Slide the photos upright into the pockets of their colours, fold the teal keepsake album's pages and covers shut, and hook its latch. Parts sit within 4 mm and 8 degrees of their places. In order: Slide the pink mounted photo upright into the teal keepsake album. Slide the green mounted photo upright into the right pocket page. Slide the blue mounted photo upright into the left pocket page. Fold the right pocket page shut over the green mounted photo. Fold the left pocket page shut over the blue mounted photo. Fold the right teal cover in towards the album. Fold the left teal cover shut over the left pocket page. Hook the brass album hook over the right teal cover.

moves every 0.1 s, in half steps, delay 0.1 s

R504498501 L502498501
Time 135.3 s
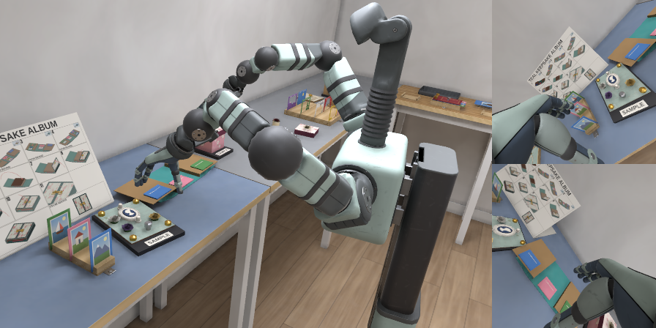C525 R487620581500600500406500535081t513490603i518589604m503590605r489590602e573562598 L464626483500600500594500465080t513510603i518411604m503411605r489410602e524572419

R502494501 L504492501
R502480501e496484499 L504480501e499482504
R504462500e498466499 L504462500e499464502
R504450500e498456499 L503450499e499454502
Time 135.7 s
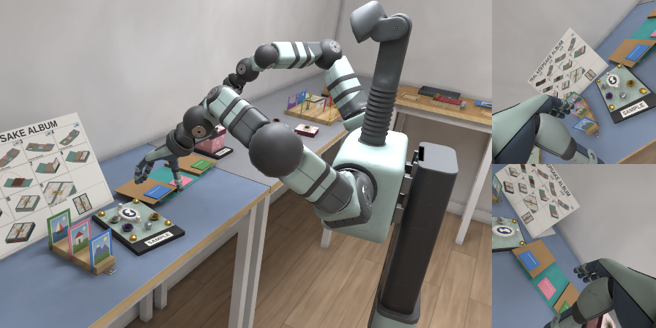C525 R487617581500600500406500535081t513490603i518589604m503590605r489590602e573561598 L464624484500600500594500465080t513510603i518411604m503411605r489410602e524571419

R504452500e496456499 L504452500e499456504
R502460501e496460500 L502460501e495458502
R502476501e495472502 L502476501e495470502
hold
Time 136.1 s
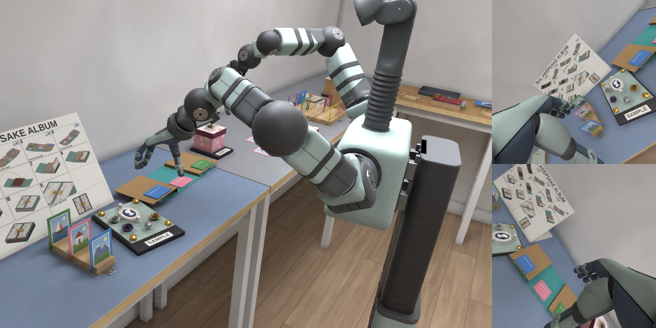C525 R487608581500600500406500535081t513490603i518589604m503590605r489590602e573551598 L464615483500600500594500465080t513510603i518411604m503411605r489410602e524562419

hold
hold
L504496501
hold
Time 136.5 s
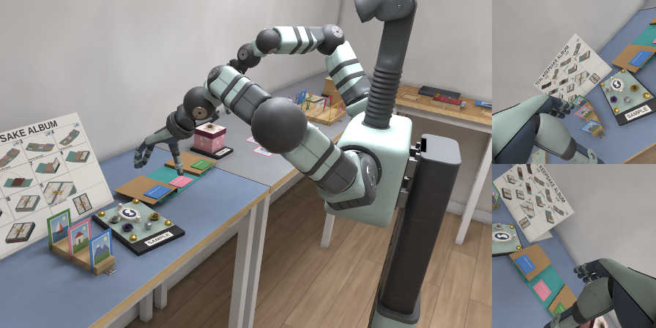C525 R487608581500600500406500535081t513490603i518589604m503590605r489590602e573550598 L464614483500600500594500465080t513510603i518411604m503411605r489410602e524560419

B502500497
B506499488
R501500503 B513497474
B520495460
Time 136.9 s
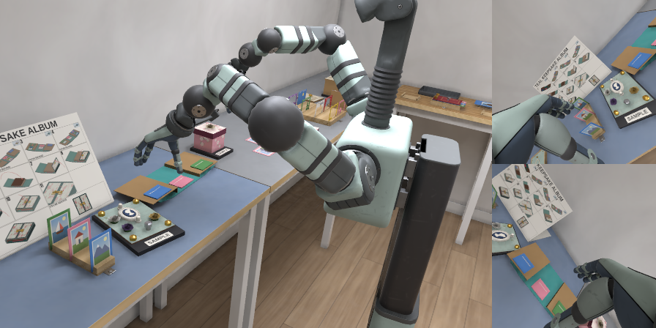C525 R488607583500600500407500537081t513490603i518589604m503590605r489590602e573550599 L463614487500600501593500463080t513510603i518411604m503411605r489410602e522560420

B526494448
B531492439
B535491431
B538490425
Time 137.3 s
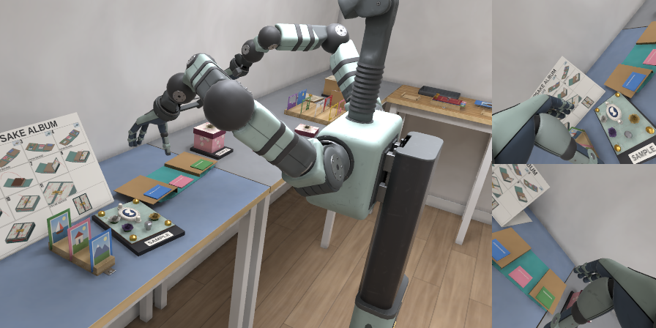C525 R491608605500600500413500549081t513490603i518589604m503590605r489590602e578550609 L453615512500600500587500451080t513510603i518411604m503411605r489410602e502560439

B538490423
B538490423
B537490426
B535490430
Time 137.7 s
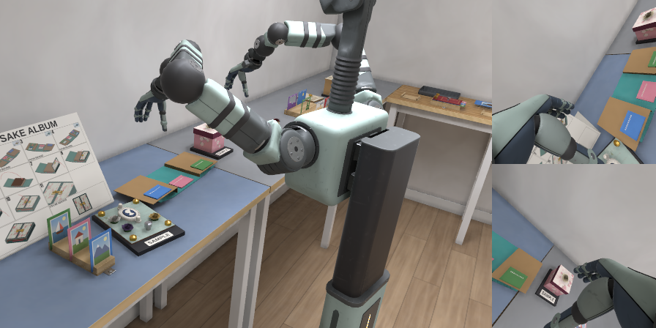C525 R506608641500600500428500569081t513490603i518589604m503590605r489590602e590550622 L446614561500600500572500431080t513510603i518411604m503411605r489410602e478560473

B531492438
B526494447
B520495459
B514497473
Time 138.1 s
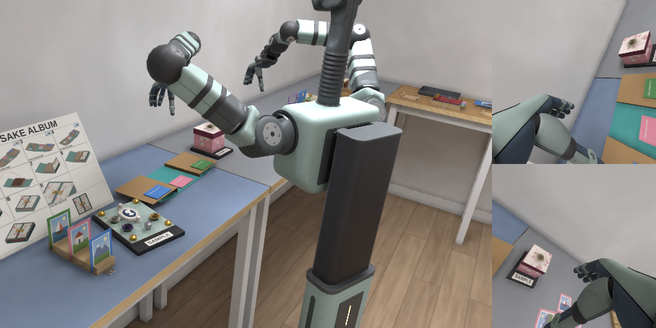C525 R521608664500600499441501581081t513490603i518589604m503590605r489590602e601550630 L448614596500600500559500420080t513510603i518411604m503411605r489410602e463560505

B507499487
hold
hold
hold
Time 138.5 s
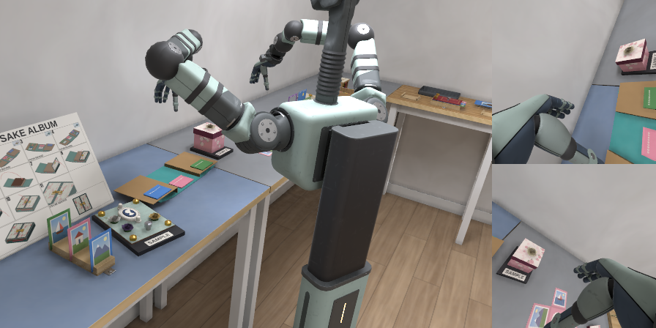C525 R525607668500600500444500583081t513490603i518589604m503590605r489590602e605550633 L450614602500600500557500418080t513510603i518411604m503411605r489410602e461560514

hold
hold
hold
hold
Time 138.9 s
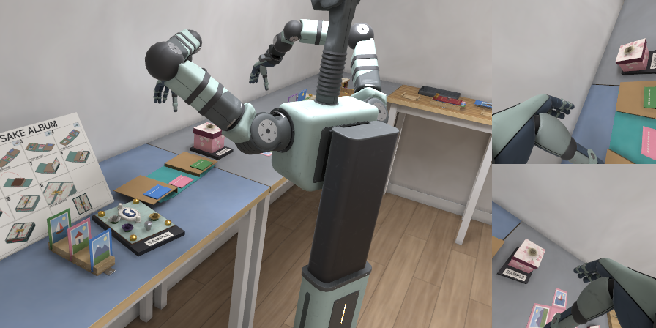C525 R524608668500600500444500583081t513490603i518589604m503590605r489590602e604550633 L449614602500600500557500418080t513510603i518411604m503411605r489410602e461560515

hold
R503498497 L493530467506488496500t500499500i500501500m500501500r500501500
L481564442510476491500t500496501i500504501m500504500r500504500
L474580426511470489500t500493501i500507501m500508500r500508500
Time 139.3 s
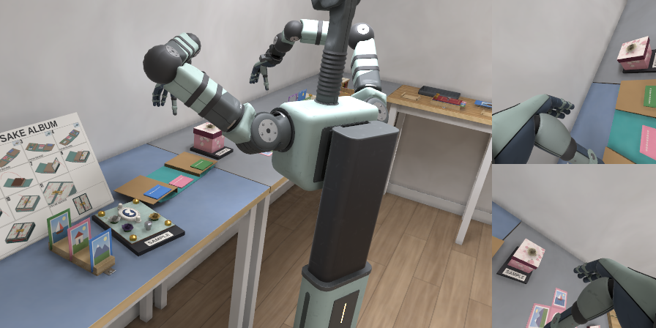C525 R525608668500600500444500583081t513490603i518589604m503590605r489590602e604550633 L448619598502600503561501421080t513510603i518412605m503411605r489411602e460562512

L474576422511472489500t500491501i500509501m500510500r500510500
L474564415510474491500t500489500i500510500m500511500r500510500
L474550415509480493500t500489500i500510500m500511500r500511500
L480534428506486496500t500489500i500511500m500511500r500511500
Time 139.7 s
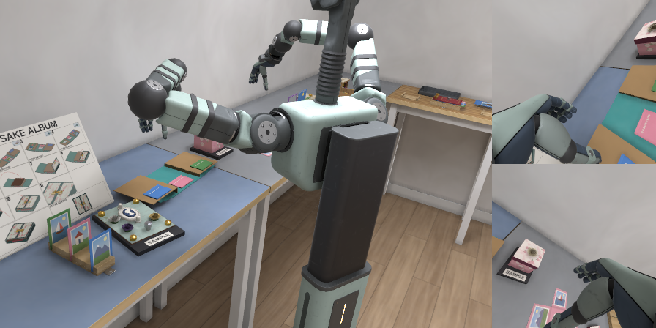C525 R524608668500600500444500583081t513490603i518589604m503590605r489590602e604550633 L442634582508599511576501435062t513498605i518423605m503423605r490422602e455579497

L487520444503492499500t500489500i500511500m500511500r500511500
L490512453501494498500t500489500i500511500m500511500r500511500
Re497502501 L490512458501496498500t500489500i500511500m500511500r500511500e510560474
Re499502502 L490510458501496498500t500491500i500505500m500505500r500505500e515544471
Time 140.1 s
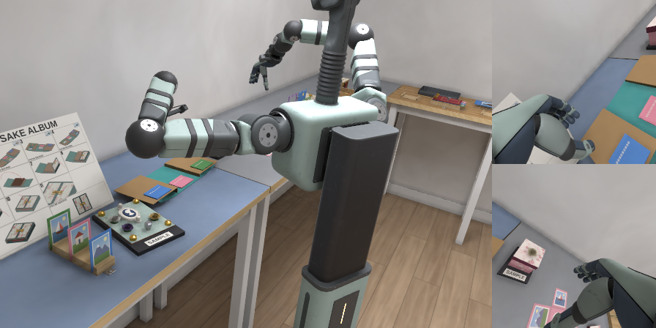C525 R524608668500600500444500583081t513490603i518589604m503590605r489590602e604550633 L439638571510598514579501439039t513487605i518435606m503435605r490434602e456599486

L488510453501496498500t500497500i500505500m500505500r500505500e519532467
L488506453500496500500i500501500m500501500e522522465
L488504457502496501500t500493498i500506499m500503499e522518470
L490504458t500499500i500501500m500501500e524518471
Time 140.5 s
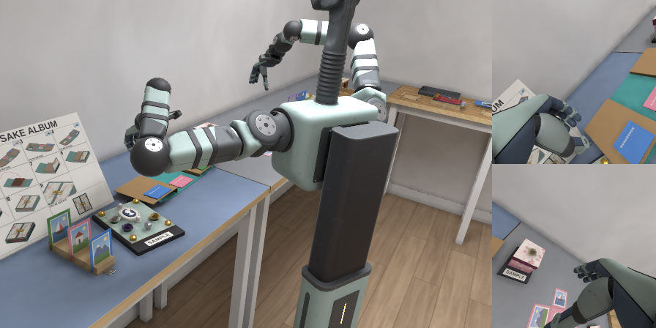C525 R524608668500600500444500583081t513490603i518589604m503590605r489590602e604550633 L436641561510598515581501441025t513480605i518442606m503442605r490442602e460607479

L485504443501496498500t500496499i500503499m500502499e535524460
L478506421501496498500t500501500i500499500m500500501e550526446
L473508402503496499500t500501500i500499500e563522441
L471506395501496498500e568508440
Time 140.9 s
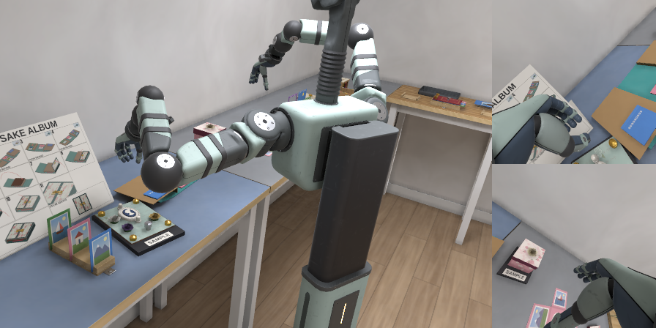C525 R524608668500600499444500583081t513490603i518589604m503590605r489590602e604550633 L432642547511598517583500444020t513477604i518445605m503443605r490443602e468612470

L471504395501496498500e565490448
L471504397e563476453
L470504399502498501500m500500499e563466458
L471504397502496501500e557456464
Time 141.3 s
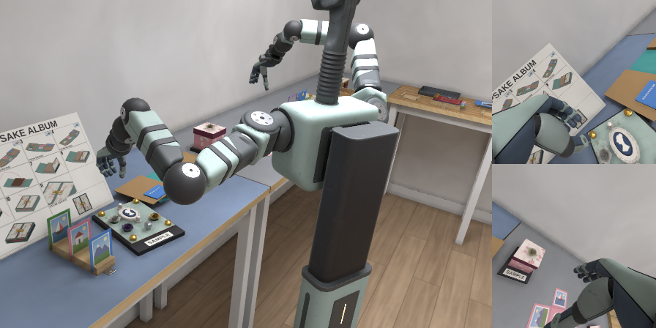C525 R525608668500600500444500583081t513490603i518589604m503590605r489590602e604550633 L426644528512598518584500445022t513478604i518444605m503443606r490443602e482611459

L472506398500496500500e546458475
L471506401500496500500
L472510410
L472516421
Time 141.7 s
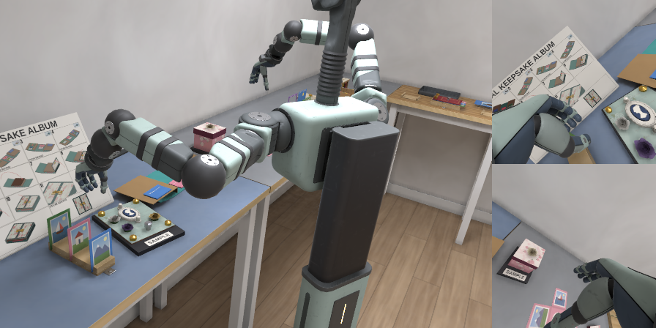C525 R525608668500600500444500583081t513490603i518589604m503590605r489590602e604550633 L419645504511598519585500448022t513478604i518444605m503443605r490443602e492603453

L473522430
L475526437
L483518455500500500500
L495508479
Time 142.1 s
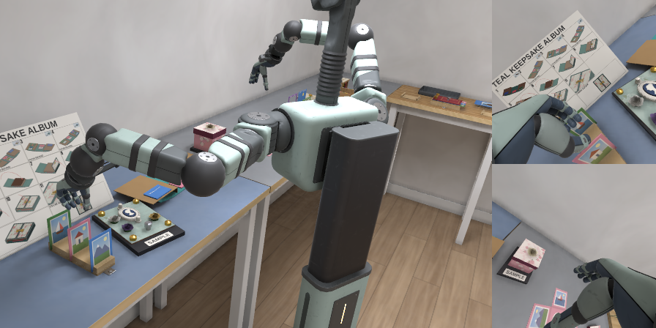C525 R524608668500600500444500583081t513490603i518589604m503590605r489590602e604550633 L413650489512597519585500448022t513478604i518444605m503443605r490443602e492602453

hold
hold
hold
hold
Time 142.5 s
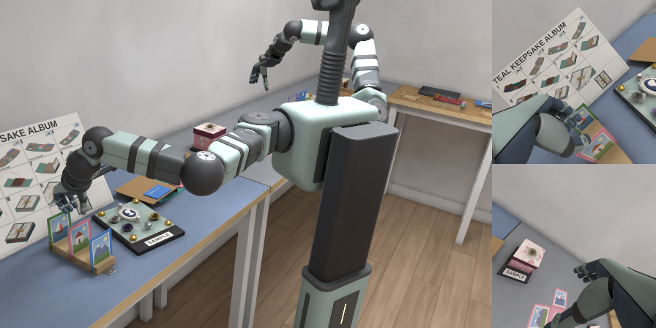C525 R525608668500600500444500583081t513490603i518589604m503590605r489590602e604550633 L412651488512597519585500448022t513478604i518444605m503443605r490443602e491602453

hold
L504496500
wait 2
L504502500t500501500
L505528493500496500500t500497500i500503500m500503500r500504500
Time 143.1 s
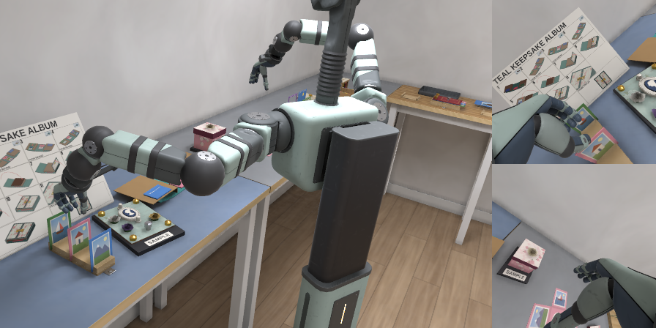C525 R524608668500600500444500583081t513490603i518589604m503590605r489590602e604550633 L412650488512597519585500448022t513478604i518444605m503443605r490443602e491602453

L505554487500494500500i500504500m500504500r500505500
L504556489t500496500i500504500m500504500r500505500
L504542495t500497500i500505500m500504500r500505500
L504520500t500497500i500505500m500504500r500505500
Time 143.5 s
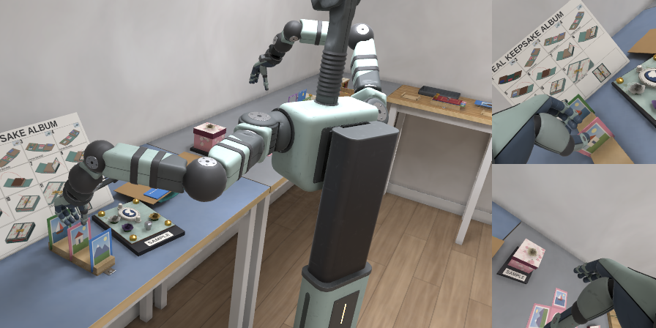C525 R524608668500600500444500583081t513490603i518589604m503590605r489590602e604550633 L413659486511597519587500450016t513475604i518447605m503447605r490447602e493605453

Lt500497500i500505500m500504500r500505500
Lt500497500i500505500m500504500r500505500
Lt500497500i500505500m500504500r500505500
L503498499t500497500i500505500m500504500r500505500
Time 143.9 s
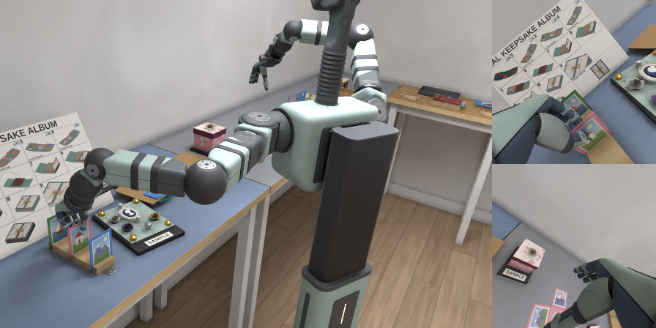C525 R524608668500600500444500583081t513490603i518589604m503590605r489590602e604550633 L413662487511597519587500450007t513472604i518453605m503451605r490453602e493606453

L503492499t500497500m500505500
L504458501t500497500m500505500
L505426510t499500500m500499500r500502500
L513434544499500497500t500494498i500505498m500500499r500504499
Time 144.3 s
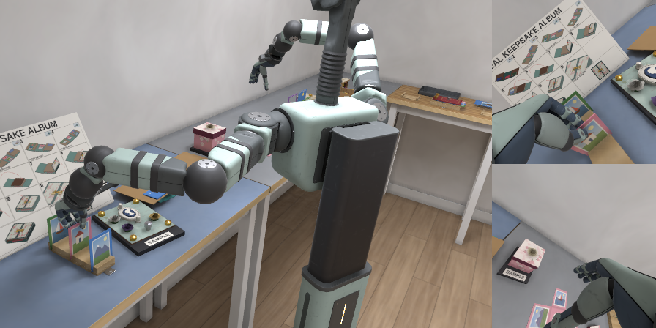C525 R524608668500600500444500583081t513490603i518589604m503590605r489590602e604550633 L413659487511597519587500450000t513469604i518457606m503457605r489457603e493605453

L523462579497500492500t501488495i499509496m500501498
L529484599495500490500t502484494i499510496m500503498
L529494605497502490500r501503499
L528498607497502492500i499510496
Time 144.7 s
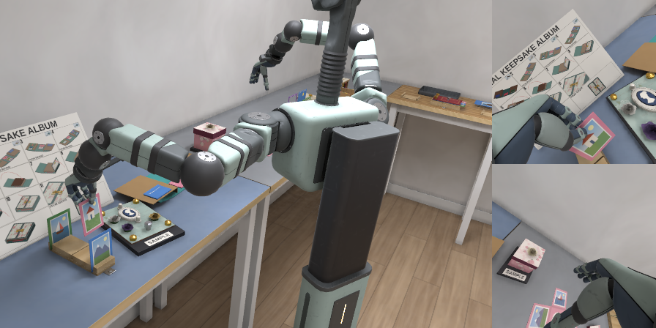C525 R525608668500600500444500583081t513490603i518589604m503590605r489590602e604550633 L417650500516597517587495450000t513468604i518458605m503457604r489460602e490602454

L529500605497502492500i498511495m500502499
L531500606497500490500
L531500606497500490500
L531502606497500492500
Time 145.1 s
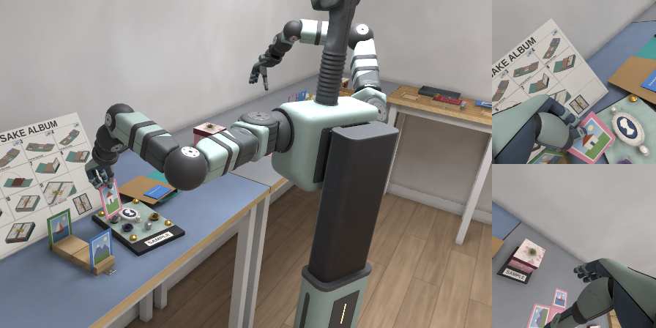C525 R524608668500600500444500583081t513490603i518589604m503590605r489590602e604550633 L422650523522596515585488449000t513467604i515458605m503458603r490461602e481602459

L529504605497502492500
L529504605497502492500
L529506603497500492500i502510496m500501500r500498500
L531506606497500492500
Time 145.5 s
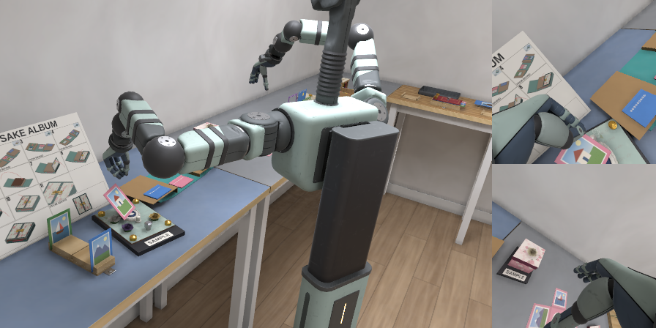C525 R524608668500600500444500583081t513490603i518589604m503590605r489590602e604550633 L428651545528595512584482449000t514464603i514458605m503459603r490462602e467602470

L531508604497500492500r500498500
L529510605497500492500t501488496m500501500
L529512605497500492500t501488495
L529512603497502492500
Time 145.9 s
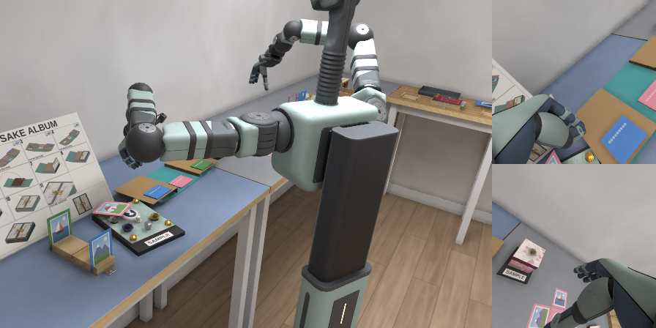C525 R524608668500600500444500583081t513490603i518589604m503590605r489590602e604550633 L433653565533594509583476450000t514464603i515457605m503459603r490460601e454602488

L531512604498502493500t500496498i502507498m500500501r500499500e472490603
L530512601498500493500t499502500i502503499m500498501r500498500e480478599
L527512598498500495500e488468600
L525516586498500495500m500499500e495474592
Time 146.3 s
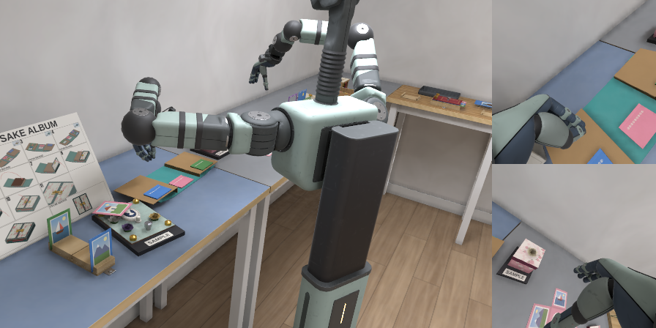C525 R524608668500600500444500583081t513490603i518589604m503590605r489590602e604550633 L439656587538592507581470450000t513464603i517457606m503459604r490460601e447599510

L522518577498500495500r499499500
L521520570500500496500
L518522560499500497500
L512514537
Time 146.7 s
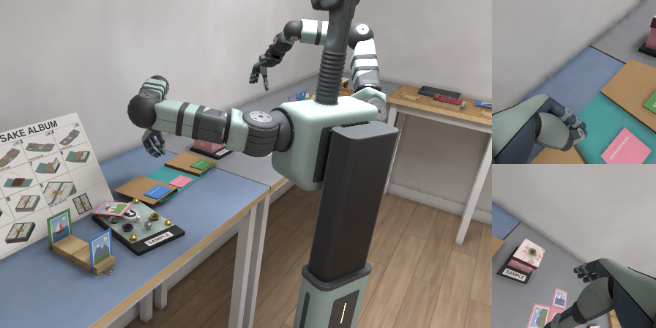C525 R525608668500600500444500583081t513490603i518589604m503590605r489590602e604550633 L443660607543590505579465450000t513468604i517460605m503458604r489458601e447596527

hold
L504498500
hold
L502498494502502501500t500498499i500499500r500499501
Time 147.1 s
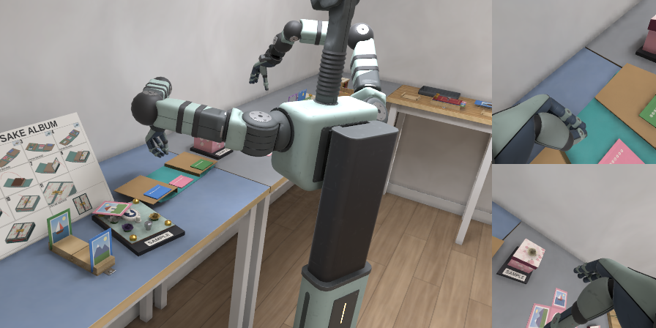C525 R525608668500600500444500583081t513490603i518589604m503590605r489590602e604550633 L445662612543590505579465451000t513468604i517460605m503458604r489458601e448596533

L493498478504510501500t499508502i501488503m500489503r499489503
L485500460507520505500t499528503i502468504m500469504r498472504
L479500447509526505500t500537501i500459501m500460501r500463501
L481500444509526505500t501533498i500463497r500467498
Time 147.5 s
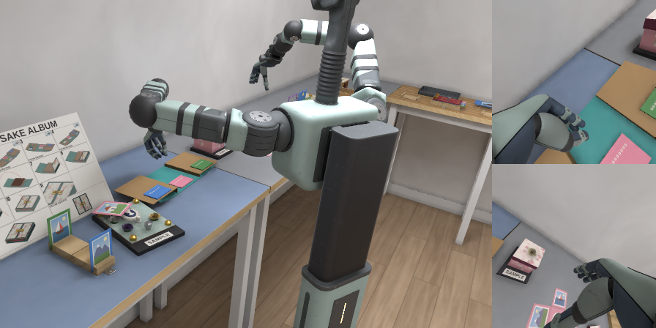C525 R525608668500600499444500583081t513490603i518589604m503590605r489590602e604550633 L443662608542591504576467444016t512477606i518449608m503446607r488446605e447597527

L480500445509526505500i499478496m500484498r502480497
L481500448509526505500m500492498r501490498
L481500448508524507500r501496499
L483500449508524507500t500501500
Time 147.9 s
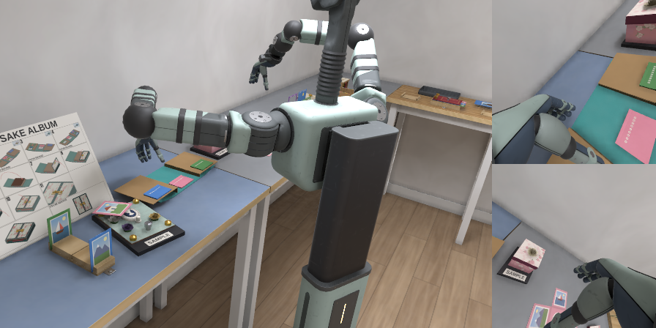C525 R524608668500600500444500583081t513490603i518589604m503590605r489590602e604550633 L438663596539592502565474428080t513508604i518414605m503415606r489413603e447599513

L483500449509526505500
L484500447507526505500
L482500446506526507500
L481500448508526507500
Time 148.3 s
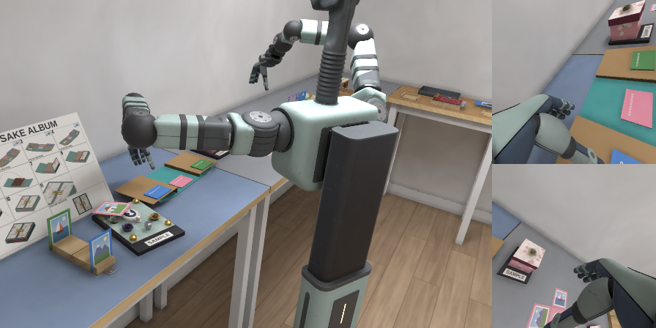C525 R524608668500600500444500583081t513490603i518589604m503590605r489590602e604550633 L434663586535594500552481416080t513510604i518412605m503413605r489412602e449600501

L481500450509524505500
L481500448509524505500
L482500446508526507500
L482500446508526507500
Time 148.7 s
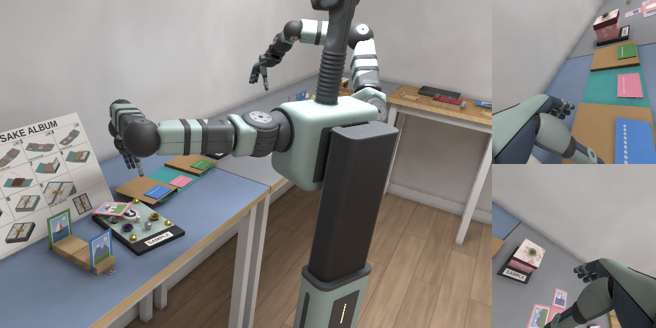C525 R524608668500600500444500583081t513490603i518589604m503590605r489590602e604550633 L429663575531595500536488407080t513509604i518412605m503413605r489412602e452602492

L481500448507526505500
L481500448507526505500
L481500448508524507500
L483500449508524507500
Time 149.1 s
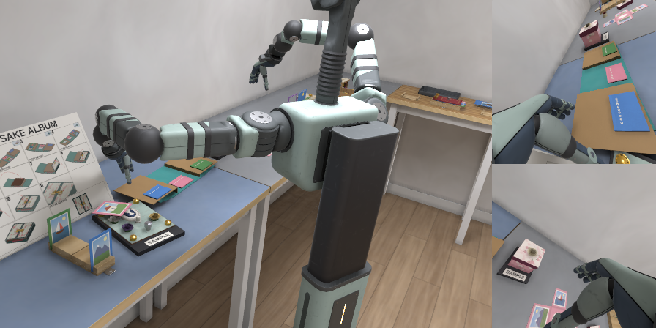C525 R524608668500600500444500583081t513490603i518589604m503590605r489590602e604550633 L425664563527596500518495402080t513509604i518412605m503413605r489412602e455603487

L481500448509526505500
L481500448509526505500
L482504446506526507500
L482506446506526507500
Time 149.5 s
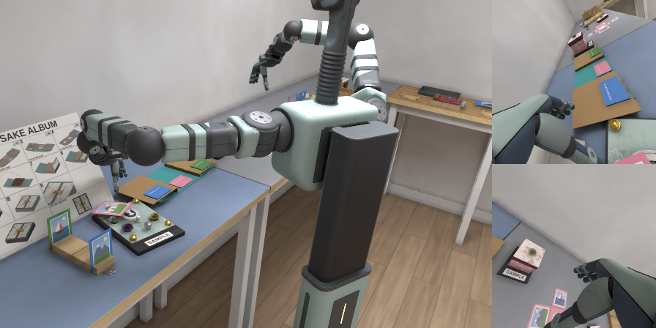C525 R524608668500600500444500583081t513490603i518589604m503590605r489590602e604550633 L420664552522597502500502400080t513509604i518412605m503413605r489412602e456603486

L481512448506524507500
L482518451507522505500
L485524454507520505500
L487526461505516504500
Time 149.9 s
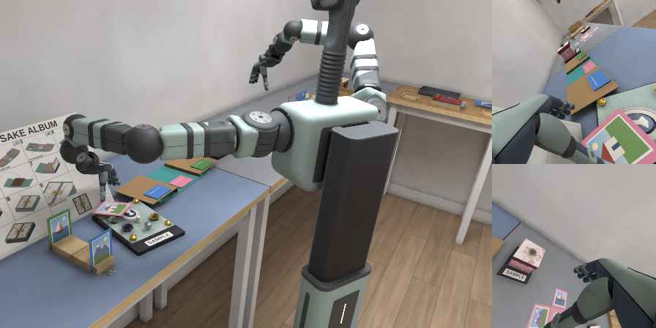C525 R524608668500600500444500583081t513490603i518589604m503590605r489590602e604550633 L416667541519598503483507402080t513509604i518412605m503413605r489412602e454603489

L494516476503510503500
L501506492
hold
L504498500
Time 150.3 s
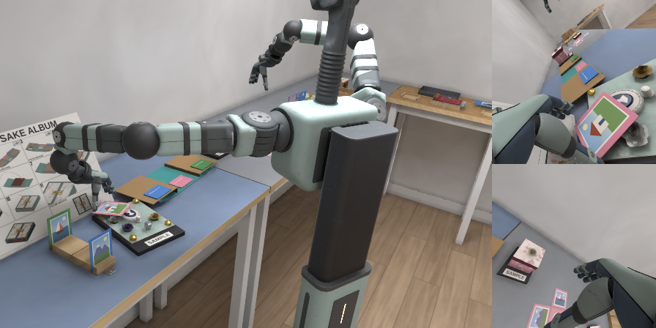C525 R524608668500600500444500583081t513490603i518589604m503590605r489590602e604550633 L413671536517598505475509404080t513509604i518412605m503413605r489412602e452603493

hold
hold
L509508499497498503500
L513518499496496505500
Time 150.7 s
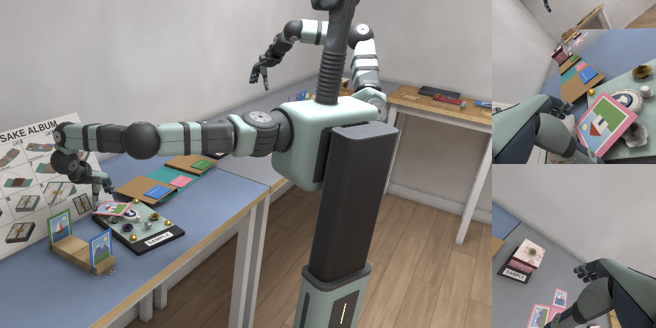C525 R524608668500600500444500583081t513490603i518589604m503590605r489590602e604550633 L414671536517598504475509404080t513509604i518412605m503413605r489412602e452603493

L513520499
L509518499
L506516500
L504510501
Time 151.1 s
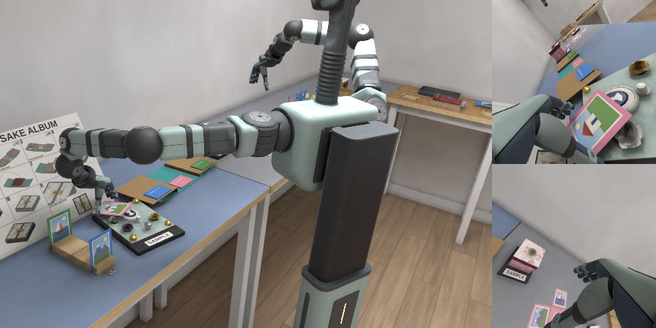C525 R525608668500600500444500583081t513490603i518589604m503590605r489590602e604550633 L415675536515599503476506403080t513509604i518412605m503413605r489412602e454604489

L504504501
L504500500
hold
hold
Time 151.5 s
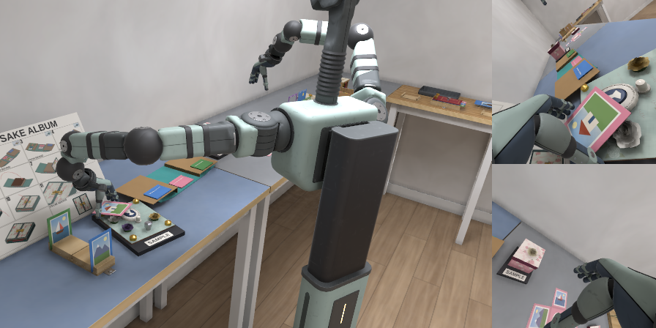C525 R524608668500600500444500583081t513490603i518589604m503590605r489590602e604550633 L415677536515599503476507403080t513509604i518412605m503413605r489412602e454605489

Lt500498501i500502501m500502500r500501500
Lt500495501i500505501m500505500r500504500
hold
Lt500494500i500504500m500505500r500504500
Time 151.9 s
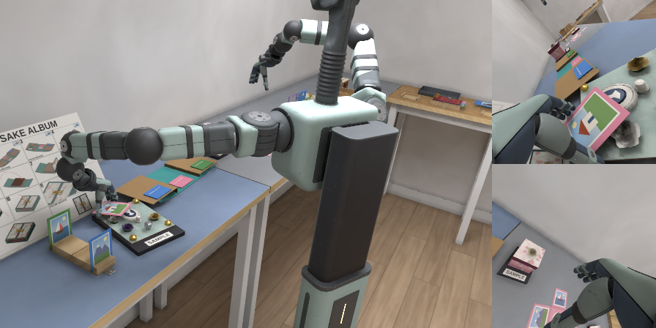C525 R524608668500600500444500583081t513490603i518589604m503590605r489590602e604550633 L415677536515599503476507403077t513506605i518416606m503416605r489414602e454605489

Lt500495500i500503500m500505500r500504500
Lt500496500i500503500m500505500r500504500
Lt500495500i500504500m500505500r500504500
Lt499500500m501500500r500504500
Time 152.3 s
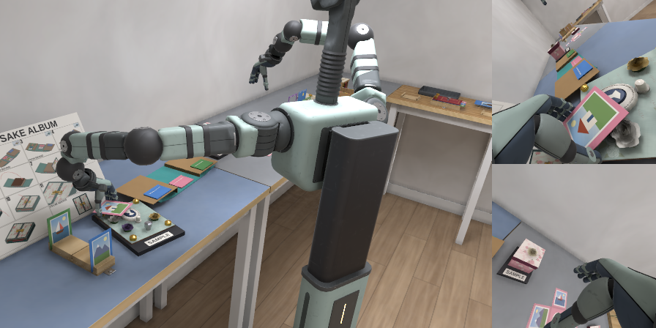C525 R524608668500600500444500583081t513490603i518589604m503590605r489590602e604550633 L415677536515599503476507403068t513501605i518420606m503421605r489419602e454605489

Lt500499500i500499500m501500500r500505500
Lt500494501i500501500m500501500r500505500
Lm500502500r500501500
Lt500493501
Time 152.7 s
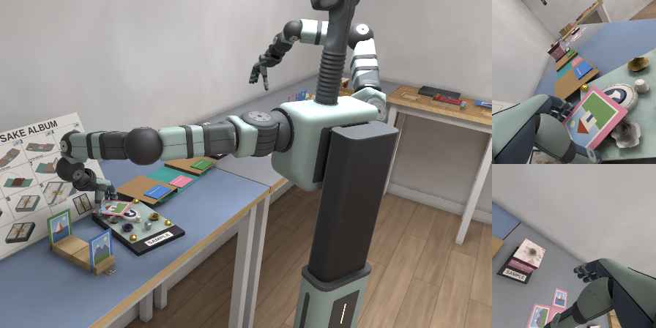C525 R524608668500600500444500583081t513490603i518589604m503590605r489590602e604550633 L415677536515599503476507403066t513500605i518421606m504422605r489423602e454605489

Li500502500r500501500
Lm500501500
hold
hold
L503492499t499495500
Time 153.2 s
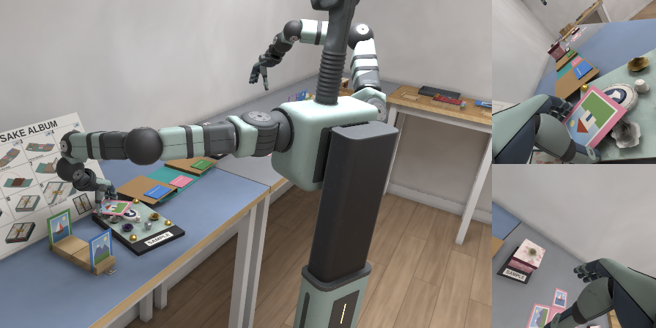C525 R524608668500600500444500583081t513490603i518589604m503590605r489590602e604550633 L415677536515599503476507403064t513499605i518421605m504423605r489422602e454605489

L503486499
L503478499
L504470501
L505462504
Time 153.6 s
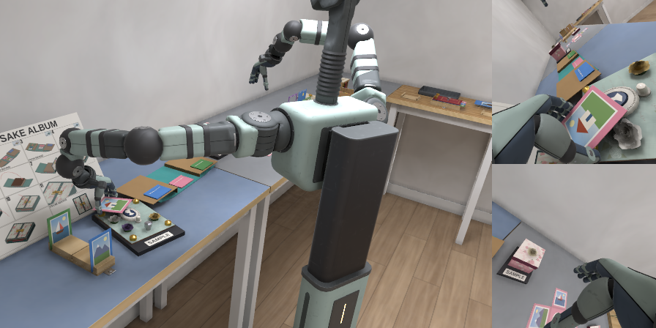C525 R524608668500600500444500583081t513490603i518589604m503590605r489590602e604550633 L415674536515599503477507403064t513499605i518421605m504423605r489422602e454604489

L507460505
L507474503
hold
hold
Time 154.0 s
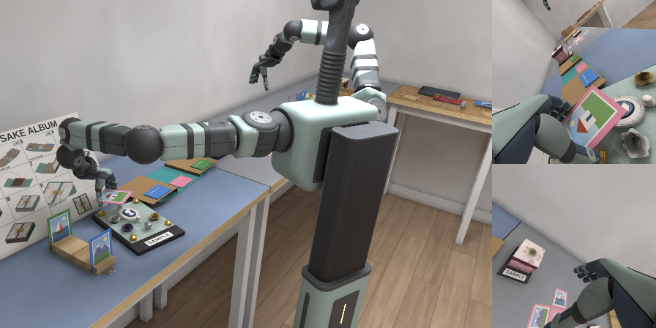C525 R524608668500600500444500583081t513490603i518589604m503590605r489590602e604550633 L416668537515599503477507403064t513499605i518421605m504423605r489422602e454603488

L502498501
L504498506
L516498538500502506500
L528498573500506511500
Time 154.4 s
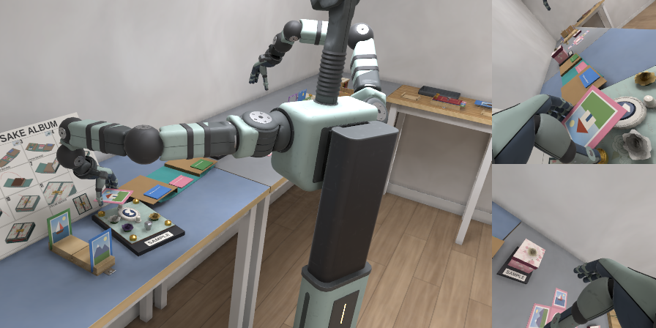C525 R524608668500600500444500583081t513490603i518589604m503590605r489590602e604550633 L416668538515599503476506403064t513499605i518421605m504423605r489422602e454603488

L534498592501506513500
L535498594501506515500
L536498593501506515500
L536498593503506514500
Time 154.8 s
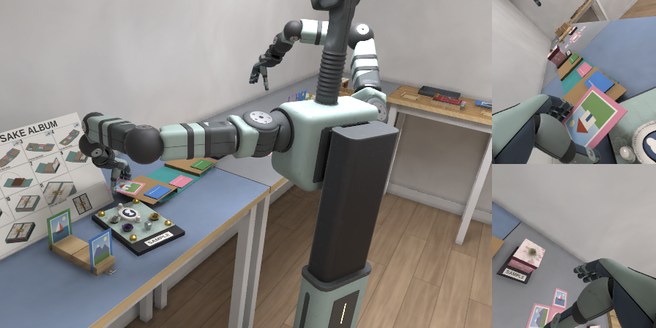C525 R525608668500600500444500583081t513490603i518589604m503590605r489590602e604550633 L422668557505600502471503404064t513499605i518421605m504423605r489422602e454603488

L534500592503506514500
L534500592501506513500
L534500592501506515500e478498554
L536500593501506515500e483504562
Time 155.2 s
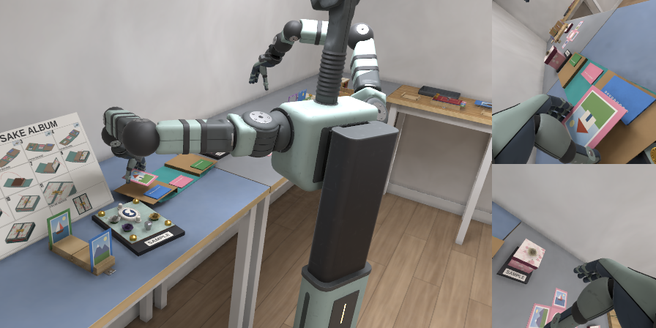C525 R524608668500600500444500583081t513490603i518589604m503590605r489590602e604550633 L428669577495600503467501406064t513499605i518421605m504423605r489422602e451602495

L536500593501506513500
L534498592501506513500
L532500589501508515500
L531502587501506515500
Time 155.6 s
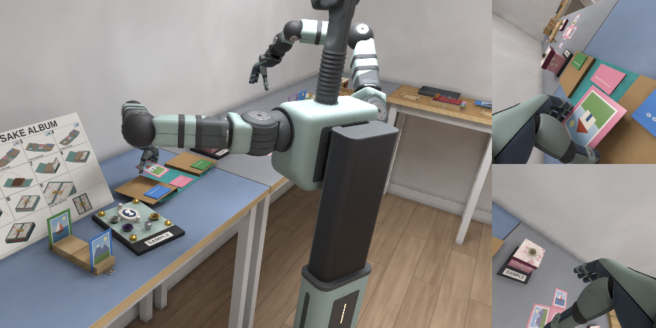C525 R524608668500600500444500583081t513490603i518589604m503590605r489590602e604550633 L434669597485599504463498407064t513499605i518421605m504423605r489422602e448602508

L529512575501506513500
L525526559503504510500
L518540537502504507500
L511542521500502506500
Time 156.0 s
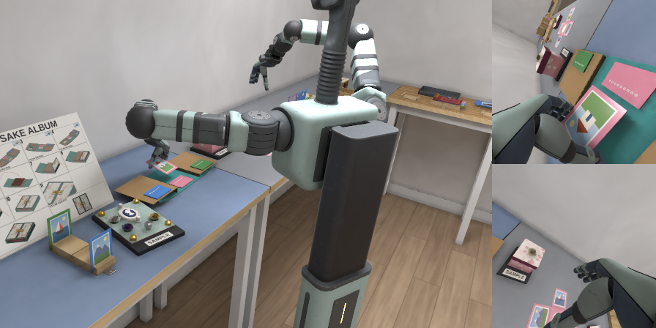C525 R525608668500600500444500583081t513490603i518589604m503590605r489590602e604550633 L439673612477597505459495409064t513499605i518421605m504423605r489422602e446602522

L508528507
Lt501496501i500503501r501502500
hold
hold
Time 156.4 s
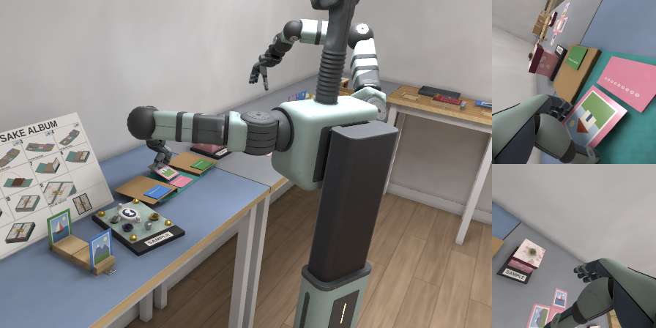C525 R524608668500600500444500583081t513490603i518589604m503590605r489590602e604550633 L440678613475597505459494409065t513500605i518421606m504423605r489422602e447604526

Lt500495500
hold
L501500498
L500506496501502498500
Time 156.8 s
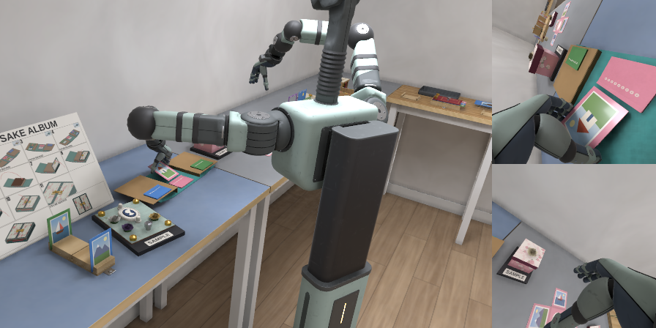C525 R525608668500600500444500583081t513490603i518589604m503590605r489590602e604550633 L440678613475597505459494409065t514499605i518421606m504423605r490422602e447604526

L500510494500502496500
L502510494500500496500
L506506496500500496500
L510504495497500497500
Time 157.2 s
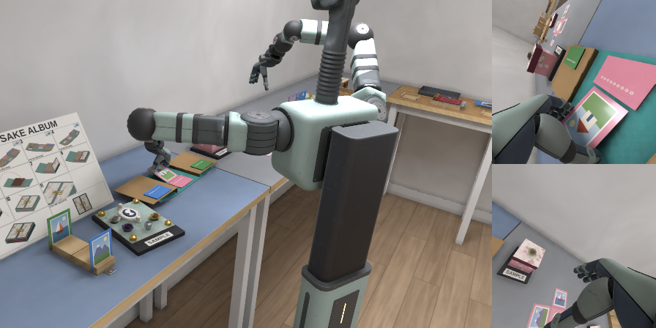C525 R524608668500600500444500583081t513490603i518589604m503590605r489590602e604550633 L440681613478597505458495409065t514499605i518421606m504423605r490422602e447605526

L513500494497500497500
L515498495
L513498494
hold
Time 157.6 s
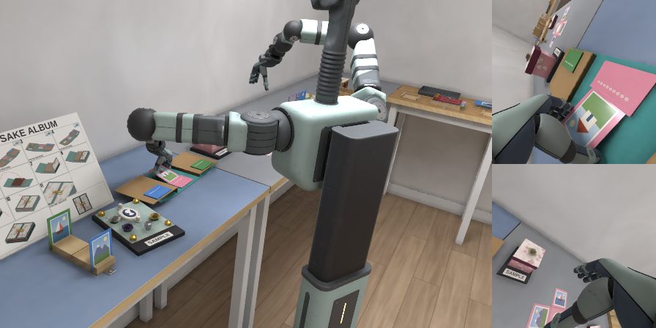C525 R524608668500600500444500583081t513490603i518589604m503590605r489590602e604550633 L442681612480598503458495409065t514499605i518421606m504423605r490422602e447605526

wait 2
Lt499498500i500501500r500501500
Lt499500500i500501500r500501500
Lt500501500i500499500m500499500r500499500
hold
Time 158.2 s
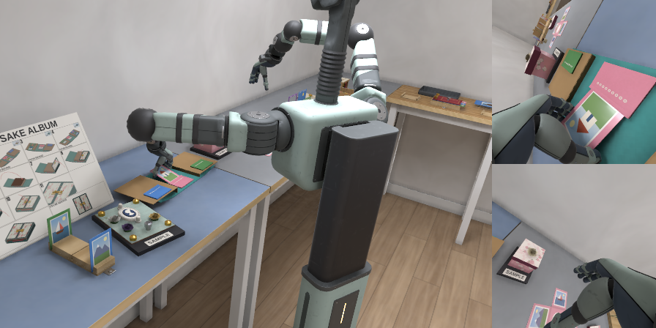C525 R524608668500600500444500583081t513490603i518589604m503590605r489590602e604550633 L442681611480598503458495409065t513500604i518421606m504423605r490422602e447605525

Lt500501500i500498500m500498500r500498500
Lm500498500r500498500
Lt500505500i500496500m500494500r500495500
Lt500507499i500494499m500491500r500493500
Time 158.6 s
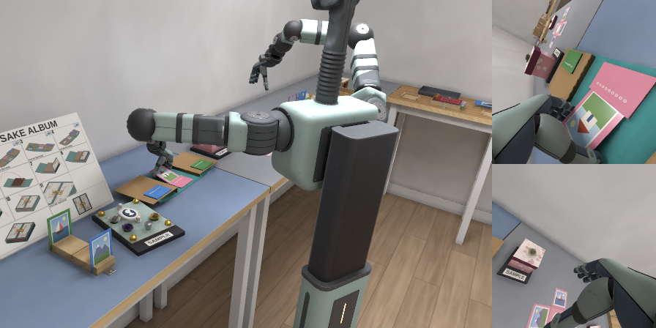C525 R524608668500600500444500583081t513490603i518589604m503590605r489590602e604550633 L442681611480598503458495409069t513502604i518418606m504421605r490420602e447605525

Li500495499r500493500
hold
hold
hold
hold
hold
Lt499500500
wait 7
L502482501497486497500t500493501i500505501m500504500r500503500
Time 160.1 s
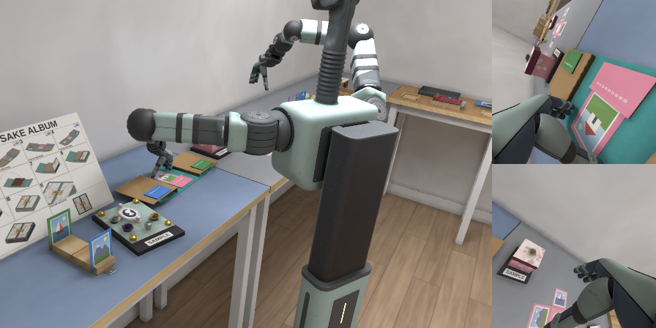C525 R524608668500600500444500583081t513490603i518589604m503590605r489590602e604550633 L442681611480598503458495409080t512509603i518413605m504413605r490412602e447605525

L502470501496470494500t500489501i500509501m500507500r500507500
L501472503497464492500t500487501i500511500m500510500r500510500e499498504
L499486502495464492500t500488500i500511500m500511500r500511500e502504507
L497494501494464493500t500488500i500510500m500511500r500511500
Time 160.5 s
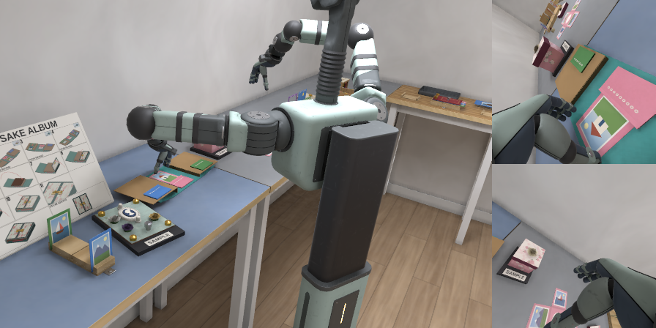C525 R525608668500600500444500583081t513490603i518589604m503590605r489590602e604550633 L442677612484599498473494404066t512499605i518422606m504419605r490419602e446604525

L497498503494462493500t500494500i500510500m500511500r500511500
L499498504494462493500t500494500i500504500m500505500r500506500
L499498504494464493500t500496500i500504500m500505500r500505500
L497498501496464494500t500498500i500501500m500501500r500504500
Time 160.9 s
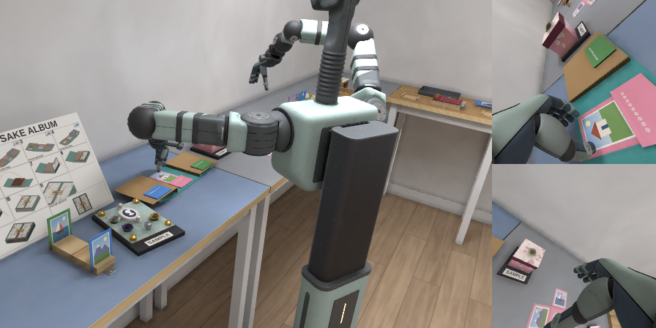C525 R524608668500600500444500583081t513490603i518589604m503590605r489590602e604550633 L441677612491599491500490400044t512489605i518433606m504432605r490432602e447604527

L497498501496464494500t501493499i500505499m500502499
L497498503494464493500t500499500i500502500m500502500
L497498503494464493500t500496500i500504500
L497498501494464493500t500502500i500499500
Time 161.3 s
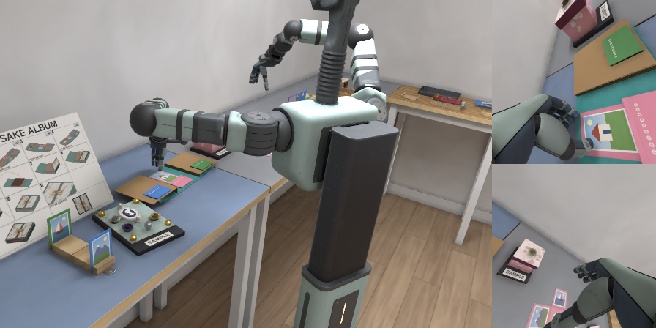C525 R524608668500600500444500583081t513490603i518589604m503590605r489590602e604550633 L441677612499599485525486404035t513483604i518436605m504434605r490435602e447603531

L497496501496464494500i500499500m500501500e506504524
L497496501496464494500t500502500
L497498501494462493500
L497500501494464493500
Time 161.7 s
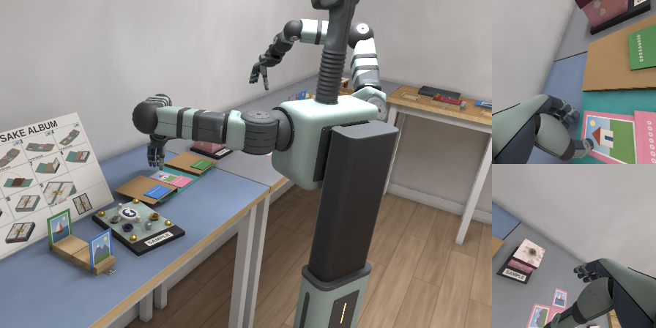C525 R525608668500600500444500583081t513490603i518589604m503590605r489590602e604550633 L440676613508598483549481415036t513485604i518436605m504436605r490435602e448603536

L497498501494464493500
L497498501494464493500
L497498501496464494500
L497500501496464494500
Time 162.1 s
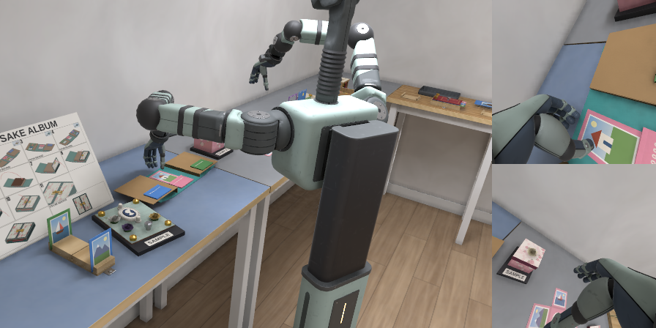C525 R525608668500600500444500583081t513490603i518589604m503590605r489590602e604550633 L439676613517597482566475429037t513485604i518436605m504436605r490435602e449603542

L498504499495464492500
L498514499494464493500
L499524497496468494500e511502532
L501518498497482497500e507498522
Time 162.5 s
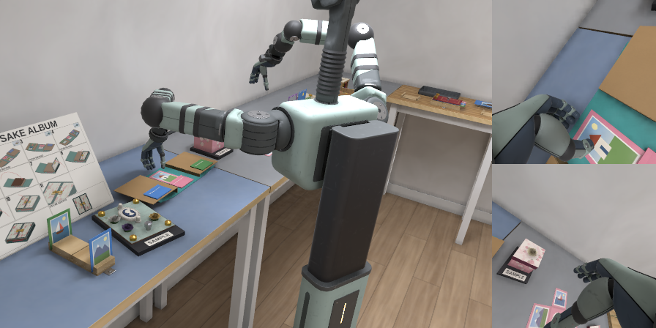C525 R525608668500600500444500583081t513490603i518589604m503590605r489590602e604550633 L438678614528595485582469453037t513485604i518436605m504436605r490435602e451603548

Le504498512
L503498497
hold
hold
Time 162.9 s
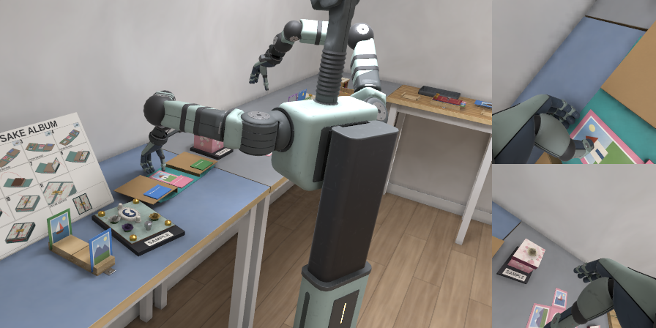C525 R525608668500600500444500583081t513490603i518589604m503590605r489590602e604550633 L438680614530594486585467460037t513485604i518436605m504436605r490435602e452603550

L504500495502500501500
L505500491501498503500
L506500489
L509500493
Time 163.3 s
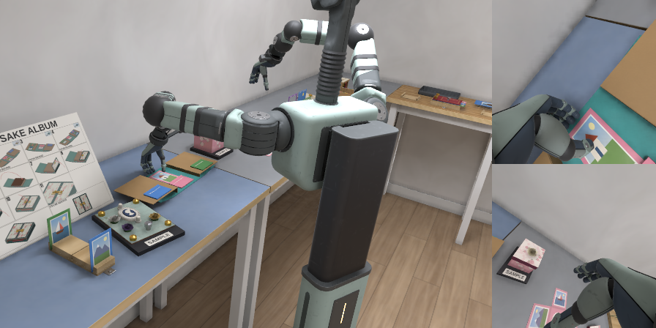C525 R525608668500600500444500583081t513490603i518589604m503590605r489590602e604550633 L439680613530595487586468460037t513485604i518436605m504436605r490435602e452603549

L517500494
Re496502500 L526500493e500492500
L534498489e501486498
L538498484e501482498
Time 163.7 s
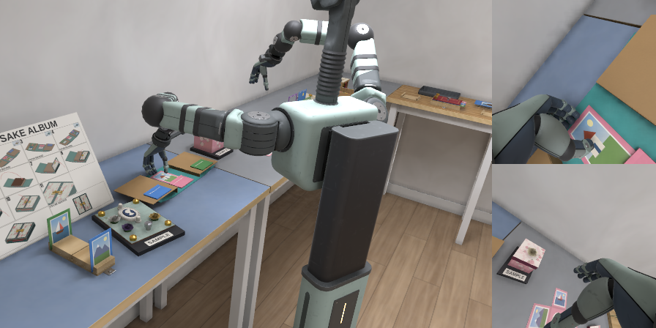C525 R525608668500600500444500583081t513490603i518589604m503590605r489590602e604550633 L442681612529595487586468461037t513485604i518436605m504436605r490435602e451602548

L534498483e500486496
L527500485e500490496
L521498489e500496500
L516500491e501498503
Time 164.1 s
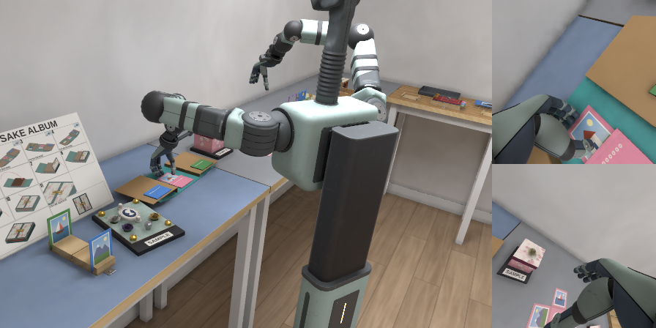C525 R525608668500600500444500583081t513490603i518589604m503590605r489590602e604550633 L448681609529595487586468461037t513485604i518436605m504436605r490435602e451599547

L510500495
hold
hold
Li500501500
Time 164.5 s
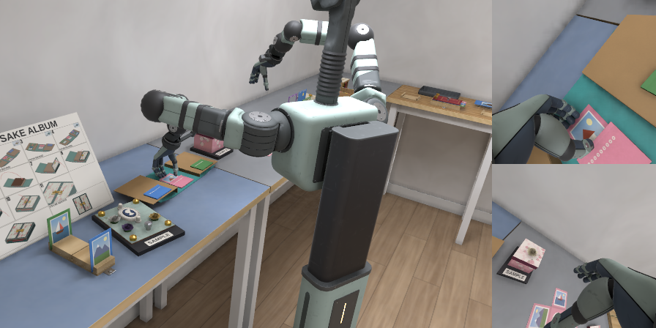C525 R525608668500600500444500583081t513490603i518589604m503590605r489590602e604550633 L450681608529595487586468461037t513485604i518435605m504436605r490435602e451599546

L501494496t500498500i500502500m500501500r500502500
L493474480t500495500i500505500m500505500r500505500e497476486
L483450461501502503500i500501500e492450459
L472442438503502503500t500496500i500499500m500505500r500505500e489448434
L466446421502502505500t500496500m500504500e488462414
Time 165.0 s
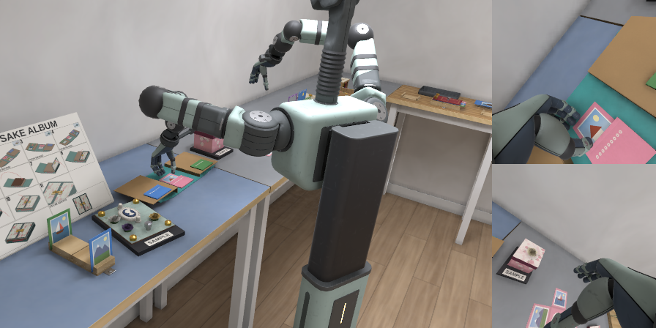C525 R524608668500600499444500583081t513490603i518589604m503590605r489590602e604550633 L448676605528595487586469460030t513482604i518438605m504440605r490439602e450593542

L460456408504502506500i500505500m499500500e491474400
L458464403503502508500t500501500i500502500m500501500
L456470402503504508500t500499500i500505500
L454474401503504508500t500498500i500502500
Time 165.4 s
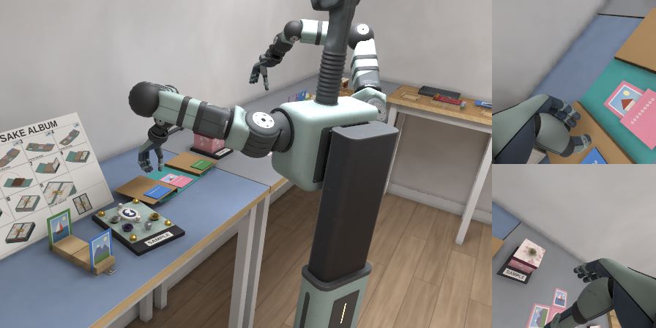C525 R525608668500600500444500583081t513490603i518589604m503590605r489590602e604550633 L440666586524596489587474458025t513479604i518439606m503442605r490442602e448588521

L453474399503504508500t501491498i500505499m500502499
L453474399503502508500t500499500i500503500m500501500
L455472399503502508500
L455472399503504510500t499504501
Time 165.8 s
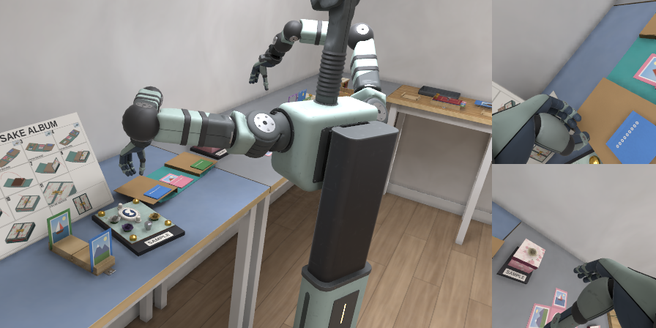C525 R524608668500600500444500583081t513490603i518589604m503590605r489590602e604550633 L429661565519598492587480455018t513474604i518443605m504444605r490442602e451595496

L457474400503504510500e540562423
L457476400503502508500e546548430
L455476398503502508500e547526439
L454474397503504508500e547514445
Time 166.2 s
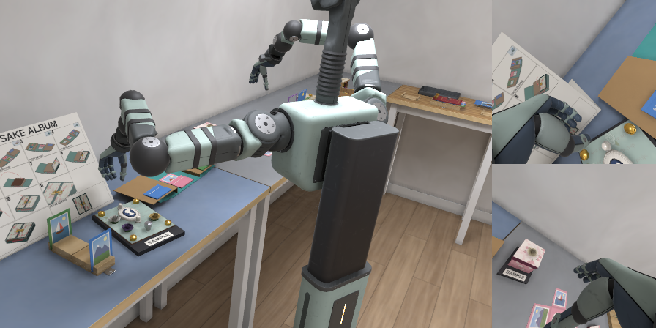C525 R524608668500600500444500583081t513490603i518589604m503590605r489590602e604550633 L420656544513599494587486453021t513478604i518444605m504444605r490442602e461608478

L455474399503504510500e544504452
L455474399503504510500e542490456
L456476402503504508500e538480463
L455478404503502508500e533474470
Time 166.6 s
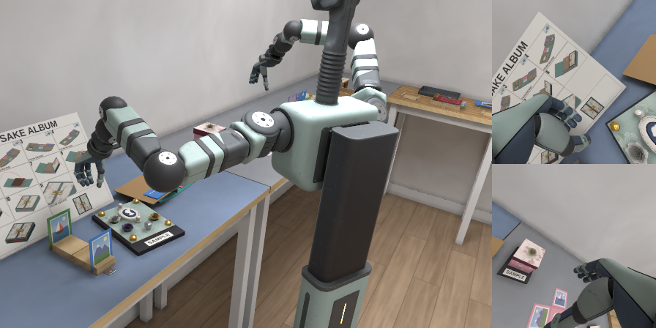C525 R524608668500600500444500583081t513490603i518589604m503590605r489590602e604550633 L409651523507600497586492450021t513478605i518444605m504444605r490442602e471609467

L459488412503502508500e528476476
L464502420502502507500
L469514429502502505500
L474520439502502505500
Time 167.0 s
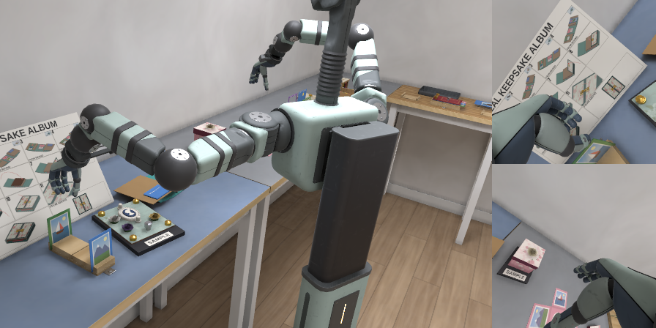C525 R525608668500600500444500583081t513490603i518589604m503590605r489590602e604550633 L400649504502600499586497448021t513478605i518444605m504444605r490442602e477605462

L484514462
hold
hold
hold
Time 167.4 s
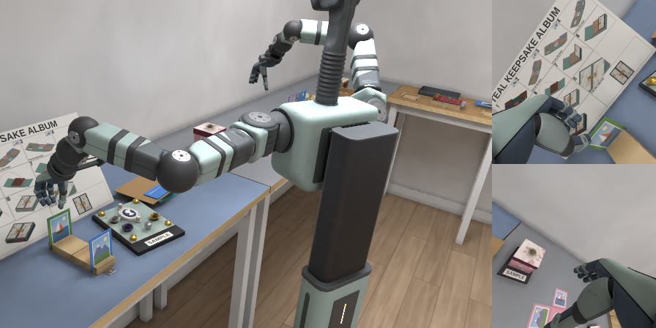C525 R524608668500600500444500583081t513490603i518589604m503590605r489590602e604550633 L396652495500600500585500447021t513478605i518444605m504444605r490442602e478605461

hold
L506522502500496500500t500498500i500502500m500501500r500502500
L507544503500494500500t500495500i500506500m500505500r500505500
L506546502t500495500
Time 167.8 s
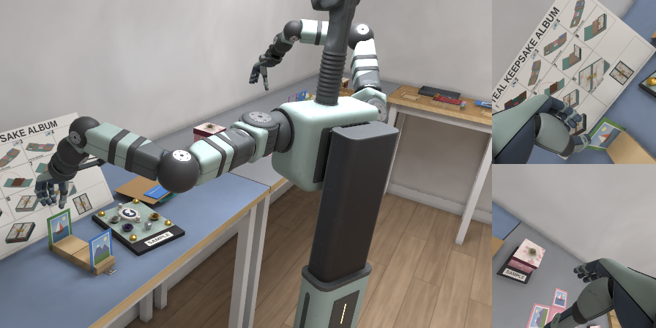C525 R525608668500600500444500583081t513490603i518589604m503590605r489590602e604550633 L396652496500600500585500448021t513478605i518444606m504444605r490442602e478606461

L504536501t500495500i500506500m500505500r500505500
L503520499t500495500i500506500m500505500r500505500
L503506499t500496500i500506500m500505500r500505500
Lt500495500i500507500m500505500r500505500
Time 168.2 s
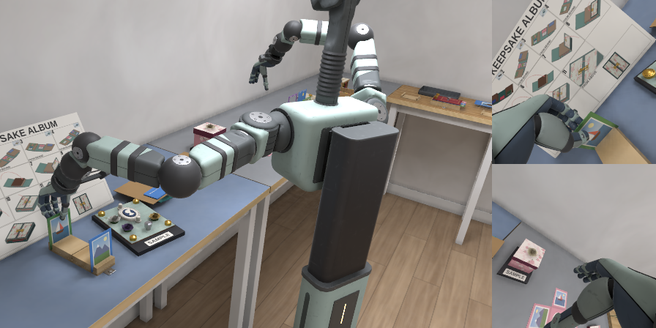C525 R524608668500600500444500583081t513490603i518589604m503590605r489590602e604550633 L397662496500600500586500450008t513472605i518451606m504450605r490449602e479608460

Lt500495500m500505500r500505500
Lt500495500m500505500r500505500
L503494499t500497499i500503499m500500499r500506500
L503476499t501491496i499507497m500501498r500506500
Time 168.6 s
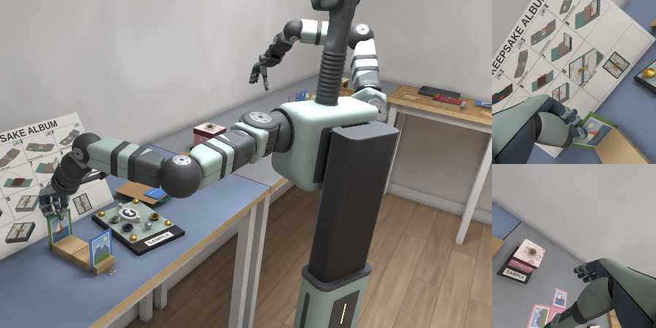C525 R524608668500600500444500583081t513490603i518589604m503590605r489590602e604550633 L397662496500600500586500450000t513468605i518456606m504456606r490455602e479608460

L504456500t502485493i499510496m500502498r500505499
L504436500t502482493i499510496m500503499
L504430501t502483493m500503499r501504498
L504452501i498511495
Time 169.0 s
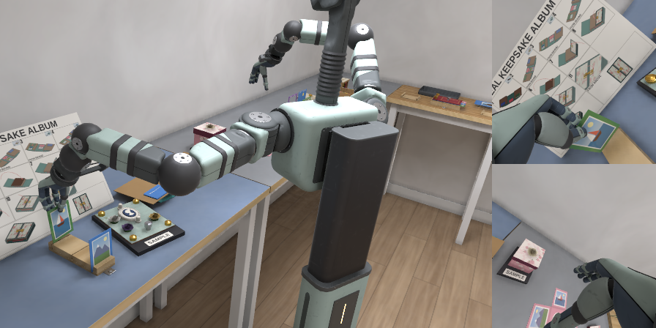C525 R524608668500600500444500583081t513490603i518589604m503590605r489590602e604550633 L397654496500600500587500450000t513466604i518457606m504457604r489459603e479606460

L503480499i498512495
Lr500502499
hold
L506498507503500499500
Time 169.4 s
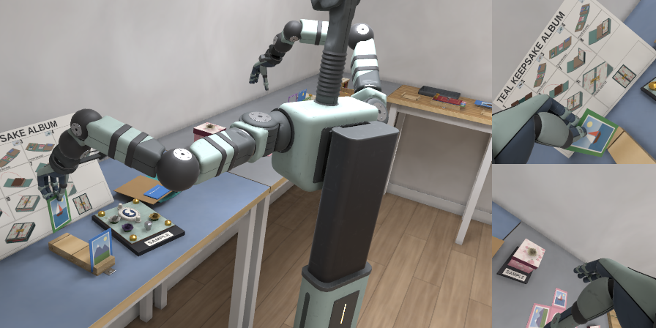C525 R524608668500600500444500583081t513490603i518589604m503590605r489590602e604550633 L397648496500600500586500450000t513466604i516456606m503457604r490460602e478605461

L520494542507500494500
L538490581512502490500e491500507
L547488601516502487500t501485494e488494508
L548488606516502485500e482490513
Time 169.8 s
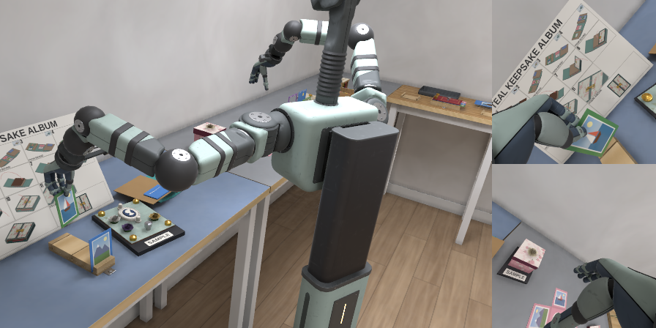C525 R524607668500600500444500583081t513490603i518589604m503590605r489590602e604550633 L400648504504600505586499449000t513466604i516456606m503457604r489460602e477605462

L546492603515504484500e475500521
L547492601511504487500e472504524
L547494601507502488500e467500530
L548496604504502489500e461492535
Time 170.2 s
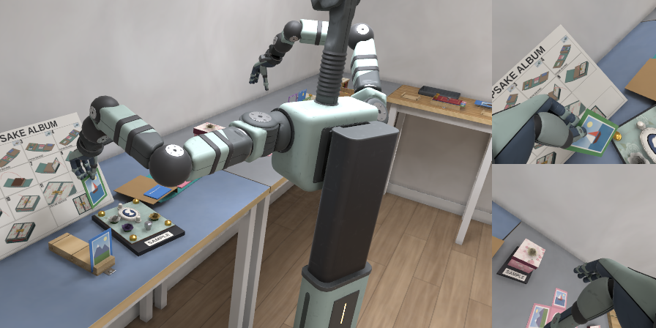C525 R524608668500600500444500583081t513490603i518589604m503590605r489590602e604550633 L410646527515598514585495447000t513466604i516456606m503457604r489460602e472604465

L548500606501504492500
L548502606496504494500
L548504606493502495500t500485494
L548504606491502495500
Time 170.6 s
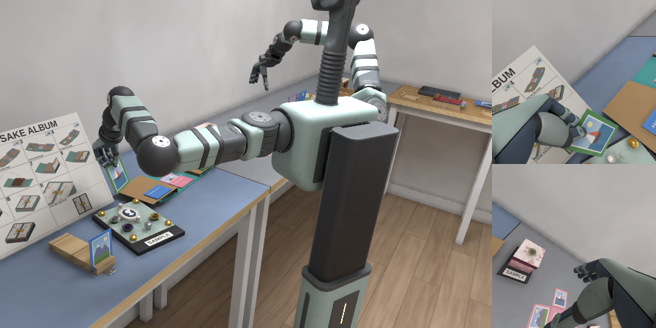C525 R524608668500600500444500583081t513490603i518589604m503590605r489590602e604550633 L419646549521597514583490445000t513466604i516456606m503457604r489460602e464603474

L548504606491502496500
L548506606489504496500
L550508606489504496500e458476610
L550508606489502496500e468462618
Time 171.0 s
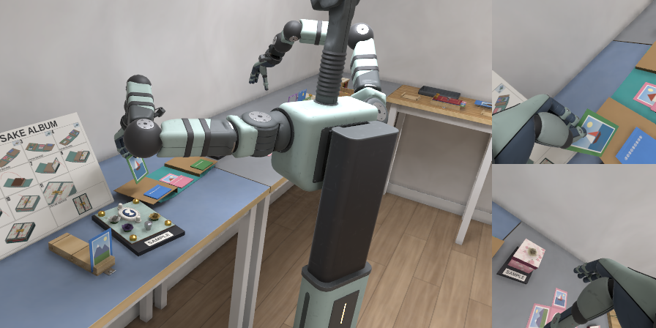C525 R524608668500600500444500583081t513490603i518589604m503590605r489590602e604550633 L429648572525597507582483445000t512466604i516456606m503457604r489460602e452600493

L548504606490502498500e480454621
L548504604488504498500e493446621
L550506605489504496500e506446626
L548506604489502496500e520444627
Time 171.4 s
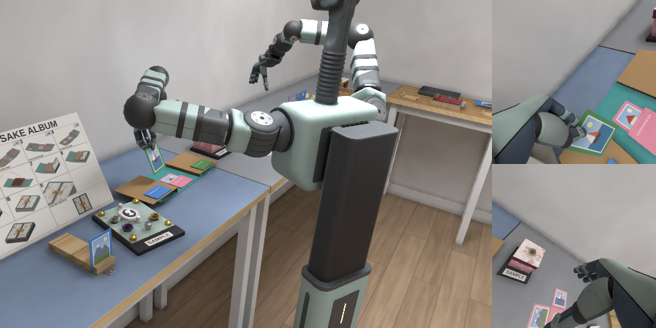C525 R524608668500600500444500583081t513490603i518589604m503590605r489590602e604550633 L438649594528596498580476445000t512466604i516456606m503457604r489460602e447591518

L548508604488502498500e535448633
L548506606488504498500e550450632
L548508604491504496500e560468630
L546508599493502497500
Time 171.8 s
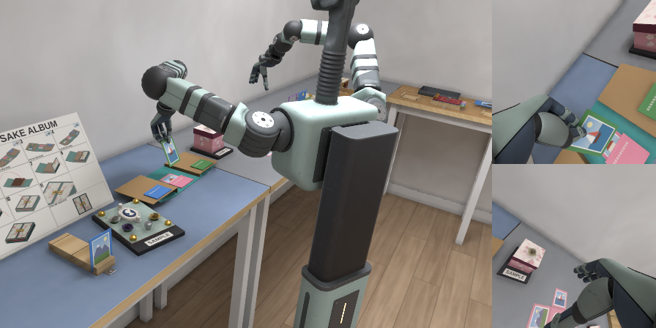C525 R524608668500600500444500583081t513490603i518589604m503590605r489590602e604550633 L448651616530595489578469446000t512466604i516456606m503457604r489460602e454580545

L541516588493502497500
L537522578494502498500
L532528568496502499500
L527528557
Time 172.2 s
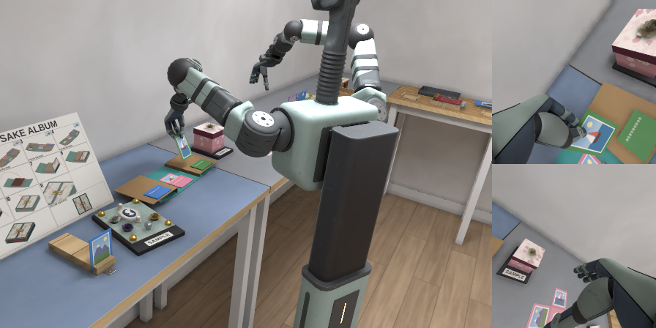C525 R525608668500600500444500583081t513490603i518589604m503590605r489590602e604550633 L455654634532593483577464447000t512466604i516456606m503457604r489460602e467580567

L519518535501500498500t499486494
hold
hold
hold
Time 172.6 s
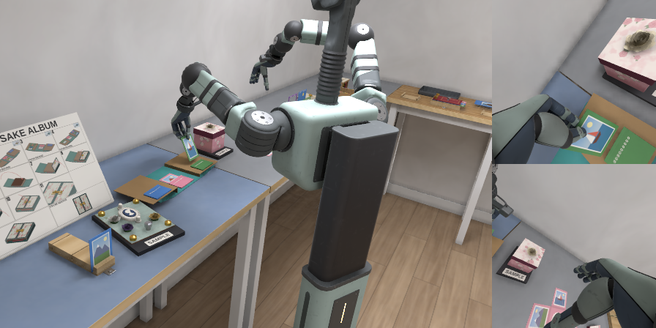C525 R525608668500600499444500583081t513490603i518589604m503590605r489590602e604550633 L460658645533593482576462447000t512466604i516457606m503457604r489460602e474584576

hold
hold
L499500497
L500500496
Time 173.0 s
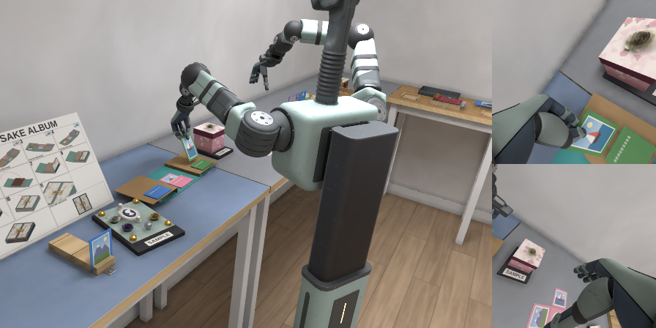C525 R525608668500600500444500583081t513490603i518589604m503590605r489590602e604550633 L460658644533593482576463447000t512466604i516457606m503457604r489460602e474584576

L500500494
hold
hold
hold
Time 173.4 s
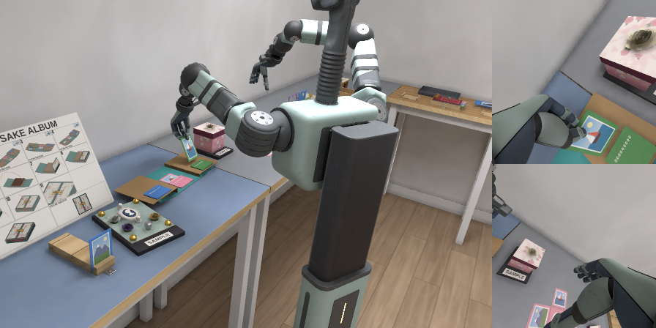C525 R525608668500600500444500583081t513490603i518589604m503590605r489590602e604550633 L459659644533593482576463447000t512466604i516457606m503457604r489460602e474584576

L503508497499500497500
L505518498500498496500
L506520496500498496500
L504516495500500496500
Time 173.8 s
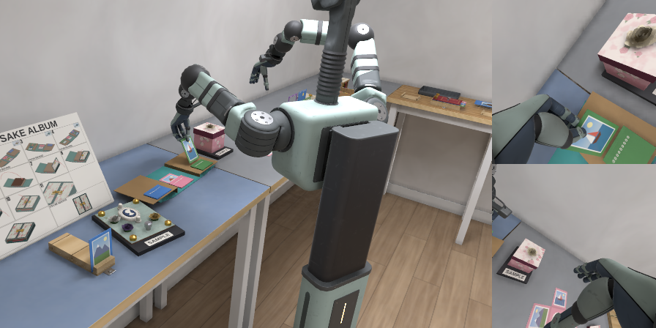C525 R525608668500600500444500583081t513490603i518589604m503590605r489590602e604550633 L460661644535592482575461447000t512466604i516457606m503457604r489460602e474586576

L504508495
L501502496500500500500
hold
hold
L501500498t500489496i501510496
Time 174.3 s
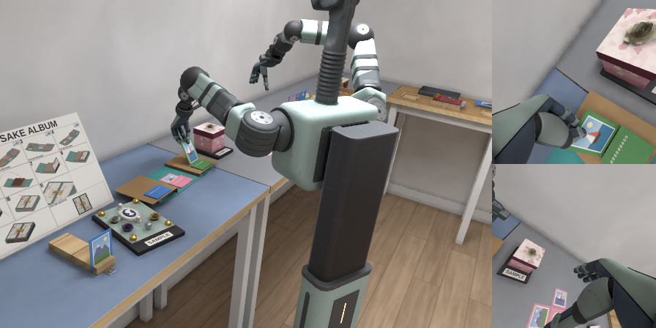C525 R525608668500600500444500583081t513490603i518589604m503590605r489590602e604550633 L460663644536591482575460447000t512466604i516457606m503457604r489460602e473587576

L499502497t500496499i500503499m500501500r500501500
L495504496t500501500i499500500m500499500r500499500
L491508495498498499500i499499500
L489516496496494499500i499499500m500499500r500499500
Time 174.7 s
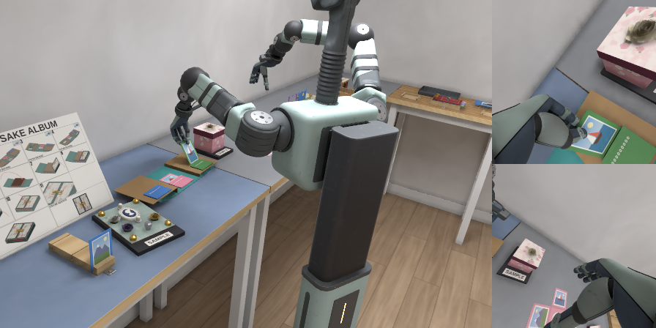C525 R525608668500600500444500583081t513490603i518589604m503590605r489590602e604550633 L459663644536591482575460447000t512468605i516455606m503457604r489459603e474587577

L490522498496492499500t500500499i500499500m500498500r500498500
L490526498496490499500t500503500i499496500m500497500r500497500
L491528496496490499500t500507500i500490500m500493500r500492500
L493528495496490500500t500512500i501486500m500490501r500484501
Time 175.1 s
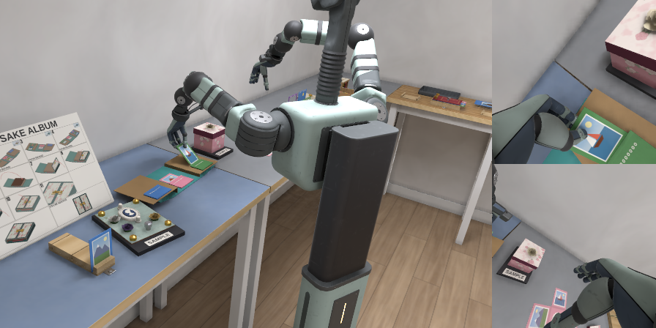C525 R525608668500600500444500583081t513490603i518589604m503590605r489590602e604550633 L457668644539590481577457453003t512470604i515453606m503454604r489456603e476591580

L497526497496490500500t500512500i502488499m500487501r500488500
L503524497496490499500t500512500i502490499m500487501r500488499
L508522497496490499500r500492499
L507516494t500504500i500496500m500495500r500493500
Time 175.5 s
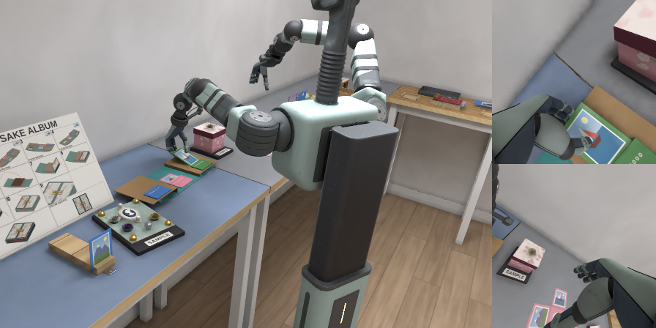C525 R525608668500600500444500583081t513490603i518589604m503590605r489590602e604550633 L456674644541589481580455460031t512483604i517439605m503439605r489441602e480597583

L504514495499496502500i500498500
L495508502505498515500m500499500
L489504511512500526500
L491498507509500521500
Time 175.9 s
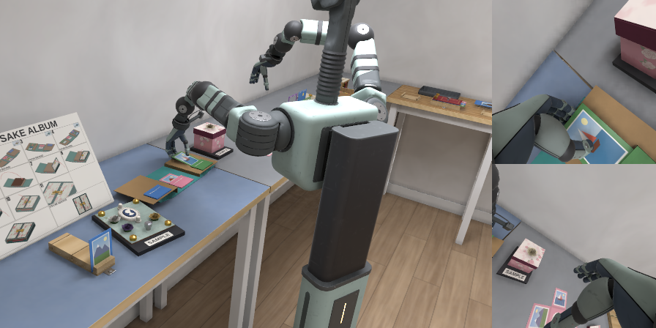C525 R525608668500600500444500583081t513490603i518589604m503590605r489590602e604550633 L456677645535592483584461462037t512486604i517436605m503436605r489436603e481599584

hold
hold
hold
hold
hold
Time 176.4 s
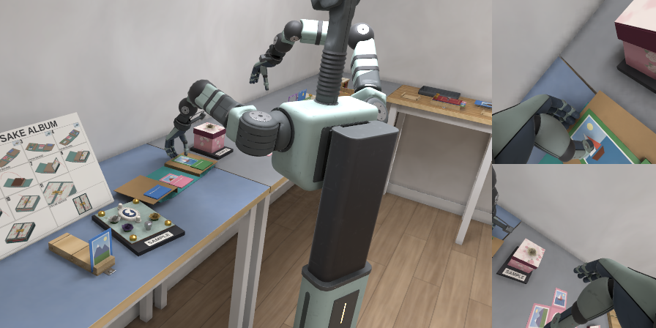C525 R525608668500600500444500583081t513490603i518589604m503590605r489590602e604550633 L454677646529595486586468461037t512486604i517436605m503436605r489436603e479598583

L502498494
hold
L502498494
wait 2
L504500495503502499500
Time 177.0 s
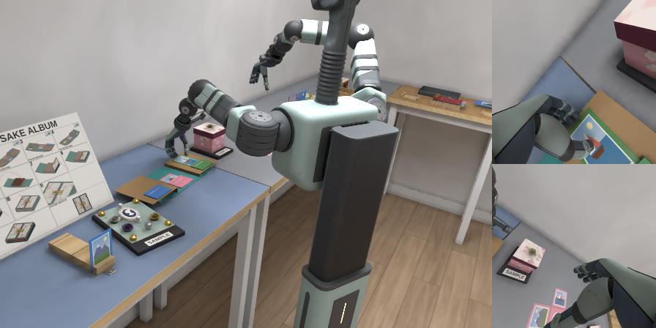C525 R525608668500600500444500583081t513490603i518589604m503590605r489590602e604550633 L455677646529595486586467461037t512486604i517436605m503436605r489436603e479598583

L507500492
L513500488
L523500485
L530498483e488498491
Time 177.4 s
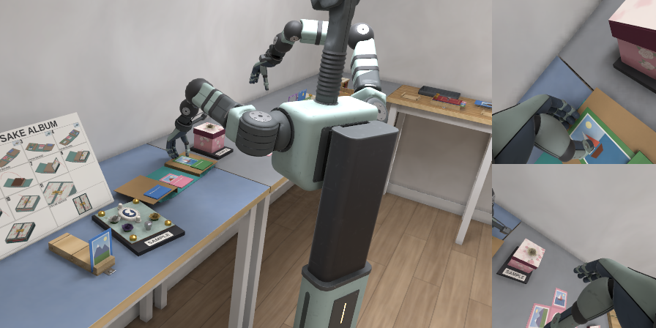C525 R525608668500600500444500583081t513490603i518589604m503590605r489590602e604550633 L456677645530595487586467460037t512486604i517436605m503436605r489436603e477597581

L535498481e488498491
L532498482e490498492
L527498485
L522498487
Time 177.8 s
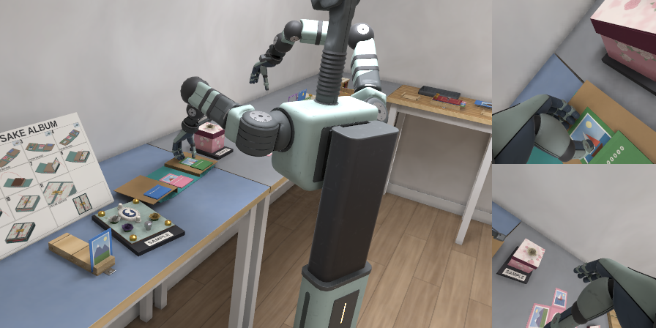C525 R525608668500600500444500583081t513490603i518589604m503590605r489590602e604550633 L462677642530595487586468460037t512486604i517436605m503436605r489436603e474595578

L517498489
L511500493
L504500495
hold
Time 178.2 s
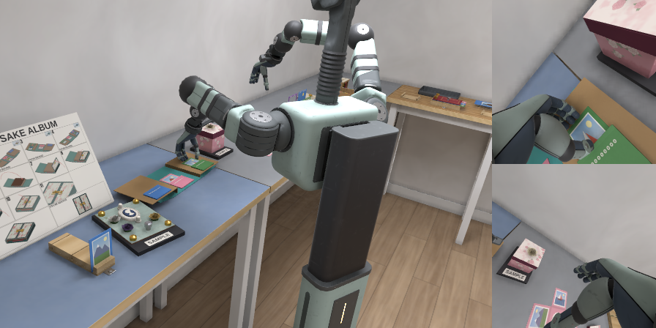C525 R525608668500600500444500583081t513490603i518589604m503590605r489590602e604550633 L466677641530595487586468460037t512486604i517436605m503435605r489436603e473594577

L501498496
L500494494t501498500i500501500r500503500
L493474480502500501500t501495500i500504500r500506500
L483450461
L472442438506500502500t500496500i500504500r500505500
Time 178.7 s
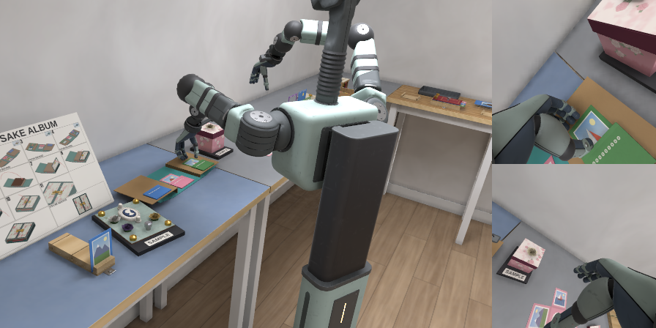C525 R525608668500600499444500583081t513490603i518589604m503590605r489590602e604550633 L465674639529595487586468460034t513483604i517438605m503436605r489440603e471593576

L467450419506500502500t500496500i500504500
L463462405507502503500t500501500i500499500
L464470399507502503500t500496500i500502500m500503500
L465478395507502503500t500500501i500501500m500502500e447496386
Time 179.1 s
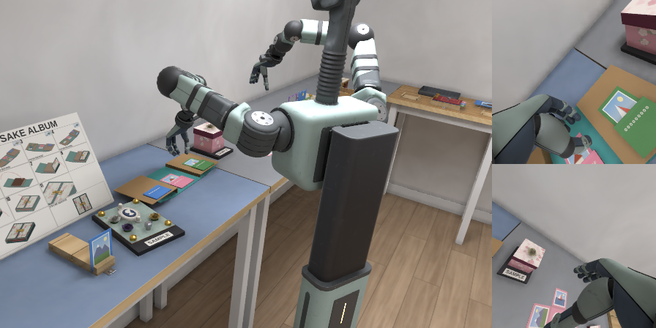C525 R525608668500600500444500583081t513490603i518589604m503590605r489590602e604550633 L457665622527596492586472458029t513480604i517441605m503436605r489443603e459584559

L467484395509502504500t500498500i500503500m500504500
L467486395509502504500m500505500
L466486393507502503500i500499500m500503500
L466484393507502503500t500492498i500503499
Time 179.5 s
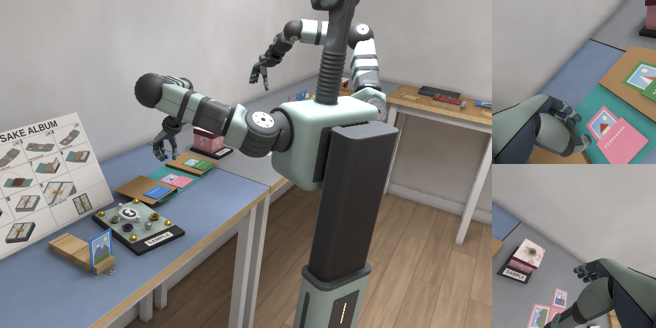C525 R525608668500600500444500583081t513490603i518589604m503590605r489590602e604550633 L450661600525597498586477455024t513478604i517443605m503441605r489443603e450584533

L466484393509500504500t500499500i500501500m500501500
L465484395509500504500t500497500i500502500
L468486394507502503500t500494498i500504499m500504499
L469486394507502505500t500503501i500499501m500501500
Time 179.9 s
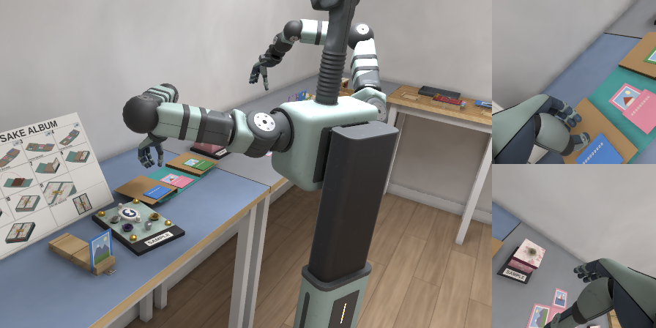C525 R524608668500600500444500583081t513490603i518589604m503590605r489590602e604550633 L442658578523597504586482453019t513475604i517445605m503442605r489443603e450591504

L471486395507500505500t500504501i500498501
L474484394504500506500
L476486393504502506500e564568415
L479486392502502505500e570546422
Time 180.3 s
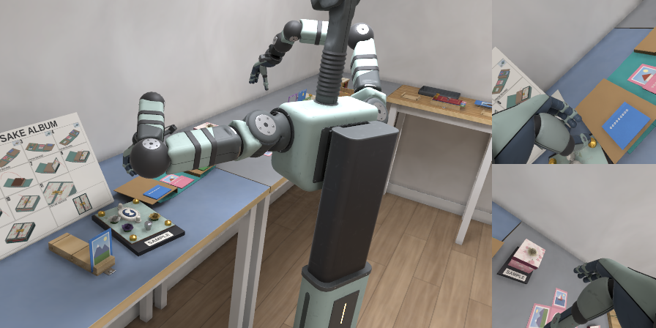C525 R524608668500600500444500583081t513490603i518589604m503590605r489590602e604550633 L436655555519598509586487451021t513477605i517444606m503443605r489443603e459608480

L482484389500502506500e574530428
L487482393499502508500e576516435
L490486391498502510500e578500440
L494486391496502511500e581478443
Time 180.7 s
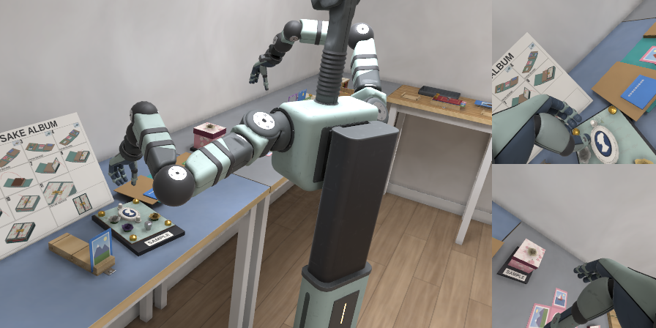C525 R524608668500600500444500583081t513490603i518589604m503590605r489590602e604550633 L432653535515598509586491450021t513477605i517444606m503443605r489443603e476616464

L499484390494500511500e584468448
L502484392492500510500e585458455
L502484392492502510500e587448462
L502486394493502512500e586454471
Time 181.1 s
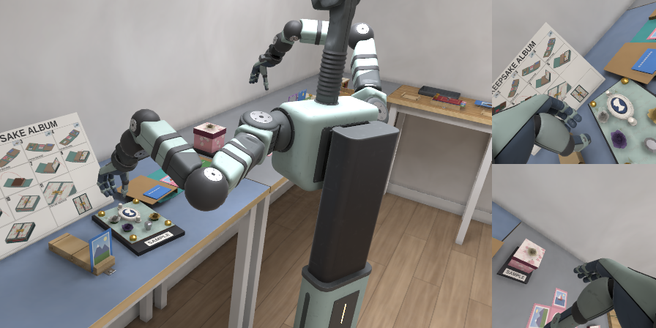C525 R524608668500600500444500583081t513490603i518589604m503590605r489590602e604550633 L431650512508600506586496450021t513477605i517444606m503443605r489443603e494610453

L500488397494502511500
L499496408495500509500
L496508415496500505500
L492516424e520512499
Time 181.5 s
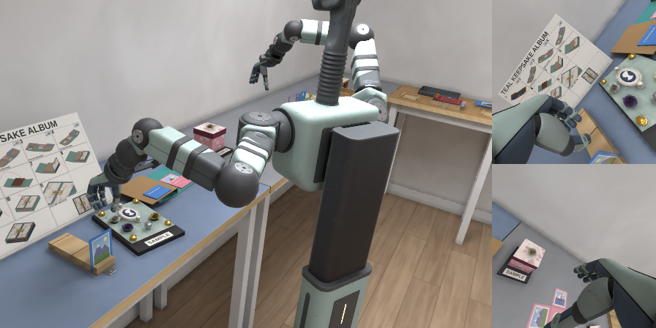C525 R525608668500600500444500583081t513490603i518589604m503590605r489590602e604550633 L430648488500600500586500449021t513477605i517444606m503443605r489443603e509604448

L493518433e507514498
L498512461e503510499
L501504485
hold
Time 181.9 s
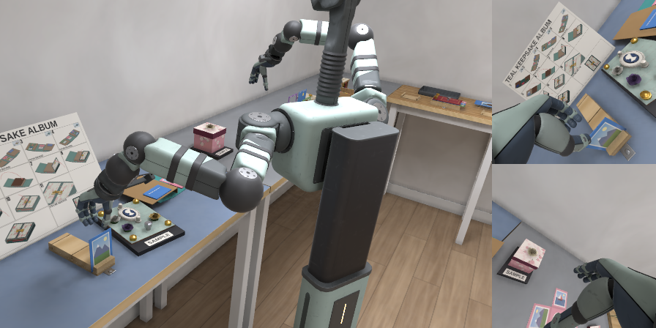C525 R524608668500600500444500583081t513490603i518589604m503590605r489590602e604550633 L429652477500600500586500449021t513477605i517444606m503443605r489443603e512606448

hold
hold
hold
L502498501
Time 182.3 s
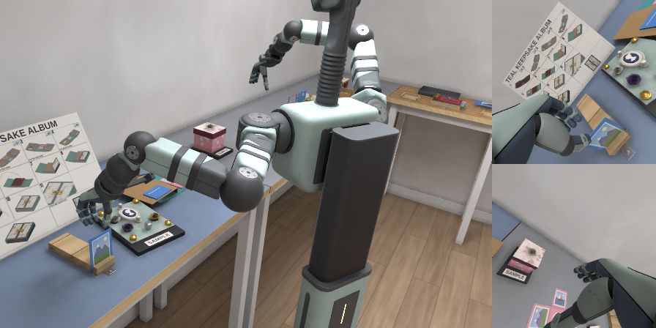C525 R524608668500600500444500583081t513490603i518589604m503590605r489590602e604551633 L429652477500600500586500449021t513477605i517444606m503443605r489443603e512606448

L503498503
hold
hold
hold
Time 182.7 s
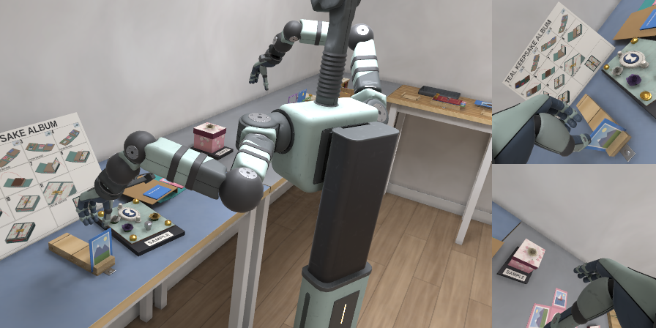C525 R524608668500600500444500583081t513490603i518589604m503590605r489590602e604551633 L429652477500600500586500449021t513477605i517444606m503443605r489443603e512606448

L504524500t500497500i500504500m500503500r500504500
L504548500501498503500t500494500i500506500m500505500r500506500
L504552500i500506500m500505500r500506500
L503540499t500495500i500507500m500505500r500506500
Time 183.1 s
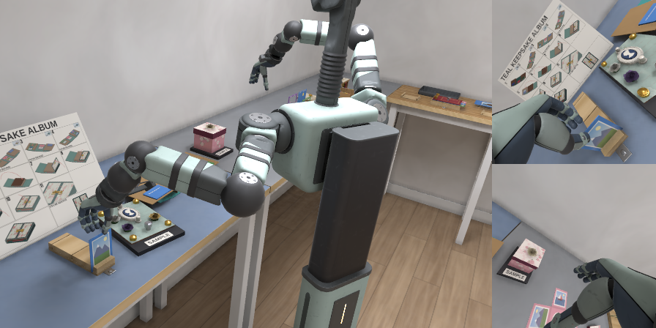C525 R524608668500600500444500583081t513490603i518589604m503590605r489590602e604551633 L429657477500600500586500449016t513475605i517447606m503446605r489446603e512609448

L503522499t500495500i500506500m500505500r500506500
Lt500495500i500507500m500505500r500506499
Lt500495500i500506499m500505500r500506499
Lt500495500m500505500
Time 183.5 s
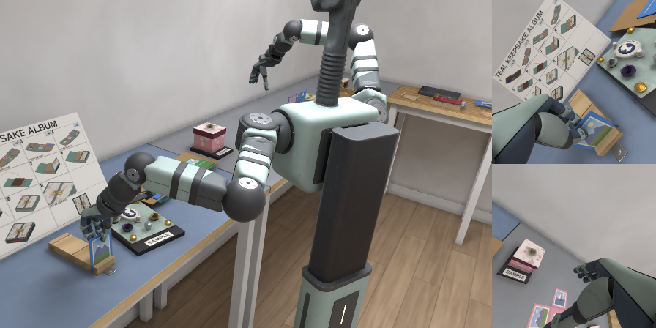C525 R524608668500600500444500583081t513490603i518589604m503590605r489590602e604551633 L429663477499600500586501449002t513468605i518455606m503452605r489455602e513612448

Lt500499499
L502494501t500492497i500505498m500501499
L502476501t501486494i499509497m500501498
L503456499t502482492i499510496m500502497r501502499
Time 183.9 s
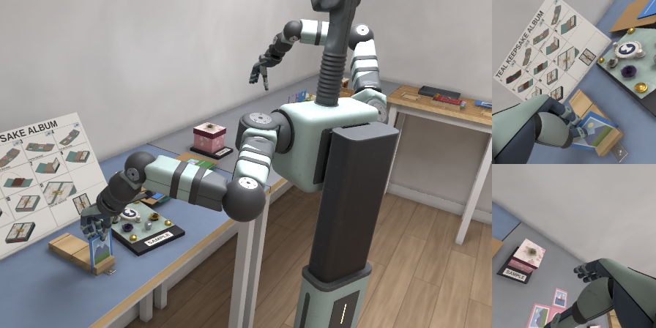C525 R524608668500600500444500583081t513490603i518589604m503590605r489590602e604551633 L429662477499600500586501450000t513467605i518457605m503456605r489457602e513612448

L504438500t502483493m500503498r501503499
L504430500i499511496e490470498
L504452500i499512495
L503482499
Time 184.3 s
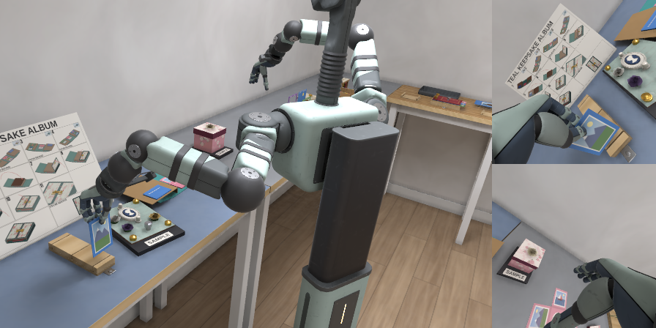C525 R525607668500600500444500583081t513490603i518589604m503590605r489590602e604550633 L429649477499600500586501449000t513465604i517456606m503456604r490458602e512606448

hold
hold
hold
hold
hold
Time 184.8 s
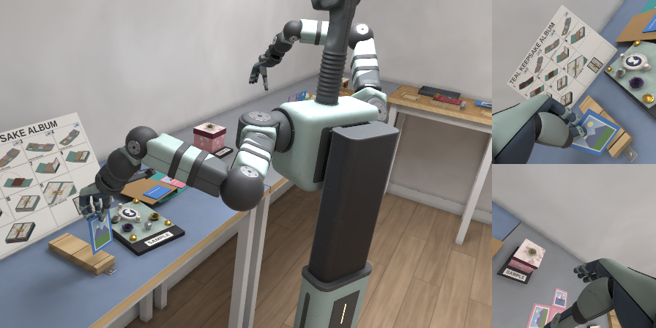C525 R524608668500600500444500583081t513490603i518589604m503590605r489590602e604550633 L429649477499600500586501449000t513466604i518457606m503456604r490458602e512606448

L505498498
L505498498
hold
hold
L503492542501500496500i498512495m501502500
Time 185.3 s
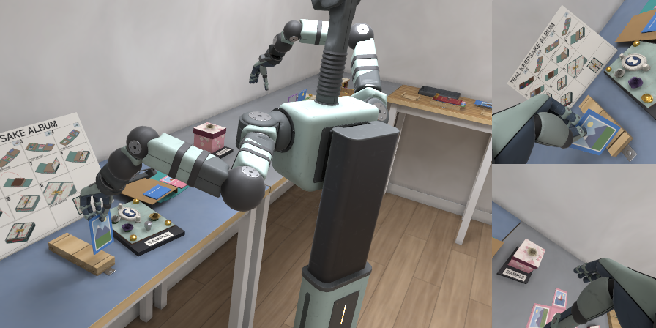C525 R524608668500600500444500583081t513490603i518589604m503590605r489590602e604550633 L429649477499600500586501449000t513466604i518457606m503456604r490458602e512606448

L502488584503500493500
L502488608505500491500
L502490608505500491500e445484509
L503492606505502491500e444470513
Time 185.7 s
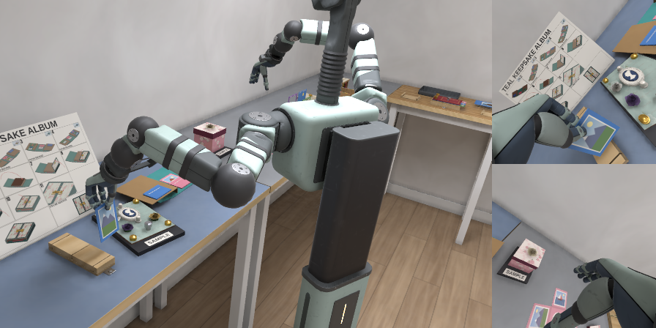C525 R525608668500600500444500583081t513490603i518589604m503590605r489590602e604550633 L429647488503600502586499449000t513466604i516456606m504456605r490458602e506604449

L503496604508502490500
L503500604508500490500
L503504604505500491500
L503504604505500491500
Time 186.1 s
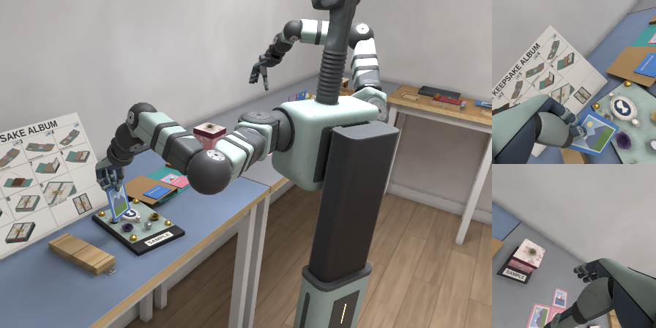C525 R525608668500600500444500583081t513490603i518589604m503590605r489590602e604550633 L429646514511599507586494449000t513466604i516456606m504456605r490458602e493600453

L503504604507500492500
L503502604507500492500
L503504604505502491500
L502504601503502493500
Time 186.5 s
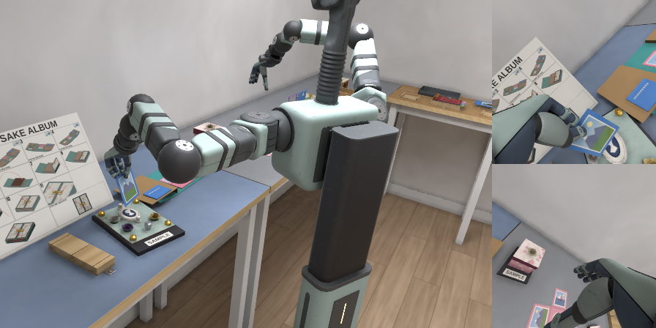C525 R524608668500600500444500583081t513490603i518589604m503590605r489590602e604550633 L429647533516598511585492449000t513466604i516456606m504456605r490458602e476600462

L503506599501500492500
L501508599497500492500
L499512594490502492500t501485494i500513494m500501499r500502499
L499516581482502491500
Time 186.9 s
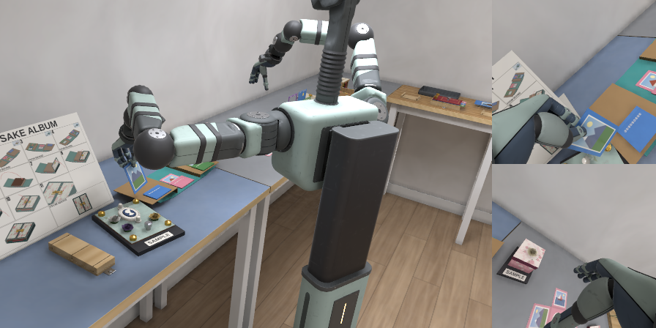C525 R524608668500600500444500583081t513490603i518589604m503590605r489590602e604550633 L429649558523597511584486448000t513466604i516456606m504456605r490458602e460600478

Re497502501 L501518571478502491500e449494611
L502520563475502493500e463474608
L505524555471502493500e473460610
L509526540472502494500e485460597
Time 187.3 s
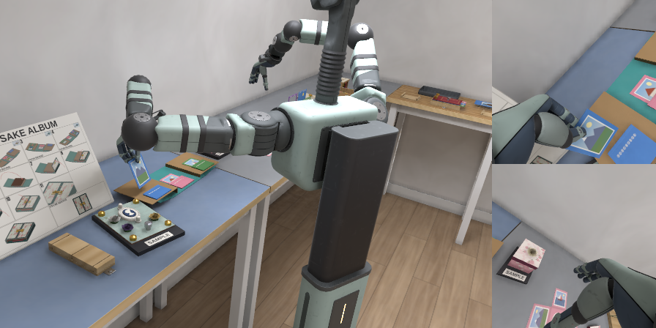C525 R524608668500600500444500583081t513490603i518589604m503590605r489590602e604550633 L429653573530595496582472450000t512466604i514457605m504456604r489459601e449599501

L507514522484502498500
Li502514494
L504500495500500500500
Li500513495
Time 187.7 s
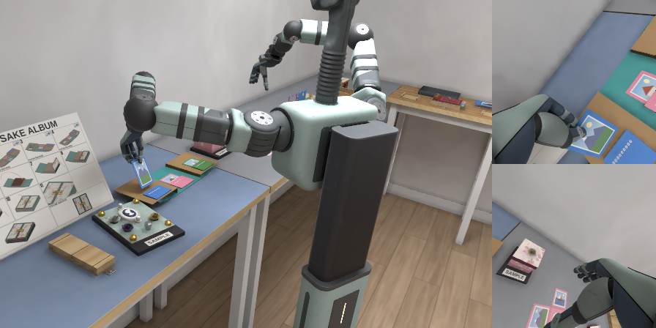C525 R525608668500600499444500583081t513490603i518589604m503590605r489590602e604550633 L429657579532593483580464453000t512466604i516457606m504456604r489459602e447593513

L505502498501502498500i496508497
L506510500505508493500
L509516499508512490500i501513495m499500500e502500484
L508518497
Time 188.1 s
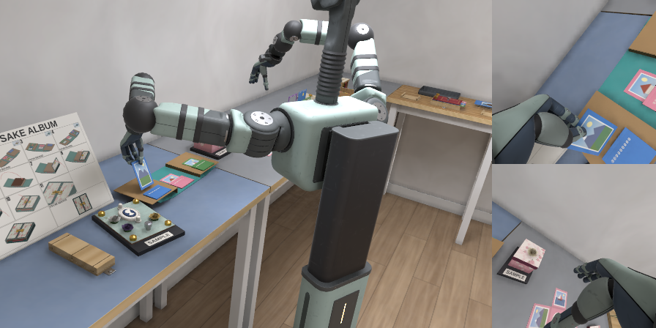C525 R524608668500600500444500583081t513490603i518589604m503590605r489590602e604550633 L430658578534593484578463451000t513466604i516456606m504456604r489458602e447594512

L506512496503504497500
L505506498i498510496
Lm501503498r501503499
hold
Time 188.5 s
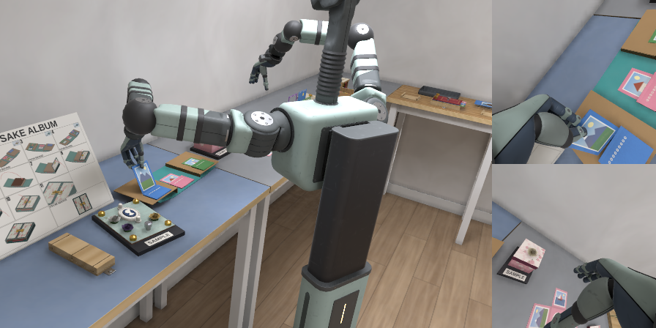C525 R524608668500600500444500583081t513490603i518589604m503590605r489590602e604550633 L431661578537592485575461446000t514466604i519457606m503456604r489458602e448594510

hold
L502500501t500490497i499506498m500501500r500501499
L500502500t500498500i500501500m500500501r499500500e500492511
L496504500498500499500t500500499i500499500m500499500r500499500e500488511
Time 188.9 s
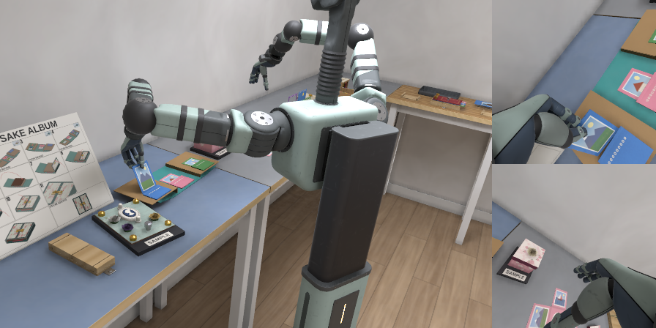C525 R524608668500600500444500583081t513490603i518589604m503590605r489590602e604550633 L431661578537592485575461446000t513467605i518457606m504457604r490459602e448594511

L491506501498498499500t500500499m500499500r500499500e499490513
L489514502496496499500t500500499i500499500m500498499r500499500e499492521
L489522500494492498500t500500499i500498501m499498500r500498500e498492527
L489526500494492500500t500503500i500494501m499495500r500495500
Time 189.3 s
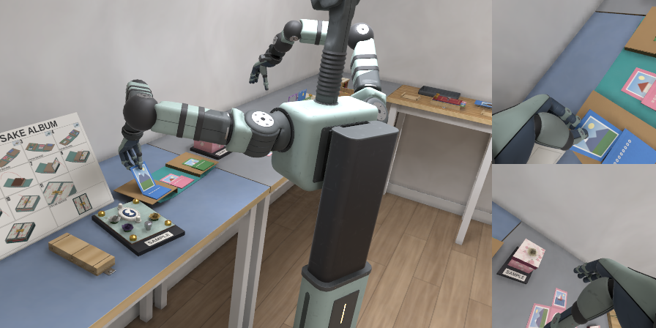C525 R524608668500600500444500583081t513490603i518589604m503590605r489590602e604550633 L428663579538591484575460448000t513469604i518457606m504456604r489458602e448592513

L492528499494492500500t500507500i500487499m500492501r500490500
L497526501494492500500t499512500i500487497m500489501r500487500
L499526502494492500500t499511500i500485499m500487501r500491500
L504522501494492500500t500511500i500488500m500487501r500488500
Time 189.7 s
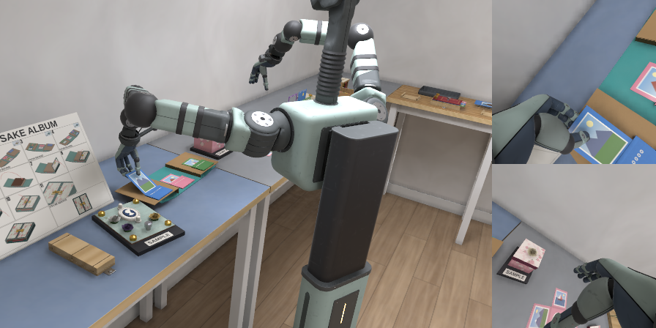C525 R524608668500600500444500583081t513490603i518589604m503590605r489590602e604550633 L426669579540590482578456455015t513476604i518447605m503448604r489448602e447592518

L507520498494492500500i500493501r500491501
L507516498496494500500t500503500m500497500
L504512500499496504500r500497500
L497508507505500515500
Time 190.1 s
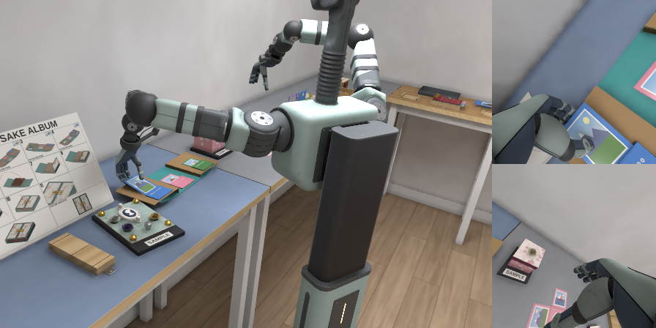C525 R524608668500600500444500583081t513490603i518589604m503590605r489590602e604550633 L427674579541589480580454461037t513486604i518436605m503436605r489437602e447593521

L491502514512500524500
L493498512510500519500
hold
L502498501501500503500
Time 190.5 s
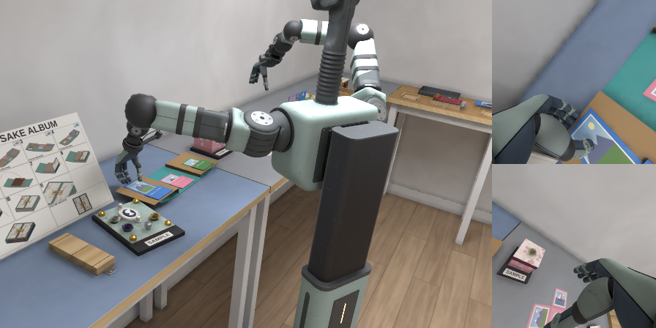C525 R524608668500600500444500583081t513490603i518589604m503590605r489590602e604550633 L425675581531594485585465459037t513485604i518436605m503436605r489436602e447594519

hold
hold
L505498493500498500500
L506498489500496500500
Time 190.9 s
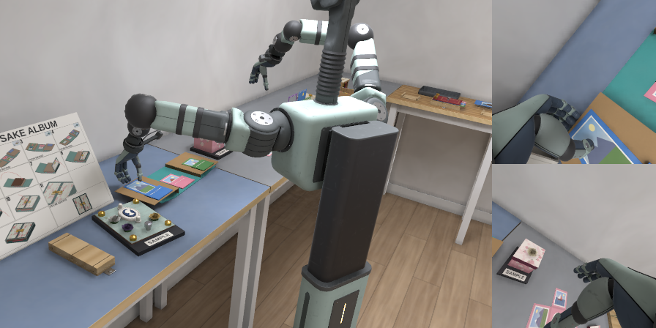C525 R524608668500600500444500583081t513490603i518589604m503590605r489590602e604550633 L424675581529594486585467459037t513485604i518436605m503436605r489435602e447594519

L508500490
L511500493
L517500494
L527498491
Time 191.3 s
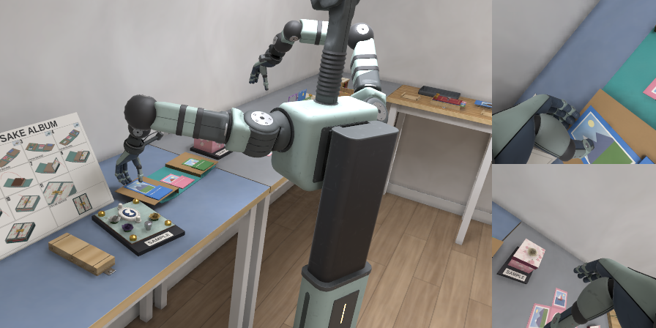C525 R524608668500600500444500583081t513490603i518589604m503590605r489590602e604550633 L425675580530594486586467461037t513485604i518436605m503436605r489435602e447594517

L535498487
L536498484
L534498485
L528498487
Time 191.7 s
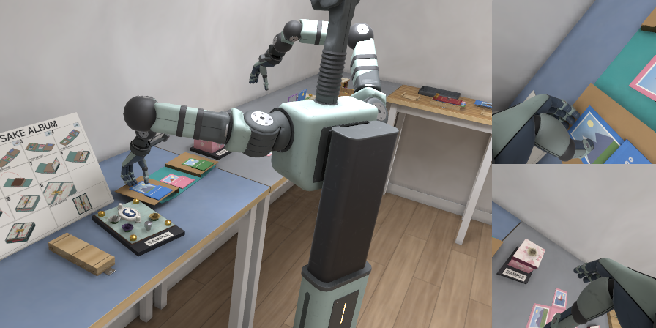C525 R524608668500600500444500583081t513490603i518589604m503590605r489590602e604550633 L431675577530595486586467461037t513485604i518436605m503436605r489435602e447594514

L523500490
L518500492
L513498494
hold
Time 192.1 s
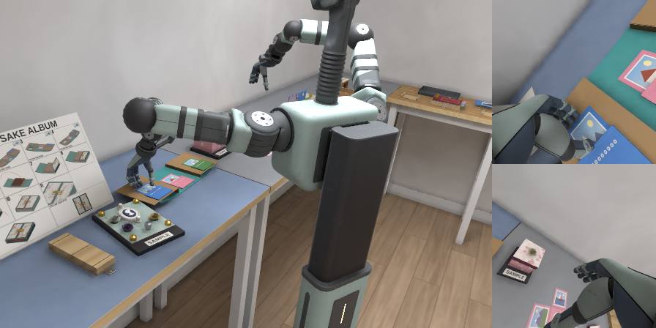C525 R524608668500600500444500583081t513490603i518589604m503590605r489590602e604550633 L436675575530595486586467461037t513485604i518436605m503436605r489435602e447595512

hold
hold
L500488500t500499500i500501500m500501500r500501500
L502476507500502500500
L520472531500514500500
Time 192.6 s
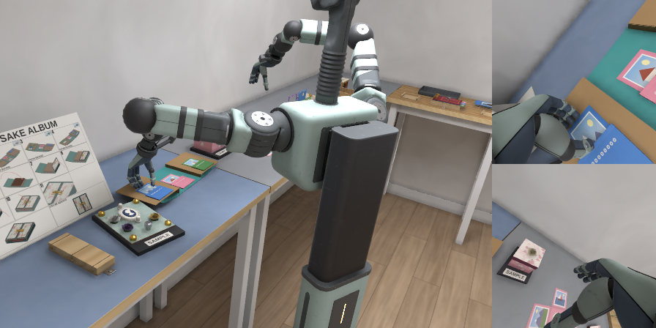C525 R524608668500600500444500583081t513490603i518589604m503590605r489590602e604550633 L436675575530594486586467461037t513485604i518436605m503436605r489435602e448594512

L541476554498528499500
L552484567496536499500
L550488566496538500500e502490569
L548494561496538499500
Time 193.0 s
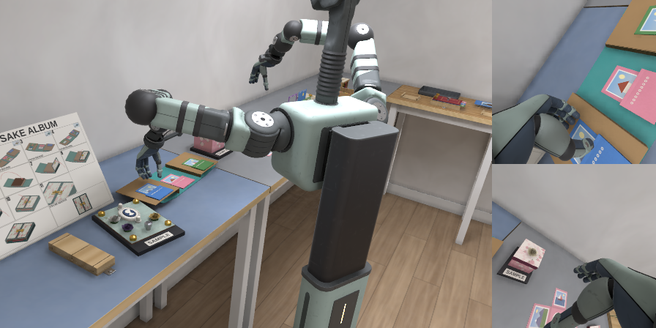C525 R524608668500600500444500583081t513490603i518589604m503590605r489590602e604550633 L442670584528594480578466447035t513485604i518437605m503437605r489436602e447590520

L545498556496536499500
L545500556496536499500
L545500556496536499500
L545500556496536499500
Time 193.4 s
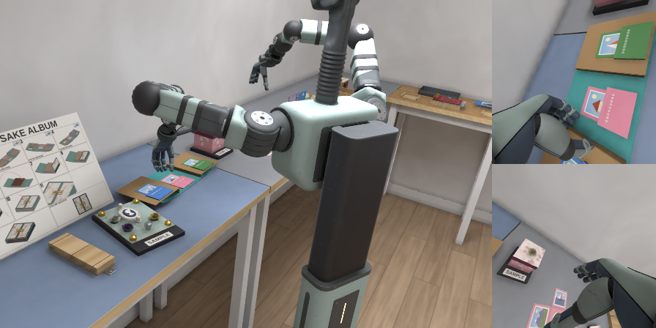C525 R524608668500600500444500583081t513490603i518589604m503590605r489590602e604550633 L451670597522593470561464429035t513485604i518437605m503437605r489436602e449589534

L546500558496536499500
L545500556496536499500
L545498556498536499500
L545498556498538499500e526506561
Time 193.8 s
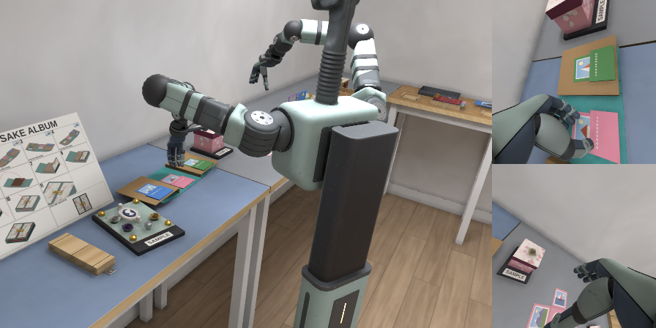C525 R525608668500600500444500583081t513490603i518589604m503590605r489590602e604550633 L460670609514592463540460417035t513485604i518437605m503437605r489436602e453587547

L545500556496538499500
L543500555496536499500
L543500555496536499500
L546500554496536499500
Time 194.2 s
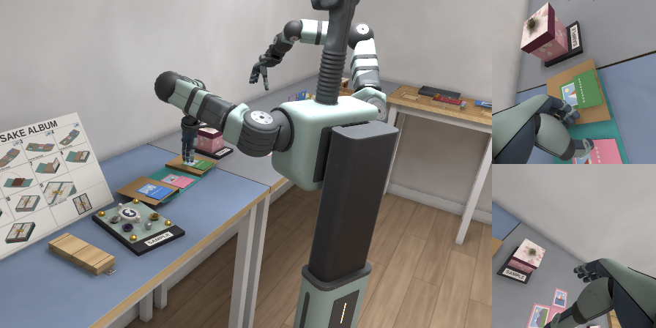C525 R525608668500600500444500583081t513490603i518589604m503590605r489590602e604550633 L469670621504591458516458411035t513485604i518437605m503437605r489436602e459588560

L546500554496536499500
L545500556498536499500
L544504553498536499500
L546512554496536499500
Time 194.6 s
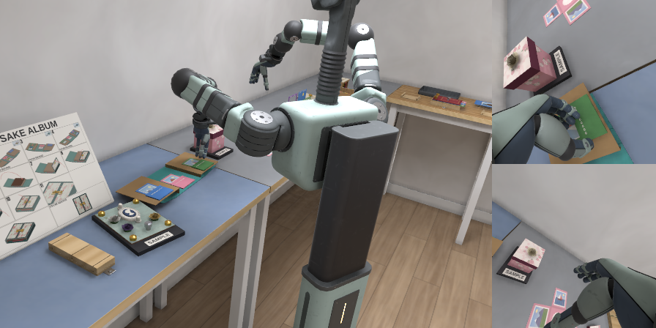C525 R525608668500600500444500583081t513490603i518589604m503590605r489590602e604550633 L478670633493589456491455411035t513485604i518437605m503437605r489436602e469588572

L545522556496534499500
L542534552498530499500
L535540543498524499500
L521526523500514500500
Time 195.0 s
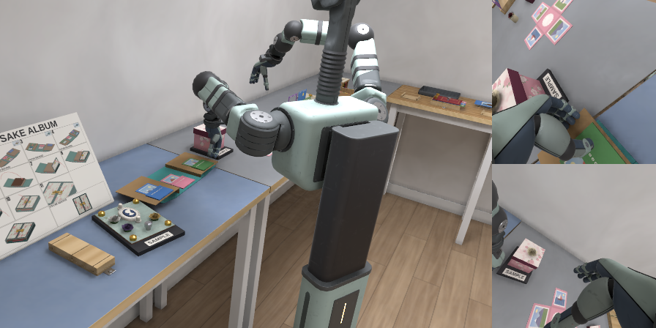C525 R525608668500600500444500583081t513490603i518589604m503590605r489590602e604550633 L487675645483588456469453417035t513485604i518437605m503437605r489436602e484592585

L509508505
hold
hold
hold
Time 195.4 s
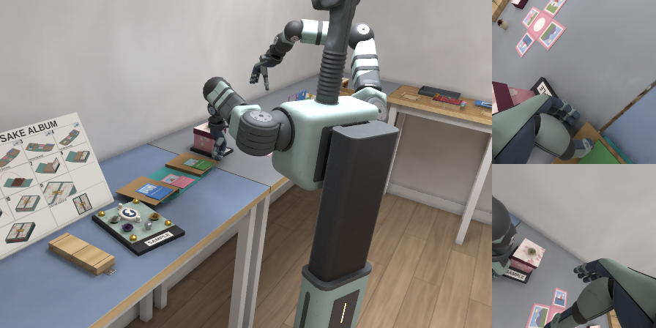C525 R525608668500600500444500583081t513490603i518589604m503590605r489590602e604550633 L489678649480588457464453419035t513485604i518437605m503437605r489436602e490596588

hold
L498498495
L496498494
hold
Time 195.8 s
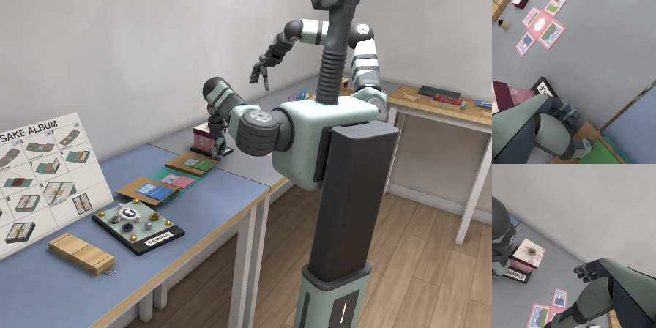C525 R525608668500600500444500583081t513490603i518589604m503590605r489590602e604550633 L489678649480588457464453419035t513485604i518437605m503437605r489436602e489596588

hold
hold
hold
L498508489499500497500
L493514480
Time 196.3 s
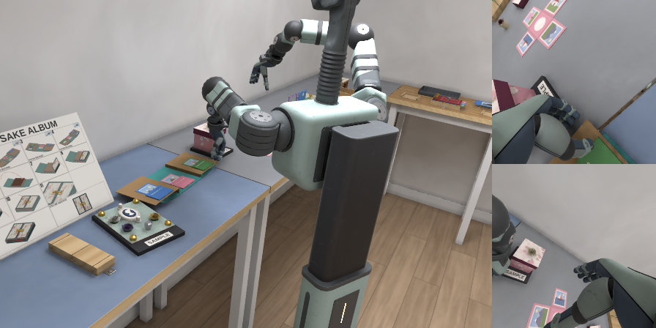C525 R525608668500600500444500583081t513490603i518589604m503590605r489590602e604550633 L489678648480588457464453419035t513485604i518437605m503437605r489436602e489596588

L491506473501500498500
L489490472505500498500
L490466475510500495500e447480465
L490446475515500493500e437476453
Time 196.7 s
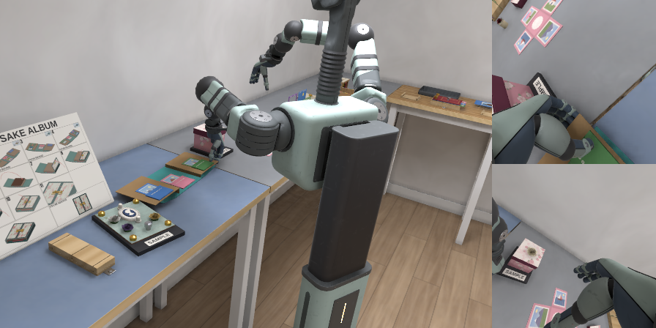C525 R525608668500600499444500583081t513490603i518589604m503590605r489590602e604550633 L487679645482589458463454419035t513485604i518437605m503437605r489436602e483595585

L486430465523500490500e419464426
L480424452529500485500e407464401
L473426441534498485500e409474384
L472436434534500485500e417496374
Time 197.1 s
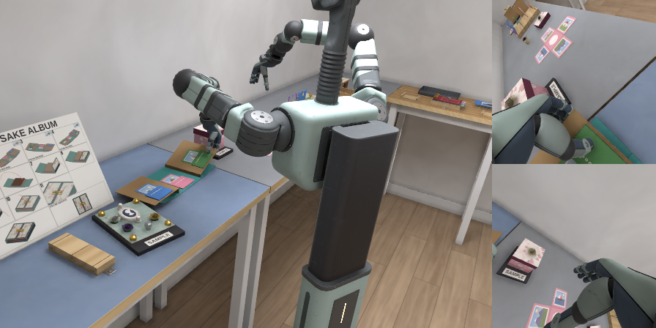C525 R525608668500600499444500583081t513490603i518589604m503590605r489590602e604550633 L484667639488596473461470413035t513485604i518436605m503437605r489436602e466587569

L470448427534500485500e429510366
L468458421532500482500
L464470414534500483500
L462480409534500485500
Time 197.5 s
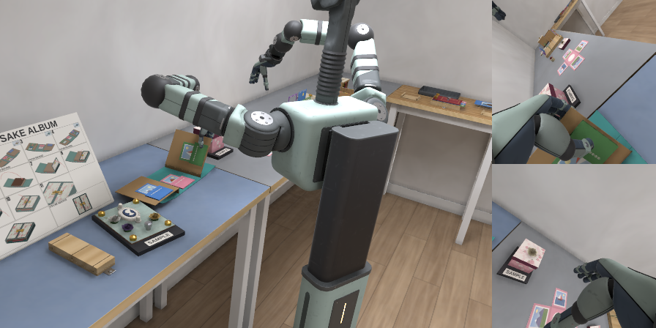C525 R525608668500600500444500583081t513490603i518589604m503590605r489590602e604550633 L478655625499600497460497409035t513485604i518436605m503437605r489436602e450588540

L460496408532500484500
L459510410532500484500
L462528419529500485500
L467544428526500488500
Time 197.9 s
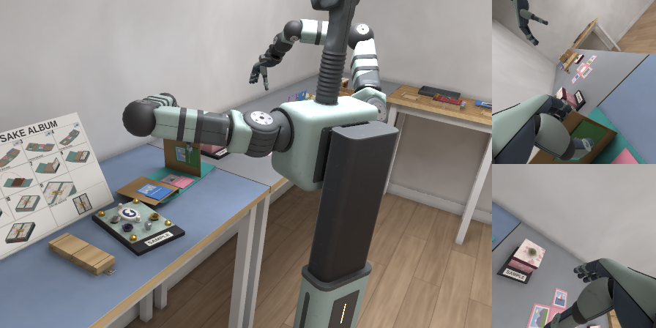C525 R524608668500600500444500583081t513490603i518589604m503590605r489590602e604550633 L470654607510597521461524411035t513485604i518437605m503437605r489436602e448598508

L474560439521500491500
L477566447515498493500
L481564454510498495500
L482556457505500498500
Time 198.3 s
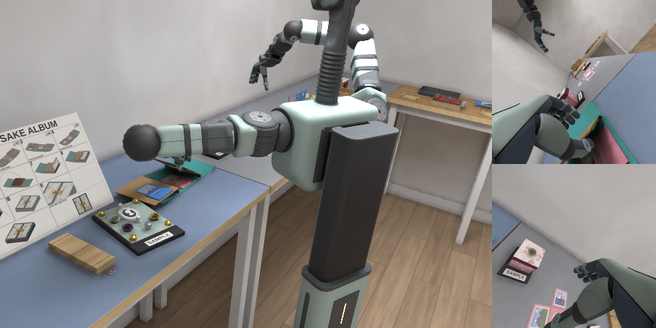C525 R524608668500600500444500583081t513490603i518589604m503590605r489590602e604550633 L464664595516592536463539416035t513485604i518437605m503437605r489436602e453605491

L471526453
L455496449503500499500
L435484445505500498500
L421488444506500496500
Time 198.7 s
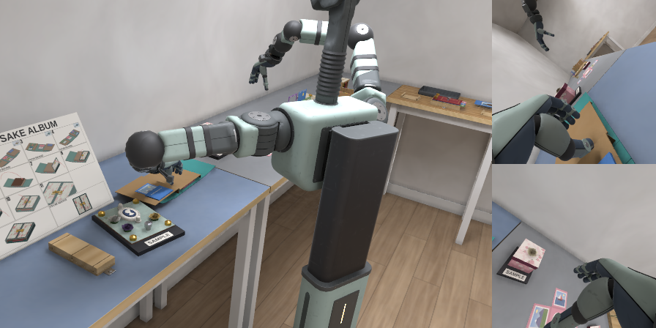C525 R524608668500600500444500583081t513490603i518589604m503590605r489590602e604550633 L457672584518590540464543418035t513485604i518437605m503437605r489436602e456606486

L410494444508500497500
L408500444508500497500
L410504444508500497500
L419510448506500496500
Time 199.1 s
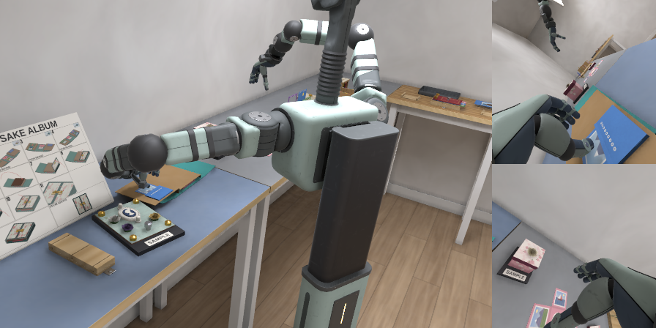C525 R524608668500600500444500583081t513490603i518589604m503590605r489590602e604550633 L438671572520587545465549420035t513485604i518437605m503437605r489436602e457607483

L435522458505500498500
L452536469504500500500
L475530480
L495512492
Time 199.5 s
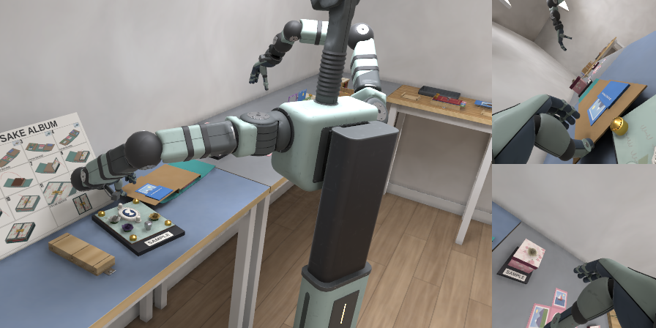C525 R524608668500600500444500583081t513490603i518589604m503590605r489590602e604550633 L423675563522585548466553422035t513485604i518437605m503437605r489436602e453608490

hold
hold
hold
hold
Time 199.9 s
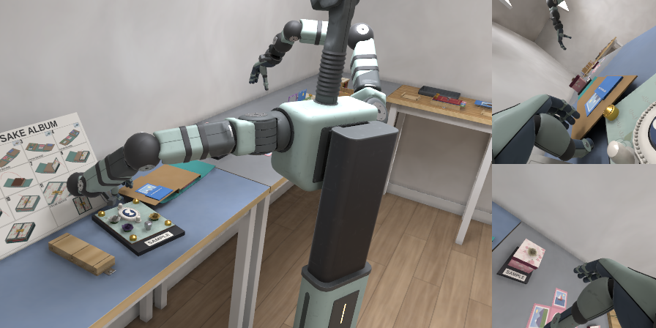C525 R525608668500600500444500583081t513490603i518589604m503590605r489590602e604550633 L422677562522585548466553422035t513485604i518437605m503437605r489436602e453610492

L504498501
L506496502
hold
hold
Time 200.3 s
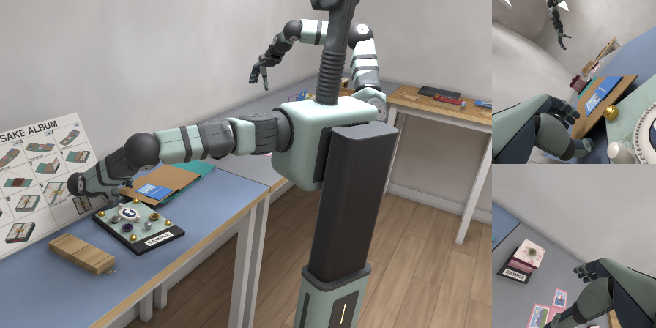C525 R524608668500600500444500583081t513490603i518589604m503590605r489590602e604550633 L422677562522585548466553422035t513485604i518437605m503437605r489436602e453610492

L504498501
L505504508
L508510518500502500500
L512504524
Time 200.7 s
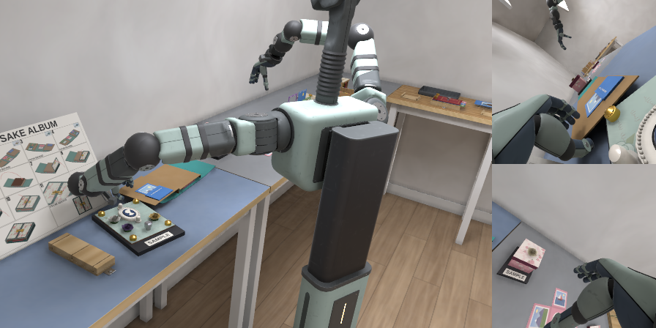C525 R525608668500600500444500583081t513490603i518589604m503590605r489590602e604550633 L423677563522585549466553422035t513485604i518437605m503437605r489436602e453610492

L513490522
L510464519499500502500
L509444516494500504500
L514436520487500506500
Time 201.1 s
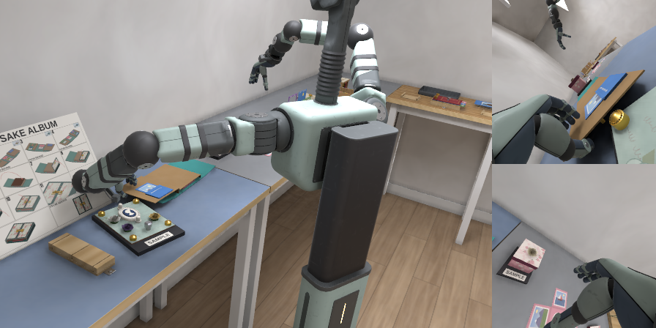C525 R524608668500600500444500583081t513490603i518589604m503590605r489590602e604550633 L424676567522585548465553423035t513485604i518437605m503437605r489436602e452609493

L518440526481500510500
L520442533474502512500
L523444541469502514500
L528446549465500514500e485472535
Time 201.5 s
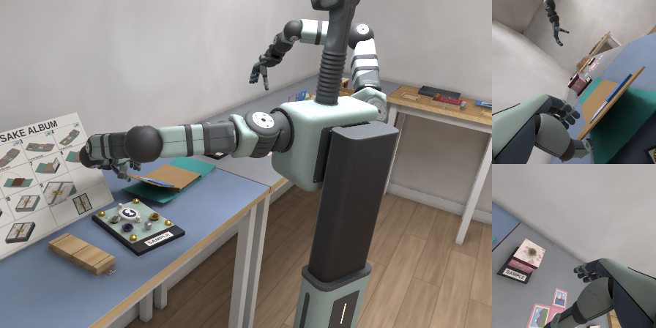C525 R525608668500600500444500583081t513490603i518589604m503590605r489590602e604550633 L427664573517591537462541417036t513485604i518437605m503437605r489436602e453603490

L531452554464500516500
L534460558464500516500
L533464564466500517500
L535474571466500517500
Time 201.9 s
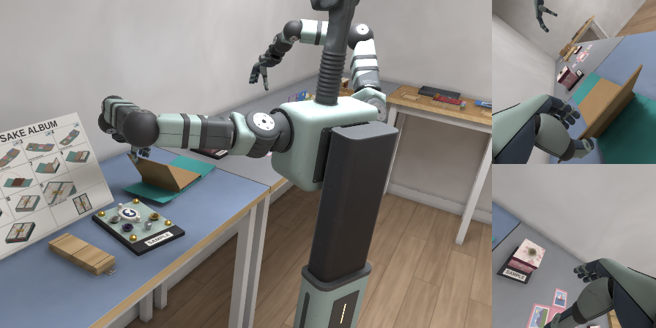C525 R524608668500600500444500583081t513490603i518589604m503590605r489590602e604550633 L432655583506599513459514410035t513485604i518437605m503437605r489436602e450596499

L539484577464500516500
L542494580466500515500
L543510583469500514500
L543526578474500513500e518484627
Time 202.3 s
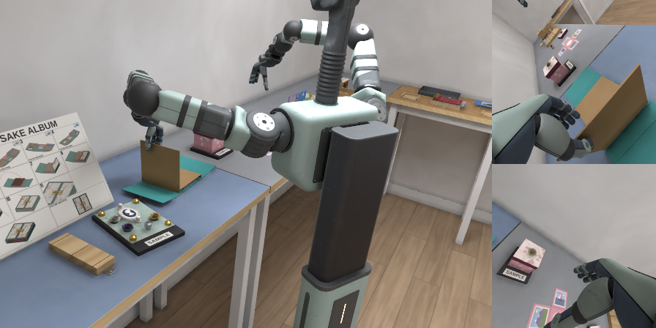C525 R524608668500600500444500583081t513490603i518589604m503590605r489590602e604550633 L438651596496599490459489410035t513485604i518437605m503437605r489436602e449584521

L540544569479500509500
L533560560485500507500
L527572549490500505500
L524570543494500504500
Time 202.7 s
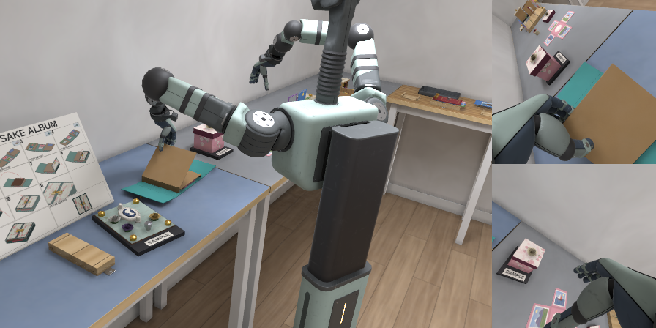C525 R525608668500600500444500583081t513490603i518589604m503590605r489590602e604550633 L446660613488595471461469414035t513485604i518437605m503437605r489436602e453583545

L521558540
L531536544
L551508547497500501500
L572488553494500504500
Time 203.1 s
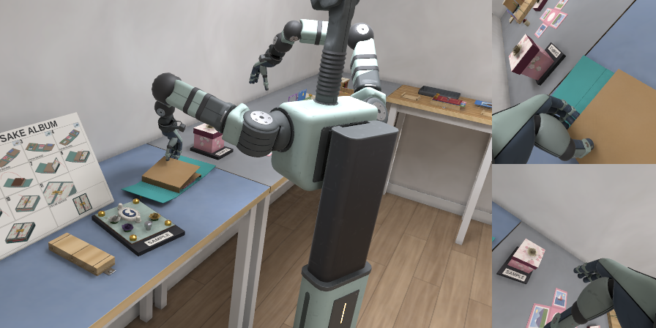C525 R524608668500600500444500583081t513490603i518589604m503590605r489590602e604550633 L451672623486594468461465415035t513485604i518437605m503437605r489436602e457589557

L588486557492500505500e555502574
L593494559489500507500e568510581
L595504555487500506500
L584518549490500505500
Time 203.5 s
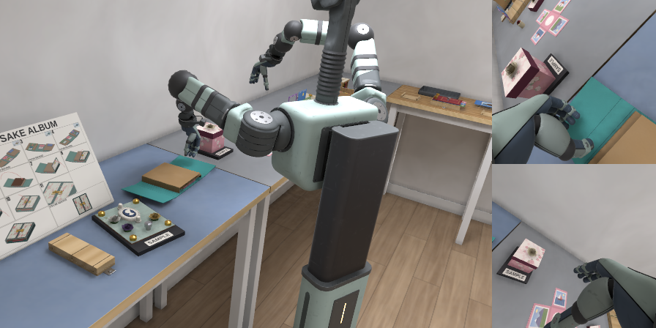C525 R525608668500600500444500583081t513490603i518589604m503590605r489590602e604550633 L467671635483591462462459417035t513485604i518437605m503437605r489436602e468589572

L563540537494500504500
L539546521497500501500
L517528506
L503506499500500500500
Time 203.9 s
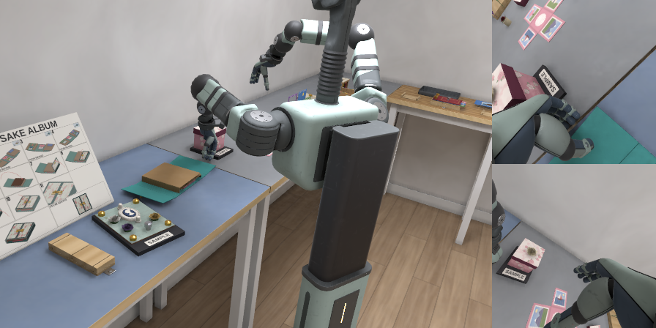C525 R525608668500600499444500583081t513490603i518589604m503590605r489590602e604550633 L481677643481588457464453420035t513485604i518437605m503437605r489436602e481594584

hold
hold
L493508489
L487518482
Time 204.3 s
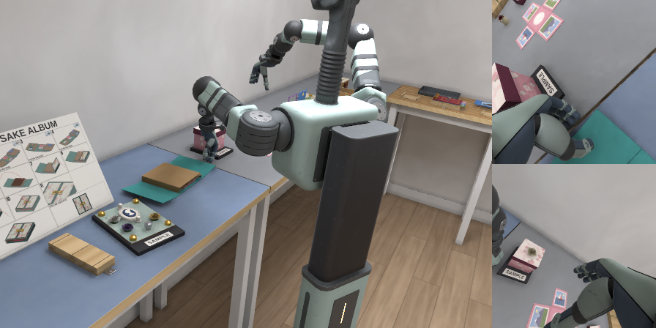C525 R525608668500600500444500583081t513490603i518589604m503590605r489590602e604550633 L481678644481588457464453420035t513485604i518437605m503437605r489436602e482595584

L488518481500498500500
L492510486
L496504488
L497502486
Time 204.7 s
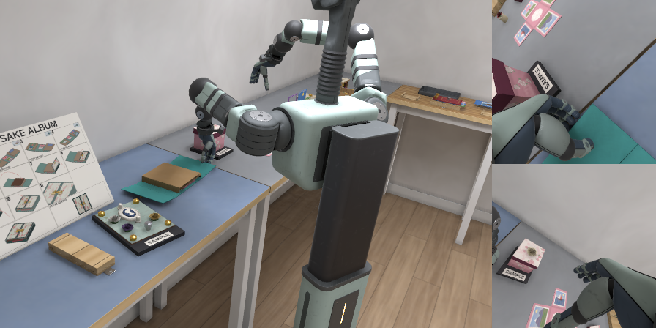C525 R525608668500600500444500583081t513490603i518589604m503590605r489590602e604550633 L480681642481588457464453419036t513485604i518436605m503437605r489436602e479596583

L495494485
L494484483500500500500i500504500
L493474478503500499500
L492464476505500498500
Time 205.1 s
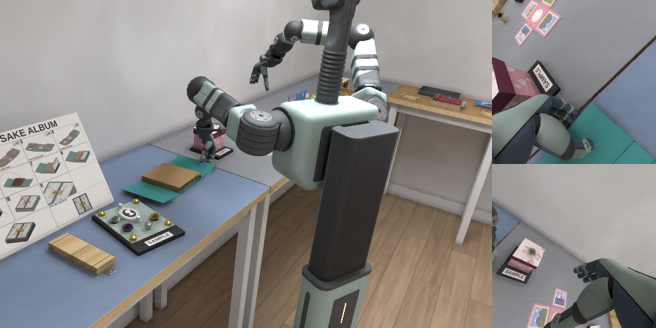C525 R525608669500600499444500583081t513490603i518589604m503590605r489590602e604550633 L479680641481588457464453419038t513485604i518431606m503436605r489436602e477595581

L490462475508500497500i500501500
L490464475510500497500i500499500
L494476483
hold
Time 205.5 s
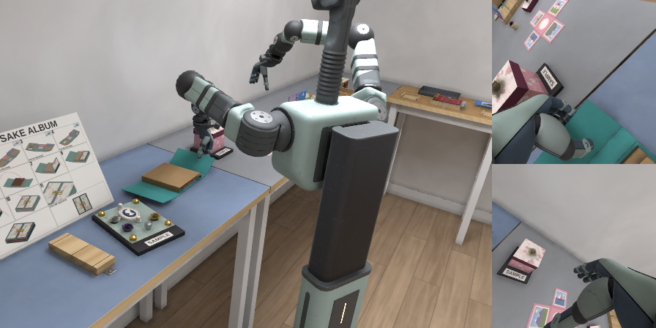C525 R525608668500600500444500583081t513490603i518589604m503590605r489590602e604550633 L477673636483591462463459417035t513485604i518438605m503437605r489436602e470589573

hold
L503498499
hold
hold
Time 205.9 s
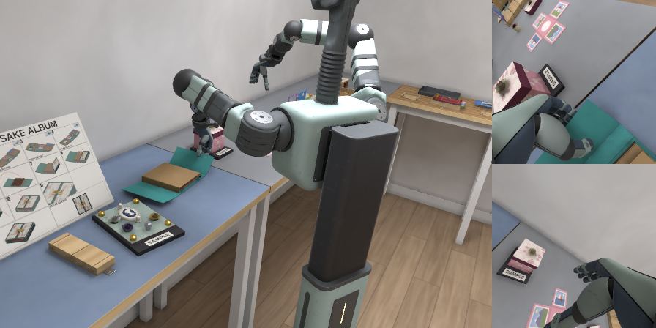C525 R525608668500600499444500583081t513490603i518589604m503590605r489590602e604550633 L477672635483591463463459416035t513485604i518437605m503437605r489436602e469588572

L500500496501500498500
L500500494
L500500496
hold
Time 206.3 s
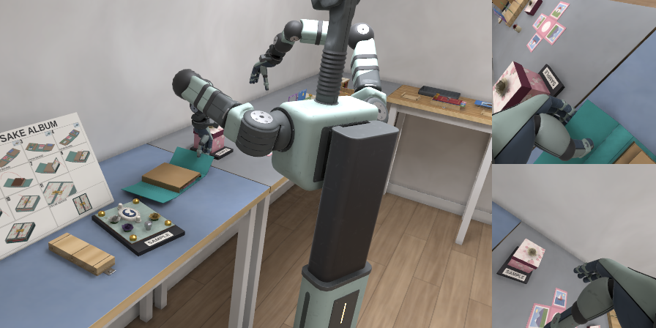C525 R525608668500600500444500583081t513490603i518589604m503590605r489590602e604550633 L477672635484591463463459416035t513485604i518437605m503437605r489436602e468588572

hold
hold
L496498483515500495500e465512463
L488494470528500487500e432518421
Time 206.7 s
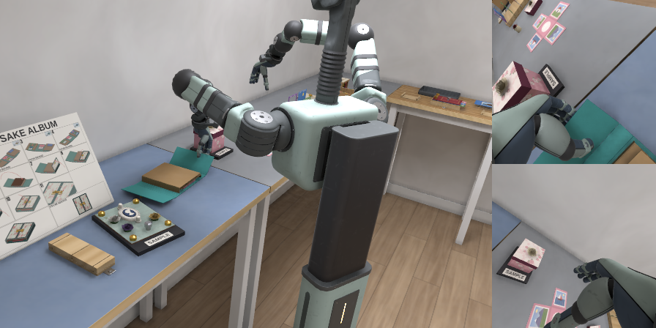C525 R525608668500600500444500583081t513490603i518589604m503590605r489590602e604550633 L477672635484592464463460416035t513485604i518437605m503437605r489436602e468588572

L483492459536500484500
L485492460536500484500
L487498461536500484500
L486498465536500484500
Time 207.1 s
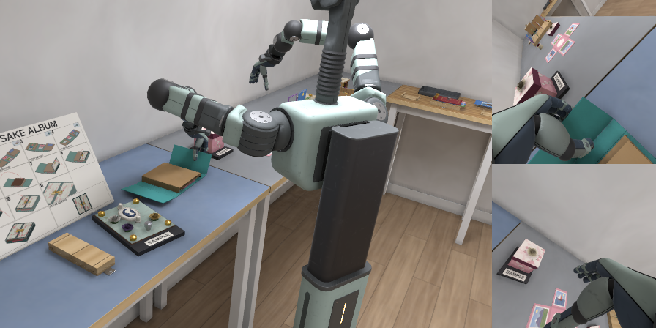C525 R524608668500600500444500583081t513490603i518589604m503590605r489590602e604550633 L474671628494599488460487409035t513485604i518437605m503437605r489436602e454592553

L484502462536500484500
L484502458534500483500
L479502447534500485500
L475504441535500486500
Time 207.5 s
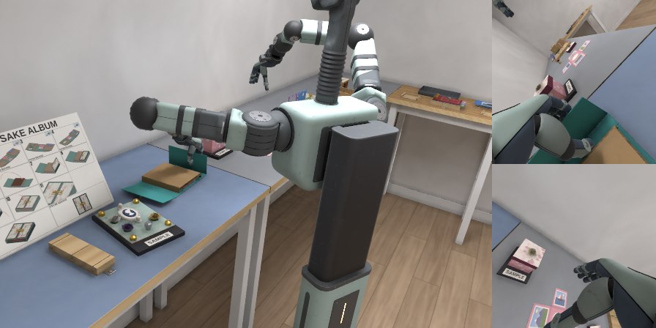C525 R525608668500600500444500583081t513490603i518589604m503590605r489590602e604550633 L470671621506599514460515410035t513485604i518437605m503437605r489436602e447599531

L474508439536500484500
L473512443532500484500
L472508444521500489500
L469498446510500495500
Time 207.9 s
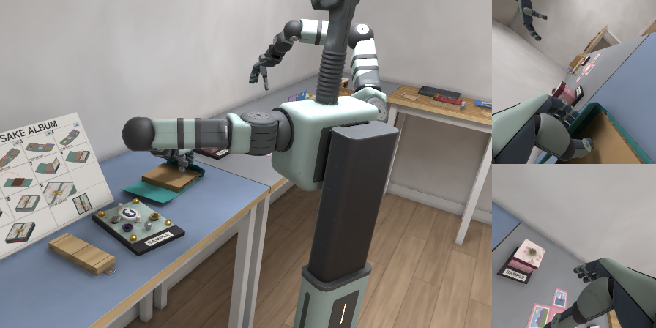C525 R524607668500600500444500583081t513490603i518589604m503590605r489590602e604550633 L465673609516592537463540416035t513485604i518437605m503437605r489436602e447606510

L454486442507500498500
L436480437508500497500
L421486432510500495500
L413494431511500493500
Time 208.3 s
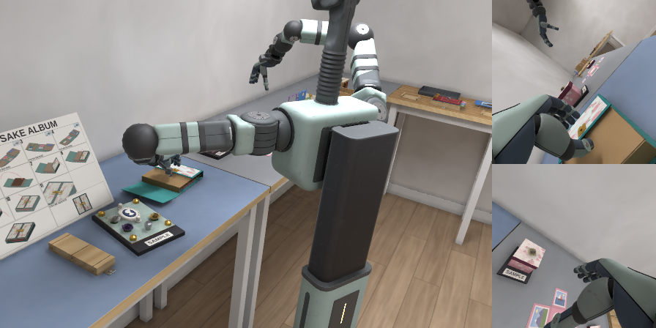C525 R525608668500600500444500583081t513490603i518589604m503590605r489590602e604550633 L453671596518589542464546419035t513485604i518437605m503437605r489436602e450606498

L411500430513500494500
L413502431513500494500
L417504432511500493500
L422510436510500495500
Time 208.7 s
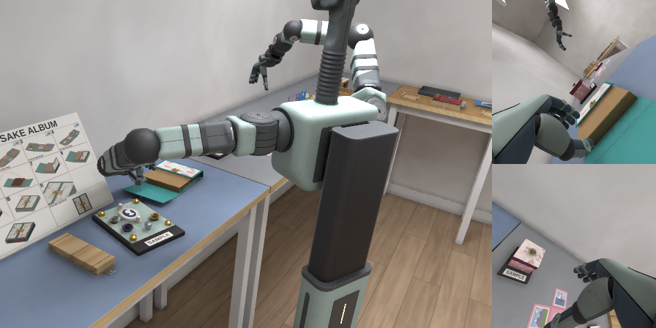C525 R524608668500600500444500583081t513490603i518589604m503590605r489590602e604550633 L434671582522583551466555424035t513485604i518437605m503437605r489436602e452607492

L436526448508500497500
L455540461507502498500
L478532479
L495514490
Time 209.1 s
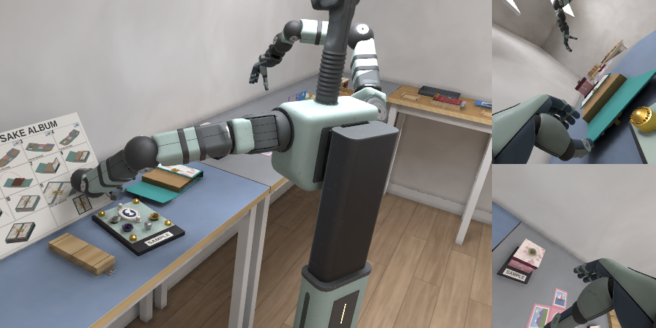C525 R524608668500600500444500583081t513490603i518589604m503590605r489590602e604550633 L422677572524580555467560427035t513485604i518437605m503437605r489436602e451615498

L503498499500498500500
hold
L504498501
L503506510
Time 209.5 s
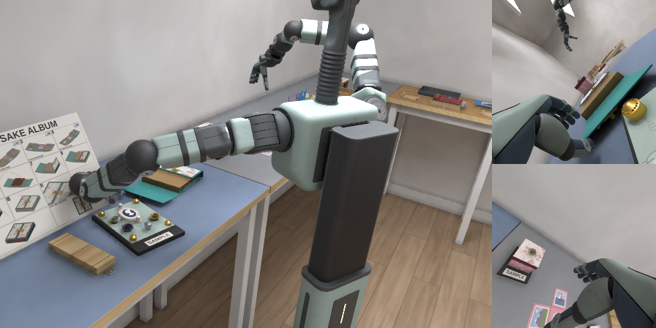C525 R525608668500600500444500583081t513490603i518589604m503590605r489590602e604550633 L421677571524580555468560427035t513485604i518437605m503437605r489436602e451617499

L503514520
L504512523
L510502519
L510486512
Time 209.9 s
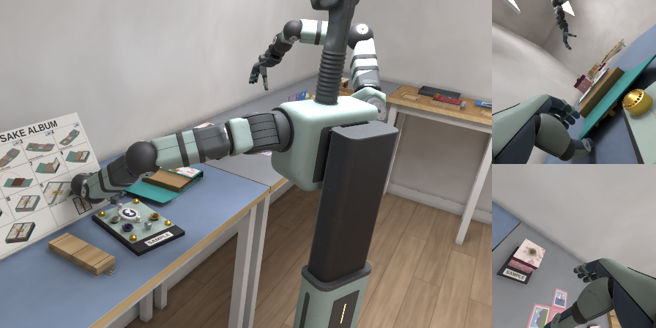C525 R524608668500600500444500583081t513490603i518589604m503590605r489590602e604550633 L421680575524580555468560427035t513485604i518437605m503437605r489436602e451620502

L510472512
L510464519494500504500
L512462524487500506500e496448488
L515466527479500509500e498448489
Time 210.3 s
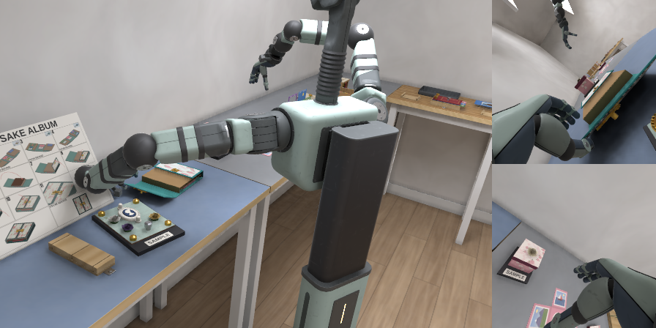C525 R524608668500600500444500583081t513490603i518589604m503590605r489590602e604550633 L423675579523582553467558425035t513485604i518437605m503437605r489436602e450614501

L521476529472502513500
L520482531466502515500
L518488530464500516500
L517492530464500516500
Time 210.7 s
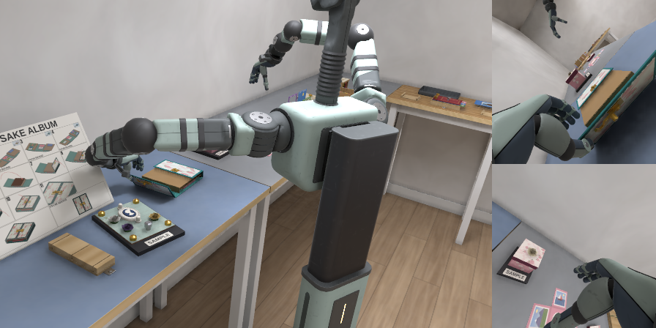C525 R525608668500600500444500583081t513490603i518589604m503590605r489590602e604550633 L426671584516592535462538416035t513485604i518437605m503437605r489436602e449604500

L517496530464500516500
L517498530464500516500
L517498530464500516500
L520500533464500516500
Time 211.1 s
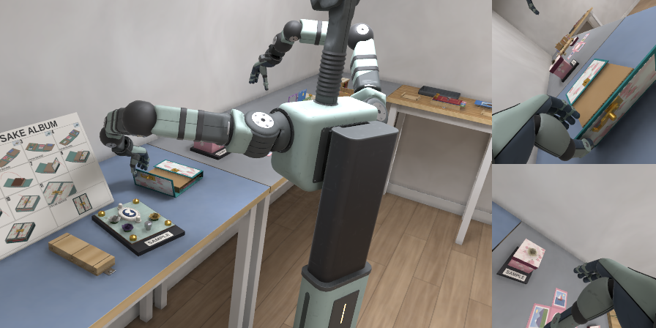C525 R524608668500600500444500583081t513490603i518589604m503590605r489590602e604550633 L428671590504599510460510409035t513485604i518437605m503437605r489436602e448595509

L520502538464500516500
L522502543466500517500
L526500550466500517500
L529502554468500516500
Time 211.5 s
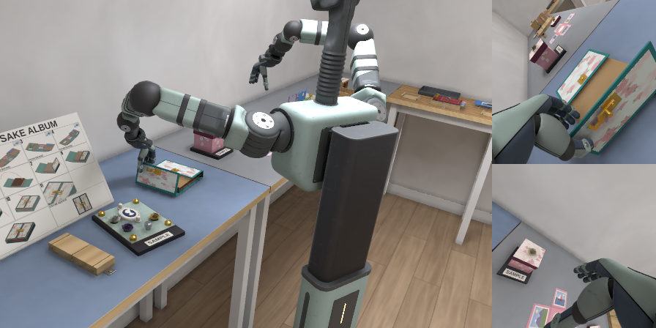C525 R524608668500600500444500583081t513490603i518589604m503590605r489590602e604550633 L432672597493598484460482410035t513485604i518437605m503437605r489436602e448588526

L531508554476500512500
L531508548485498507500
L528496538497490503500
L522486526504480501500
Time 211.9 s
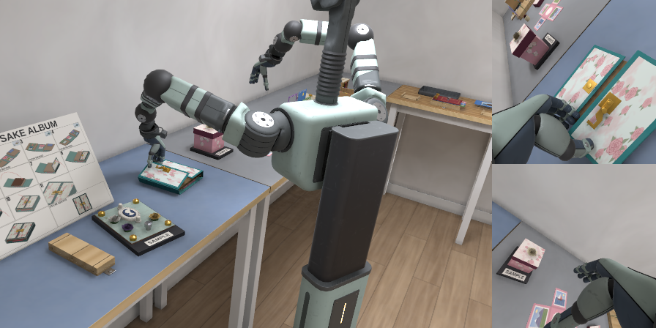C525 R525608668500600500444500583081t513490603i518589604m503590605r489590602e604550633 L437673608486594468463465414035t513485604i518437605m503437605r489436602e453584545

L516482508507470503500
L511484493509466505500
L509490488509464505500e486506463
L507494488509462504500
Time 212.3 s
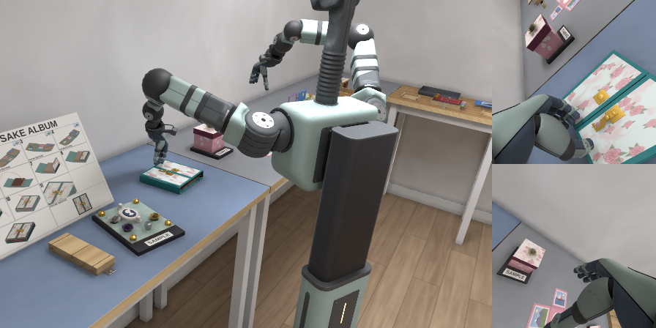C525 R525608668500600500444500583081t513490603i518589604m503590605r489590602e604550633 L440670610490595470480469407035t513485604i518437605m503437605r489436602e453583543

L508496490509462504500
L508496490509462504500
L508496490509462505500
L509498488509464505500
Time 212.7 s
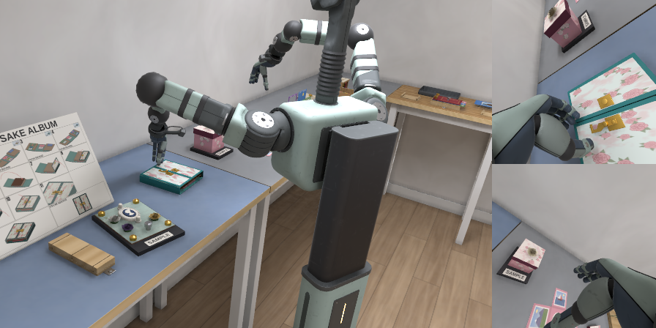C525 R524608668500600500444500583081t513490603i518589604m503590605r489590602e604550633 L441669608495597475511476404035t513485604i518437605m503437605r489436602e450584536

L511498489509464504500
L509498488509462504500
L508498490509462505500
L508498490509462505500
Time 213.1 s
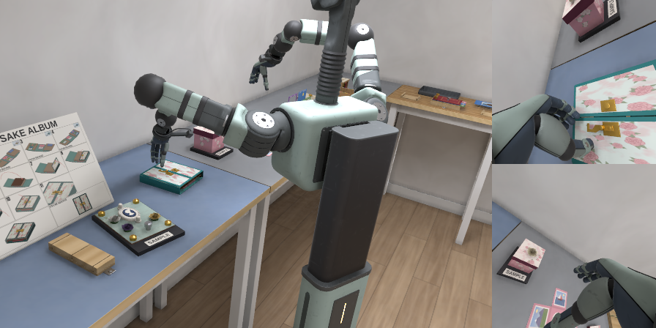C525 R525608668500600500444500583081t513490603i518589604m503590605r489590602e604550633 L443669606498598481538483409035t513485604i518437605m503437605r489436602e450584532

L510498491509464504500
L509498488509464504500
L509498488507462505500
L510498491507462505500
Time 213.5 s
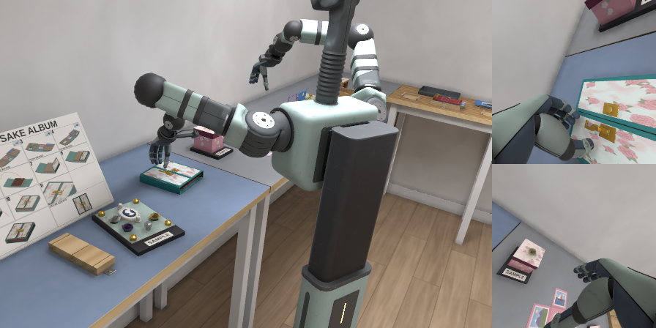C525 R525608668500600500444500583081t513490603i518589604m503590605r489590602e604550633 L444669604500599487561490421035t513485604i518437605m503437605r489436602e450584532

L510498491509462504500e504500523
L509500488509462504500e504502523
L509500488509462505500e507502533
L511500489509462505500
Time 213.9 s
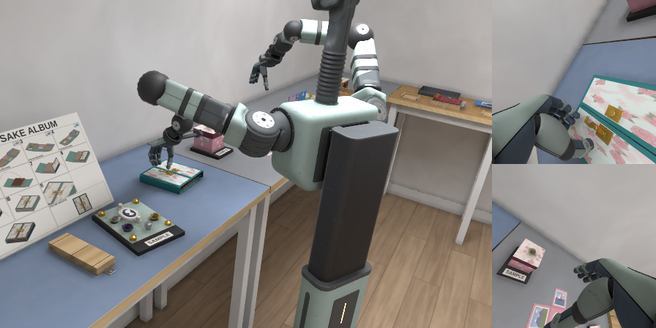C525 R525608668500600500444500583081t513490603i518589604m503590605r489590602e604550633 L446669602499600493580496441035t513485604i518437605m503437605r489436602e451583537

L511502489509462504500
L511504489507462503500e521486551
L511510489507462503500e530478561
L510510491507468505500e530480556
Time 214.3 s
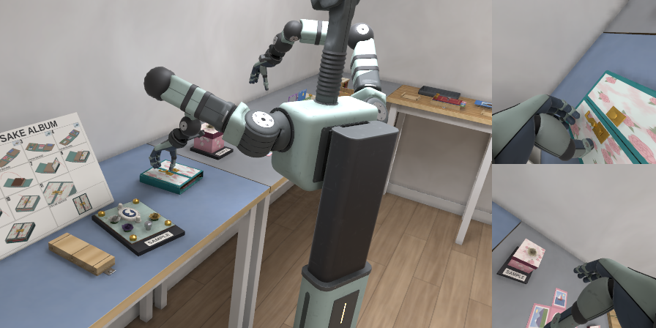C525 R524608668500600500444500583081t513490603i518589604m503590605r489590602e604550633 L447670601498600499594502465035t513485604i518437605m503437605r489436602e453582545

L507506494505482504500e518492532
hold
hold
hold
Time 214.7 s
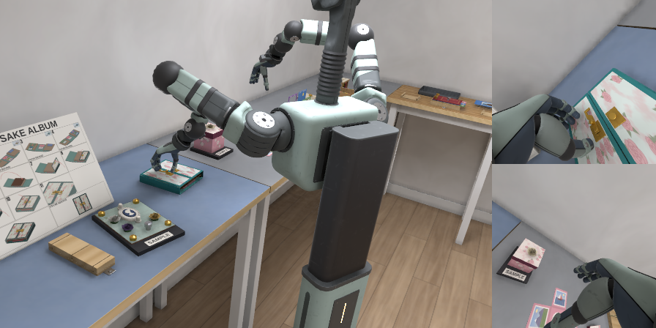C525 R525608668500600499444500583081t513490603i518589604m503590605r489590602e604550633 L448672600496600501597505476035t513485604i518437605m503437605r489436602e458579552

L501508496499500497500t500503500i500497500m500497500r500497500
L502518494t500504500i500496500m500496500r500496500e503504510
L500522494m500496500r500496500e507502515
L501520498500504500500e506502513
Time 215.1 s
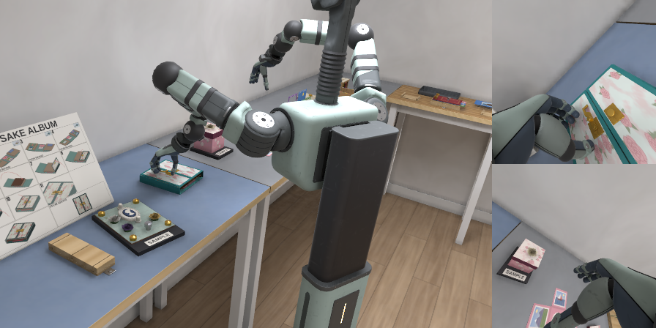C525 R525608668500600500444500583081t513490603i518589604m503590605r489590602e604550633 L448674599497600501597503475041t513487604i518434605m503434605r489433602e458580553

L505512504500526500500
L507508509500550500500
L505508508502554501500t501502501
L506508507503546499500t501503501
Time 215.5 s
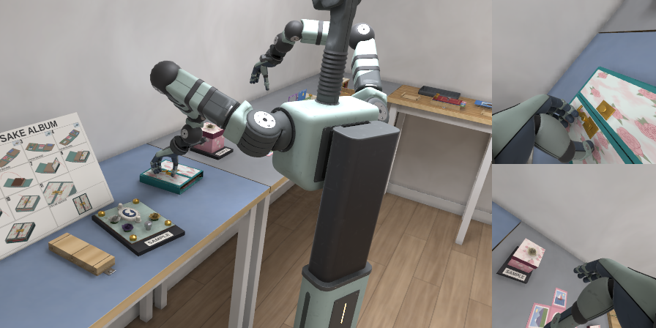C525 R525608668500600500444500583081t513490603i518589604m503590605r489590602e604550633 L449675601497600502589503454042t512487604i517432605m503432605r489432602e456579549

L509508505500542500500
L509508505500540500500
L511508504500540500500t500502500
L512508502500540500500i501502500
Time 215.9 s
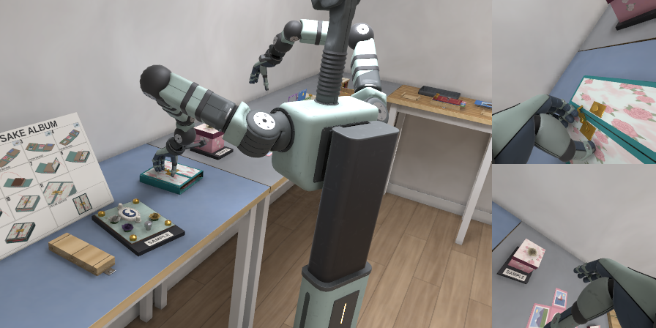C525 R525608668500600500444500583081t513490603i518589604m503590605r489590602e604550633 L449675603499600503572503431044t513489605i517431605m503432605r489432602e452580538

L512508502502542501500t500502500
L512508502502544501500
L513508501500546500500i501503500e490522464
L513508501499546502500
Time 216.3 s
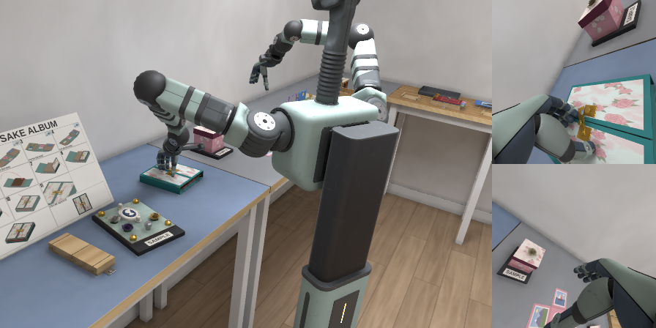C525 R525608668500600500444500583081t513490603i518589604m503590605r489590602e604550633 L451675604499600504552503415044t513489604i518432605m503432605r489432602e450581529

L513508499502542501500
L511508498502536501500
L510508497500534500500t499503501
L510508497500532500500
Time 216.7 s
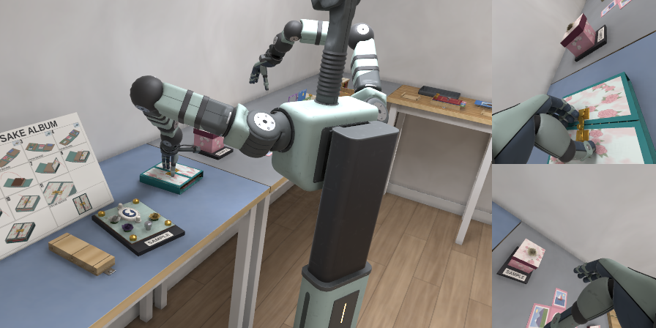C525 R525608668500600500444500583081t513490603i518589604m503590605r489590602e604550633 L453675605500600504523504403043t514489604i518434605m503432605r489432602e449584524

L508508495500520500500i501500500
Lt496502500
hold
Lt495502499
L505508493500500500500t495504499i502498500m500498500r500498500
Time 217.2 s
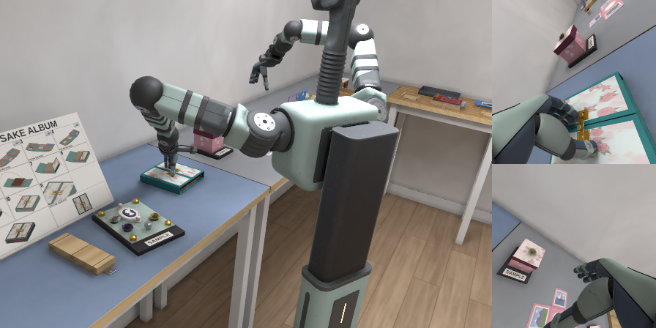C525 R525608668500600500444500583081t513490603i518589604m503590605r489590602e604550633 L453675605500600504512504401044t515489605i517433605m503432605r489432602e449584523

L504500495500488500500t495508499i502494500m500494500r500494500
L502486494500476500500t495513499i502489500m500491500r500491500
L501460496500480500500t498515499i501485500m500489500r500489500
L501434496t501510500i500487500m500489500r500490500
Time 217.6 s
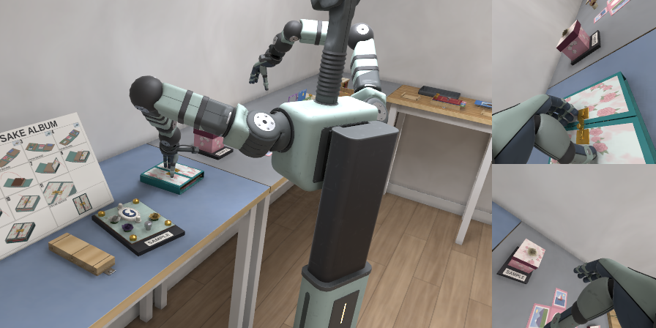C525 R524608668500600500444500583081t513490603i518589604m503590605r489590602e604550633 L453675604500600504521504402057t510496604i519427605m503427605r489427602e449583523

L502420490t503508500i499493500m500489500r500491500
L502418477t503506500i499494499m500490500r500491500e511474453
L501420464r500493500e512482440
L498420454e515490433
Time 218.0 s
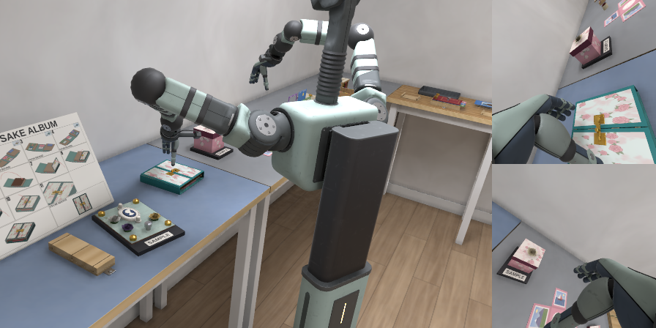C525 R525608668500600500444500583081t513490603i518589604m503590605r489590602e604550633 L453660602500600504525504403080t512509604i518413605m503413606r489414602e451577515

L496422449e516498429
L498428450e513512437
L501454468e507510464
L502482488e502504490
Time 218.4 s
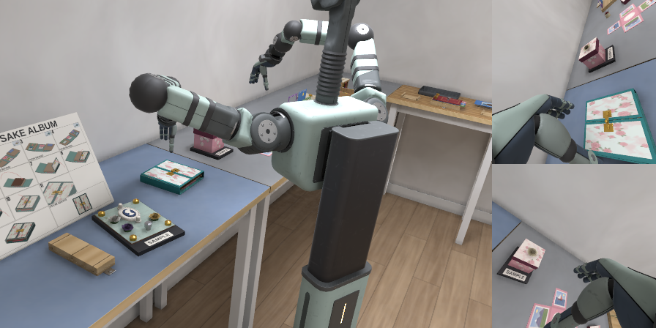C525 R524608668500600500444500583081t513490603i518589604m503590605r489590602e604550633 L452644592500600504525504403080t513511603i518411604m503410605r489410602e455577500

L503498499497500501500e500496506
Le498500506
hold
hold
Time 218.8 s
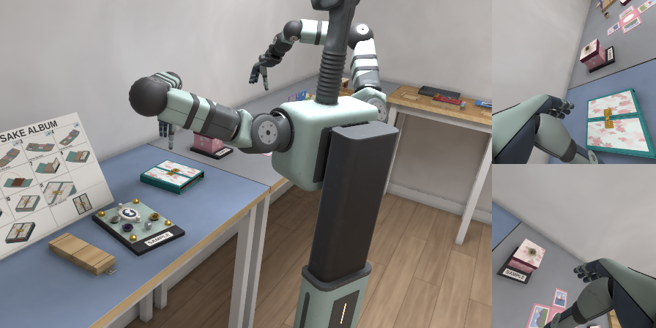C525 R524608668500600500444500583081t513490603i518589604m503590605r489590602e604550633 L452642591500600503525503403080t513511603i518411604m503410605r489410602e455578498

hold
L503498499
hold
L503498503
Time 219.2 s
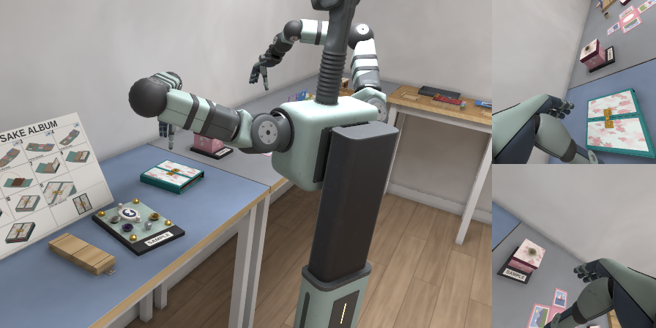C525 R524608668500600500444500583081t513490603i518589604m503590605r489590602e604550633 L452642591500600504525503403080t513511603i518411604m503410605r489410602e455578498

hold
hold
hold
hold
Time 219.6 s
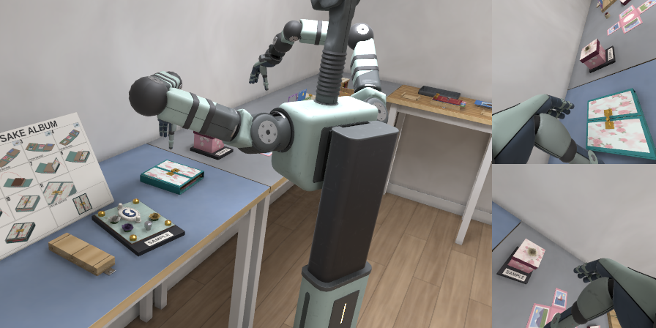C525 R524608668500600500444500583081t513490603i518589604m503590605r489590602e604550633 L452642591500600503525503403080t513511603i518411604m503410605r489410602e455578499

hold
hold
hold
hold
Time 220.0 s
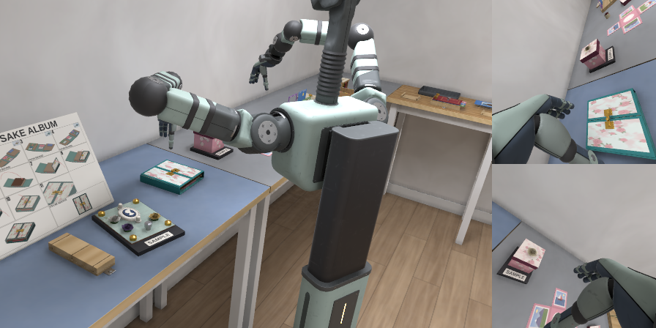C525 R524608668500600500444500583081t513490603i518589604m503590605r489590602e604550633 L452642591500600503525503403080t513511603i518411604m503410605r489410602e455578499

hold
hold
hold
hold
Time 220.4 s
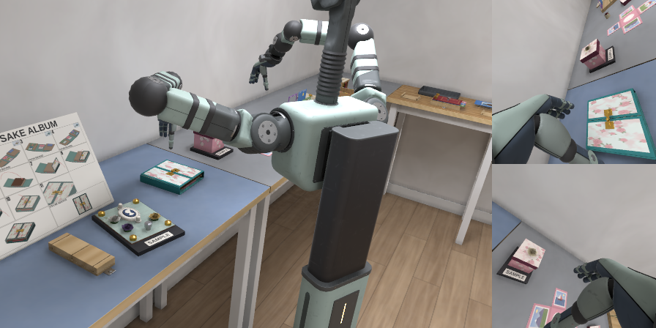C525 R524608668500600500444500583081t513490603i518589604m503590605r489590602e604550633 L452642591500600503525503403080t513511603i518411604m503410605r489410602e455578499

done
